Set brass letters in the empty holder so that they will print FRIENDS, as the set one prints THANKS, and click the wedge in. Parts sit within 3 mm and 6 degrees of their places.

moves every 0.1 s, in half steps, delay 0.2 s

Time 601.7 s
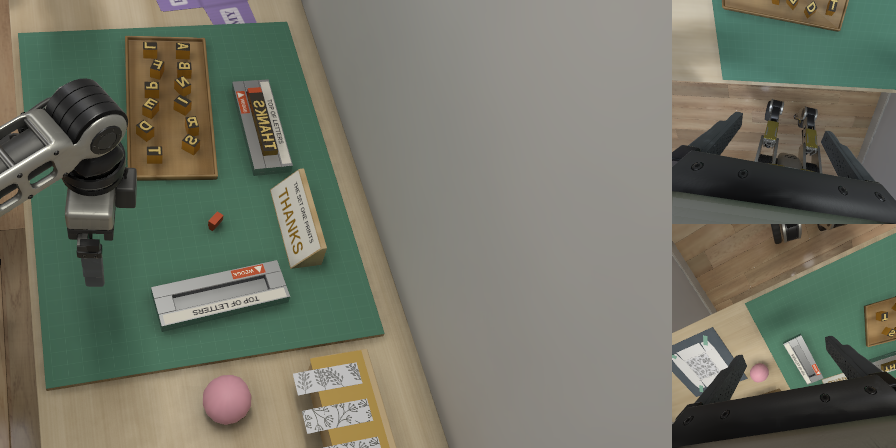C555 R467713379500600500492500600110e412670334 L415708462500600500508500400110e396665531

hold
B501500505
B504500517
B508500532
R502500504 B512501547
L501500502 B515501559
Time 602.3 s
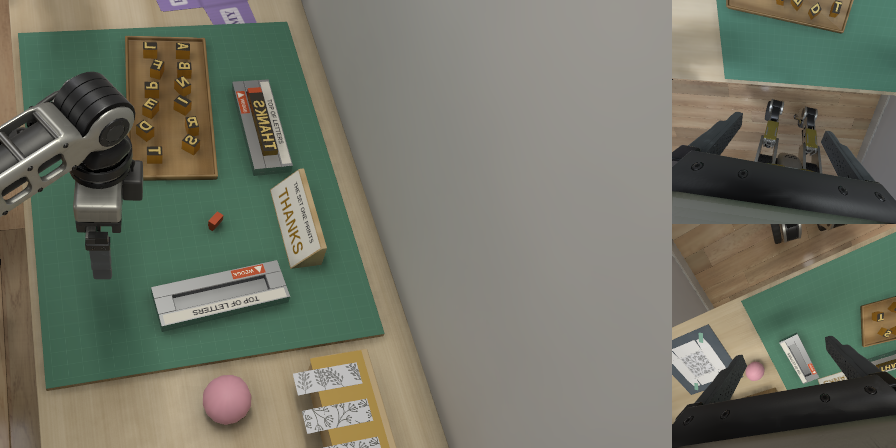C555 R470713383500600500489500599110e414670336 L414708465500600500511500401110e394665532

R502500504 L499500503 B517501567
B518501570
B517501569
B516501564
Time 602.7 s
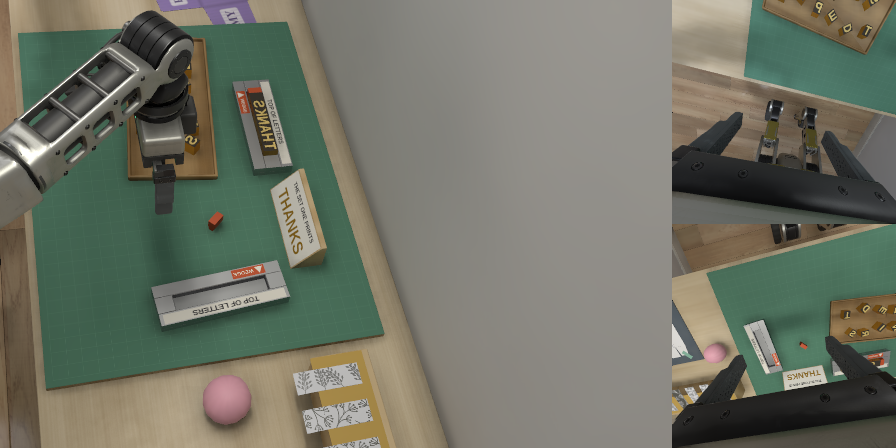C555 R482713410500600500471500596110e435670352 L413708480500600500529500404110e382665541

B513501554
B510500541
R499500498 B506500525
R498500496 B502500510
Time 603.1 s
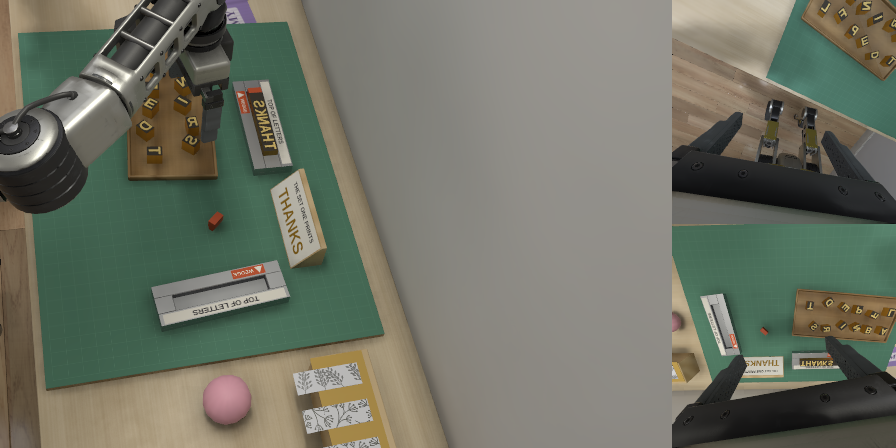C555 R490713438500600500454500589110e455670373 L409708494500600500546500411110e366665549

R500500496 L501500497
hold
hold
hold
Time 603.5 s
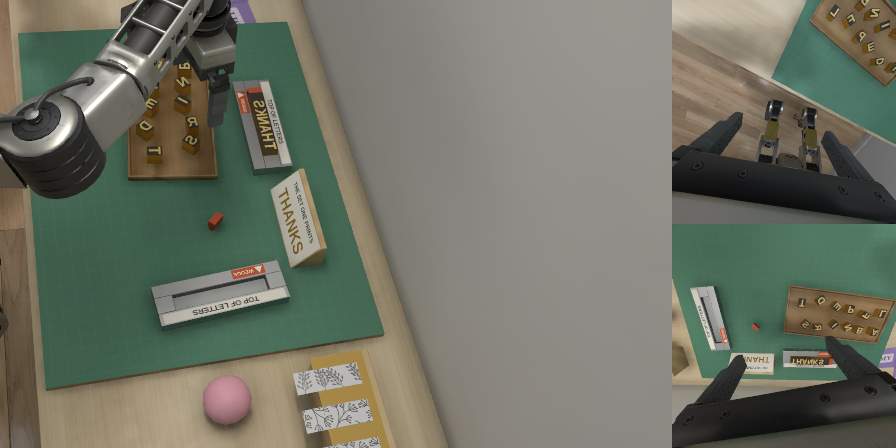C555 R490713442500600500451500587110e458670379 L408708496500600500548500413110e362665551

hold
hold
R494512519500508500460
R485526541500516500460
R477542565500522500460
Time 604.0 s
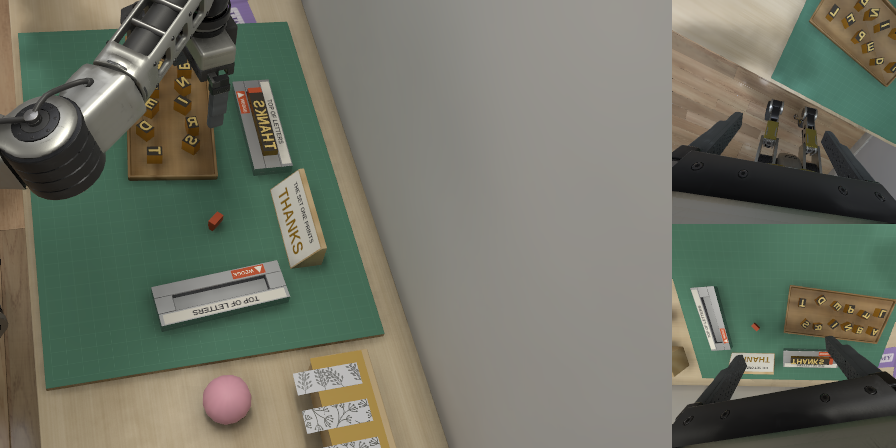C555 R490714442500600500452500588110e458670378 L408708496500600500548500413110e362665551

R470550582500526500464
R468552592500530500500
R467550595500530500500
R466550593500530500500
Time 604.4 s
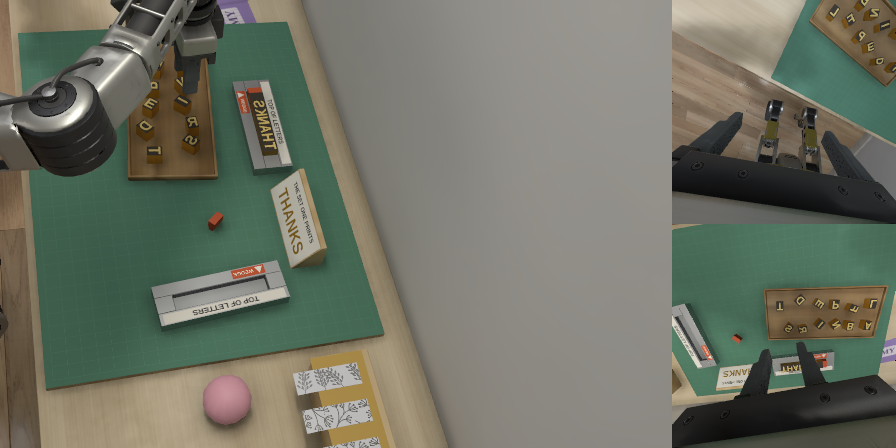C555 R485723457500600500468500595035e460672388 L408708496500600500548500413110e363665551

R466552593502530499500e492516582
R468554592502528499500e486518583
R469558589500528500500
R471562581500530500500
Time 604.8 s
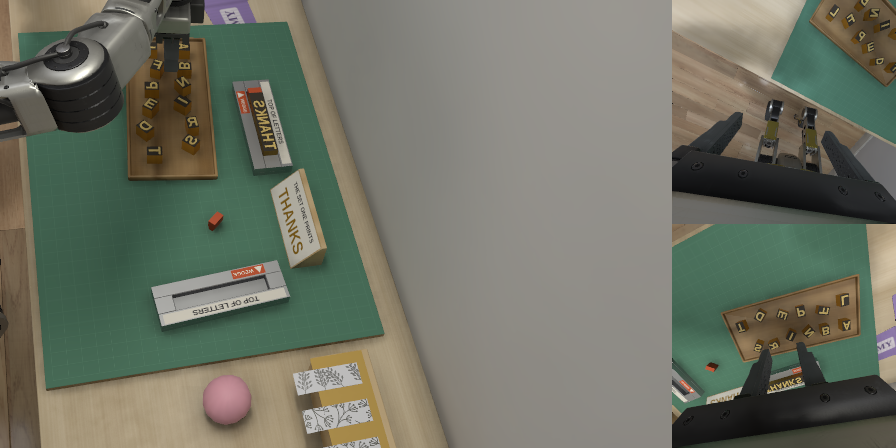C555 R477734478500600500490500600035e459676406 L408708496500600500548500413110e363665551

R475566571502528499500
R481562552502526499500
R488556533502522499500
R495542516502512499500
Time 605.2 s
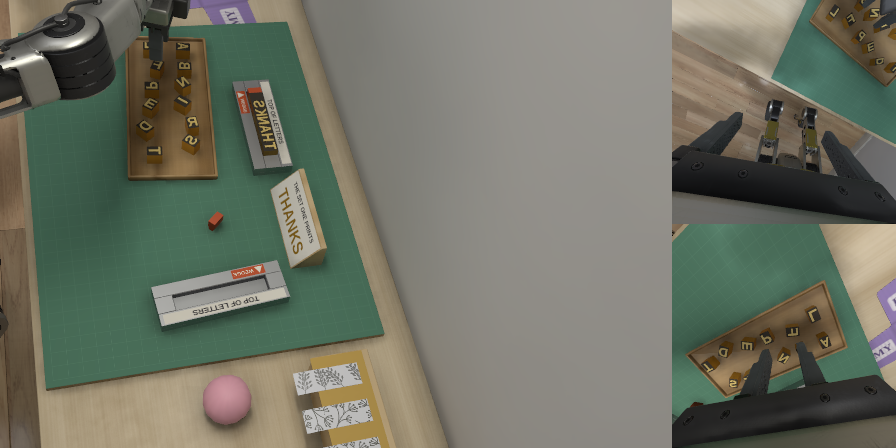C555 R471748494500600500511500599035e455683423 L408708496500600500548500413110e363665551

R498528505500506500500
R500512500500502500500
hold
R500500500
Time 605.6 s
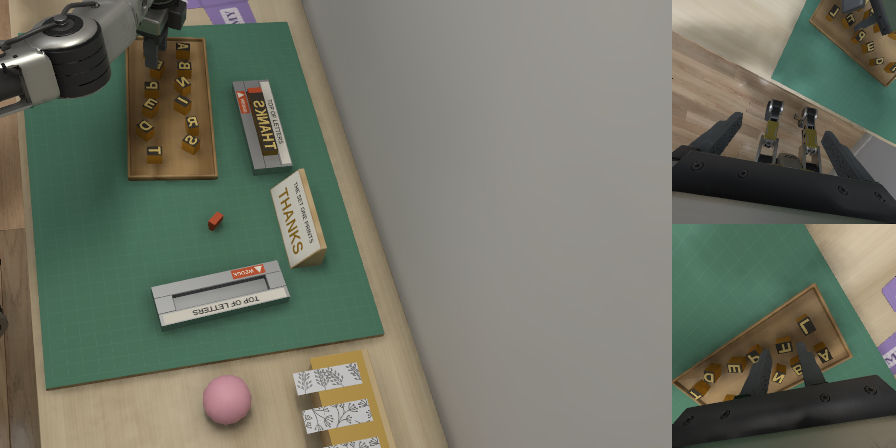C555 R470756497500600500521500598035e452689428 L408708496500600500548500413110e362665551

hold
R500502500
R500514500
R502526499
R500526500
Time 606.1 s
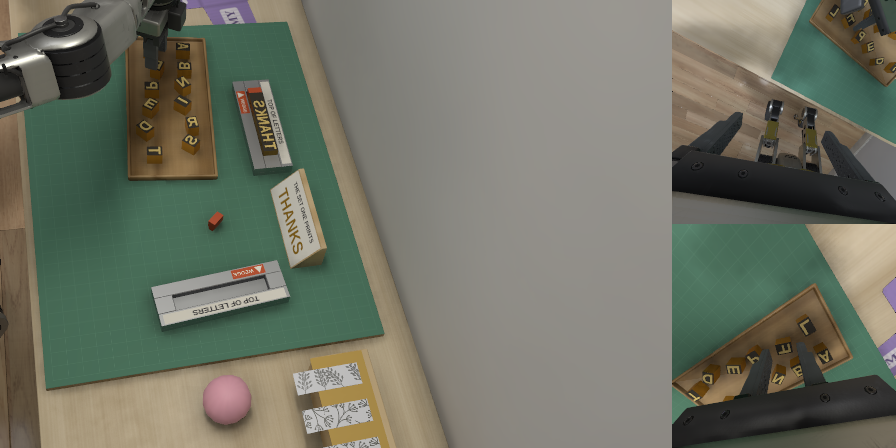C555 R470757497500600500520500598035e452690428 L408708496500600500548500413110e362665551

R500520500
R500512500
hold
hold
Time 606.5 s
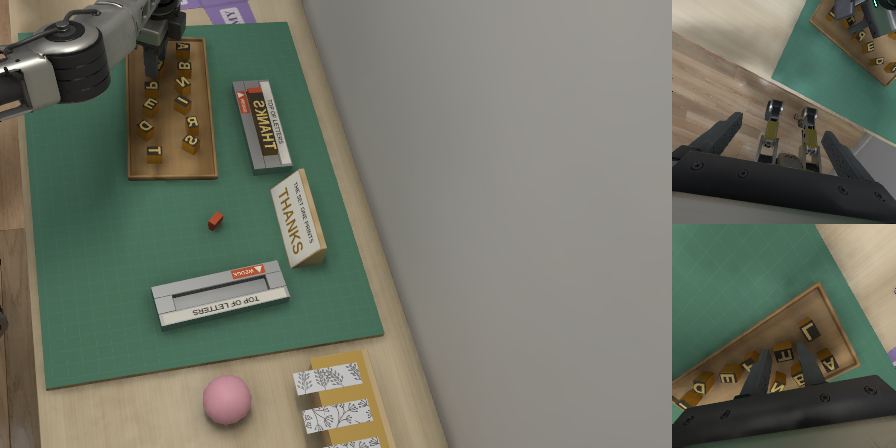C555 R470761497500600500520500598035e452692429 L408708496500600500548500413110e362665551

R500500500500500500465
hold
hold
hold
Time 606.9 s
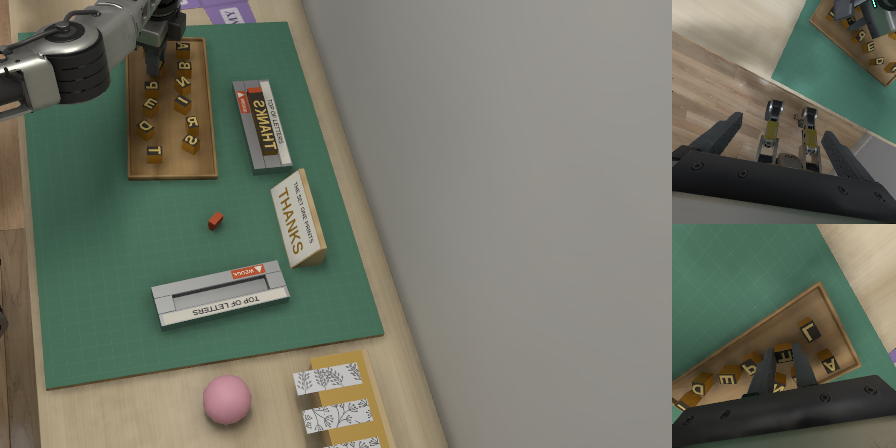C555 R470761497500600500520500598023e452692429 L408708496500600500548500413110e362665551

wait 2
R501474497500518500500
R503448487500540500500
R511442450500556500500
R518454411500566500500
R524468387500572500500e536458388
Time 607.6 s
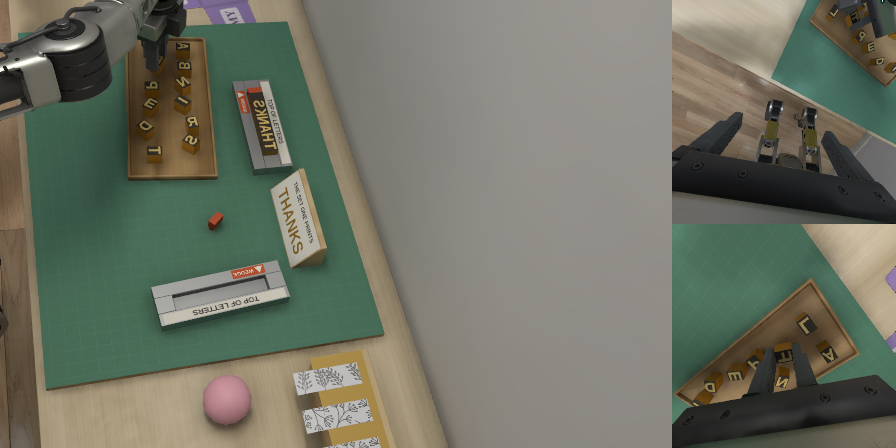C555 R470756496500600500534500594023e453689427 L408708496500600500548500413110e362665551

R523480381501574502500e526464382
R522486379499574503500
R522490379498574501500
R525492380498574501500
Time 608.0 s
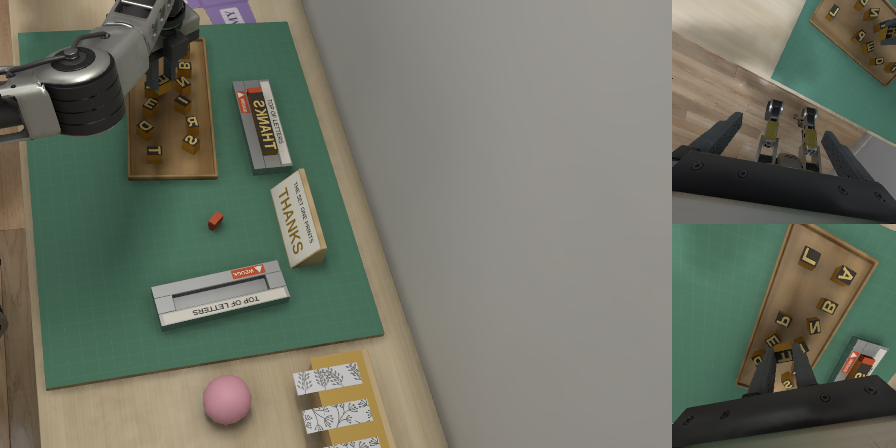C555 R476748471500600501580499560023e461679399 L408708496500600500548500413110e362665551

R525494380500574500500
R522496379498574501500
R523498381498574501500e475494401
R523500381500574500500
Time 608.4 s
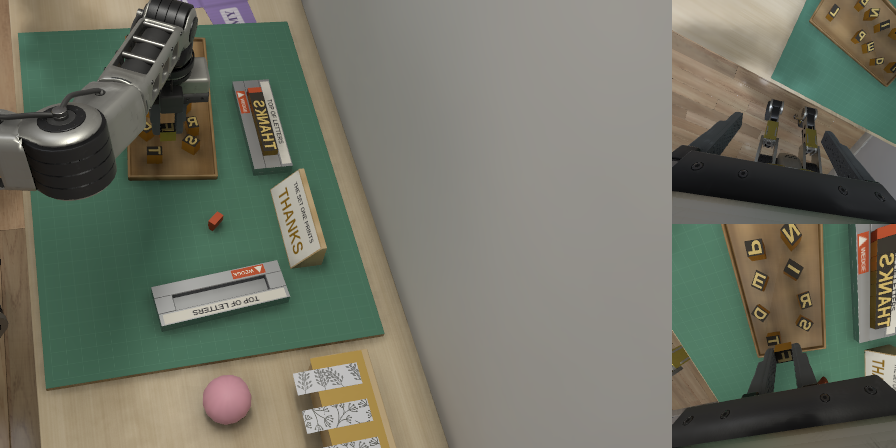C555 R481747445500600501600500509023e460678375 L408708496500600500548500413110e362665551

R523502381500572500500
R523504381498572501500
R524506383498574501500
R524508383498574501500
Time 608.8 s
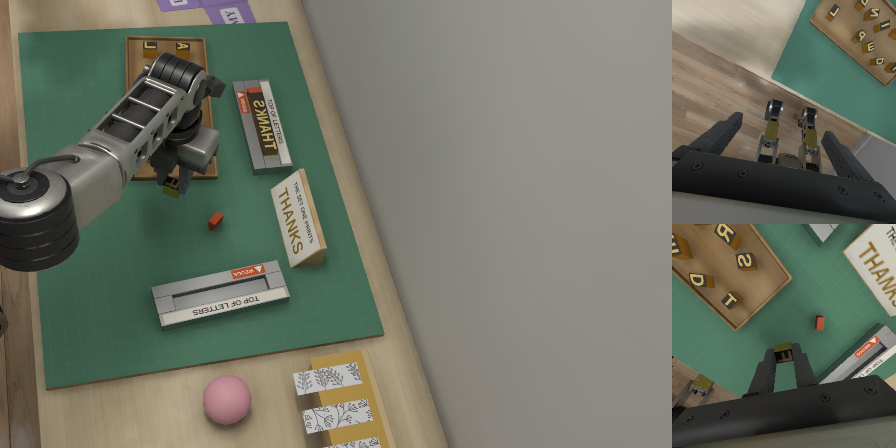C555 R486747420500600501589500455023e452680354 L408708496500600500548500413110e362665551

R522510388500570500500
R520514405500562500500
R516518425499552498500
R509522455497534499500
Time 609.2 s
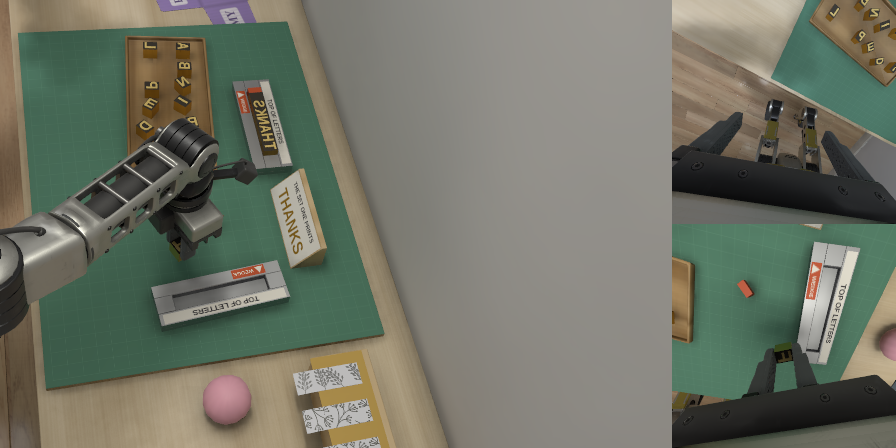C555 R491749395500600501554501416023e443685340 L408708496500600500548500413110e362665551

R504522480498516501500
R502514495
hold
hold
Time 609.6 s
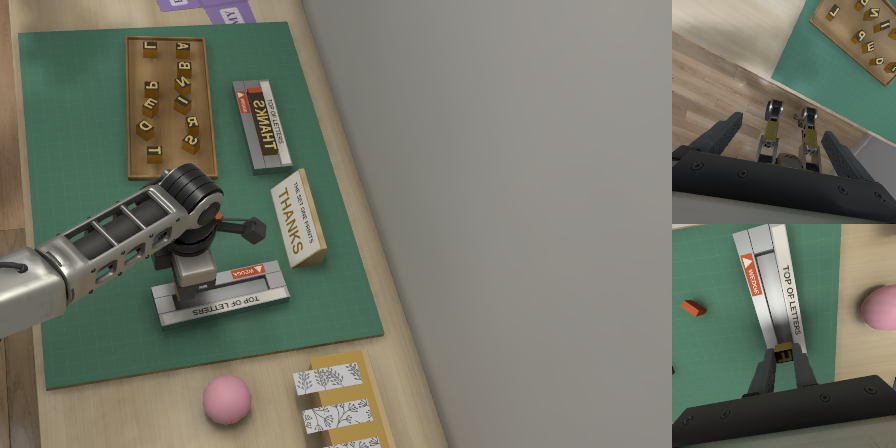C555 R493753387500600500535500406023e441687338 L408708496500600500549500413110e362665551

hold
R498508501
R497518499
R497522499
R500520500
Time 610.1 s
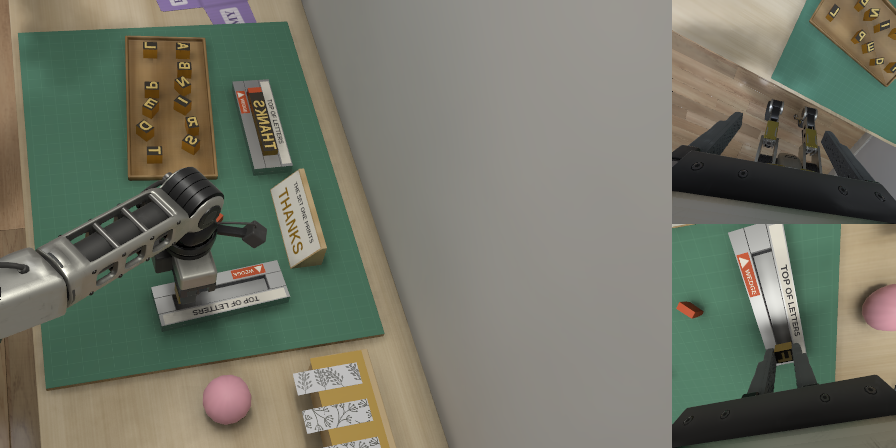C555 R493754387500600500535500406023e441687338 L408708496500600500548500413110e362665551

R500518500
R500516500
R496510500
R495504498
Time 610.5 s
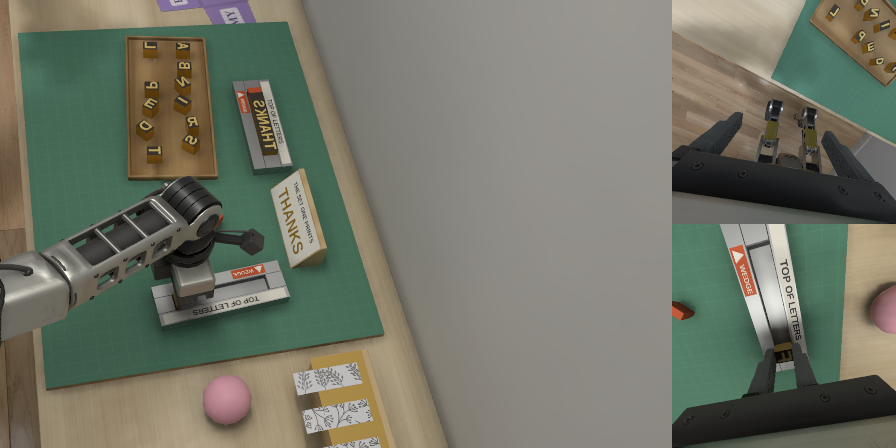C555 R493759387500600500535500406023e441688338 L408708496500600500548500413110e362665551

R496502500
hold
hold
R496502500501500502510
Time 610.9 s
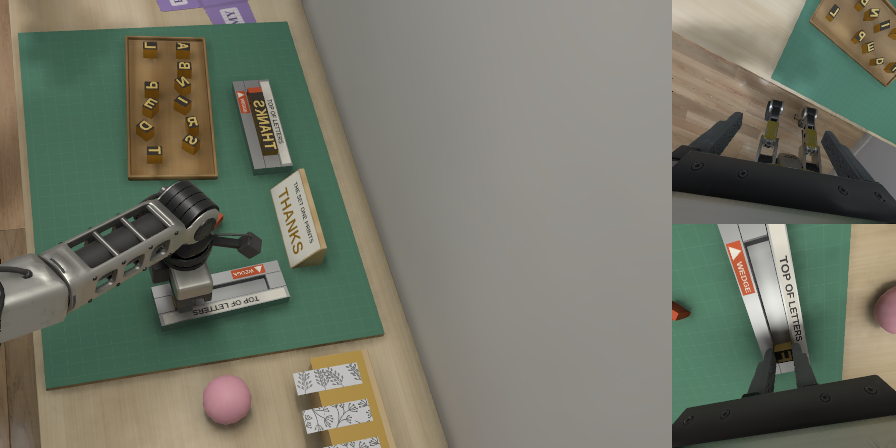C555 R492760386501600500534500406023e441688338 L408708496500600500548500413110e363665551

R496502500501500502509
R497500499
hold
R501496502
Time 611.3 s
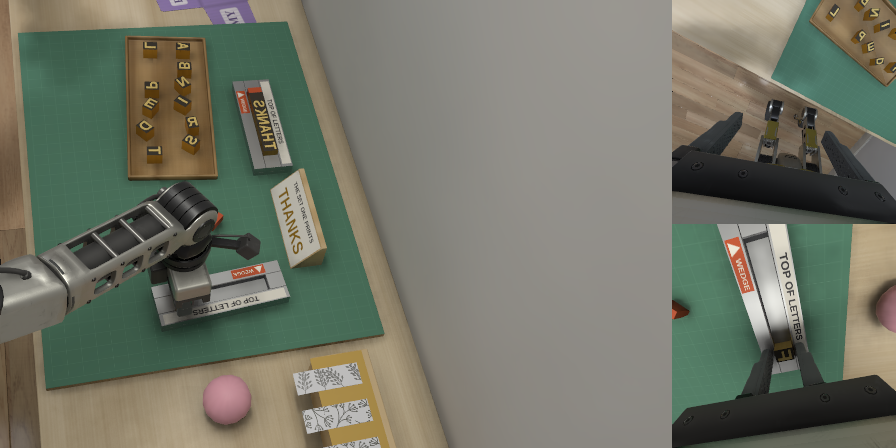C555 R492761386500600500534500406032e441689338 L408708496500600500548500413110e362665551

R500480509
R501462524
R498458559
R497466591
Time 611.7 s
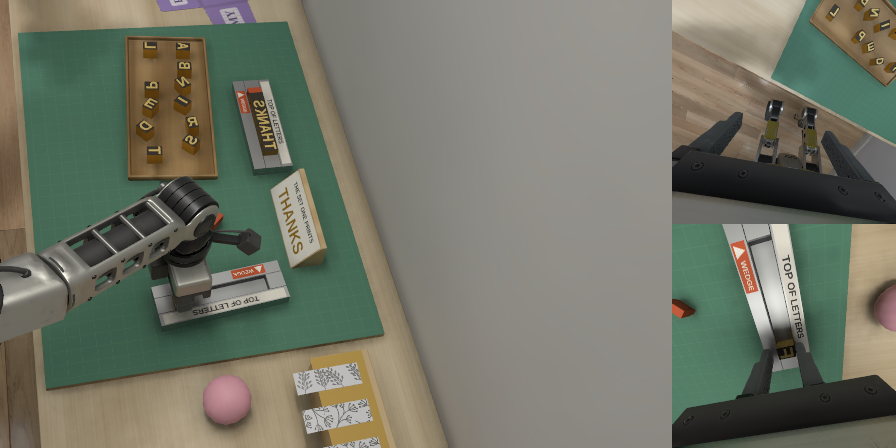C555 R492758388500600500534500406032e441688338 L408708496500600500548500413110e362665551

R498476608
R498484613500502500500
R497488615e548472586
R497492615e542478588
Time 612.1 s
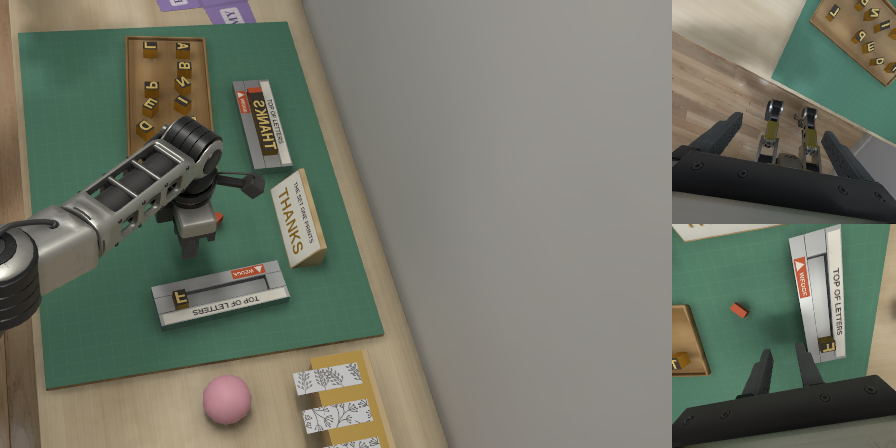C555 R491751410500600500534500406032e451683352 L408708496500600500549500413110e363665551

R498494613e537486591
R498500613
R499500614500502500500
R498504613
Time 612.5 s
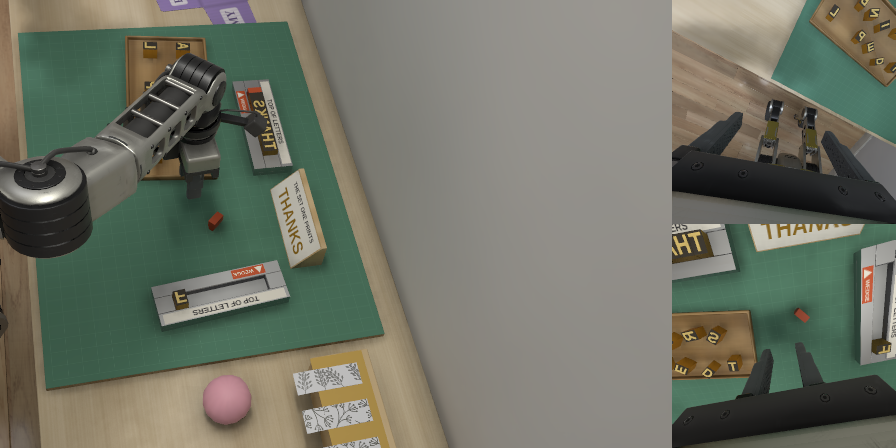C555 R491749435500600500534500406032e459679372 L408708496500600500548500413110e363664551

R497506609
R497512602
R499514588
R500518567
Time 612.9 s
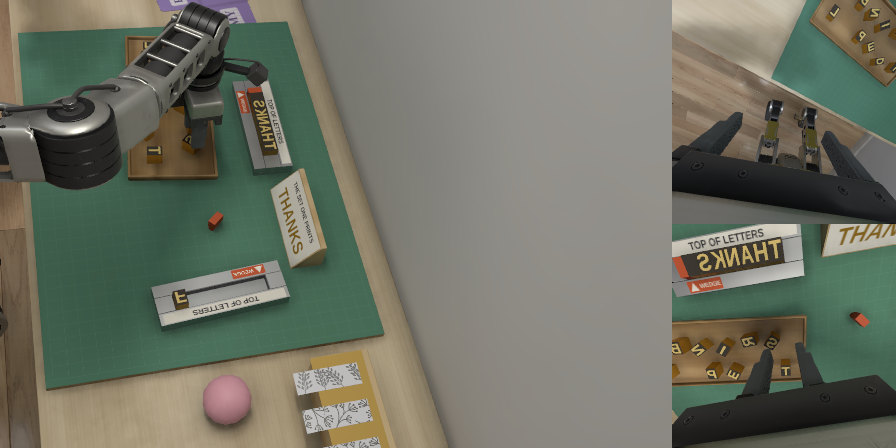C555 R490751456499600499533500406032e462680389 L408708496500600500548500413110e363664551

R499520538
R501520515
R501512502
hold
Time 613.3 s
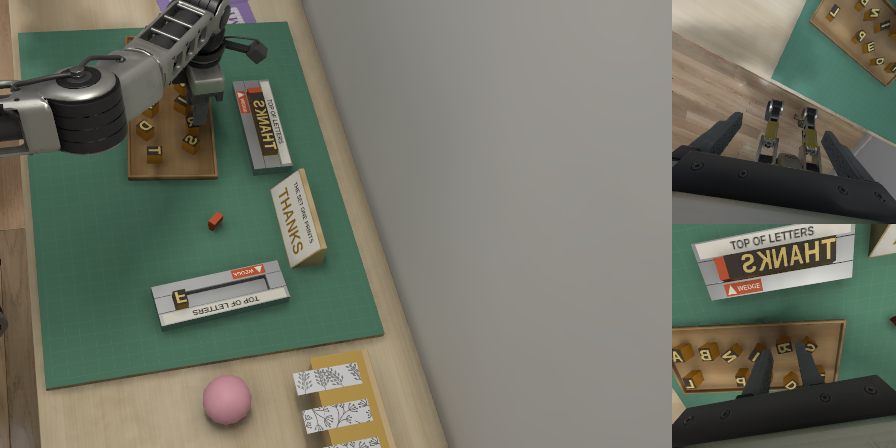C555 R489755468500600500533500406032e461684404 L408708496500600500548500413110e363664551

hold
R502500499
R502502499502502499503
R504504500
R507506501
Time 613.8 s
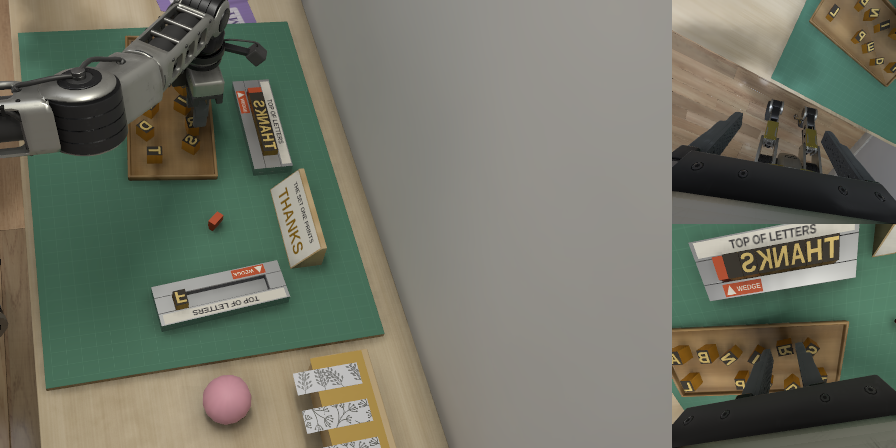C555 R490756468500600500533500406032e461685404 L408708496500600500548500413110e363664551

R505514502
R501522502
R500524500
R500518500
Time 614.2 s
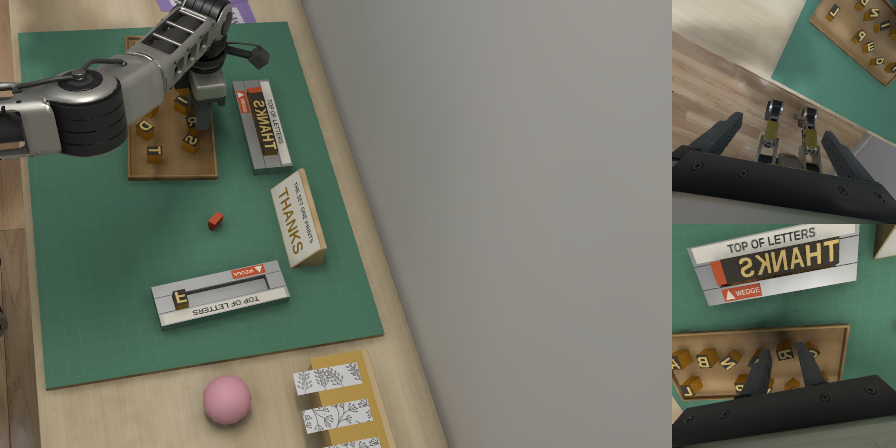C555 R491757469500600501532501405035e461686404 L408708496500600500549500413110e363664551

R500512500
hold
hold
R500500500500500500465
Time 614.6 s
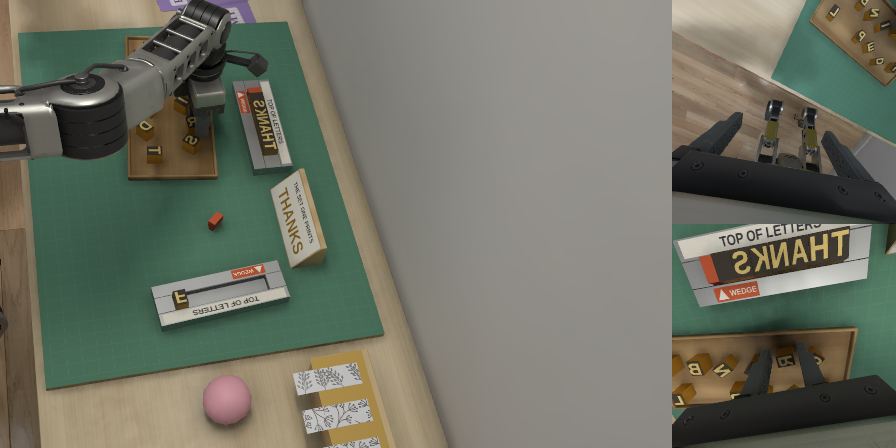C555 R491761469500600501532500405035e461688405 L408708496500600500548500413110e363664551

hold
hold
hold
hold
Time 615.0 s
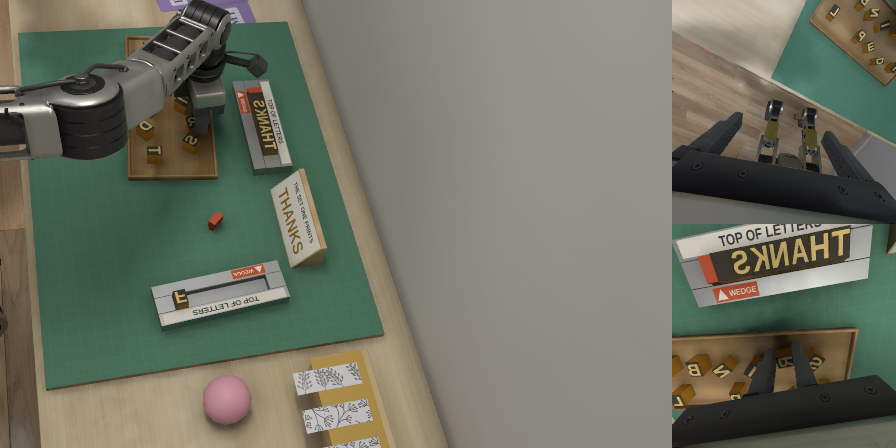C555 R491761469500600501532500405023e461688405 L408708496500600500548500413110e363664551

hold
R500474500
R500448496500496500500
R498438474500472500500
R495446446500444500500e503462443
R494460425500416500500
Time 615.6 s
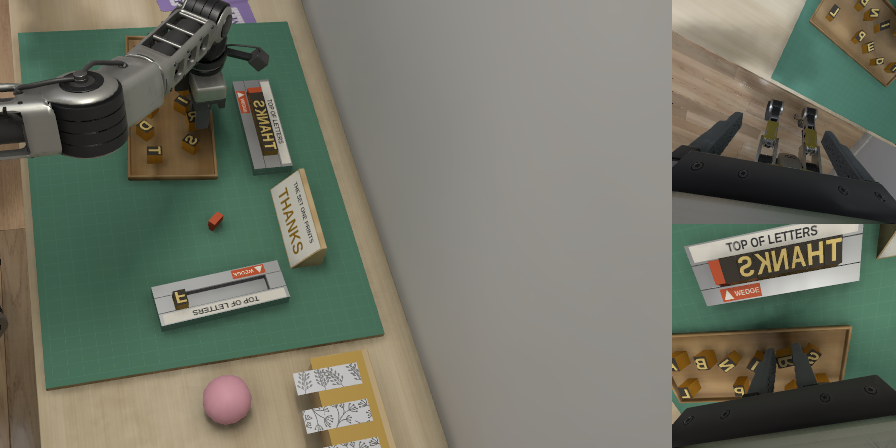C555 R491754468500600501536500407023e462684401 L408708496500600500548500413110e363664551

R491476415498396501500
R494488411498388501500
R493494410500386500500
R493498410500386500500
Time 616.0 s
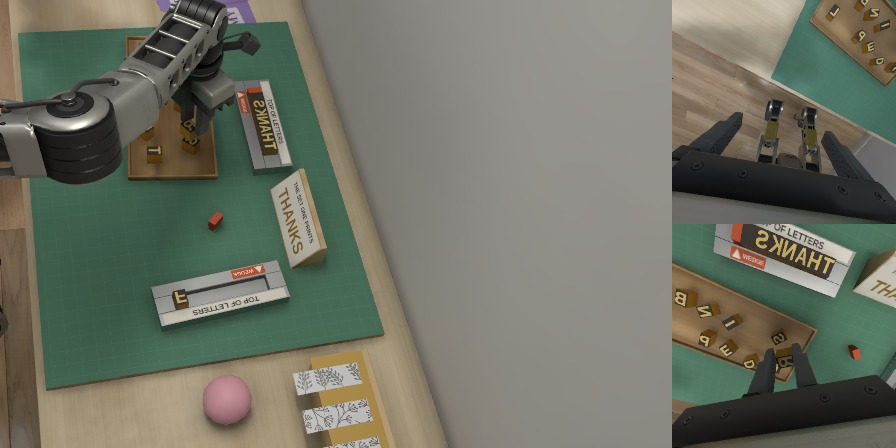C555 R489747454501600500579500439023e462680388 L408708496500600500548500413110e362665551

R493502410498386501500
R494508411498386501500e476510420
R494514411500386500500e471508425
R493520414500386500500
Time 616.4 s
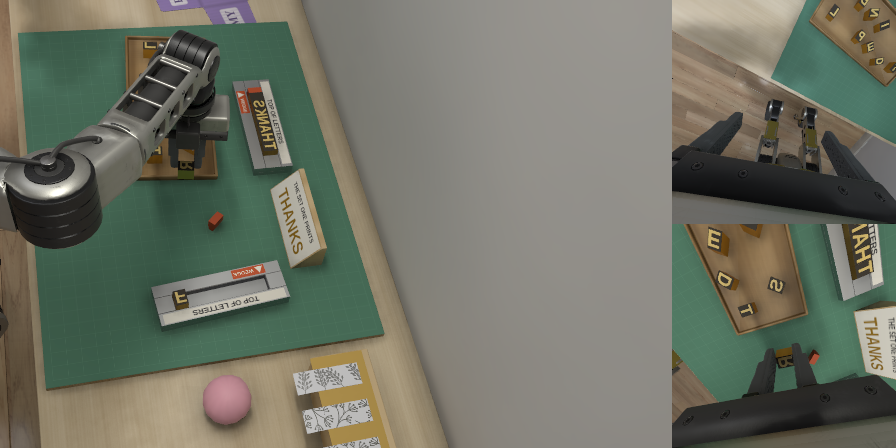C555 R488747432500600500596500529023e457683364 L408708496500600500548500413110e362665551

R493528419498386501500
R495536431497384499500
R495542446499388498500
R497542468500400500500e488510481
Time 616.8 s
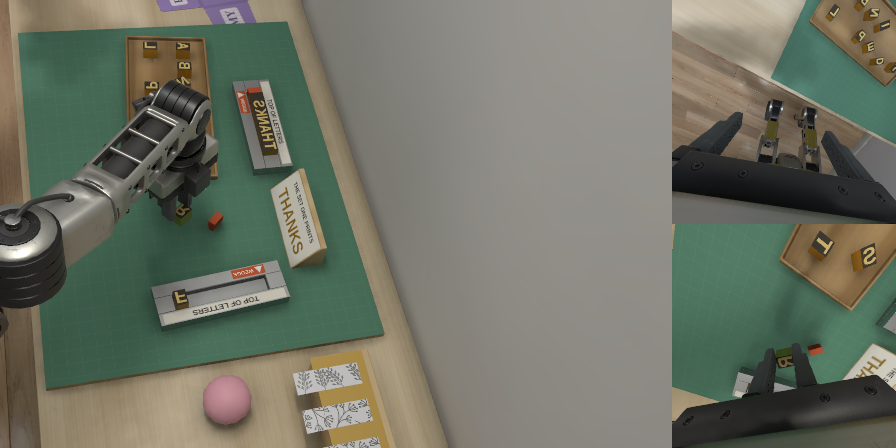C555 R487751416500600501551499586023e452685353 L408708496500600500549500413110e362665551

R501538484498416501500
R502528495500446500500
R499520498500474500500
hold
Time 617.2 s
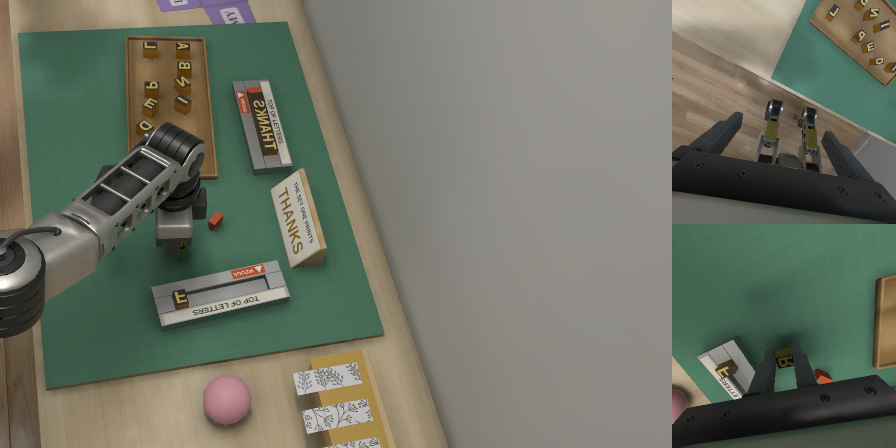C555 R486760408500600500479500598023e449688348 L408708496500600500548500413110e362664551

R500502500
hold
hold
R500502500500500500512
hold
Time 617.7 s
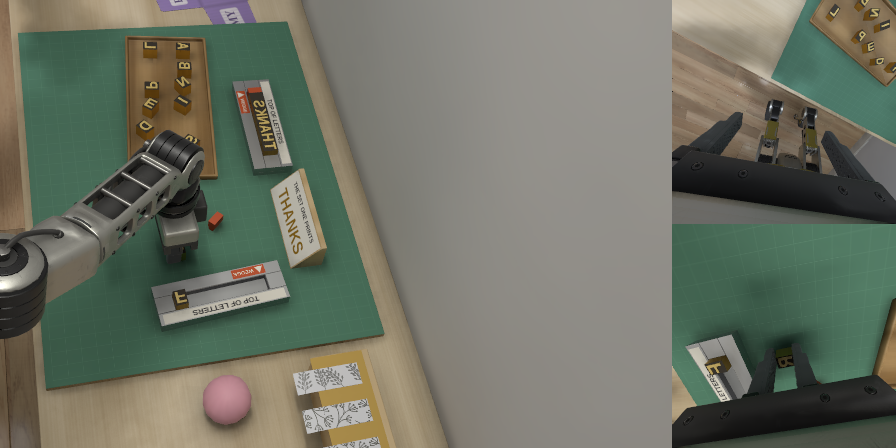C555 R486762407500600500468500595023e449689348 L408708496500600500548500413110e362665551

hold
hold
R500488500
R500470500
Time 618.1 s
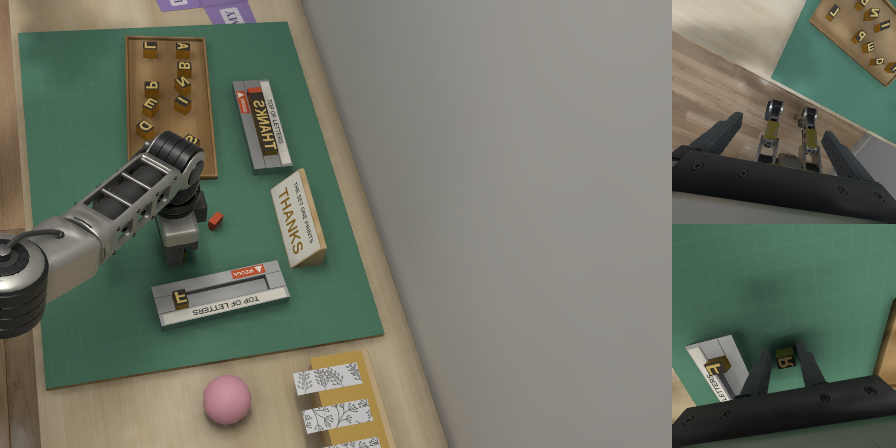C555 R486763407500600500468500595035e449689348 L408708496500600500548500413110e362665551

R506460504
R517464507
R519482506
R511502504
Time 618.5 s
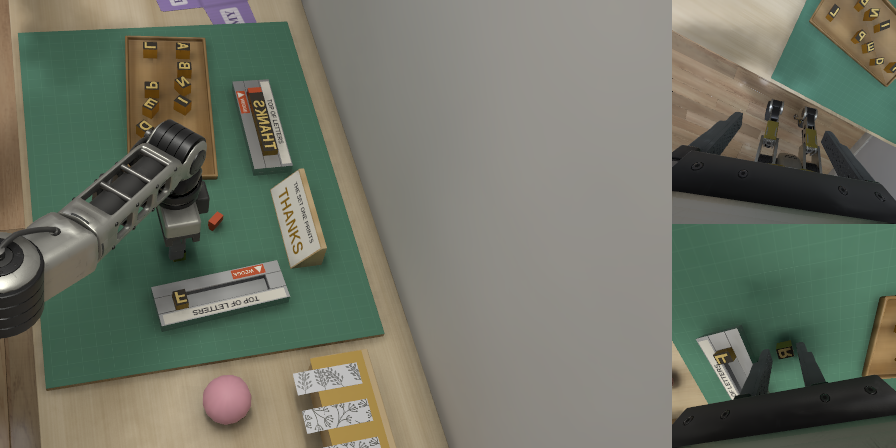C555 R487757408500600500468500595035e449688348 L408708496500600500548500413110e362665551

R503512501
hold
hold
hold
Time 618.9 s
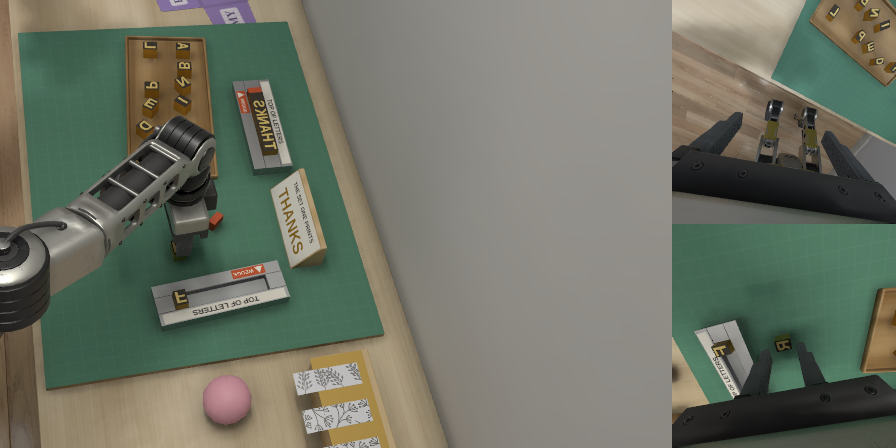C555 R489757408500600500468500595035e450688349 L408708496500600500548500413110e362665551

R500514500
R500526500
R500528500
R500520500
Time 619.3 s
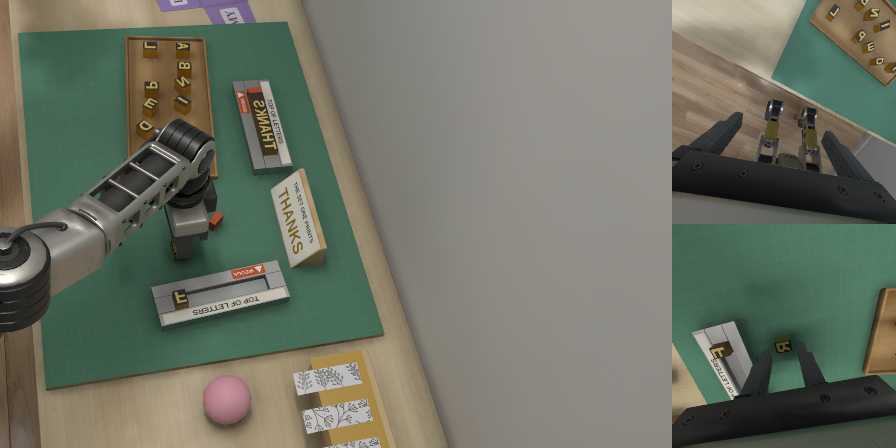C555 R489759408500600500468500595035e450688349 L408708496500600500548500413110e362665551

R500512500
hold
hold
R500500500500502500465
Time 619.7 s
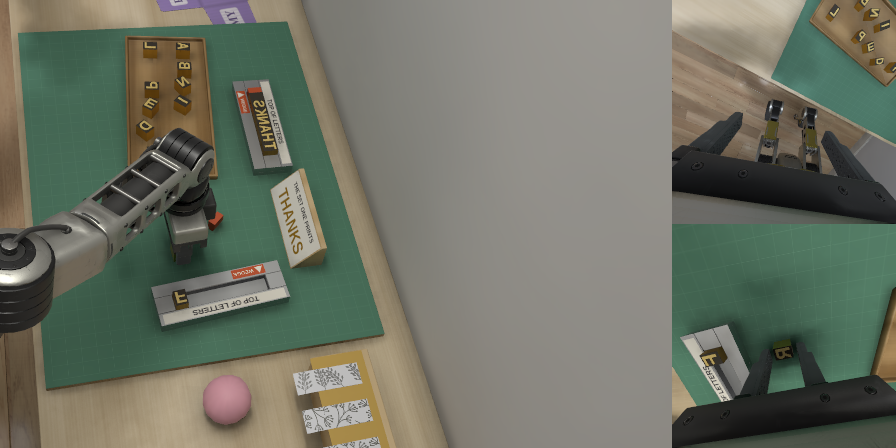C555 R489762408500600500468500595035e451690350 L408708496500600500548500413110e362665551

hold
R500500500500500500500
hold
hold
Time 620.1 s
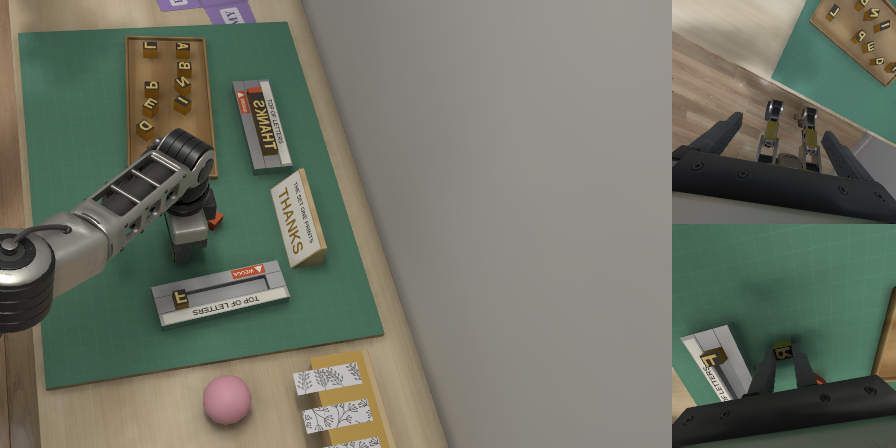C555 R489762408500600500469500595023e451690350 L408708496500600500548500413110e362665551

hold
R500478500
R500454496
R509432478
R517428453500498500500
R526450431500496500500
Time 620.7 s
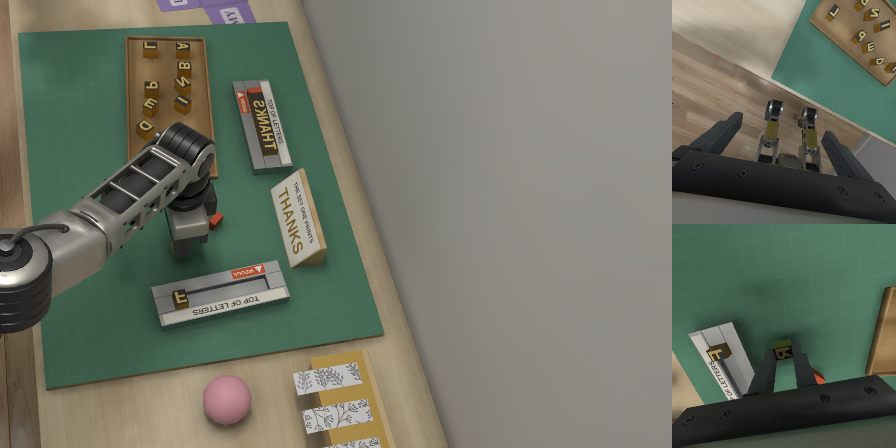C555 R489758408500600500469500595023e450689349 L408708496500600500548500413110e362665551

R529482420
R528510430500498500500e479500477
R518528451e489500487
R510530475499498498500e495504494
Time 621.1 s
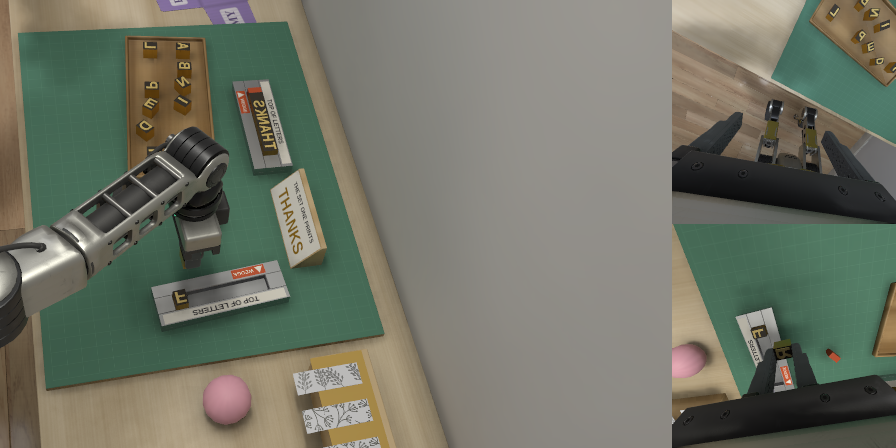C555 R494747395500600501467500594023e445688342 L408708496500600500548500413110e362665551

R503524492e499506498
R500512500e504506503
R500504500
R500500500
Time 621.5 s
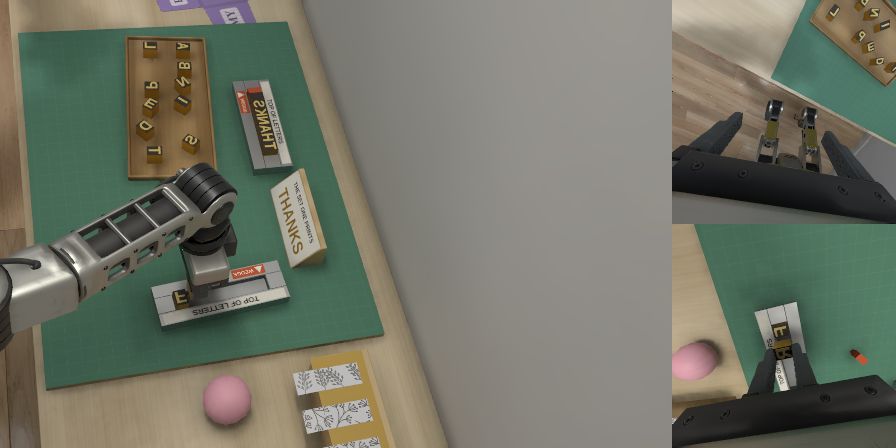C555 R497753388501600500466500594023e443688340 L408708496500600500549500413110e362665551

hold
R500502500
R500510500
R501518502499498503500
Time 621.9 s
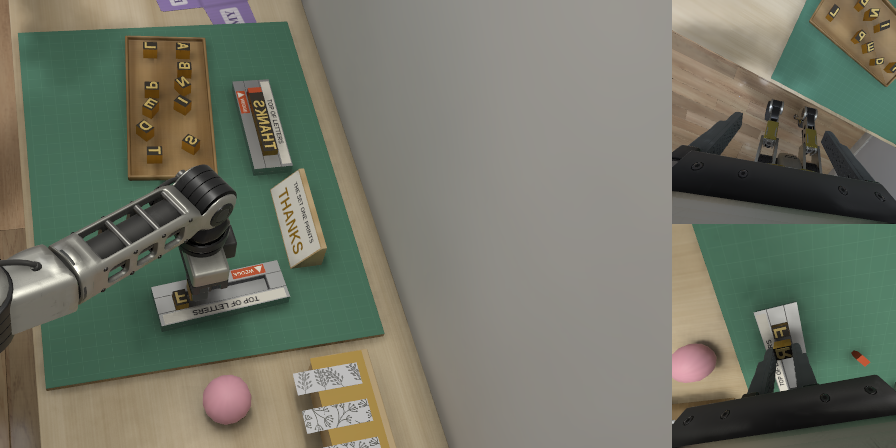C555 R497754388501600500466500594023e443689340 L408708496500600500548500413110e362665551

R501520502
R500520500
R500518500
R500516500
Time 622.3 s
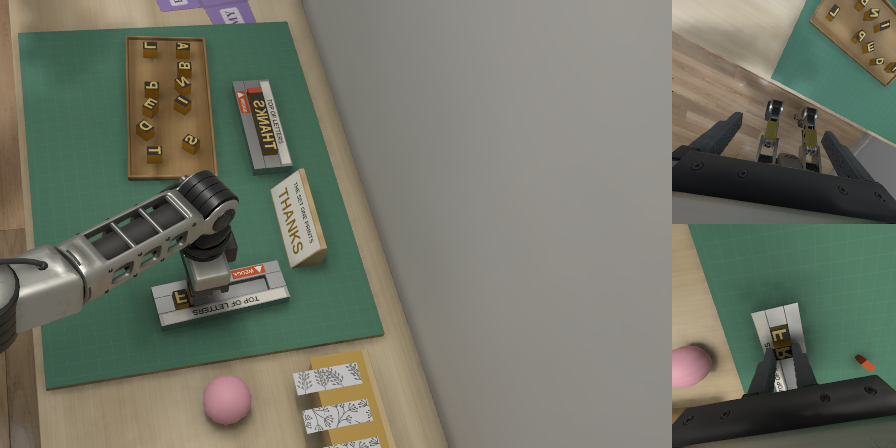C555 R497757388499600500465500594023e444689341 L408708496500600500548500413110e362665551

R497512499
R495506498
R495502498
R497502499500500500500
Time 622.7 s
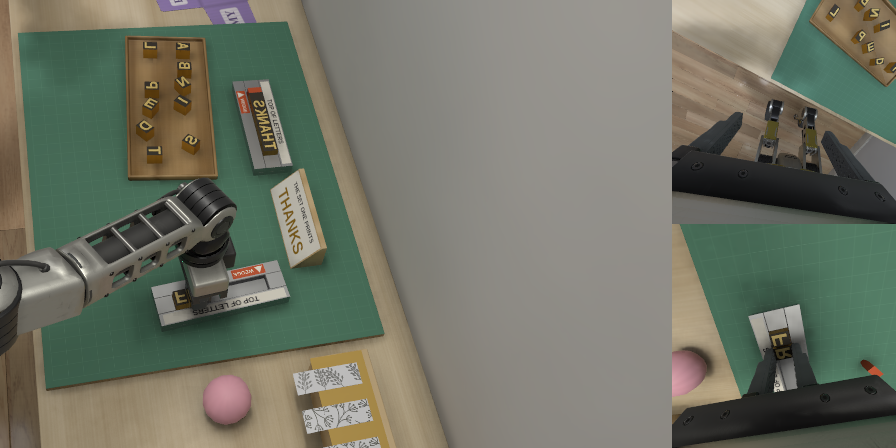C555 R497760388500600500465500594023e444690341 L408708496500600500548500413110e362665551

hold
hold
R497502499500500500512
hold
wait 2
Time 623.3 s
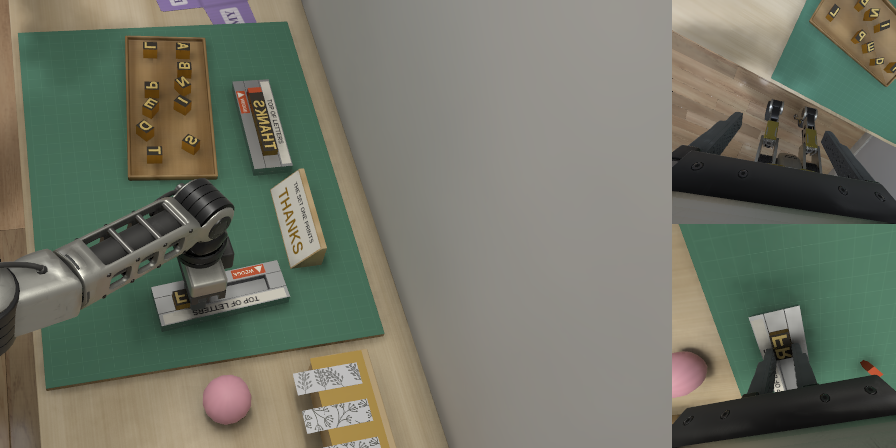C555 R497760388500600500465500594025e444690341 L408708496500600500548500413110e362665551

R499488507500512500500
R497466521500532500500
R494456550500554500500
R488462589500574500500
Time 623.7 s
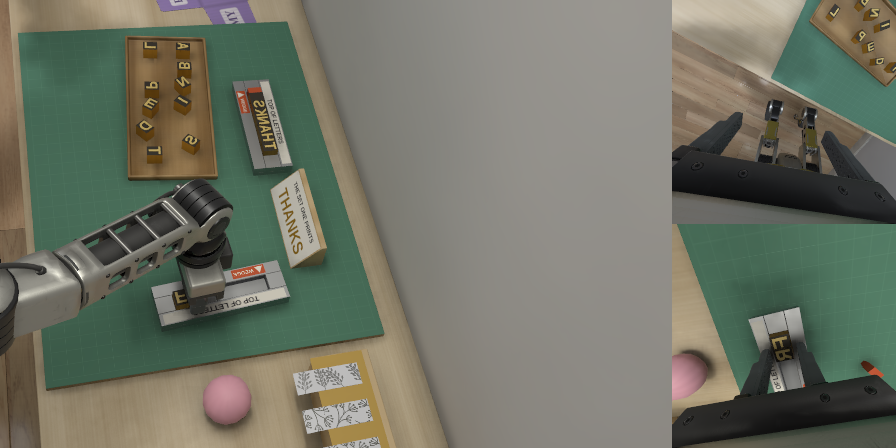C555 R496760388500600500469500595035e444690341 L408708496500600500548500413110e362665551

R486472615500584500500e545476563
R485480622500588500500
R485486622500590500500
R483492623501590502500
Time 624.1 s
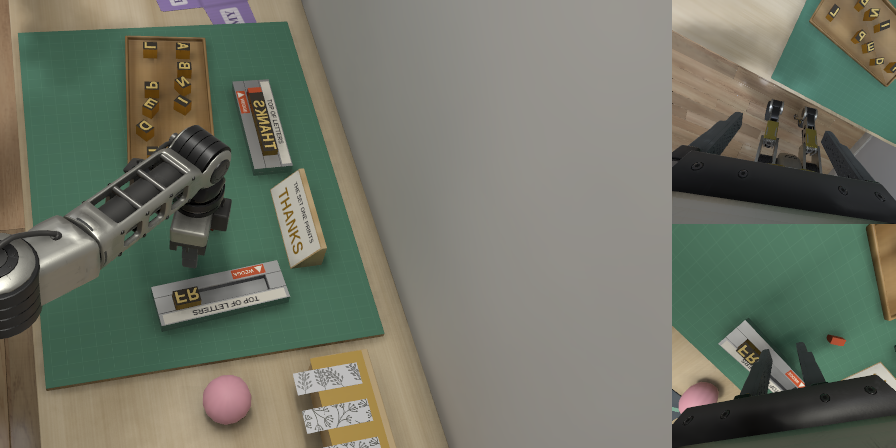C555 R494752405500600500518500598035e450687349 L408708496500600500548500413110e362665551

R483494623502590499500
R483498623502588499500e530486599
R483500623500588500500e522484606
R485500622500590500500
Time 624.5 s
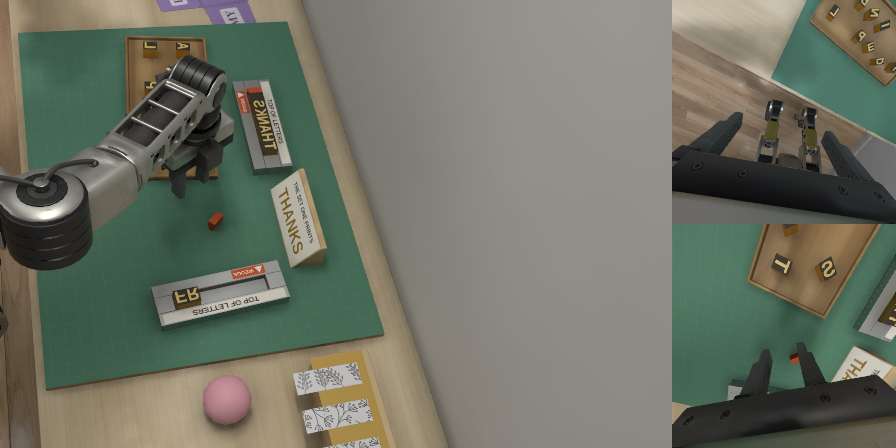C555 R490750432500600500575500567035e459683368 L408708496500600500548500413110e363665551

R485504622502590499500
R484508620502588499500
R485512608502582499500
R488516591500572500500
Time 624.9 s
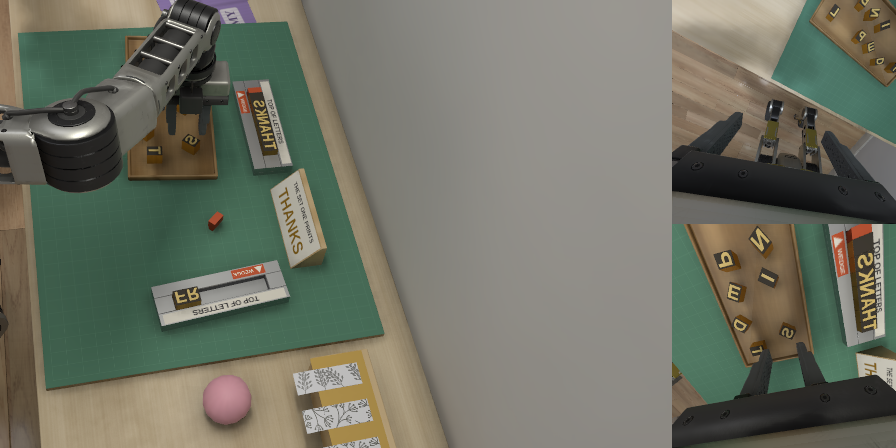C555 R487750458500600500600500507035e462682392 L408708496500600500548500413110e363665551

R494520564500552500500
R496524533502528499500
R499518512502512499500
hold
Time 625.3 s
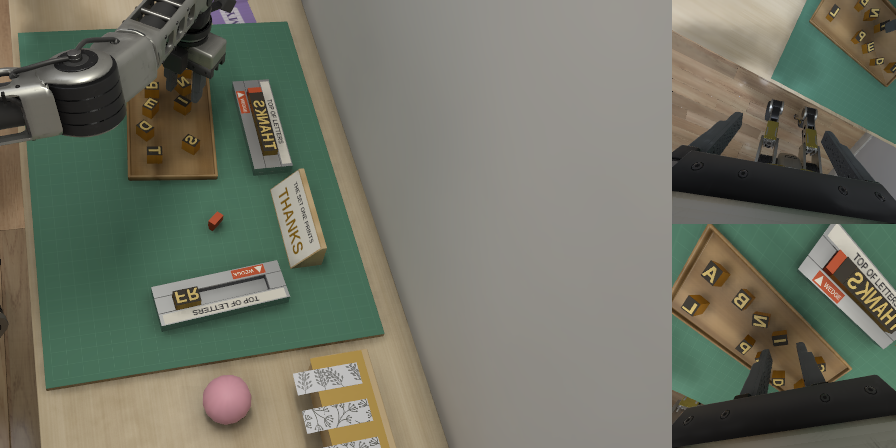C555 R484753478499600499590500456035e459685412 L408708496500600500548500413110e362665551

hold
hold
R501514497
R501526497499498498500
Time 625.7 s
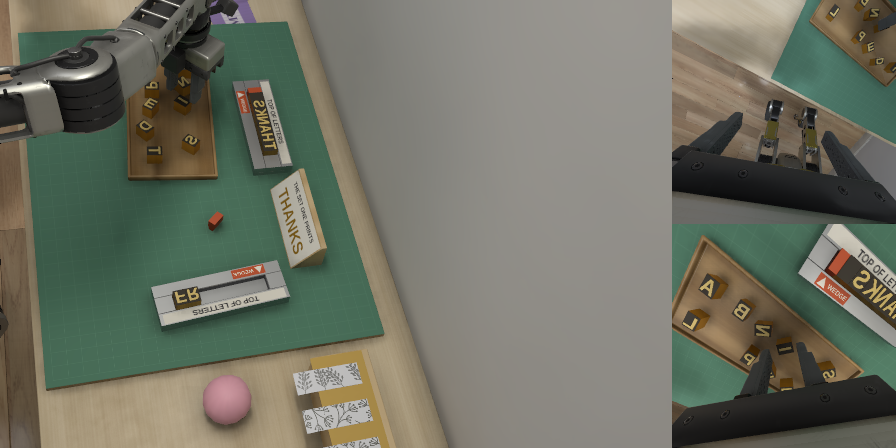C555 R483756479500600500587500452035e459686413 L408708496500600500548500413110e362665551

R501528497
R500520500
R500512500
R500506500
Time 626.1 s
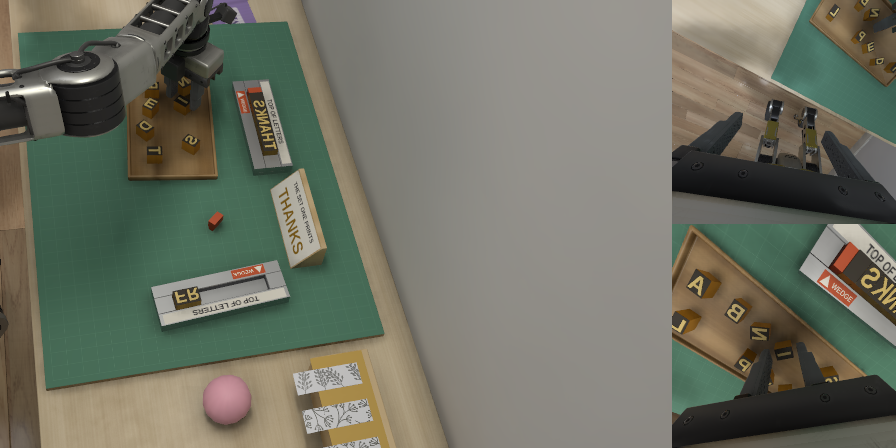C555 R484761479500600500588500452035e459689413 L408708496500600500548500413110e362665551

hold
R500500500
R500500500500500500465
hold
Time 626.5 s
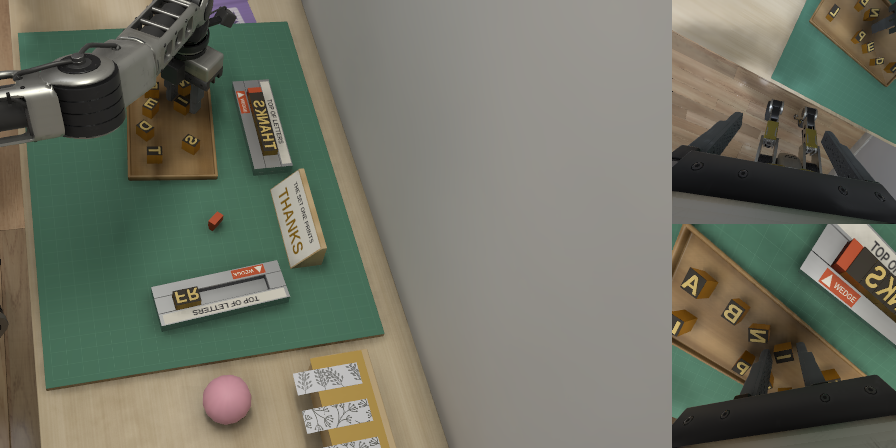C555 R484762479500600500588499452035e459689413 L408708496500600500548500413110e362665551

hold
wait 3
R500474500
R501450493
R509442460500506500500
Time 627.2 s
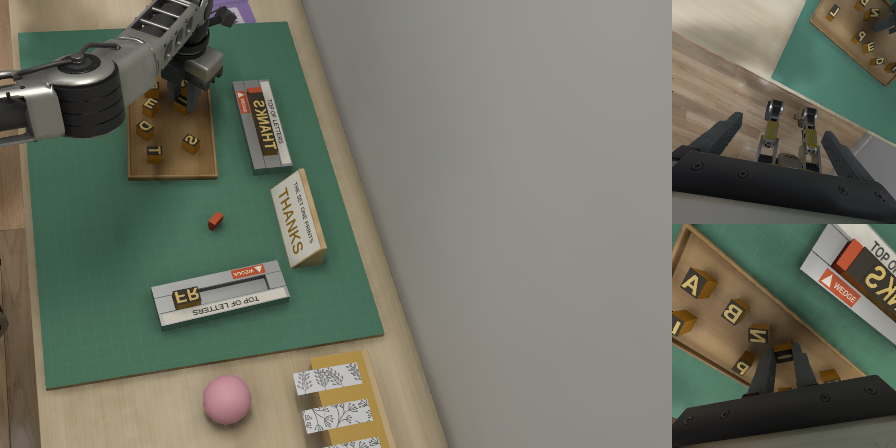C555 R484761479500600500588499452023e459688413 L408708496500600500548500413110e362665551

R516452420501514502500
R520464396501520502500e511468398
R520476389500524500500e505474399
R520486389500526500500e498480403
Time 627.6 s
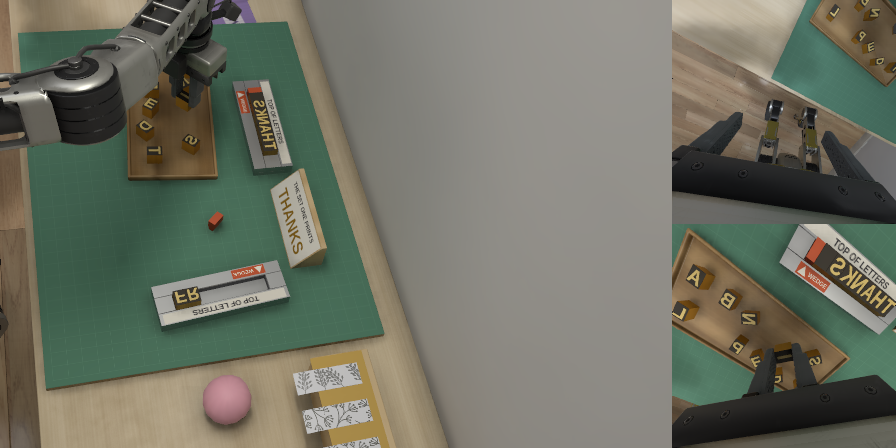C555 R486750468500600500584500447023e462681398 L408708496500600500548500413110e362665551

R520490389500526500500e493490405
R520492389498526501500
R522496388498526501500
R522498388500526500500
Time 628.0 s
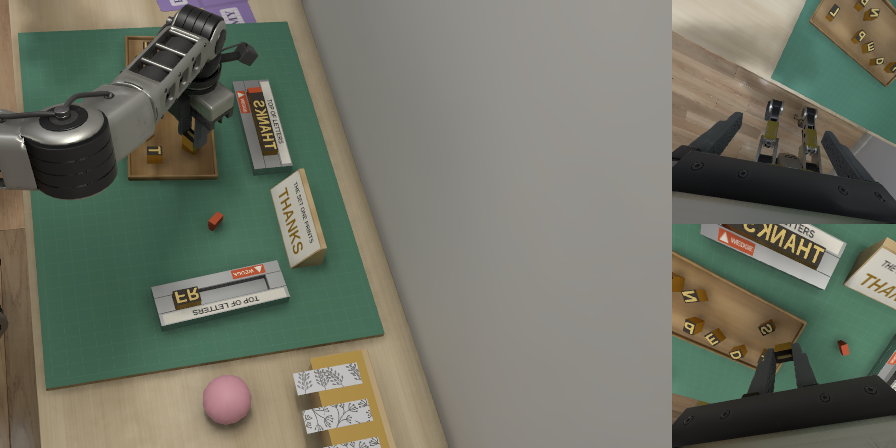C555 R490747447501600501574500433023e461678381 L408708496500600500548500413110e362665551

R522500388500526500500
R522502388498526501500
R520506389498526501500
R520510392500526500500
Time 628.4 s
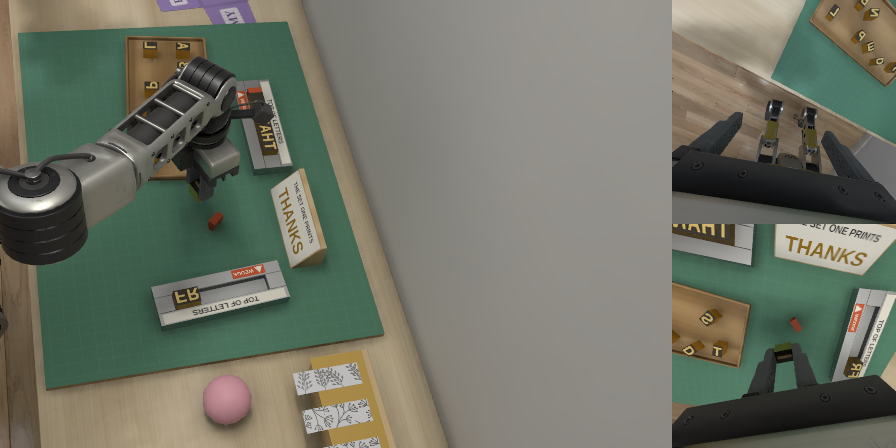C555 R495747422501600501560500420023e456680362 L408708496500600500548500413110e362665551

R520512398500524500500
R518516415500522500500e474508462
R512518436500518500500
R508520462498512501500
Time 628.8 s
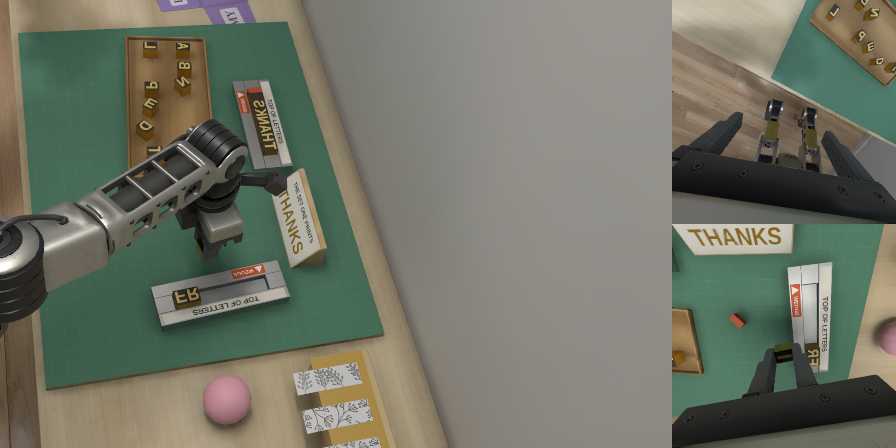C555 R500749399500600501543500410023e449684348 L408708496500600500548500413110e362665551

R503520483
R501514497499502498500
hold
hold
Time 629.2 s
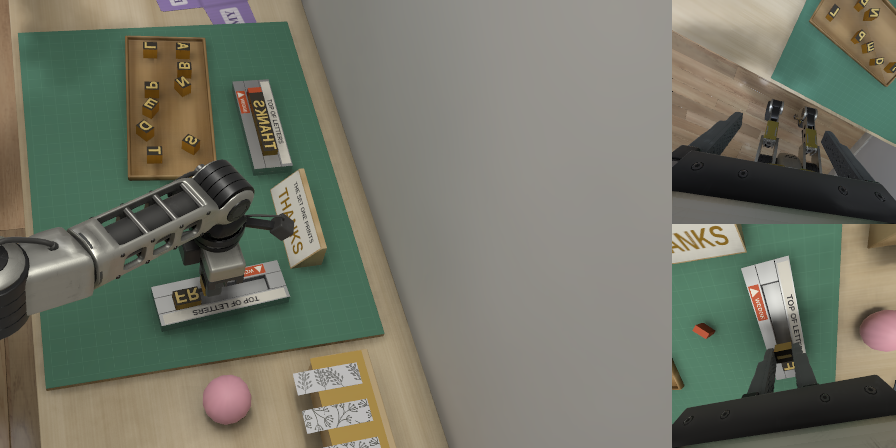C555 R502753390500600500535500406023e447685345 L408708496500600500549500413110e362665551

hold
R498508501
R498518501
R498522501
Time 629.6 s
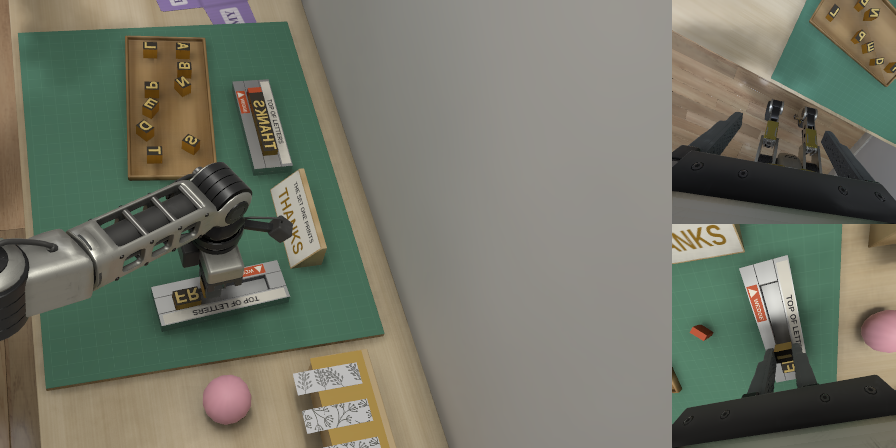C555 R502754390501600500534500406023e446685344 L408708496500600500548500413110e362665551

R500518500
R500518500
R500518500
R497512499
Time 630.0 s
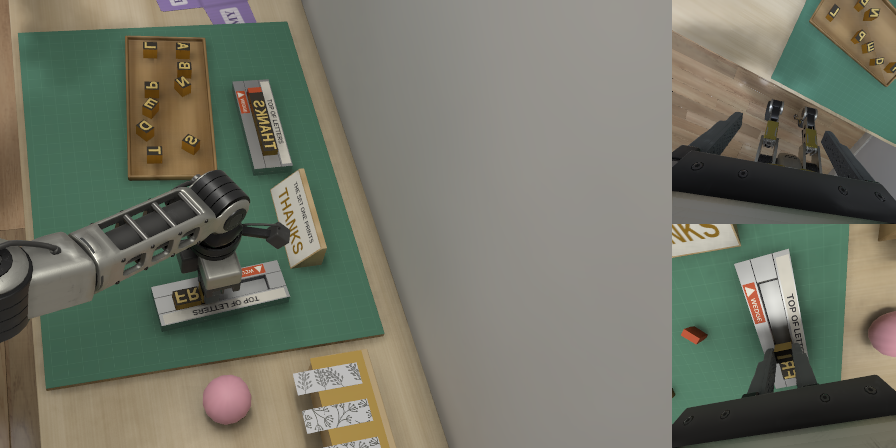C555 R501759390500600500534500406023e447687345 L408708496500600500548500413110e362665551

R495504498
R495502498
R497500499501500502500
hold
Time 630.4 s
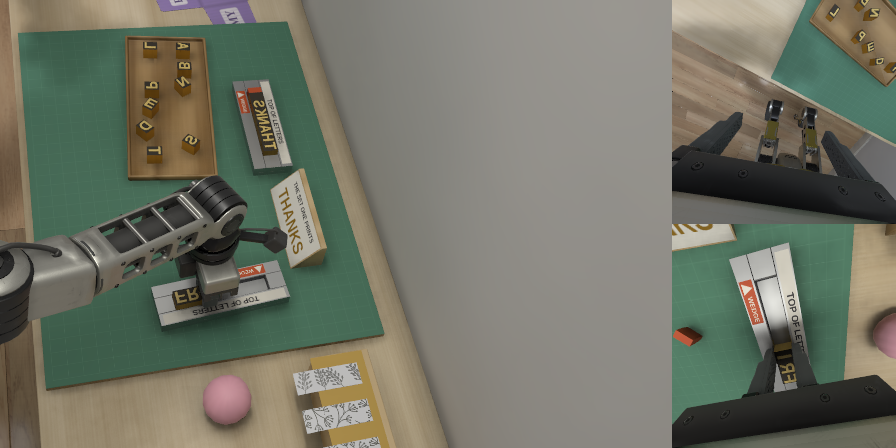C555 R501760390501600500534500406023e447687345 L408708496500600500548500413110e362665551

hold
R497500499498500501511
hold
R498500501500500500500
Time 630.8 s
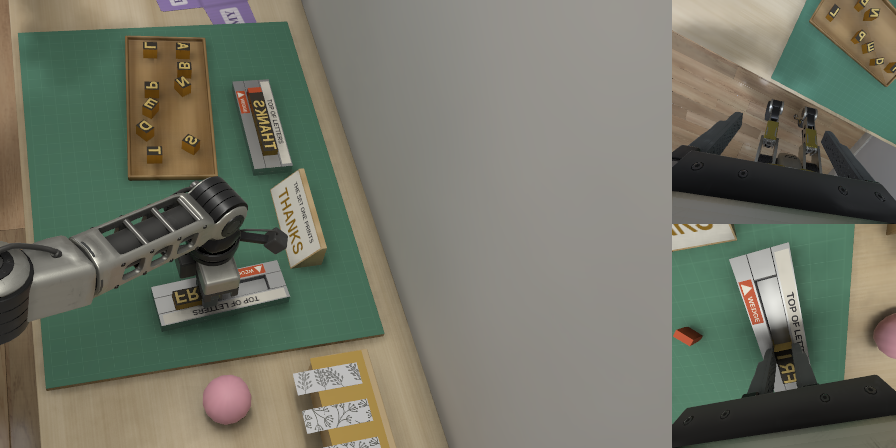C555 R501760389500600500534500406024e447687345 L408708496500600500548500413110e362665551

hold
R501496502
R496478511500506500500
R490460530500514500500
R479458564500522500500
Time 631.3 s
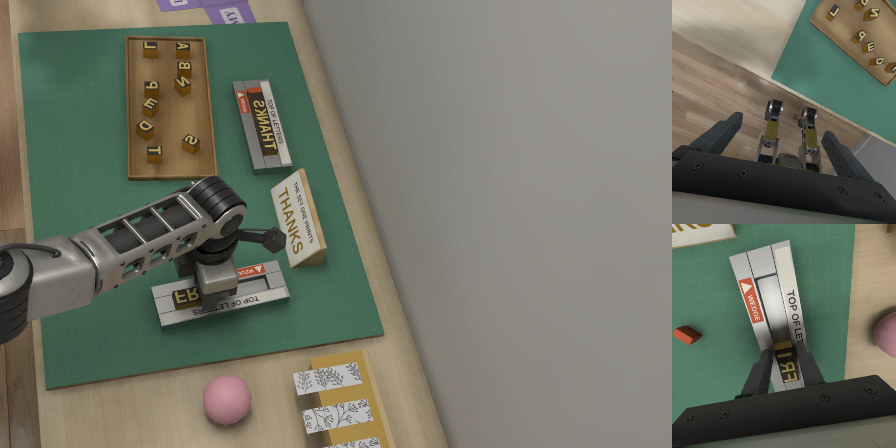C555 R500760390500600500534500406034e447687345 L408708496500600500548500413110e362665551

R470466596500526500500
R464478612500528500500e530472552
R462484615500528500500
R462488615500528500500
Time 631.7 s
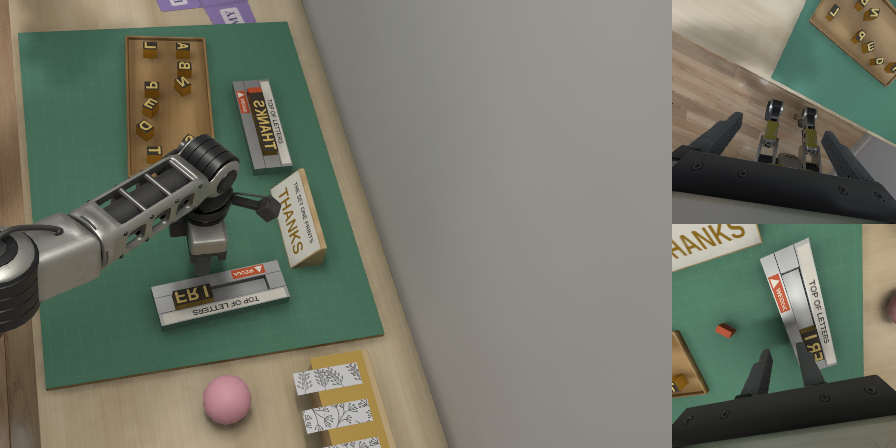C555 R496752402500600500520500402034e449684349 L408708496500600500549500413110e362665551

R462494615501528502500
R462498615501528502500
R462498615500528500500
R462500615500528500500e519484596
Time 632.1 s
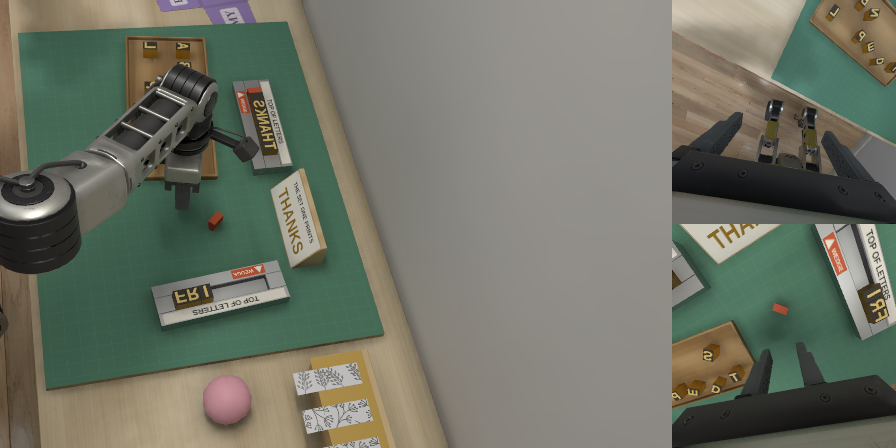C555 R488750427500600500500500400034e457679364 L408708496500600500548500413110e363665551

R462502615502528499500
R463506613502528499500
R464510607501528502500
R470514591501526502500
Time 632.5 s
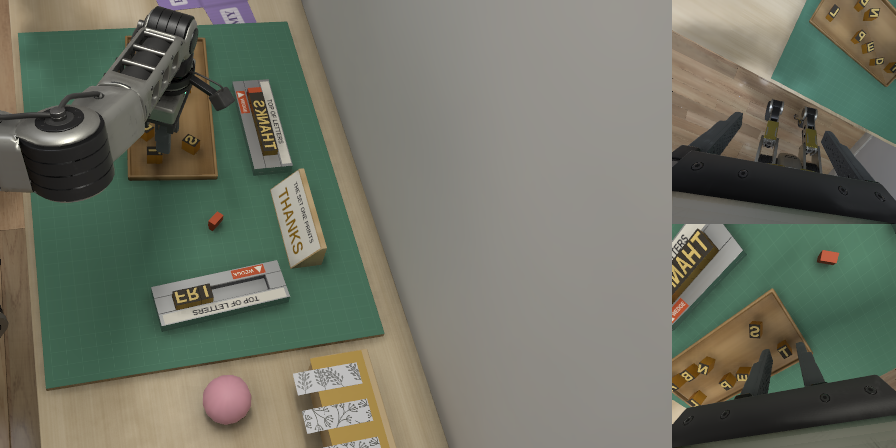C555 R479750452500600500479500402034e461677385 L408708496500600500548500413110e363664551

R476518572502520499500
R486522543502512499500
R496520518500506500500
R500514504
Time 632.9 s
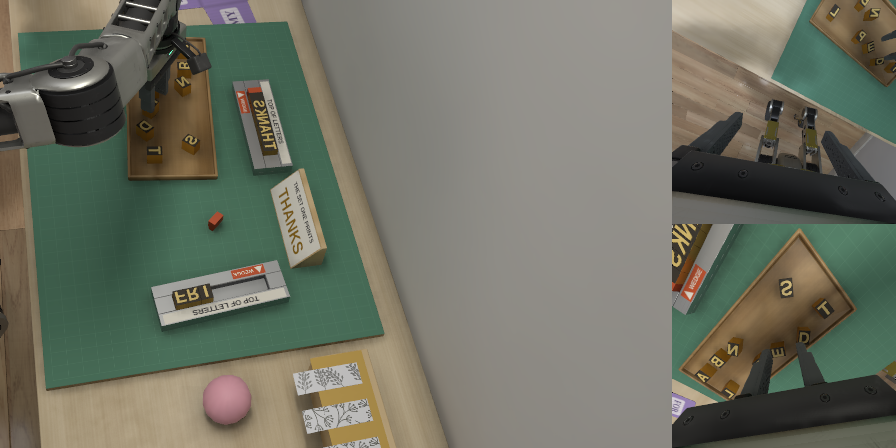C555 R472753473500600500460500408034e460680405 L408708496500600500548500413110e363665551

hold
hold
hold
R502512499
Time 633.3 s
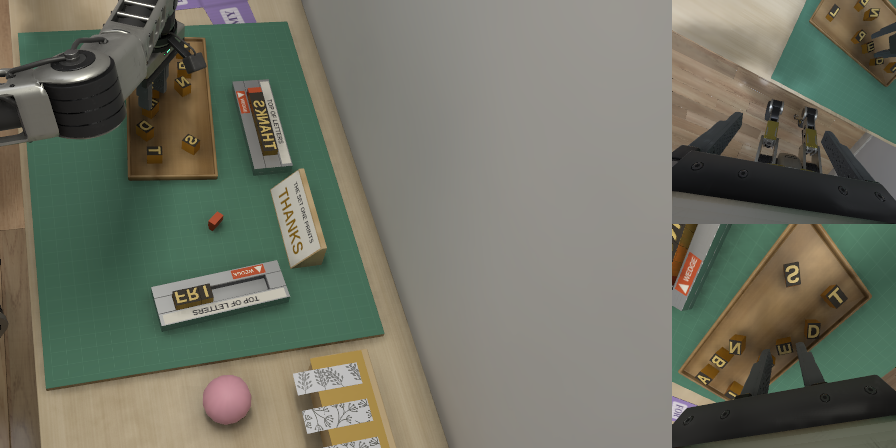C555 R471756475500600500459500409034e460681406 L408708496500600500548500413110e362665551

R502526499
R499528498
R497520499
R500510500
R500506500
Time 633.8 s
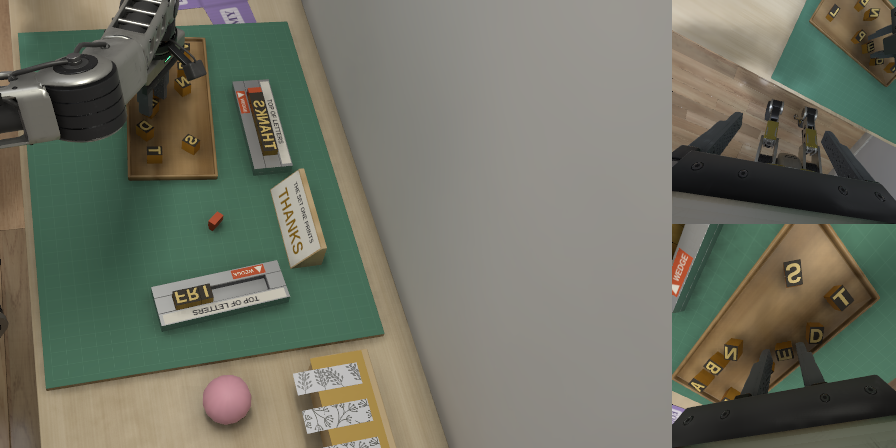C555 R472760474500600500459500409034e460683407 L408708496500600500548500413110e362665551

hold
hold
R500500500502500499466
hold
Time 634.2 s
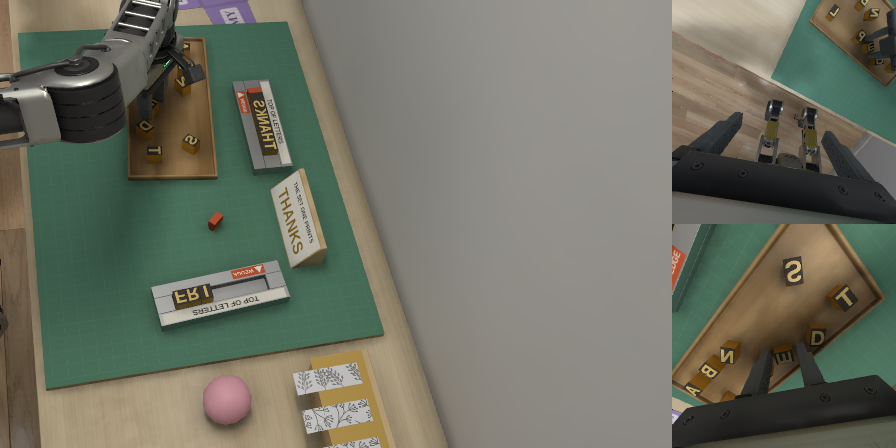C555 R471761474500600500459500409034e460683407 L408708496500600500548500413110e362665551

hold
hold
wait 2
R502470499500494500500
R505444488500486500500
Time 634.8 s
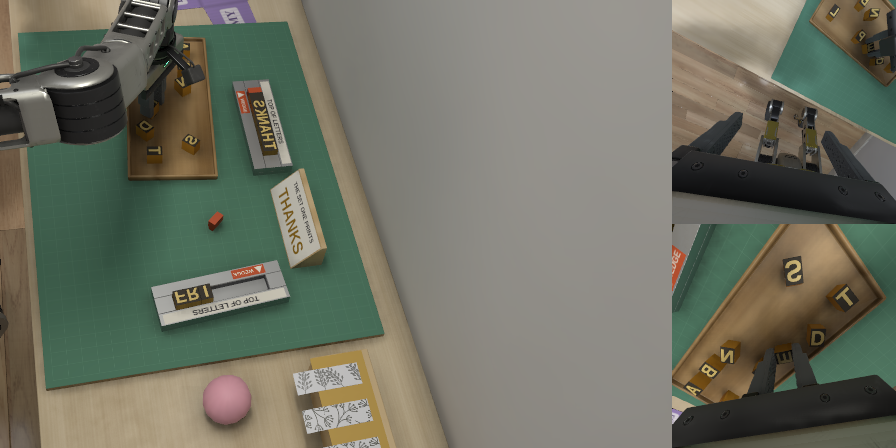C555 R471761474500600501459501409023e460683407 L408708496500600500548500413110e362665551

R521438452500478500500
R536452411498474501500
R545468390500472500500e501480399
R545480385500472500500
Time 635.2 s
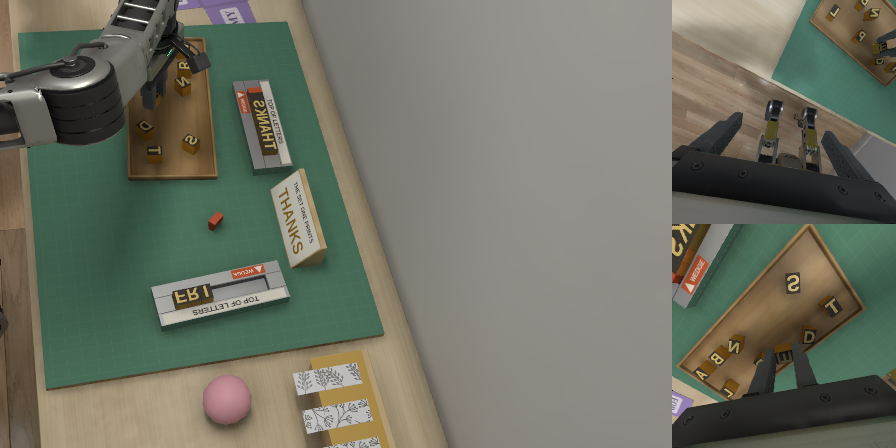C555 R473753470500600500468501405023e461679401 L408708496500600500548500413110e362665551

R545486384498472501500
R546490383498472501500
R547496385500472500500
R547498385500472500500
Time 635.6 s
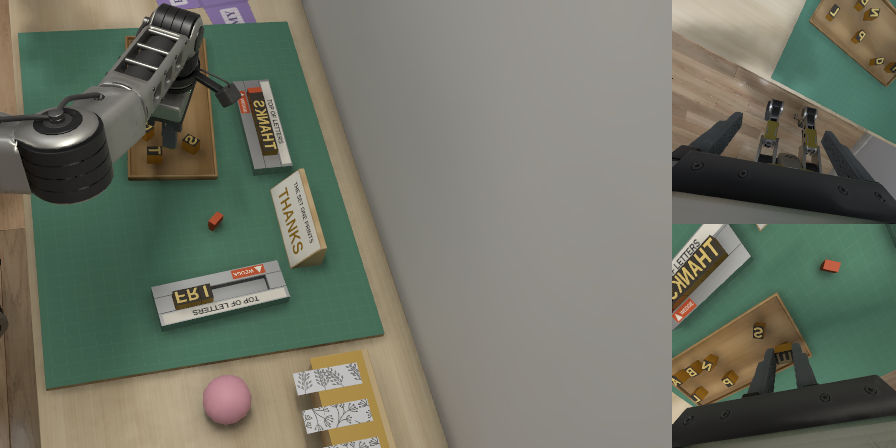C555 R483747446500600500488500401023e460677379 L408708496500600500548500413110e362665551

R547500385499472498500e475512428
R546504383499472498500e471508434
R545508385500472500500
R545512390498472501500
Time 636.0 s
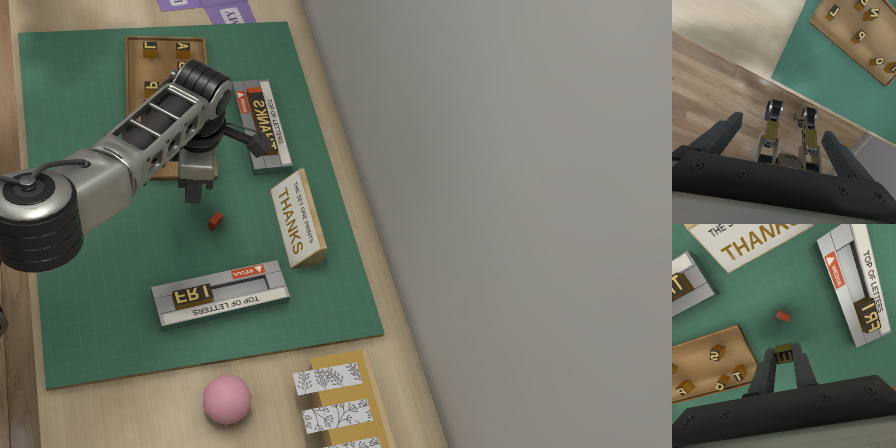C555 R494747421500600501509501400023e455680360 L408708496500600500548500413110e362665551

R540516406497476499500
R529520425499480498500
R518522455500486500500
R508522480
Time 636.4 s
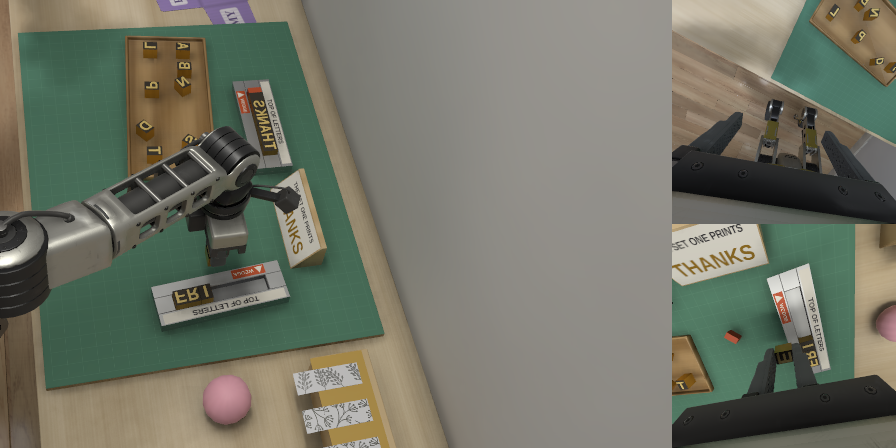C555 R503749397500600500528500404023e450683350 L408708496500600500548500413110e362665551

R503514496
hold
hold
R498510501
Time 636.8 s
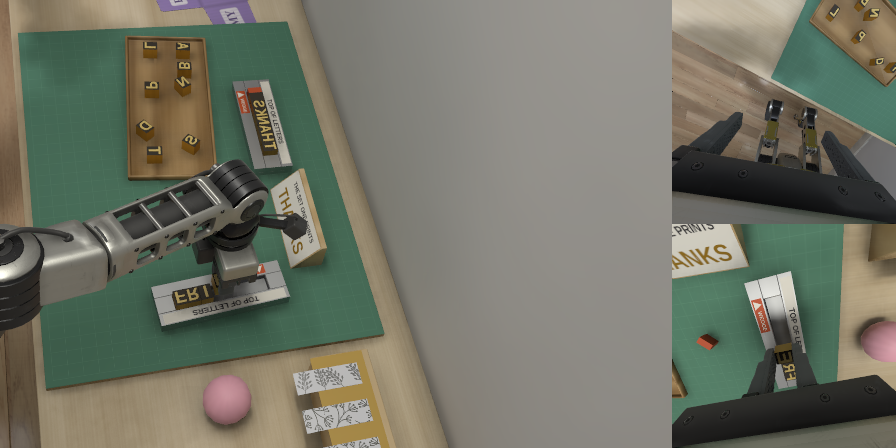C555 R506754391500600500534500406023e449685348 L408708496500600500549500413110e362665551

R499520503
R501522502
R500518500
R499518498
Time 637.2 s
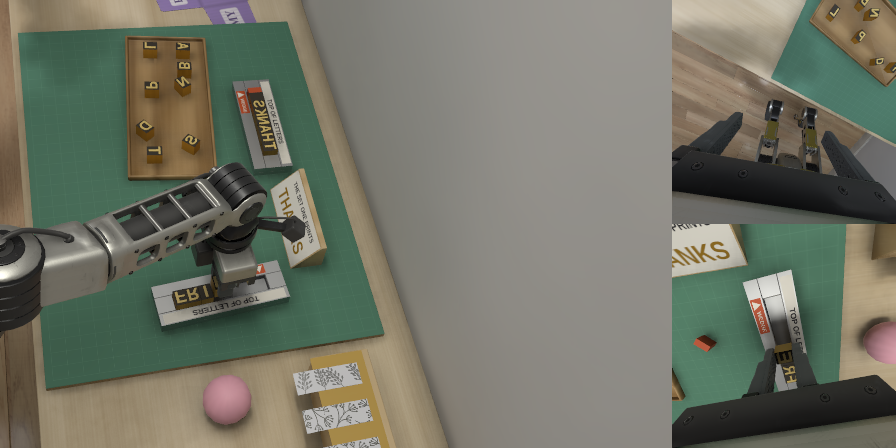C555 R506756391500600500534500406023e450686349 L408708496500600500548500413110e362665551

R499518498
R497514499
R495506498
hold
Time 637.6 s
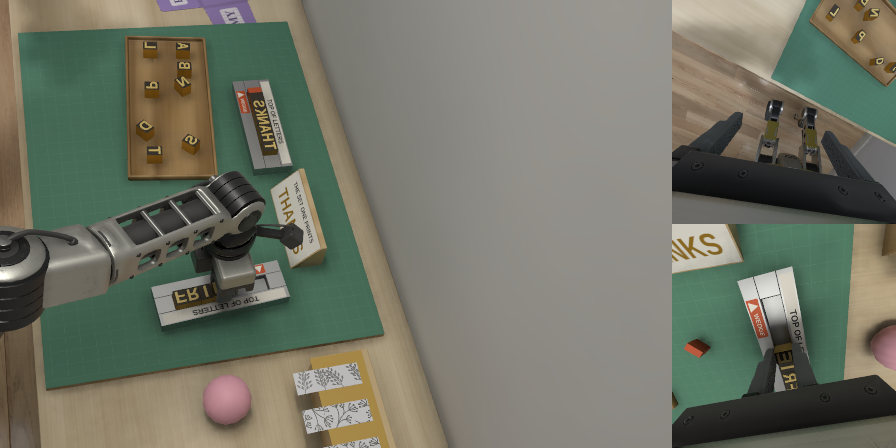C555 R506760391500600500534500406023e450687349 L408708496500600500548500413110e362665551

hold
R497500499500500500512
hold
hold
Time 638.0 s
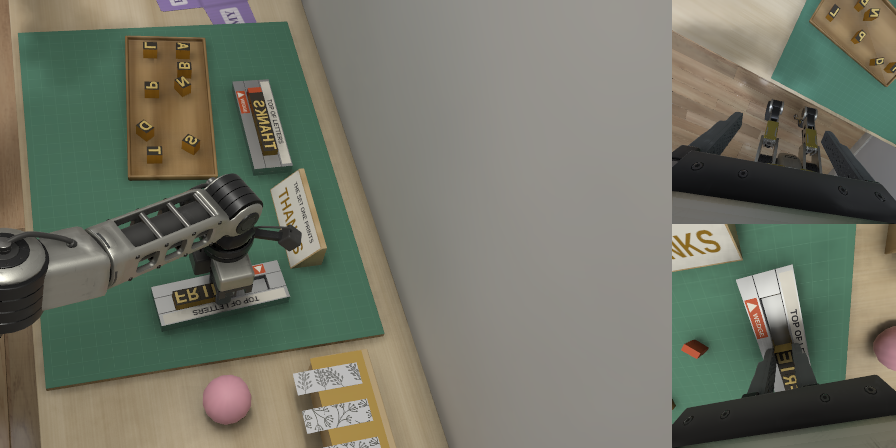C555 R505761391500600500534500406023e450687348 L408708496500600500548500413110e362665551

hold
R499496503
R496478511500496500500
R495460525500492500500
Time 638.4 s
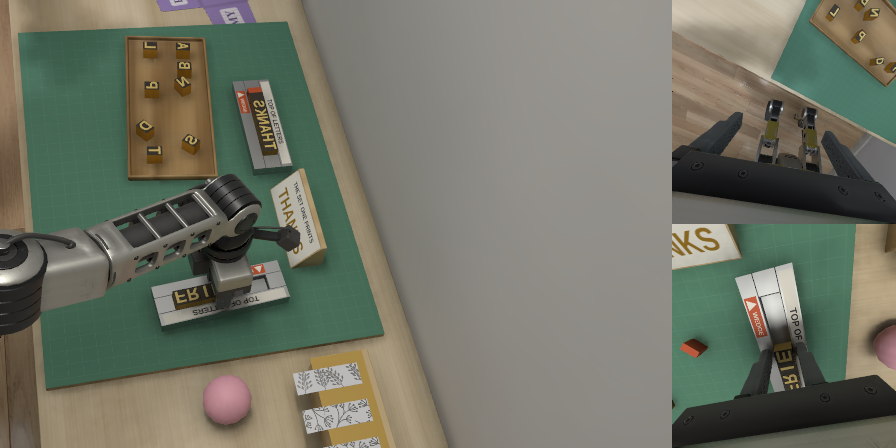C555 R505760391500600500534500406035e449687348 L408708496500600500548500413110e362665551

R486458561500490500500
R476468595498488501500e523476542
R473478612498488501500e532476560
R472484615500488500500e530478563
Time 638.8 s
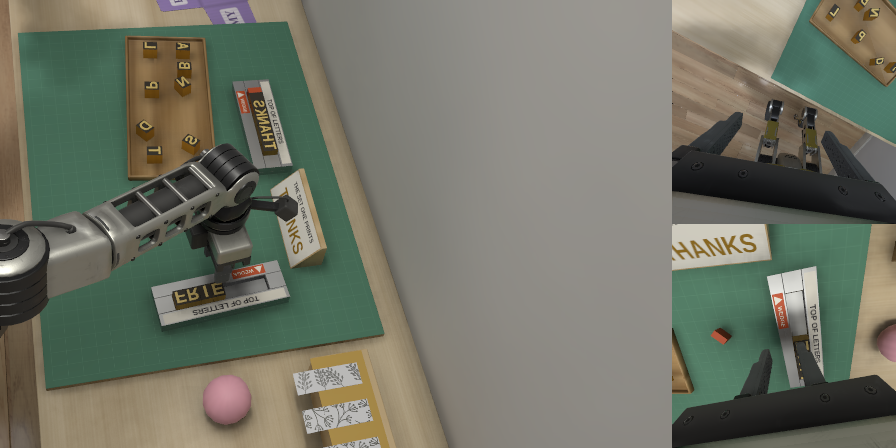C555 R502752403500600500541500409035e452684353 L408708496500600500548500413110e362665551

R472490615500488500500
R472492615500488500500
R473496616501488502500
R473498616503488501500
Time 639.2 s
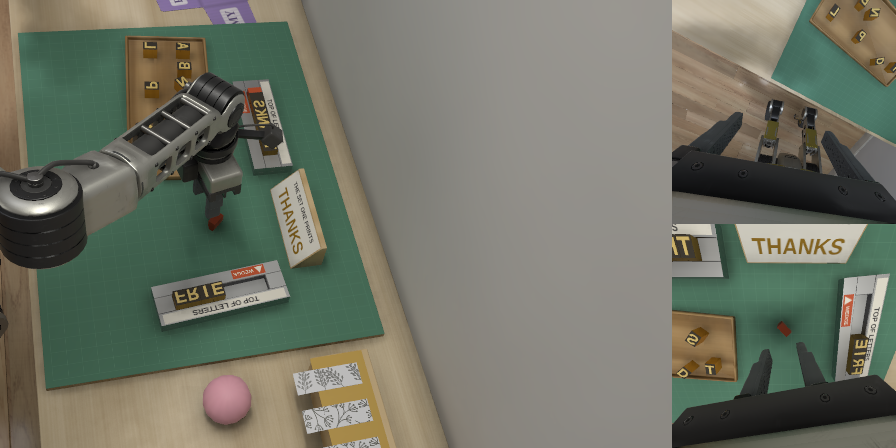C555 R496750425500600499548499412035e457681364 L408708496500600500548500413110e363665551

R473498616502488499500
R472500615500488500500
R472502615500488500500
R472506615502488499500e496504603
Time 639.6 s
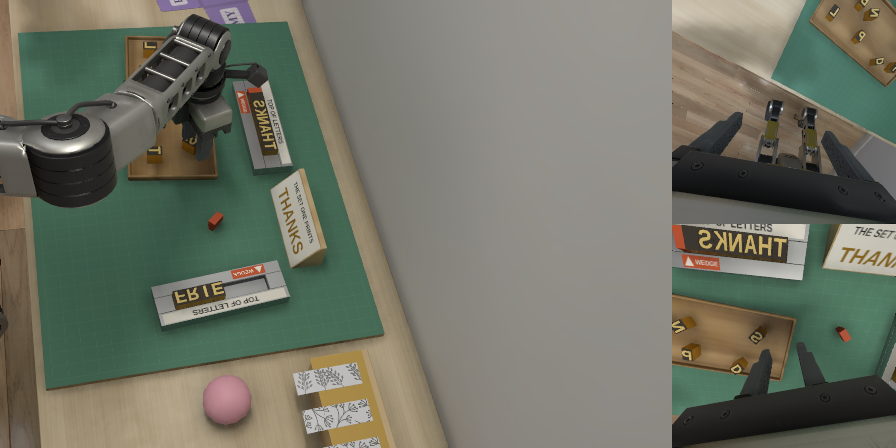C555 R490749450500600500556500417035e461680383 L408708496500600500548500413110e363665551

R474508614502486499500
R473510607500486500500
R477514592500490500500
R482516572502492499500
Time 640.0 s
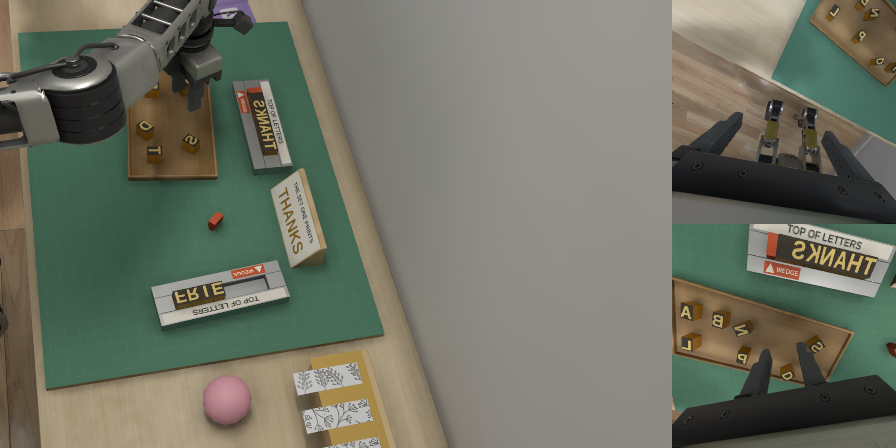C555 R483751478500600500564500423035e459683411 L408708496500600500548500413110e363665551

R492520542502494499500
R497520517
R500514504
hold
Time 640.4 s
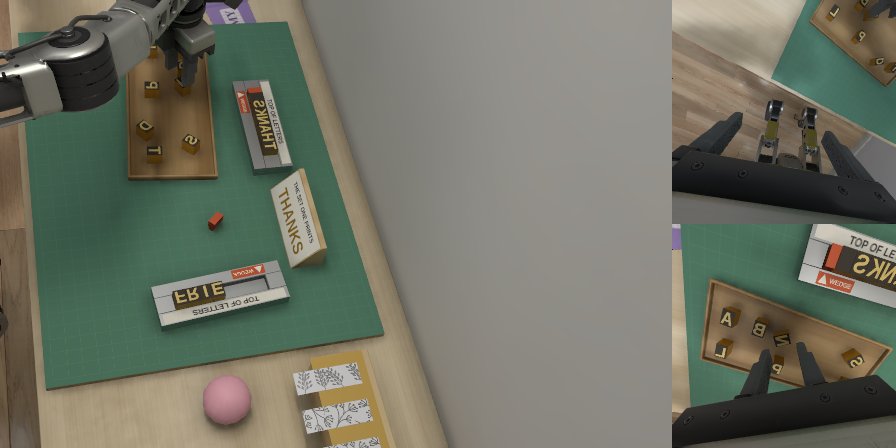C555 R481755488500600500568500426035e456686421 L408708496500600500548500413110e363665551

hold
hold
R502512499
R502524499
R501528497
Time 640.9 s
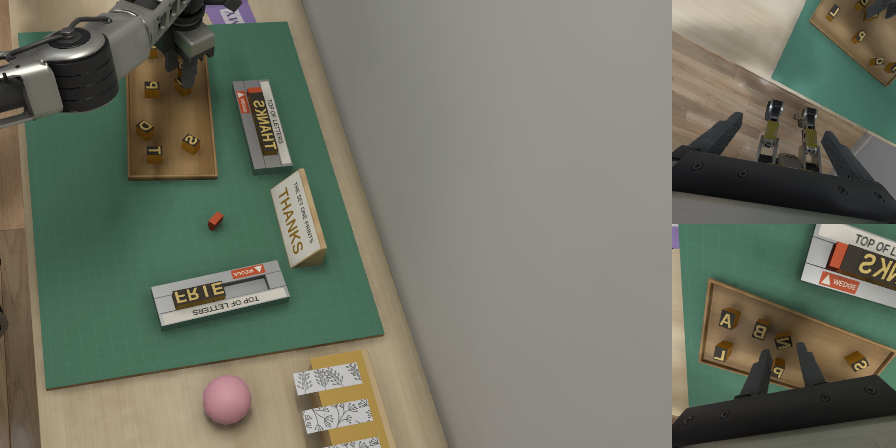C555 R481756488500600500568500426035e456687422 L408708496500600500548500413110e362665551

R501520497
R500512500
hold
R500502500
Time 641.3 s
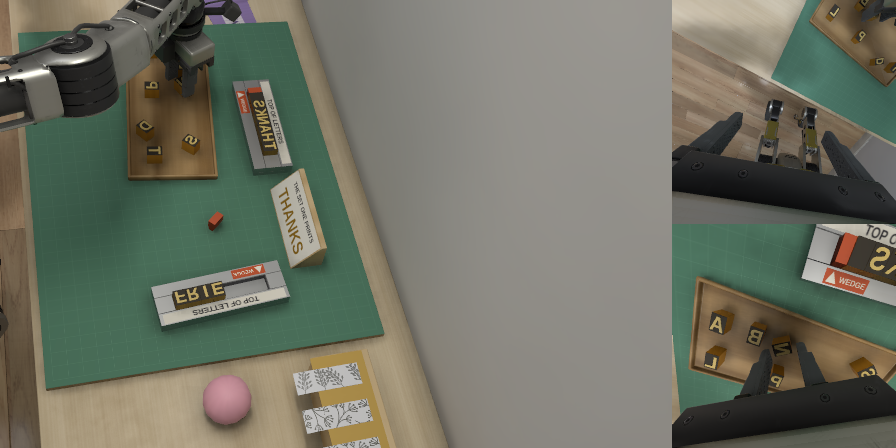C555 R481761488500600500567500426035e456690422 L408708496500600500548500413110e362665551

R500500500500500500465
hold
hold
R500500500
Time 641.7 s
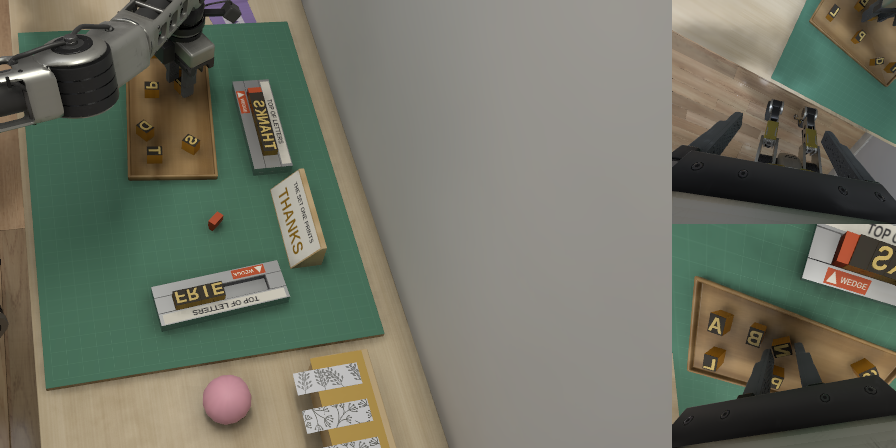C555 R481761488500600500568500426023e456690422 L408708496500600500548500413110e362665551

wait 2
R501472497
R504446489500496500500
R514442453500474500500
R526454413500450500500
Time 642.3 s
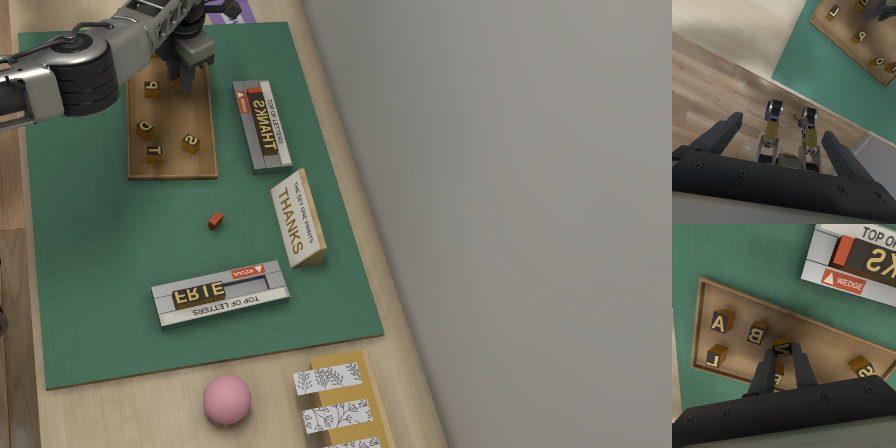C555 R481758488500600500568500426023e456689422 L408708496500600500548500413110e362665551

R535466391500426500500
R534478385498410501500
R534486385498402501500e509488397
R536490384500400500500
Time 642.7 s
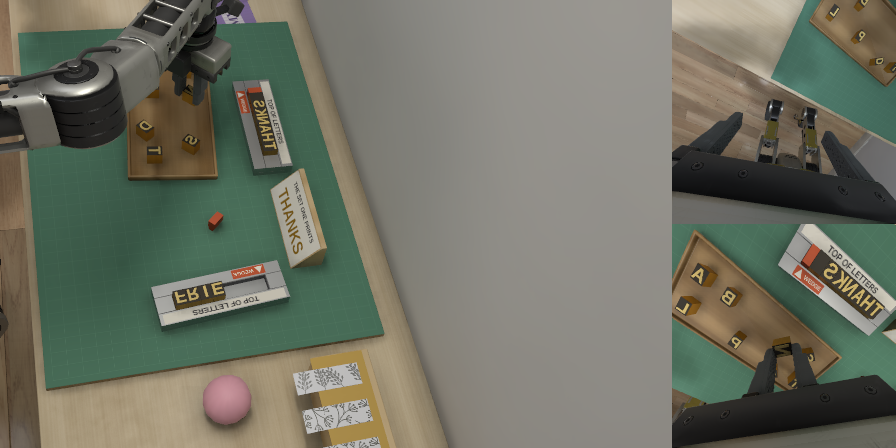C555 R487749469500600500592500461023e461683405 L408708496500600500548500413110e362665551

R536494384500400500500
R536496384498400501500
R536496384498400501500
R535500386500400500500
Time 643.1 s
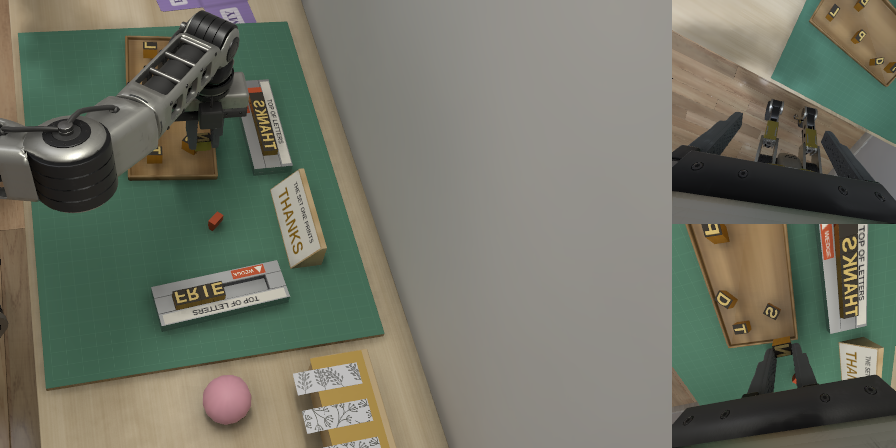C555 R495747444500600501594499533023e462682383 L408708496500600500548500413110e362665551

R534502385500400500500
R534506385498400501500
R535508386497400499500e477506445
R533512392499400498500
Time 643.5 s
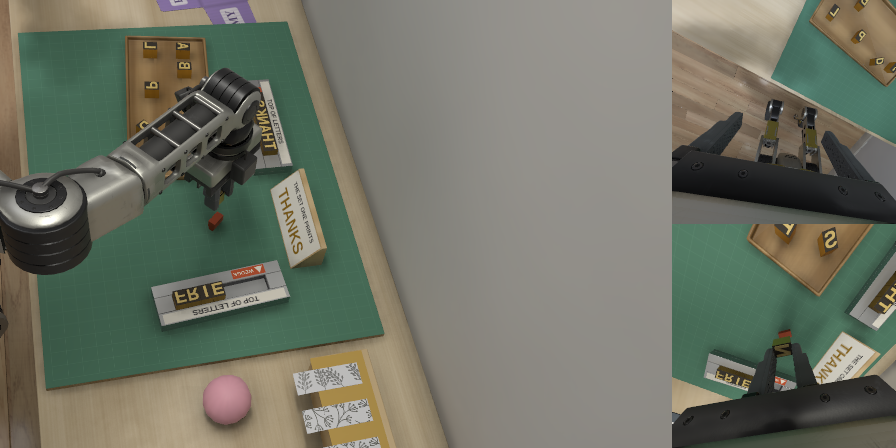C555 R503747419500600501547499588023e458685365 L408708496500600500548500413110e362665551

R529516407500410500500
R523520426500428500500
R514522457500454500500
R504520482499476498500
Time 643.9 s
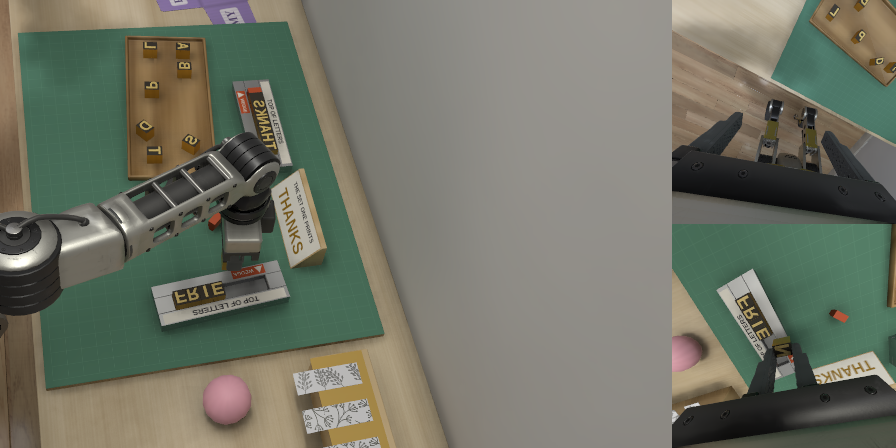C555 R510751395500600500476499597023e452688353 L408708496500600500548500413110e362665551

R500512496
R500504500
hold
hold
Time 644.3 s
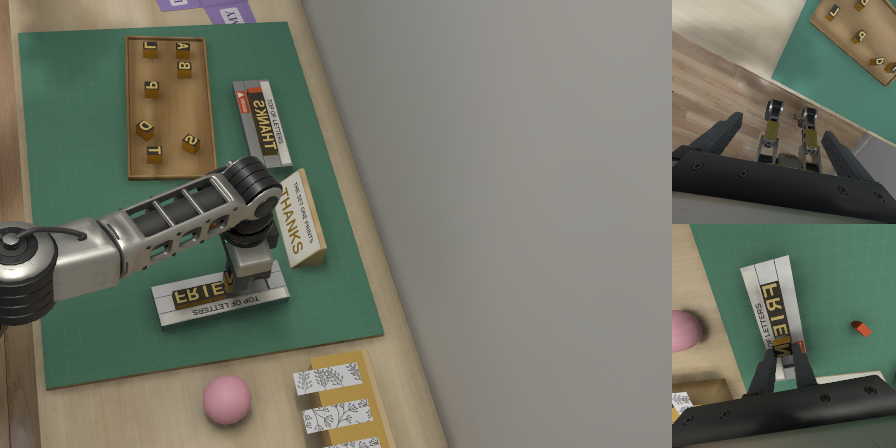C555 R511753393501600500466500594023e452689352 L408708496500600500548500413110e362665551

R503510501
R503520501
R501522502
R500520500
R500518500
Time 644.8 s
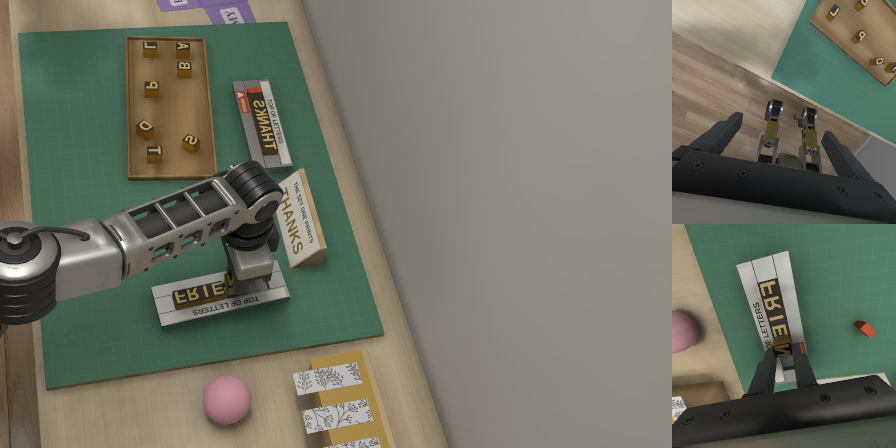C555 R511756393500600500466500594023e452689352 L408708496500600500548500413110e362665551

R498516501
R496512500
R495506498
R495502498501500502500
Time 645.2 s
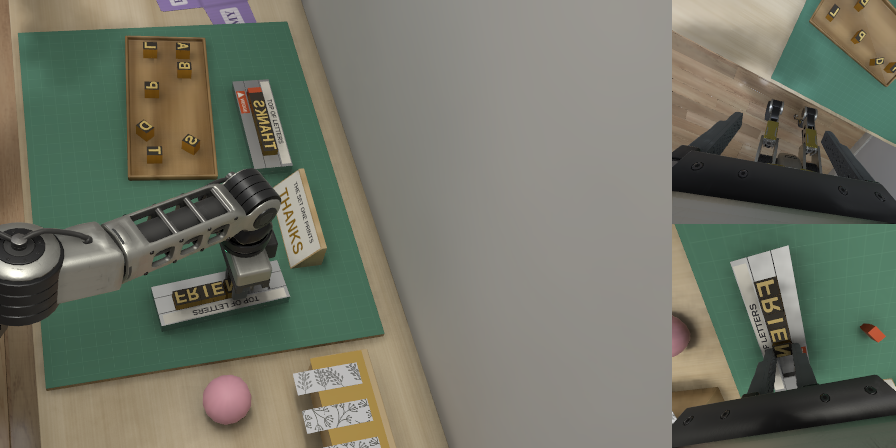C555 R511760393501600500466500594023e452691352 L408708496500600500548500413110e363665551

hold
hold
R497502499500500500512
hold
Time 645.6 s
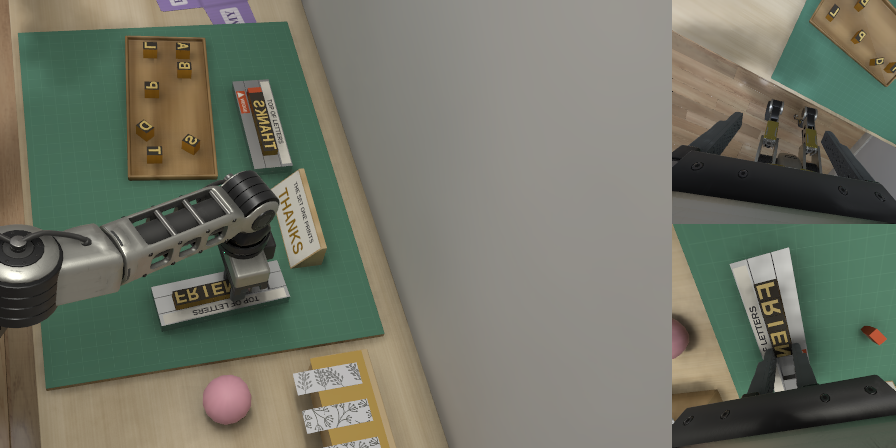C555 R510760393500600500466500594023e452691352 L408708496500600500548500413110e363665551

hold
hold
R499488503500498500500
R495470512500492500500
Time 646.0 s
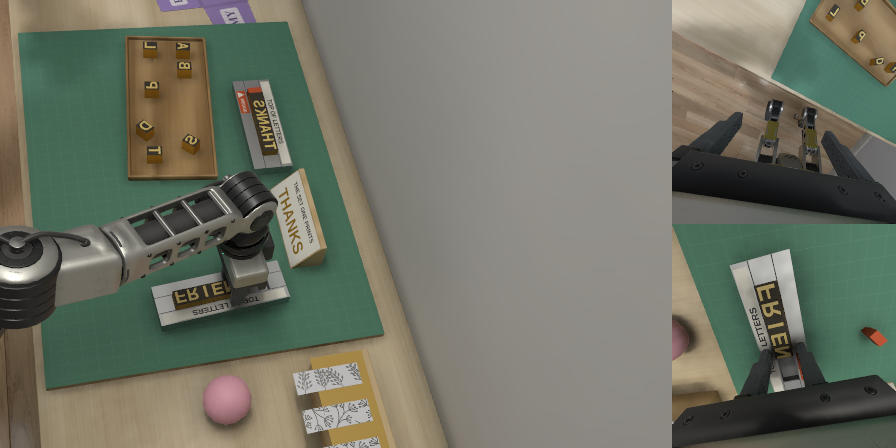C555 R510761393500600500466500594035e452691352 L408708496500600500548500413110e362665551

R481458534500486500500
R463460565498482501500e506482513
R450470588498480501500e511480521
R445480595500480500500e513482527
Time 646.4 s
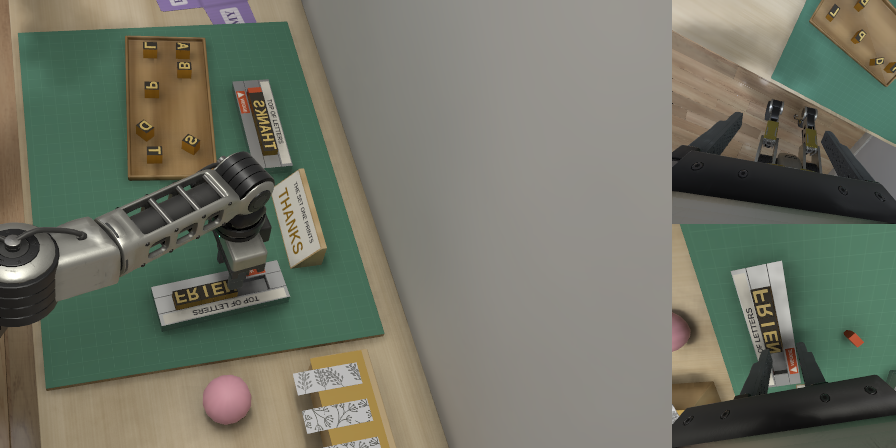C555 R506753400500600500457500590035e452688353 L408708496500600500548500413110e362665551

R444486598501480502500
R444490598501480502500
R444494598500480500500
R446498597500480500500
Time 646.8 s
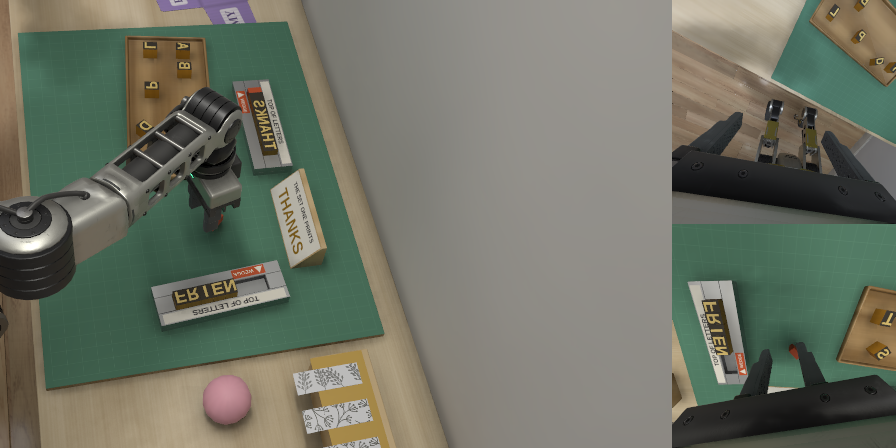C555 R495750419500600500446500584035e455686358 L408708496500600500548500413110e362665551

R446500597501478502500
R444502598501478502500e519492569
R445506595500480500500e515492571
R447508591502480499500e513498574
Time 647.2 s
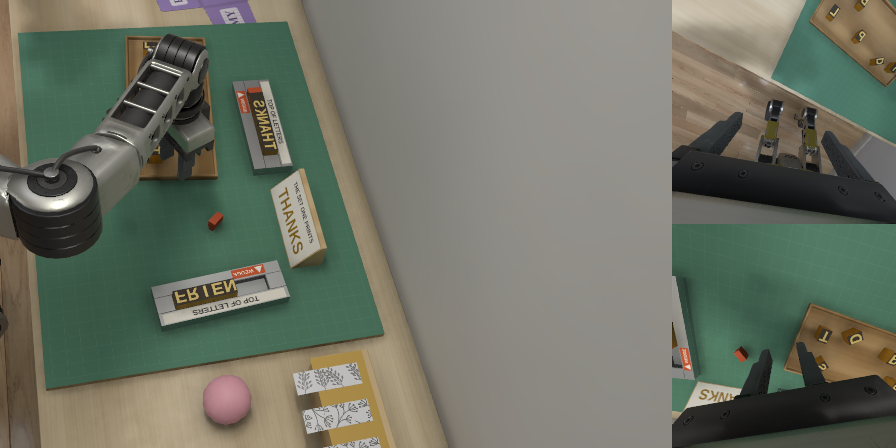C555 R483750439500600500433500574035e460685370 L408708496500600500548500413110e362665551

R454512581502480499500e509504572
R464516567500484500500
R475520544501488502500
R488522521
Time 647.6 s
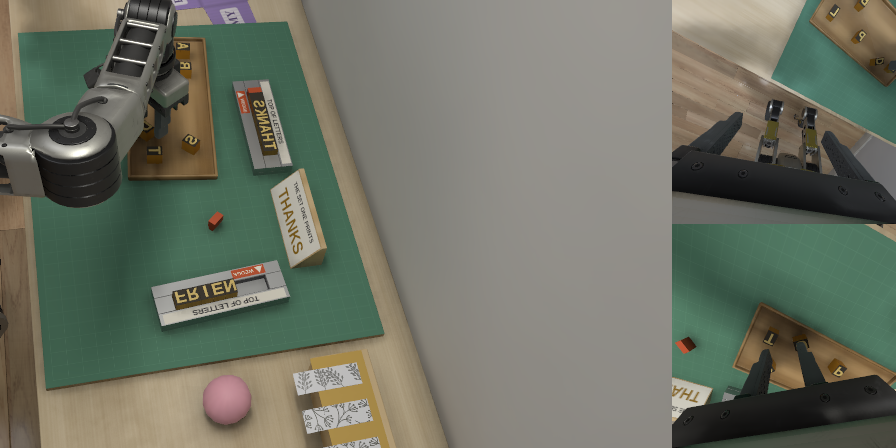C555 R471752459500600499422501563035e462685389 L408708496500600500548500413110e363664551

R496518506
hold
hold
R499500498500498500500
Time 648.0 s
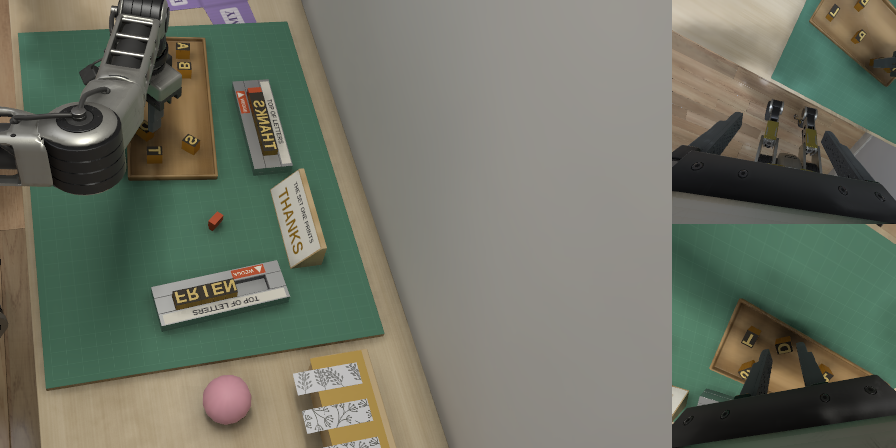C555 R470756462500600500421500561035e463687392 L408708496500600500548500413110e363665551

hold
hold
R502512499
R502526499
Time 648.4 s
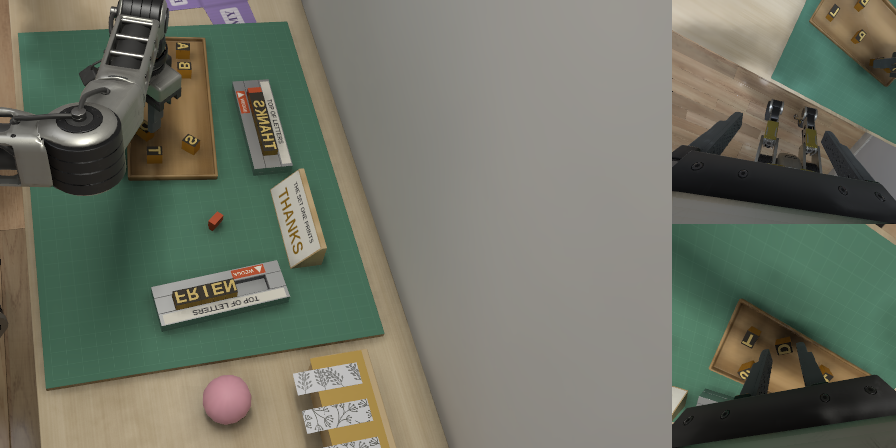C555 R469756462500600500420500560035e463687392 L408708496500600500548500413110e362665551

R500528500
R500520500
R500510500
R500506500
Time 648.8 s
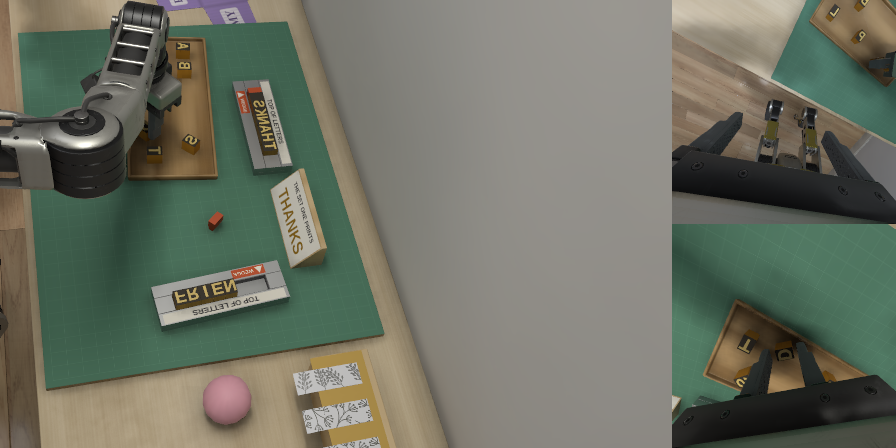C555 R470761462500600500420500560035e463689392 L408708496500600500549500413110e362665551

hold
hold
R500500500500500500465
hold
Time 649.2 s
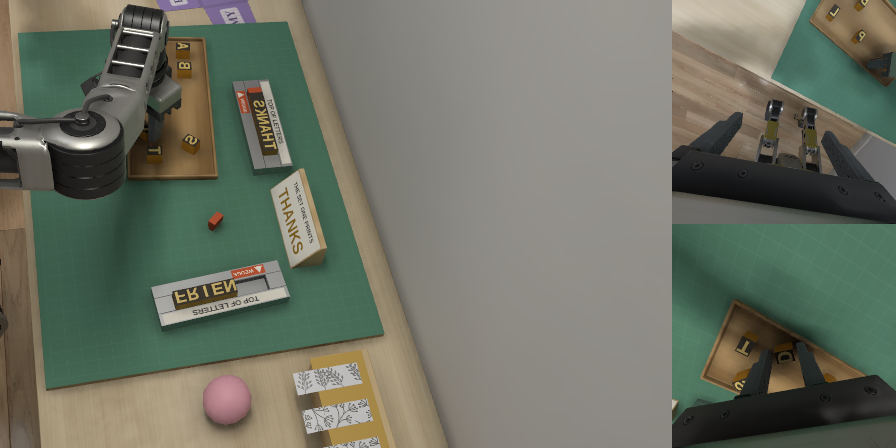C555 R470761462500600500420500560035e463689392 L408708496500600500548500413110e362665551

hold
hold
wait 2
R500474500
R503450496500504500500
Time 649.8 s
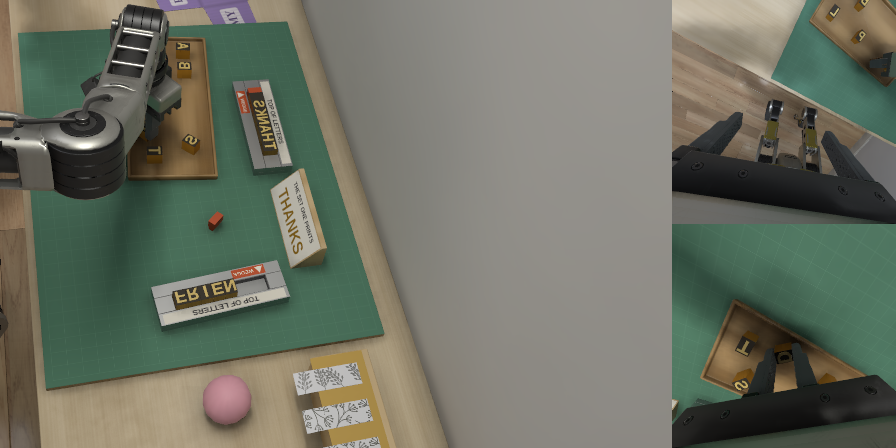C555 R470761462500600500420500560023e463689392 L408708496500600500548500413110e362665551

R516444474499526498500
R531454451500552500500
R542466436500580500500e494480443
R546478430500598500500e491482442
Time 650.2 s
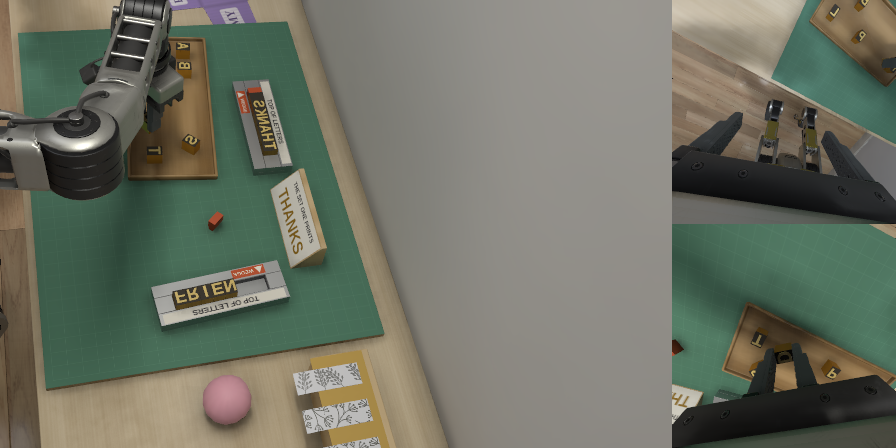C555 R472752458500600500429500570023e463686389 L408708496500600500548500413110e362665551

R546486430500604500500
R546488430500604500500
R545492428500606500500
R546494427500606500500
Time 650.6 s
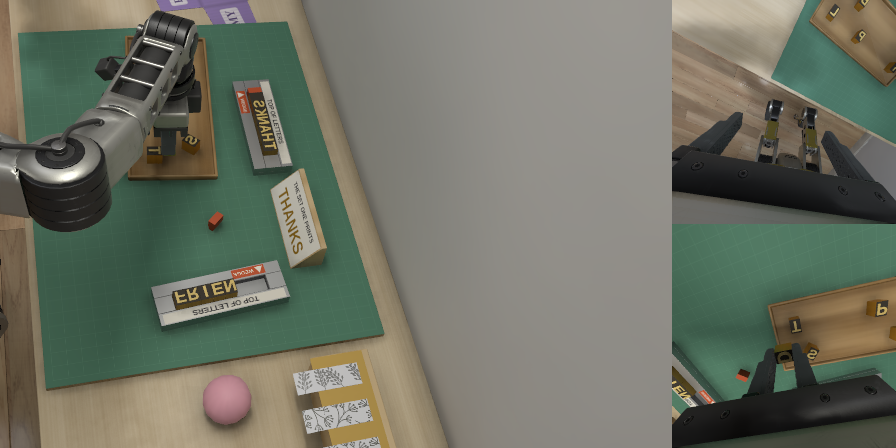C555 R482748444500600500492500600023e461683377 L408708496500600500548500413110e362665551

R547496429500606500500e486496458
R547498429500606500500
R546498430500606500500
R545500428498606501500
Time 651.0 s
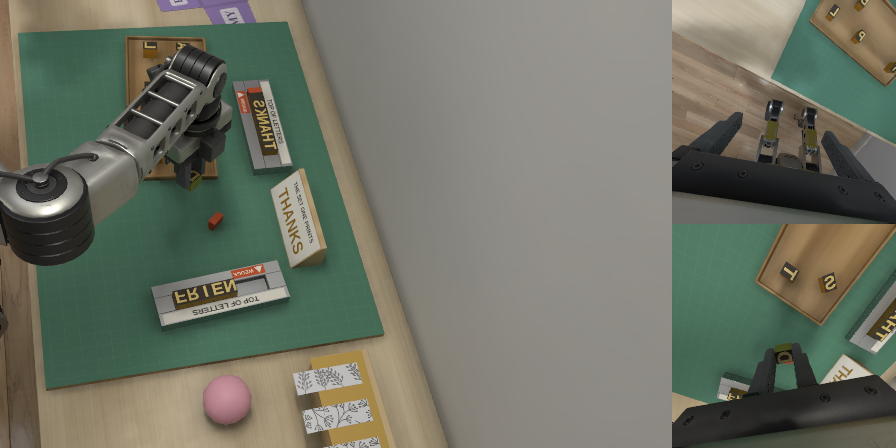C555 R493747426500600501573500568023e457682364 L408708496500600500549500413110e362665551

R545502428498604501500
R545504428499604498500
R546506430499606498500e491498482
R545508433500606500500
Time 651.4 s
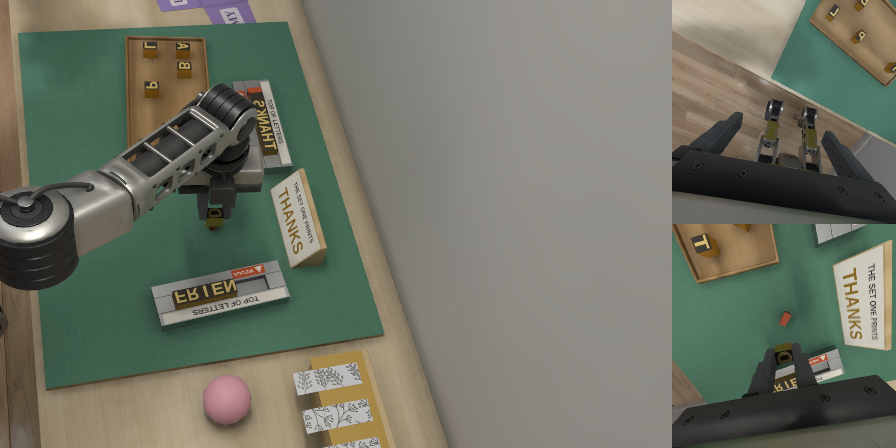C555 R502747413500600500600500507023e455684359 L408708496500600500549500413110e362665551

R539510440500606500500
R533514450500604500500
R526516462499592498500
R518518473499576498500
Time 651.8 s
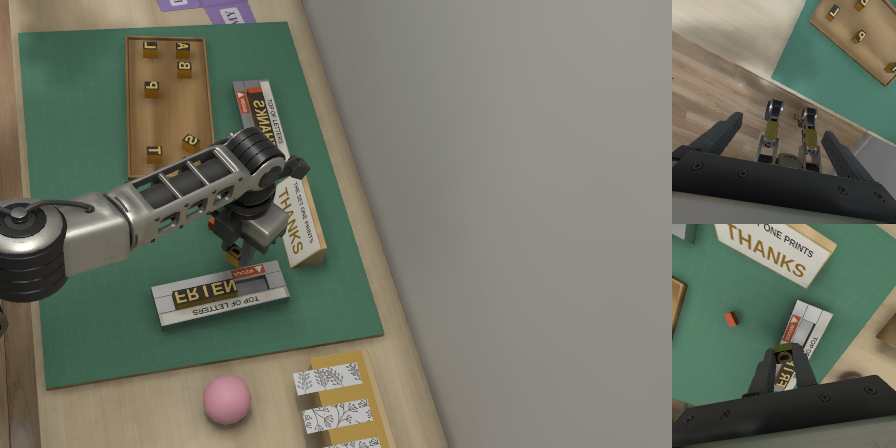C555 R511749399500600500575500433023e454684356 L408708496500600500548500413110e362665551

R508518485500548500500
R502514495500522500500
R500508500500508500500
hold
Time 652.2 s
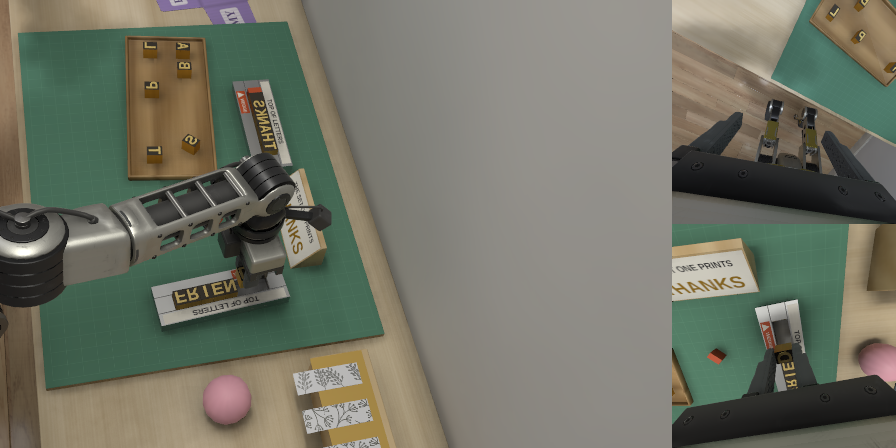C555 R514753394500600500536500407023e454686356 L408708496500600500548500413110e362665551

hold
hold
R501508502
R501518502
R501522502
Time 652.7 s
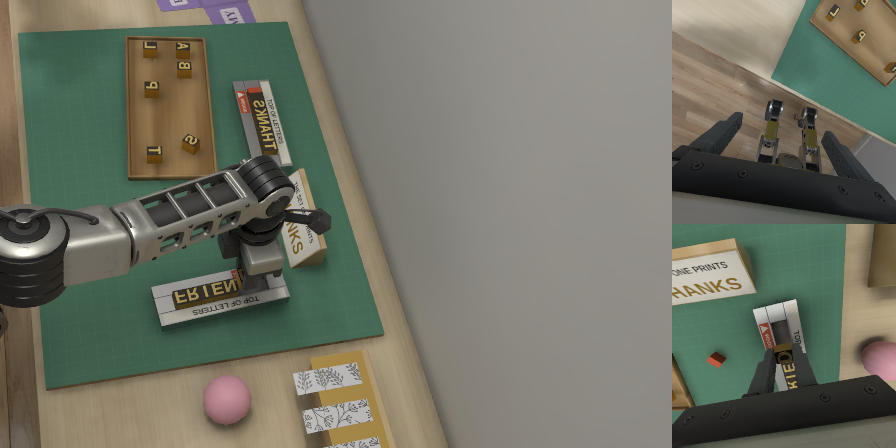C555 R514754394500600500534500406023e454687356 L408708496500600500548500413110e362665551

R500520500
R500518500
R500516500
R497510499
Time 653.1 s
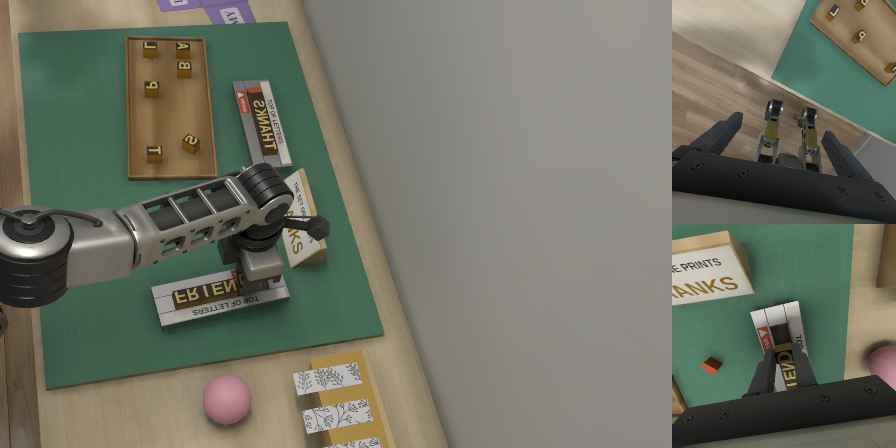C555 R514758394500600500534500406023e455688356 L408708496500600500548500413110e362665551

R495504498
R495502498
hold
hold
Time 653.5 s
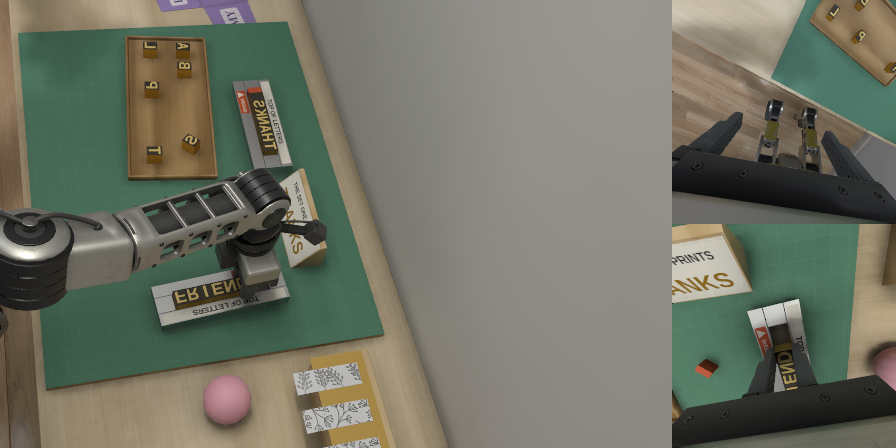C555 R514760394500600500534500406023e454689356 L408708496500600500548500413110e362665551

R499500498500500500512
hold
hold
hold
R498490505500496500500
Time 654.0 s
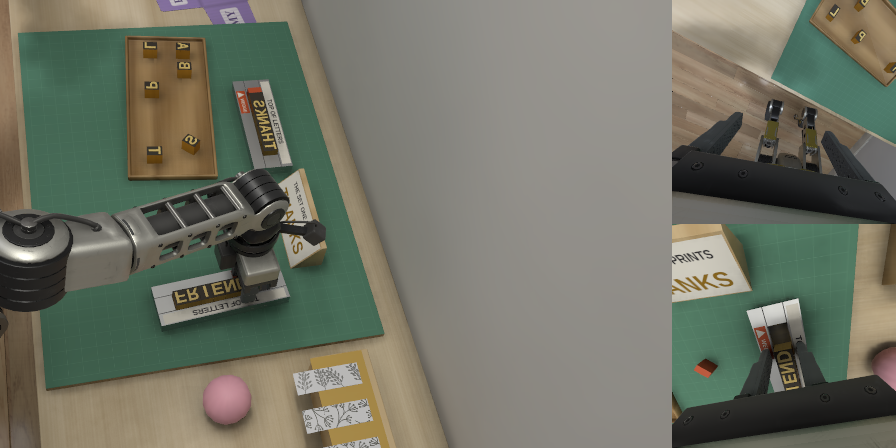C555 R513760394500600500534500406035e454689356 L408708496500600500548500413110e362665551

R496470513500488500500e502484504
R487458536500480500500e502474508
R472460570498474501500e507480519
R463468595498470501500e513484531
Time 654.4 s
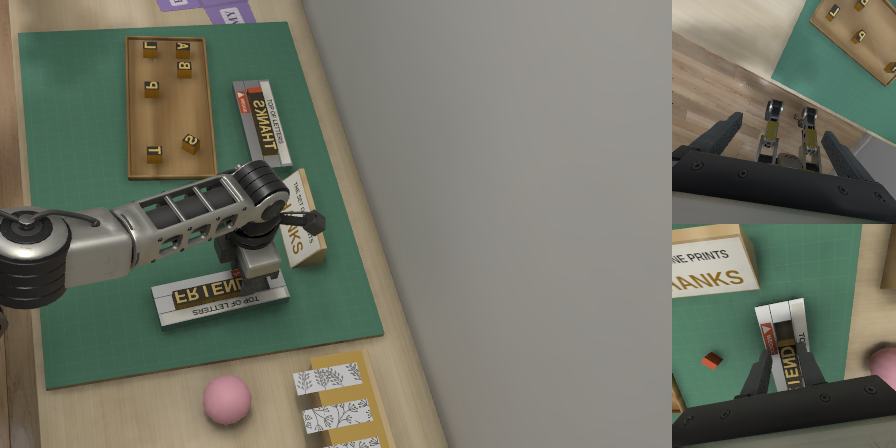C555 R513756396500600500540500408035e454688356 L408708496500600500548500413110e362665551

R460478603500470500500e519486542
R461486605500470500500e517486547
R459492606501470502500
R459498606501470502500
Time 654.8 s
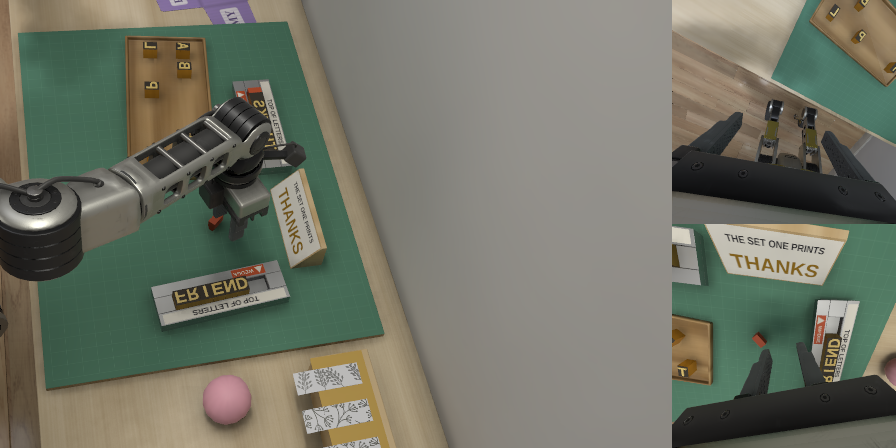C555 R505750416500600500559499419035e457683362 L408708496500600500548500413110e363664551

R459502606500470500500
R461504605502470499500
R463508599500472500500
R467512586500474500500
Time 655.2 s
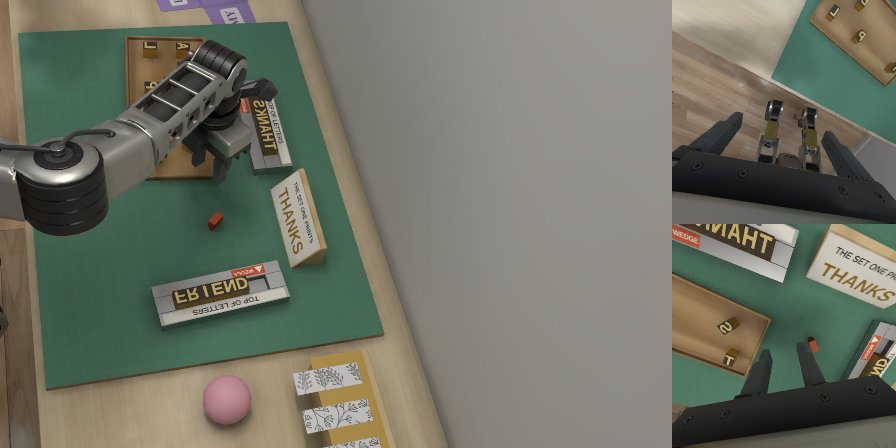C555 R496750439500600499576499435035e460682375 L408708496500600500548500413110e362665551

R472518570501476502500
R481522547503482501500
R492522524502490499500
R497518508
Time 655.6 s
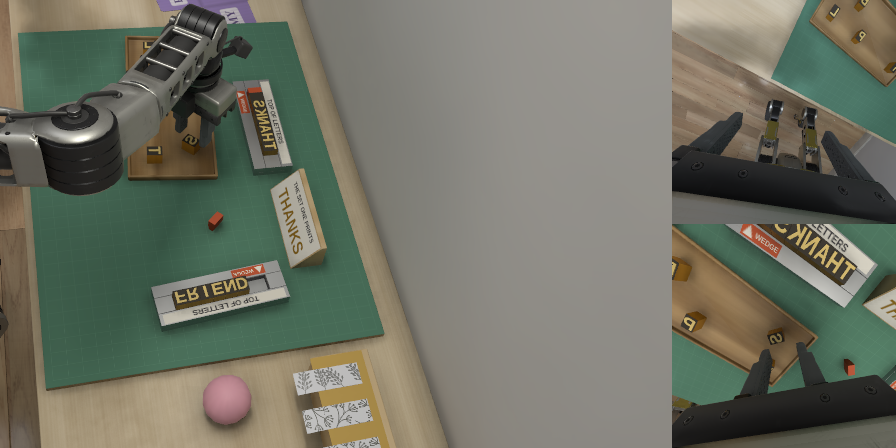C555 R489753457500600500587500451035e462684391 L408708496500600500548500413110e362665551

Re500496504
R502502499500500500500
hold
hold
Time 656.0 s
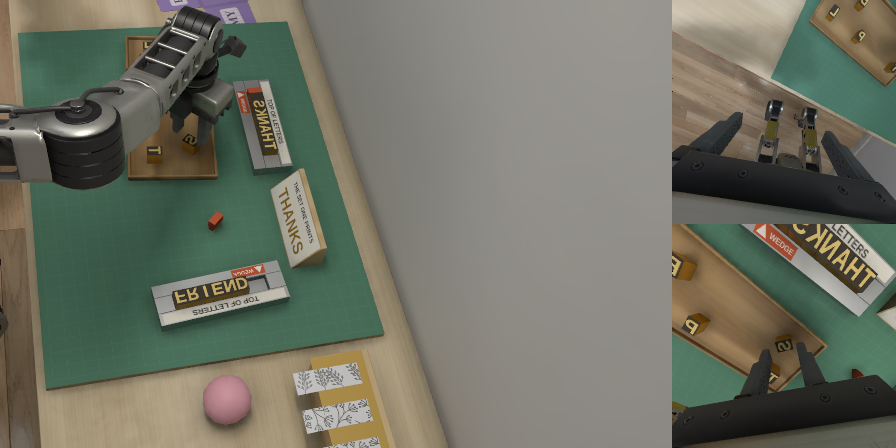C555 R488756458500600500588500452035e462685392 L408708496500600500548500413110e363665551

R499512498
R499524498500498500500
R499528498
R500522500
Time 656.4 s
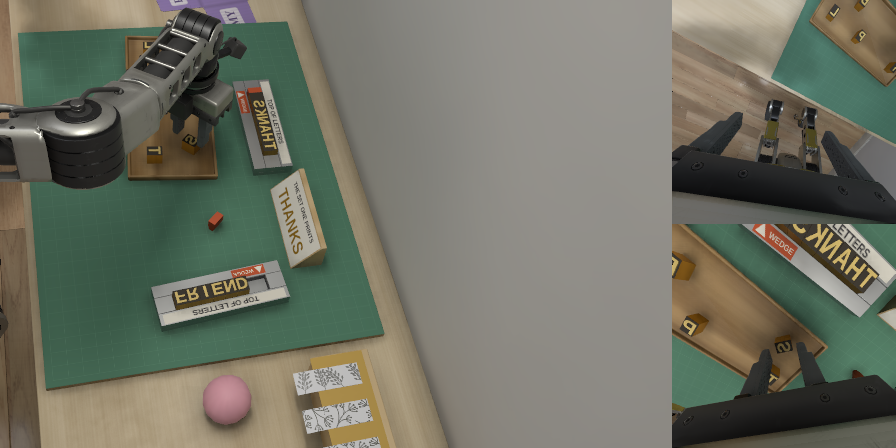C555 R488757458500600500588500453035e462685392 L408708496500600500548500413110e362665551

R500512500
hold
R500500500
R500500500500500500465
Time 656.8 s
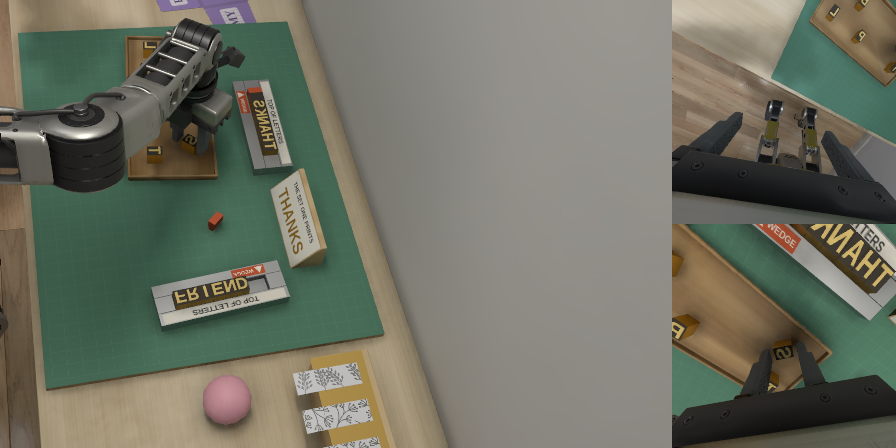C555 R488761458500600500588500453035e463687393 L408708496500600500549500413110e362665551

hold
hold
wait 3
R500474500
R504450494500496500500
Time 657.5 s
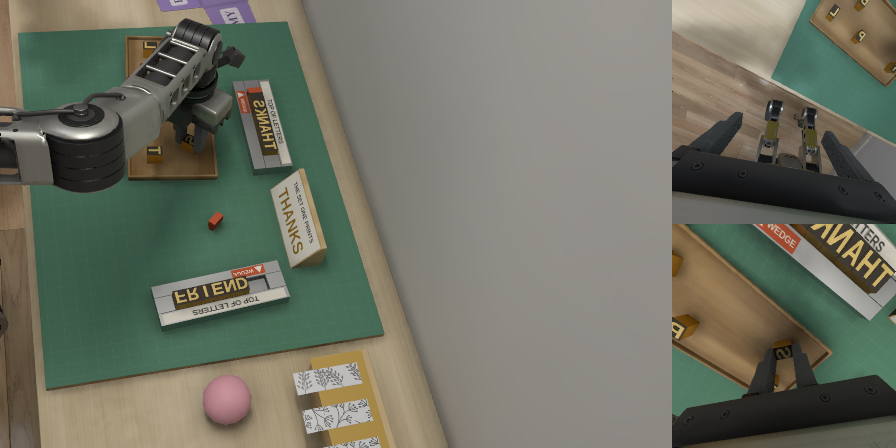C555 R488761458500600500588500453023e463687393 L408708496500600500548500413110e362665551

R517442467500476500500
R530450436500450500500
R539462418500424500500
R542476410500408500500
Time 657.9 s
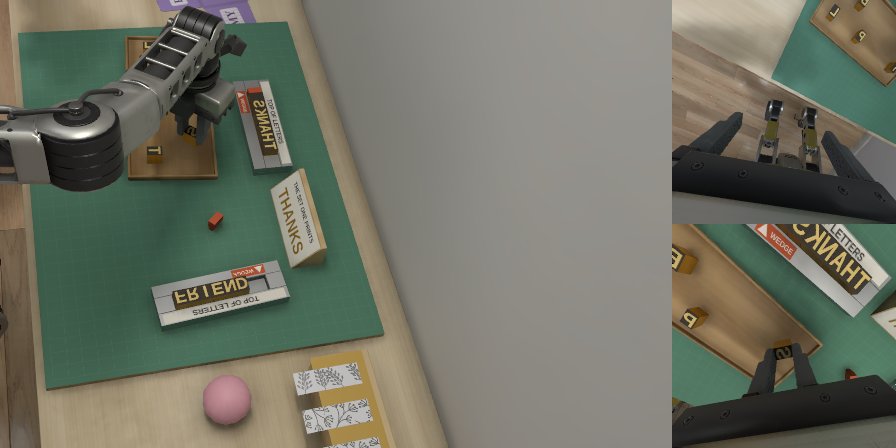C555 R490753455500600500592500460023e462684390 L408708496500600500548500413110e362665551

R543486407498400501500
R545492406498398501500
R546496408500398500500e486500449
R544498409500398500500
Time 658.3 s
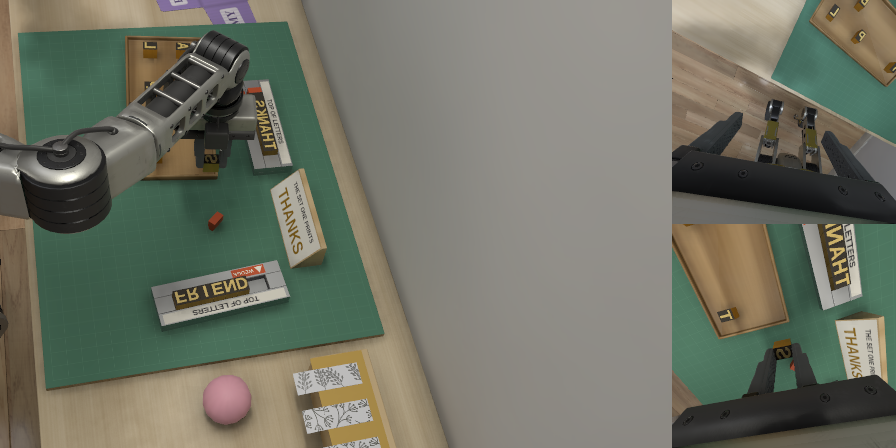C555 R499747436500600500598500522023e461683375 L408708496500600500548500413110e362665551

R544500409500398500500
R544506409500398500500
R541510412499398498500
R537512421499400498500
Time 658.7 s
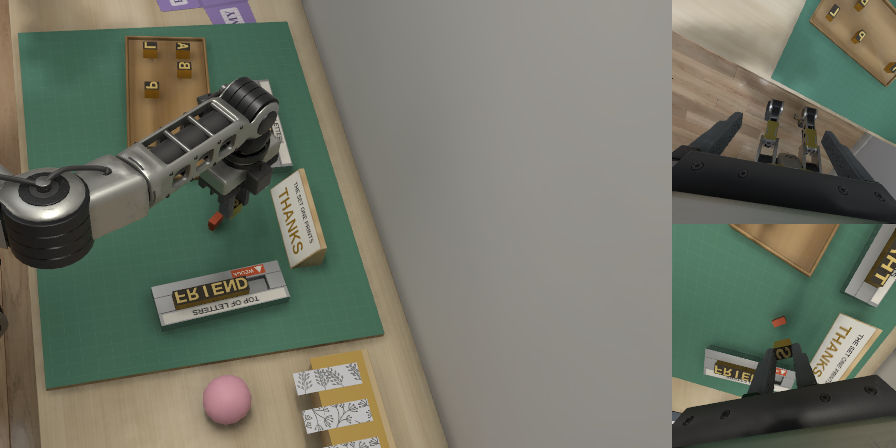C555 R510747414500600500548500588023e457686363 L408708496500600500548500413110e362665551

R530516436498410501500
R523522453498426501500
R512522476499452498500
R504518491499478498500
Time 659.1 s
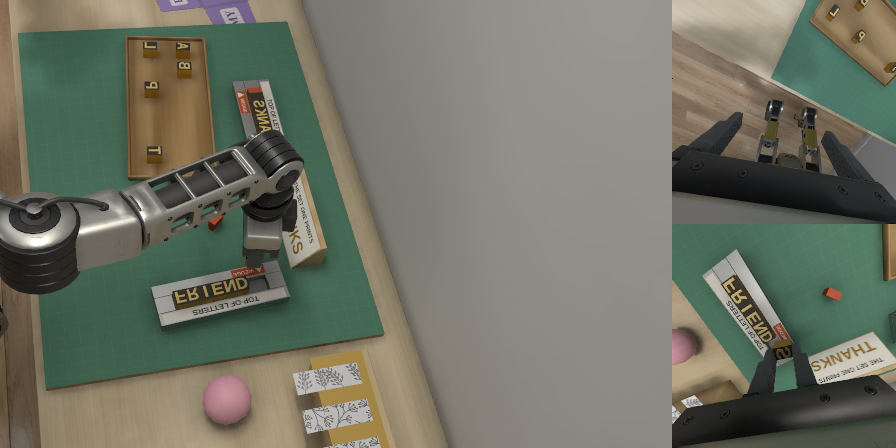C555 R517750398499600500481500598023e456689360 L408708496500600500548500413110e362665551

R502510499500492500500
R500504500
hold
hold
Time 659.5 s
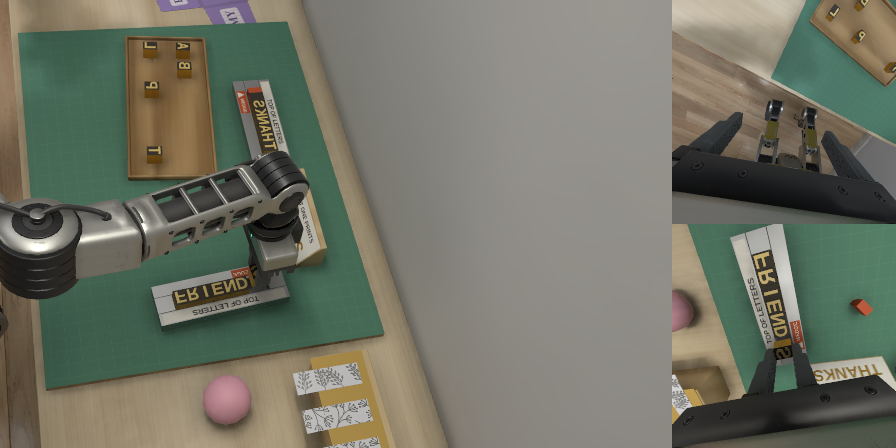C555 R519753396500600500465500594023e456690360 L408708496500600500548500413110e362665551

R498510501
R499520503
R500522500
R500518500
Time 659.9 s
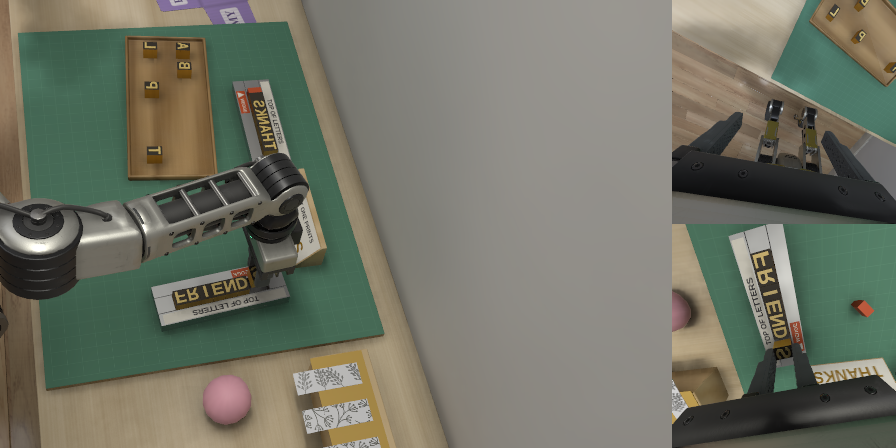C555 R518756396500600500466500594023e456691360 L408708496500600500548500413110e362665551

R500518500
R500518500
R497512499
R495504498
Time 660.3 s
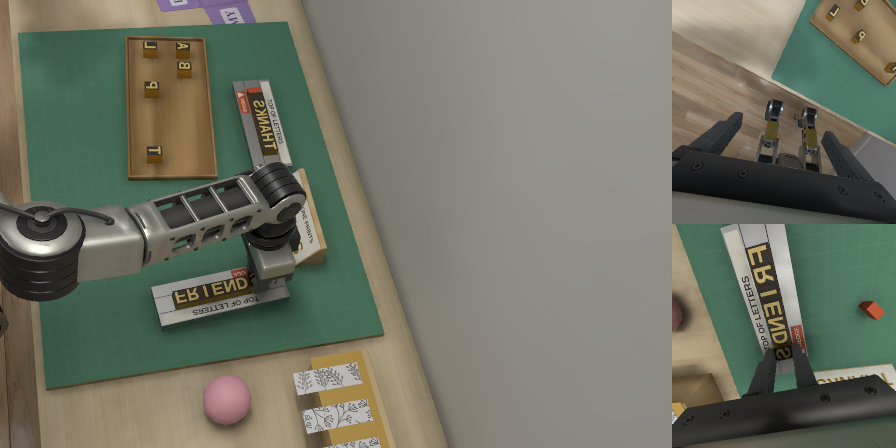C555 R518760396500600500466500594023e457692361 L408708496500600500548500413110e362665551

R495502498
hold
hold
R497502499500500500512
hold
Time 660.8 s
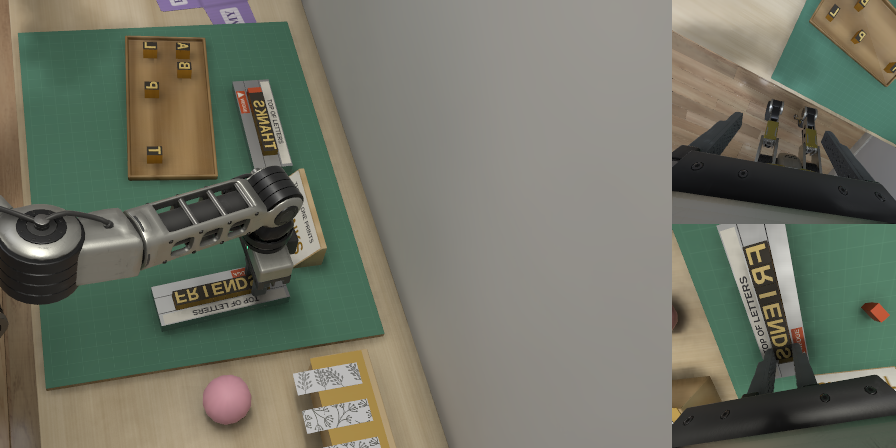C555 R518760396500600500466500594023e456692360 L408708496500600500548500413110e362665551

hold
hold
R497486504500510500500
R494464510500526500500e500476500
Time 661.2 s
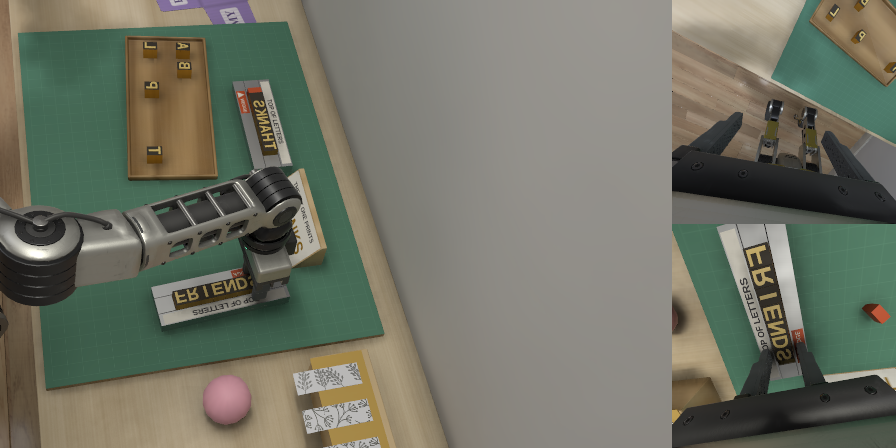C555 R518761396500600500466500594035e456692360 L408708496500600500548500413110e362665551

R482450531500544500500e501470502
R462452566500560500500
R446468590500568500500
R443488596500570500500
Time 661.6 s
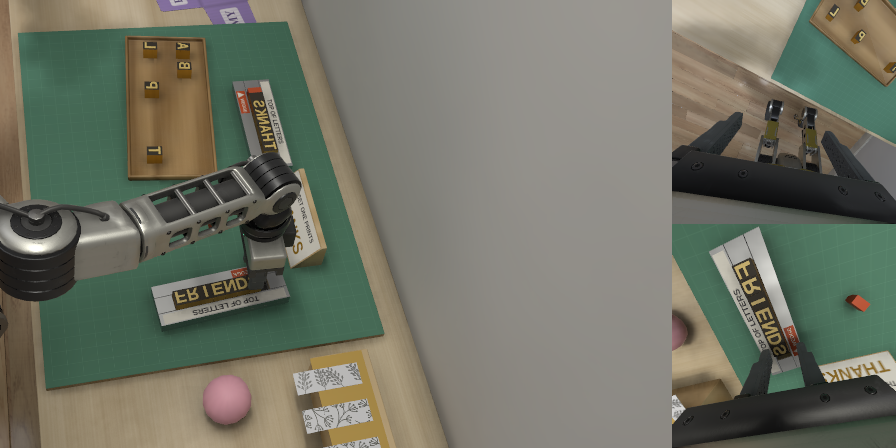C555 R515753401500600500489500599035e456688360 L408708496500600500548500413110e363665551

R449510586501568502500
R459526570501560502500
R473532545501544502500
R488530520500524500500
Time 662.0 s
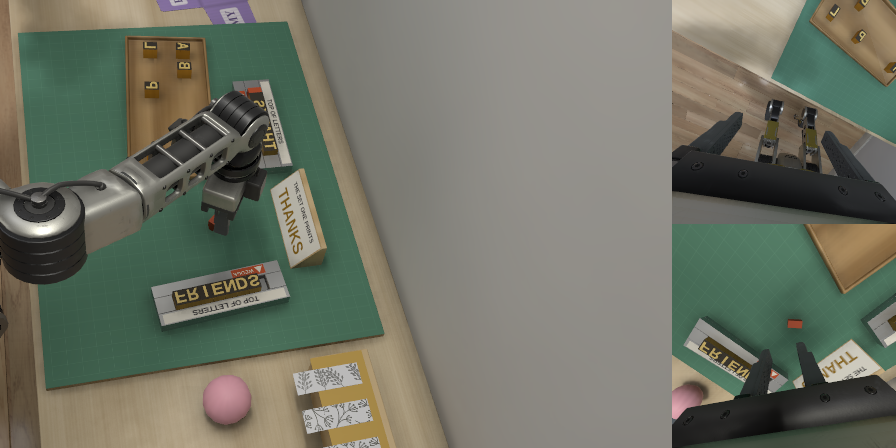C555 R503752420500600500538500592035e458687365 L408708496500600500549500413110e363665551

R496520504502510499500
R500510500
hold
hold
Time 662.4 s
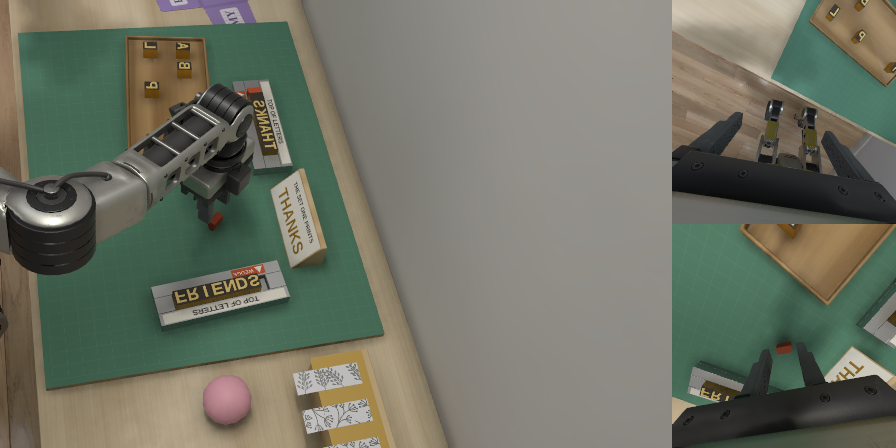C555 R500757424500600500552500585035e459688366 L408708496500600500548500413110e363665551

hold
R499512498
R499522498
R499526498
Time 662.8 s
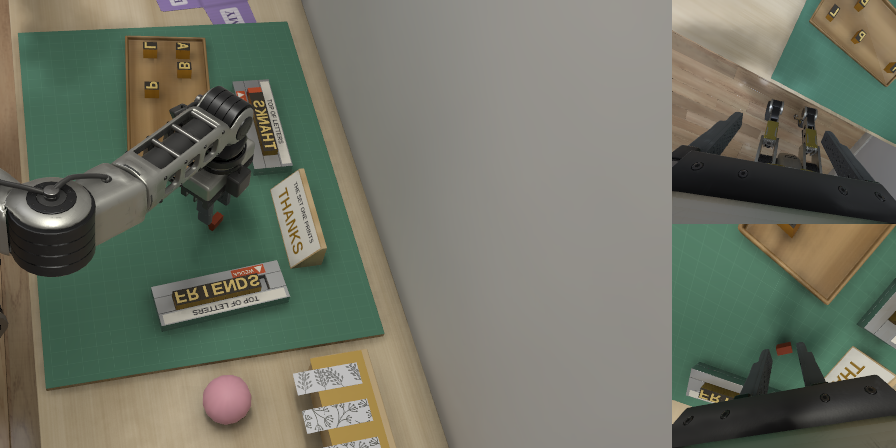C555 R500757424500600500553500585035e459689366 L408708496500600500548500413110e362665551

R500520500
R500512500
hold
R500502500
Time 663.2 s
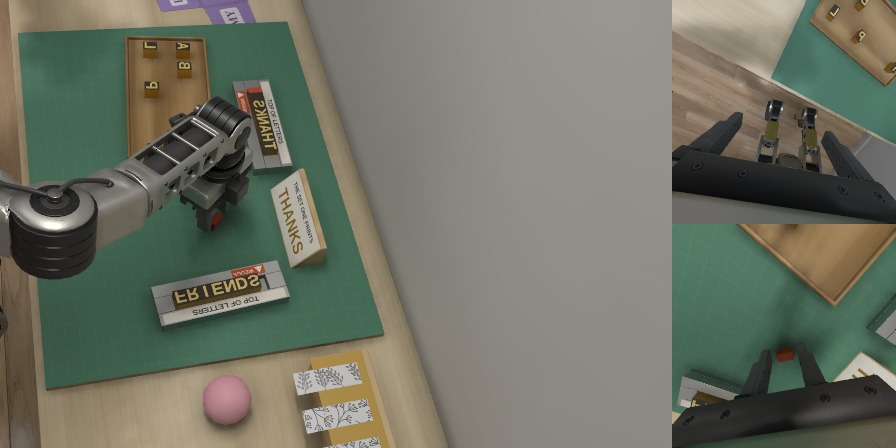C555 R500762424500600500553500585035e459691367 L408708496500600500548500413110e362665551

R500500500500500500465
R500500500
hold
hold
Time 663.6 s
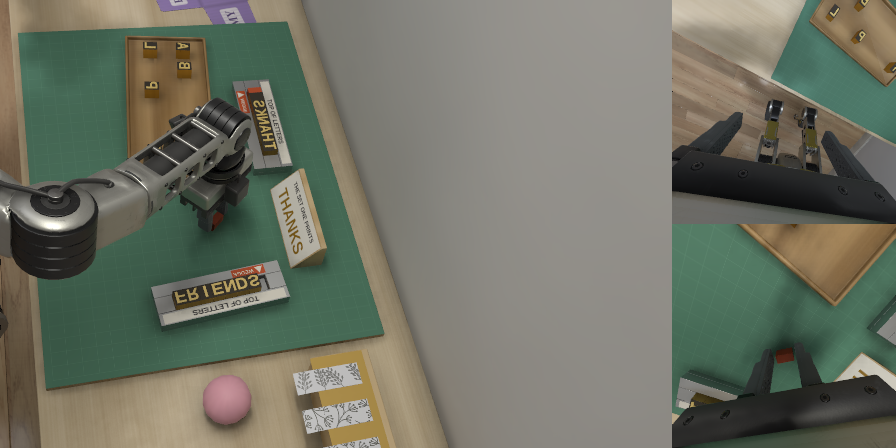C555 R500763423500600500553500585022e459691367 L408708496500600500548500413110e362665551

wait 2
R500478500
R502456499500504500500
R512442487500528500500
R522442473498556501500e494470492
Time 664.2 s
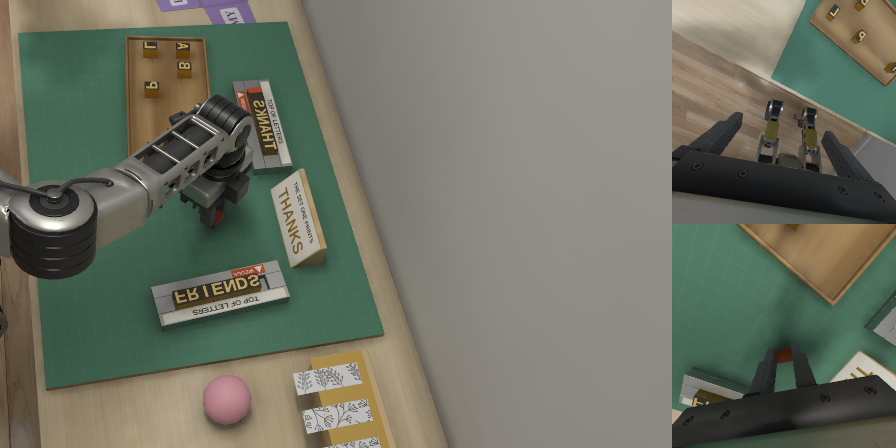C555 R501758423500600500554500584022e459689366 L408708496500600500548500413110e363665551

R535452458500582500500
R542466450500602500500
R547480443500610500500
R549490442500610500500
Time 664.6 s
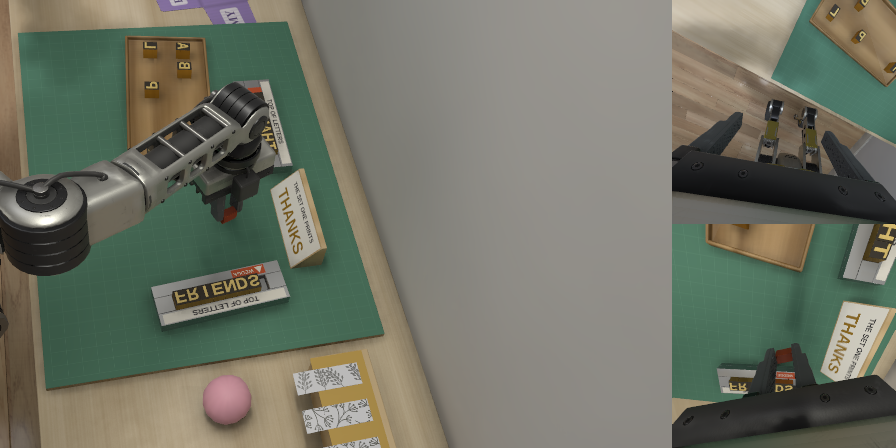C555 R506749417500600500586500551022e458685364 L408708496500600500549500413110e362665551

R546500444500610500500
R543508447500610500500
R538514454497610499500
R529520465497608499500e506504513
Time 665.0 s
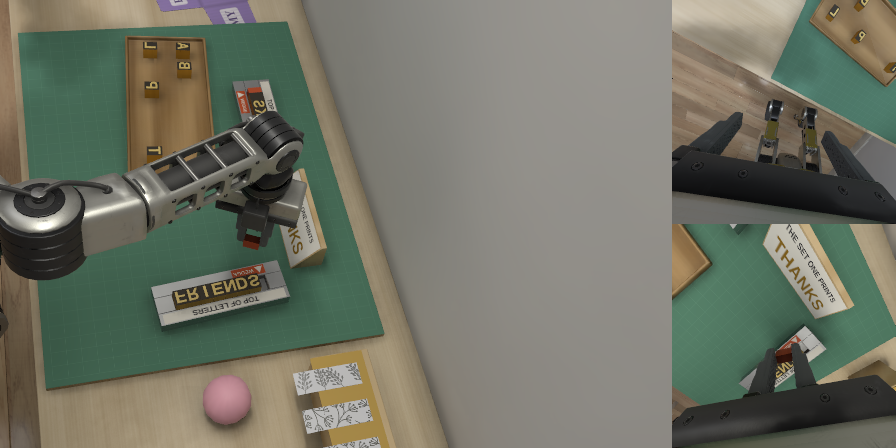C555 R516747405500600501596501471022e457685363 L408708496500600500548500413110e362665551

R520524477499598498500e504500509
R513524485502580499500
R505520493500550500500
R502514499500524500500
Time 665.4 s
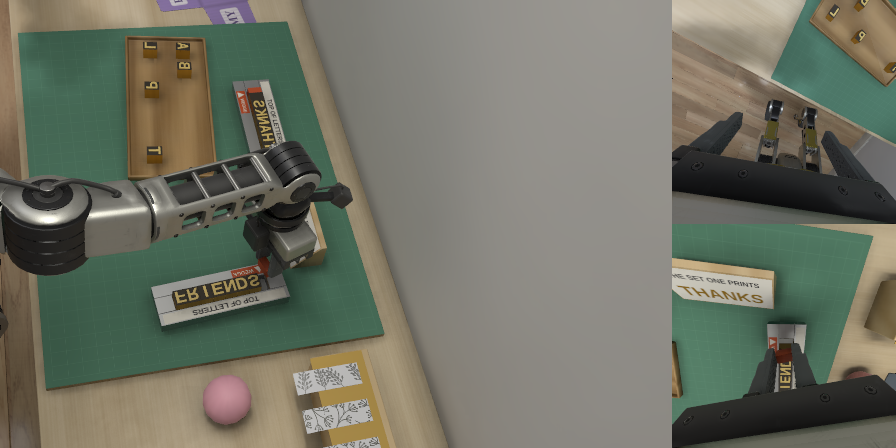C555 R522751398500600500550500413022e458686365 L408708496500600500548500413110e362665551

R500506500
R500502500500502500500
R500500500
hold
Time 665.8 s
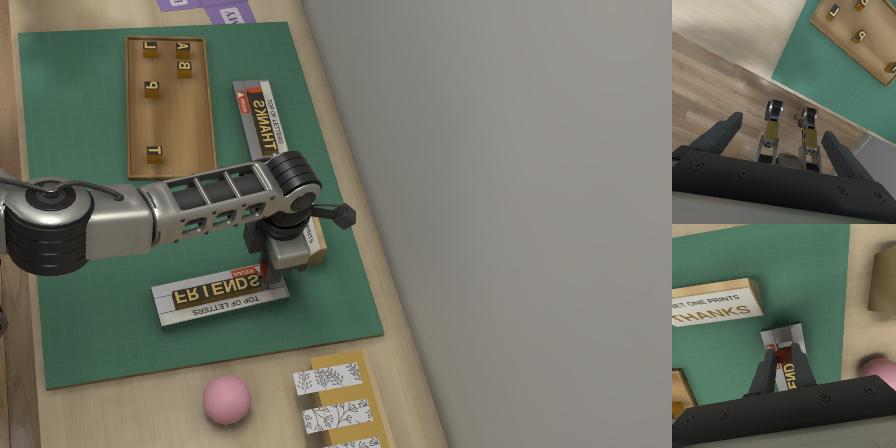C555 R522754397500600500534500406022e458688366 L408708496500600500548500413110e362665551

R500502500
R500510500
R500518500
R500522500
R498520501
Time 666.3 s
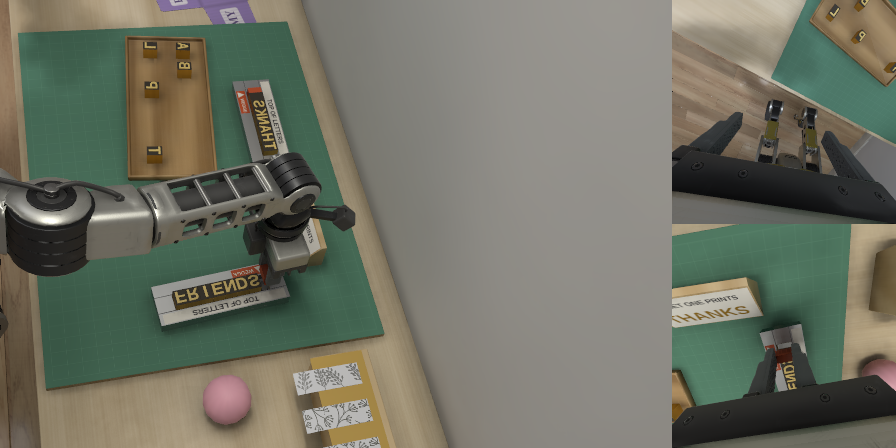C555 R522755397500600500534500406022e459688366 L408708496500600500548500413110e362665551

R498518501
R500518500
R502518499
R500518500
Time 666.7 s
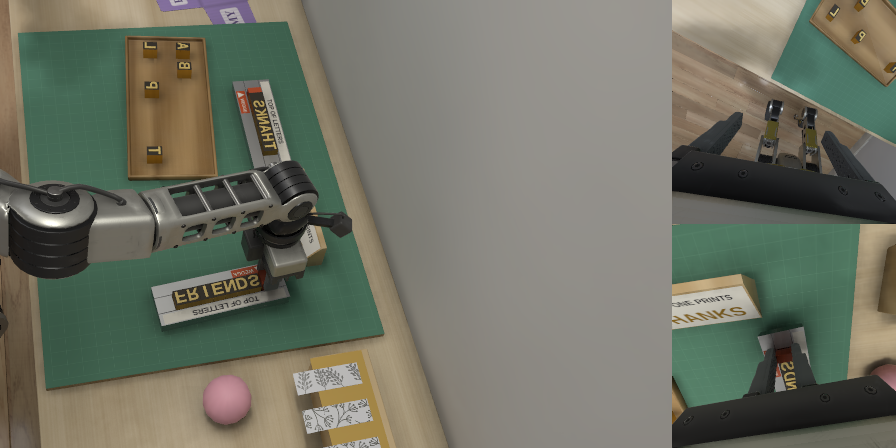C555 R522759397500600500534500406022e459690366 L408708496500600500548500413110e362665551

R500524500
R500532500
hold
R499530498
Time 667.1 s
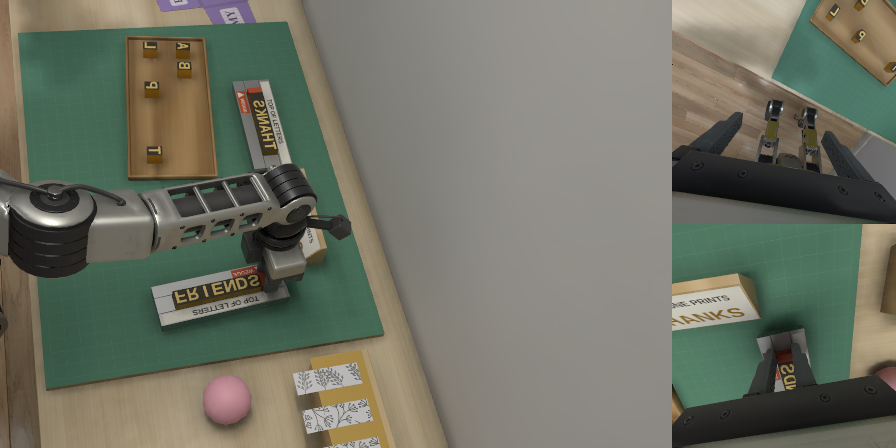C555 R522761397500600500534500406022e459691367 L407708496500600500548500413110e363664551

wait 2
R500520500
R500512500
R500506500
R500502500
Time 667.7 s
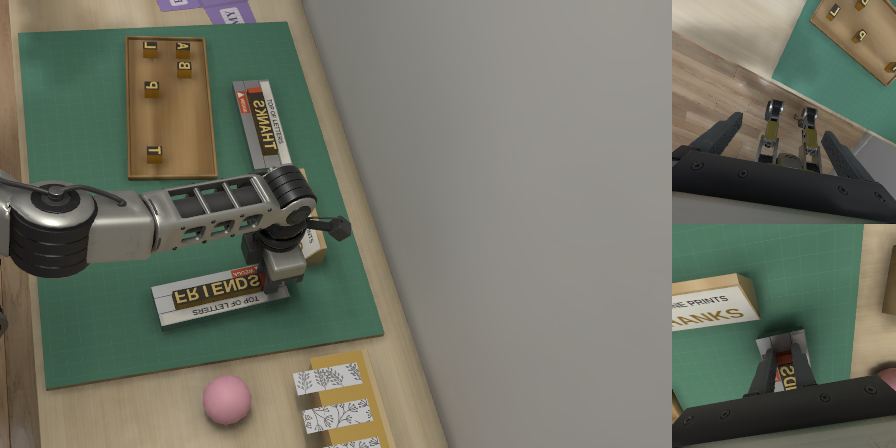C555 R522761397500600500534500406022e459691367 L408708496500600500548500413110e363665551

R500500500
R500498500
R500496500
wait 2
R500496500500500500513
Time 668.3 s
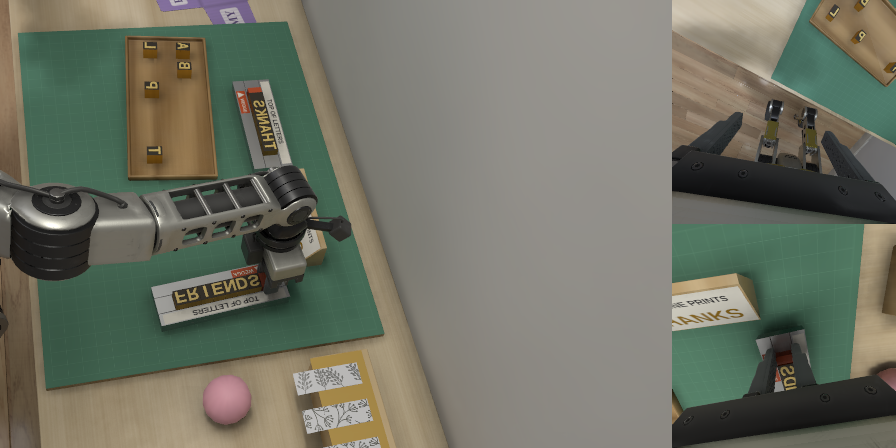C555 R522761397500600500534500406022e459691366 L408708496500600500549500413110e362665551

hold
hold
R498500501
R498488501498500501510
R500462500
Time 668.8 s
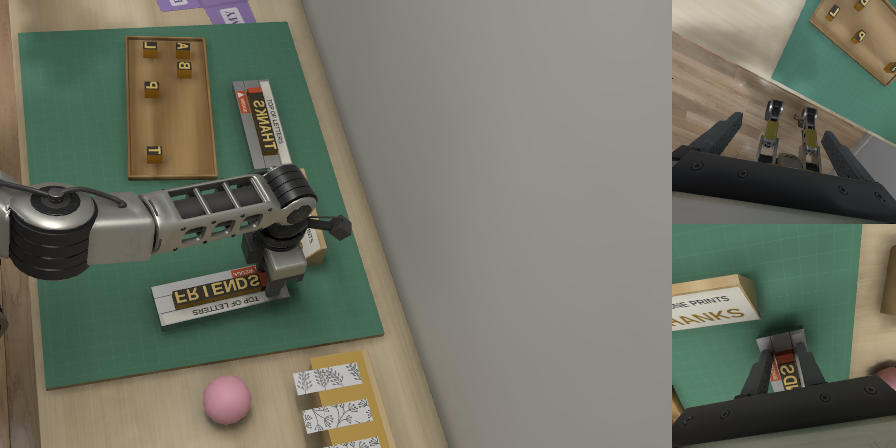C555 R522761397500600500534500406035e459691366 L408708496500600500548500413110e362665551

R494432501500500500540
R481410503500500500540
R470408506500500500535
R462424508
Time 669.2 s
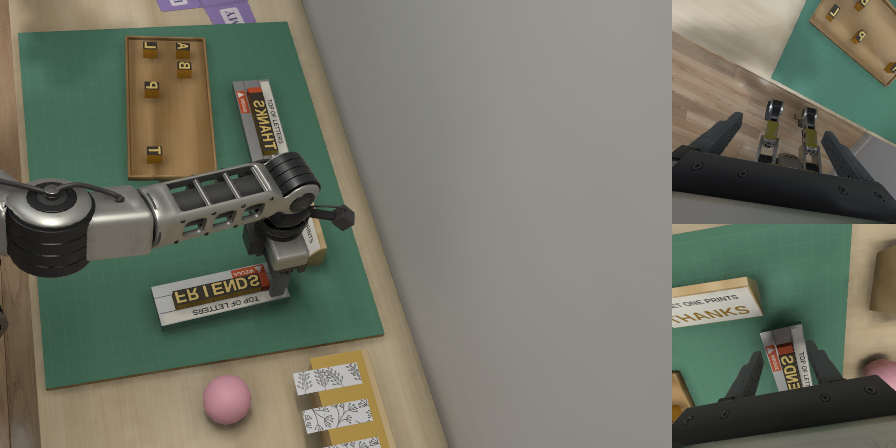C555 R522753397500600500534500406075e458687365 L408708496500600500548500413110e362665551

R464448509
R472470507
R484486504
hold
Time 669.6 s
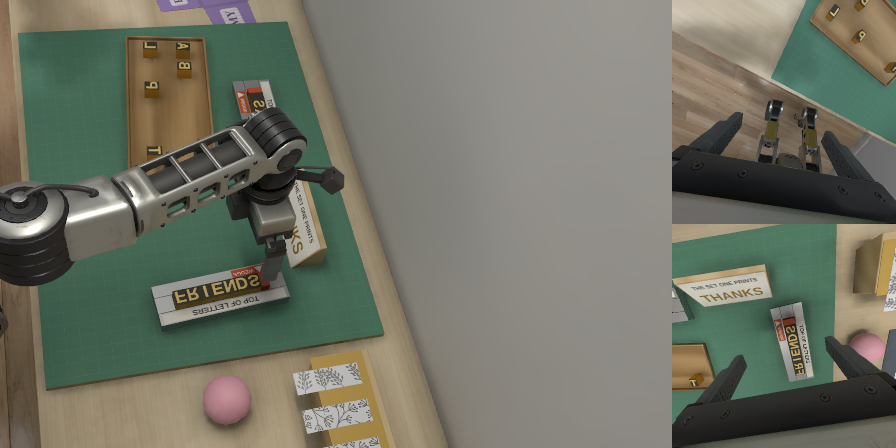C555 R515736399501600500534500406110e455681359 L408708496500600500548500413110e363665551

hold
hold
hold
hold
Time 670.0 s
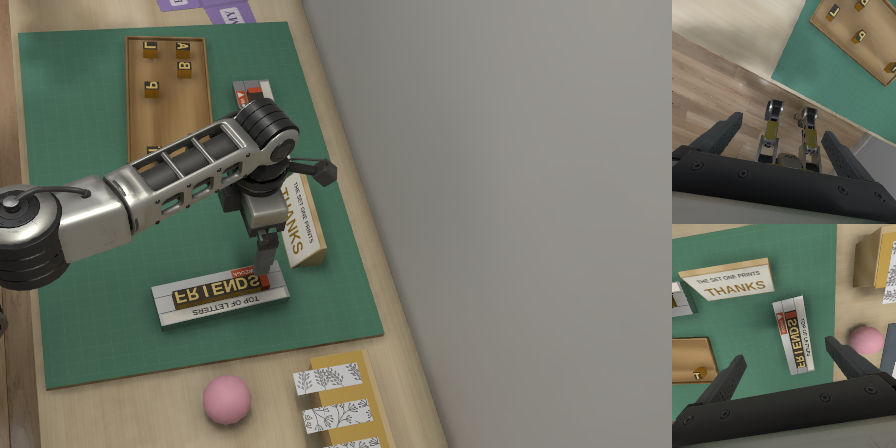C555 R513734399500600500534500406110e454680357 L408708496500600500548500413110e362665551

hold
hold
hold
hold
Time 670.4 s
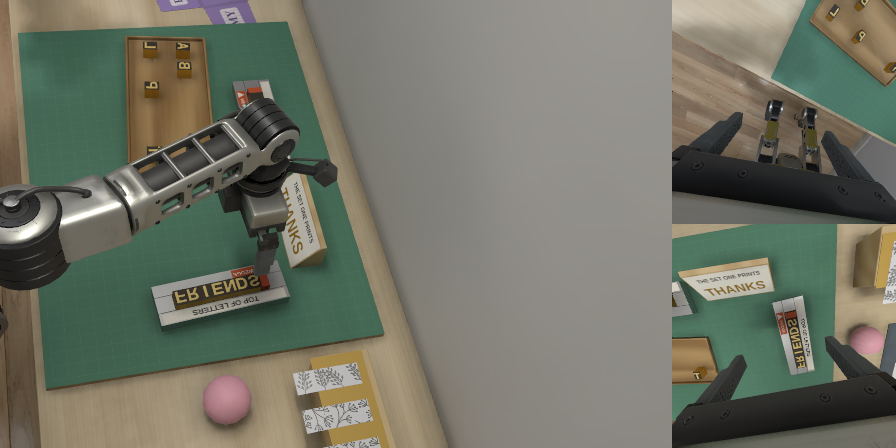C555 R513734399500600500534500406110e454680357 L408708496500600500548500413110e362665551

hold
hold
hold
hold
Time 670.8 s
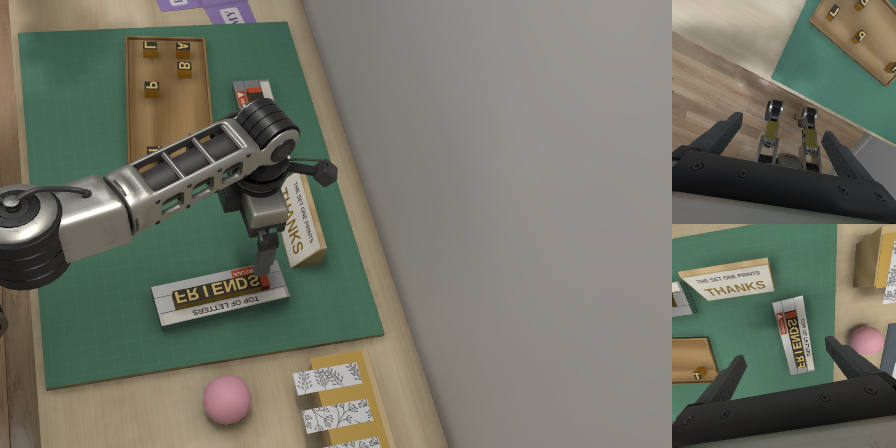C555 R513734399500600500534500406110e454680357 L408708496500600500548500413110e362665551

done
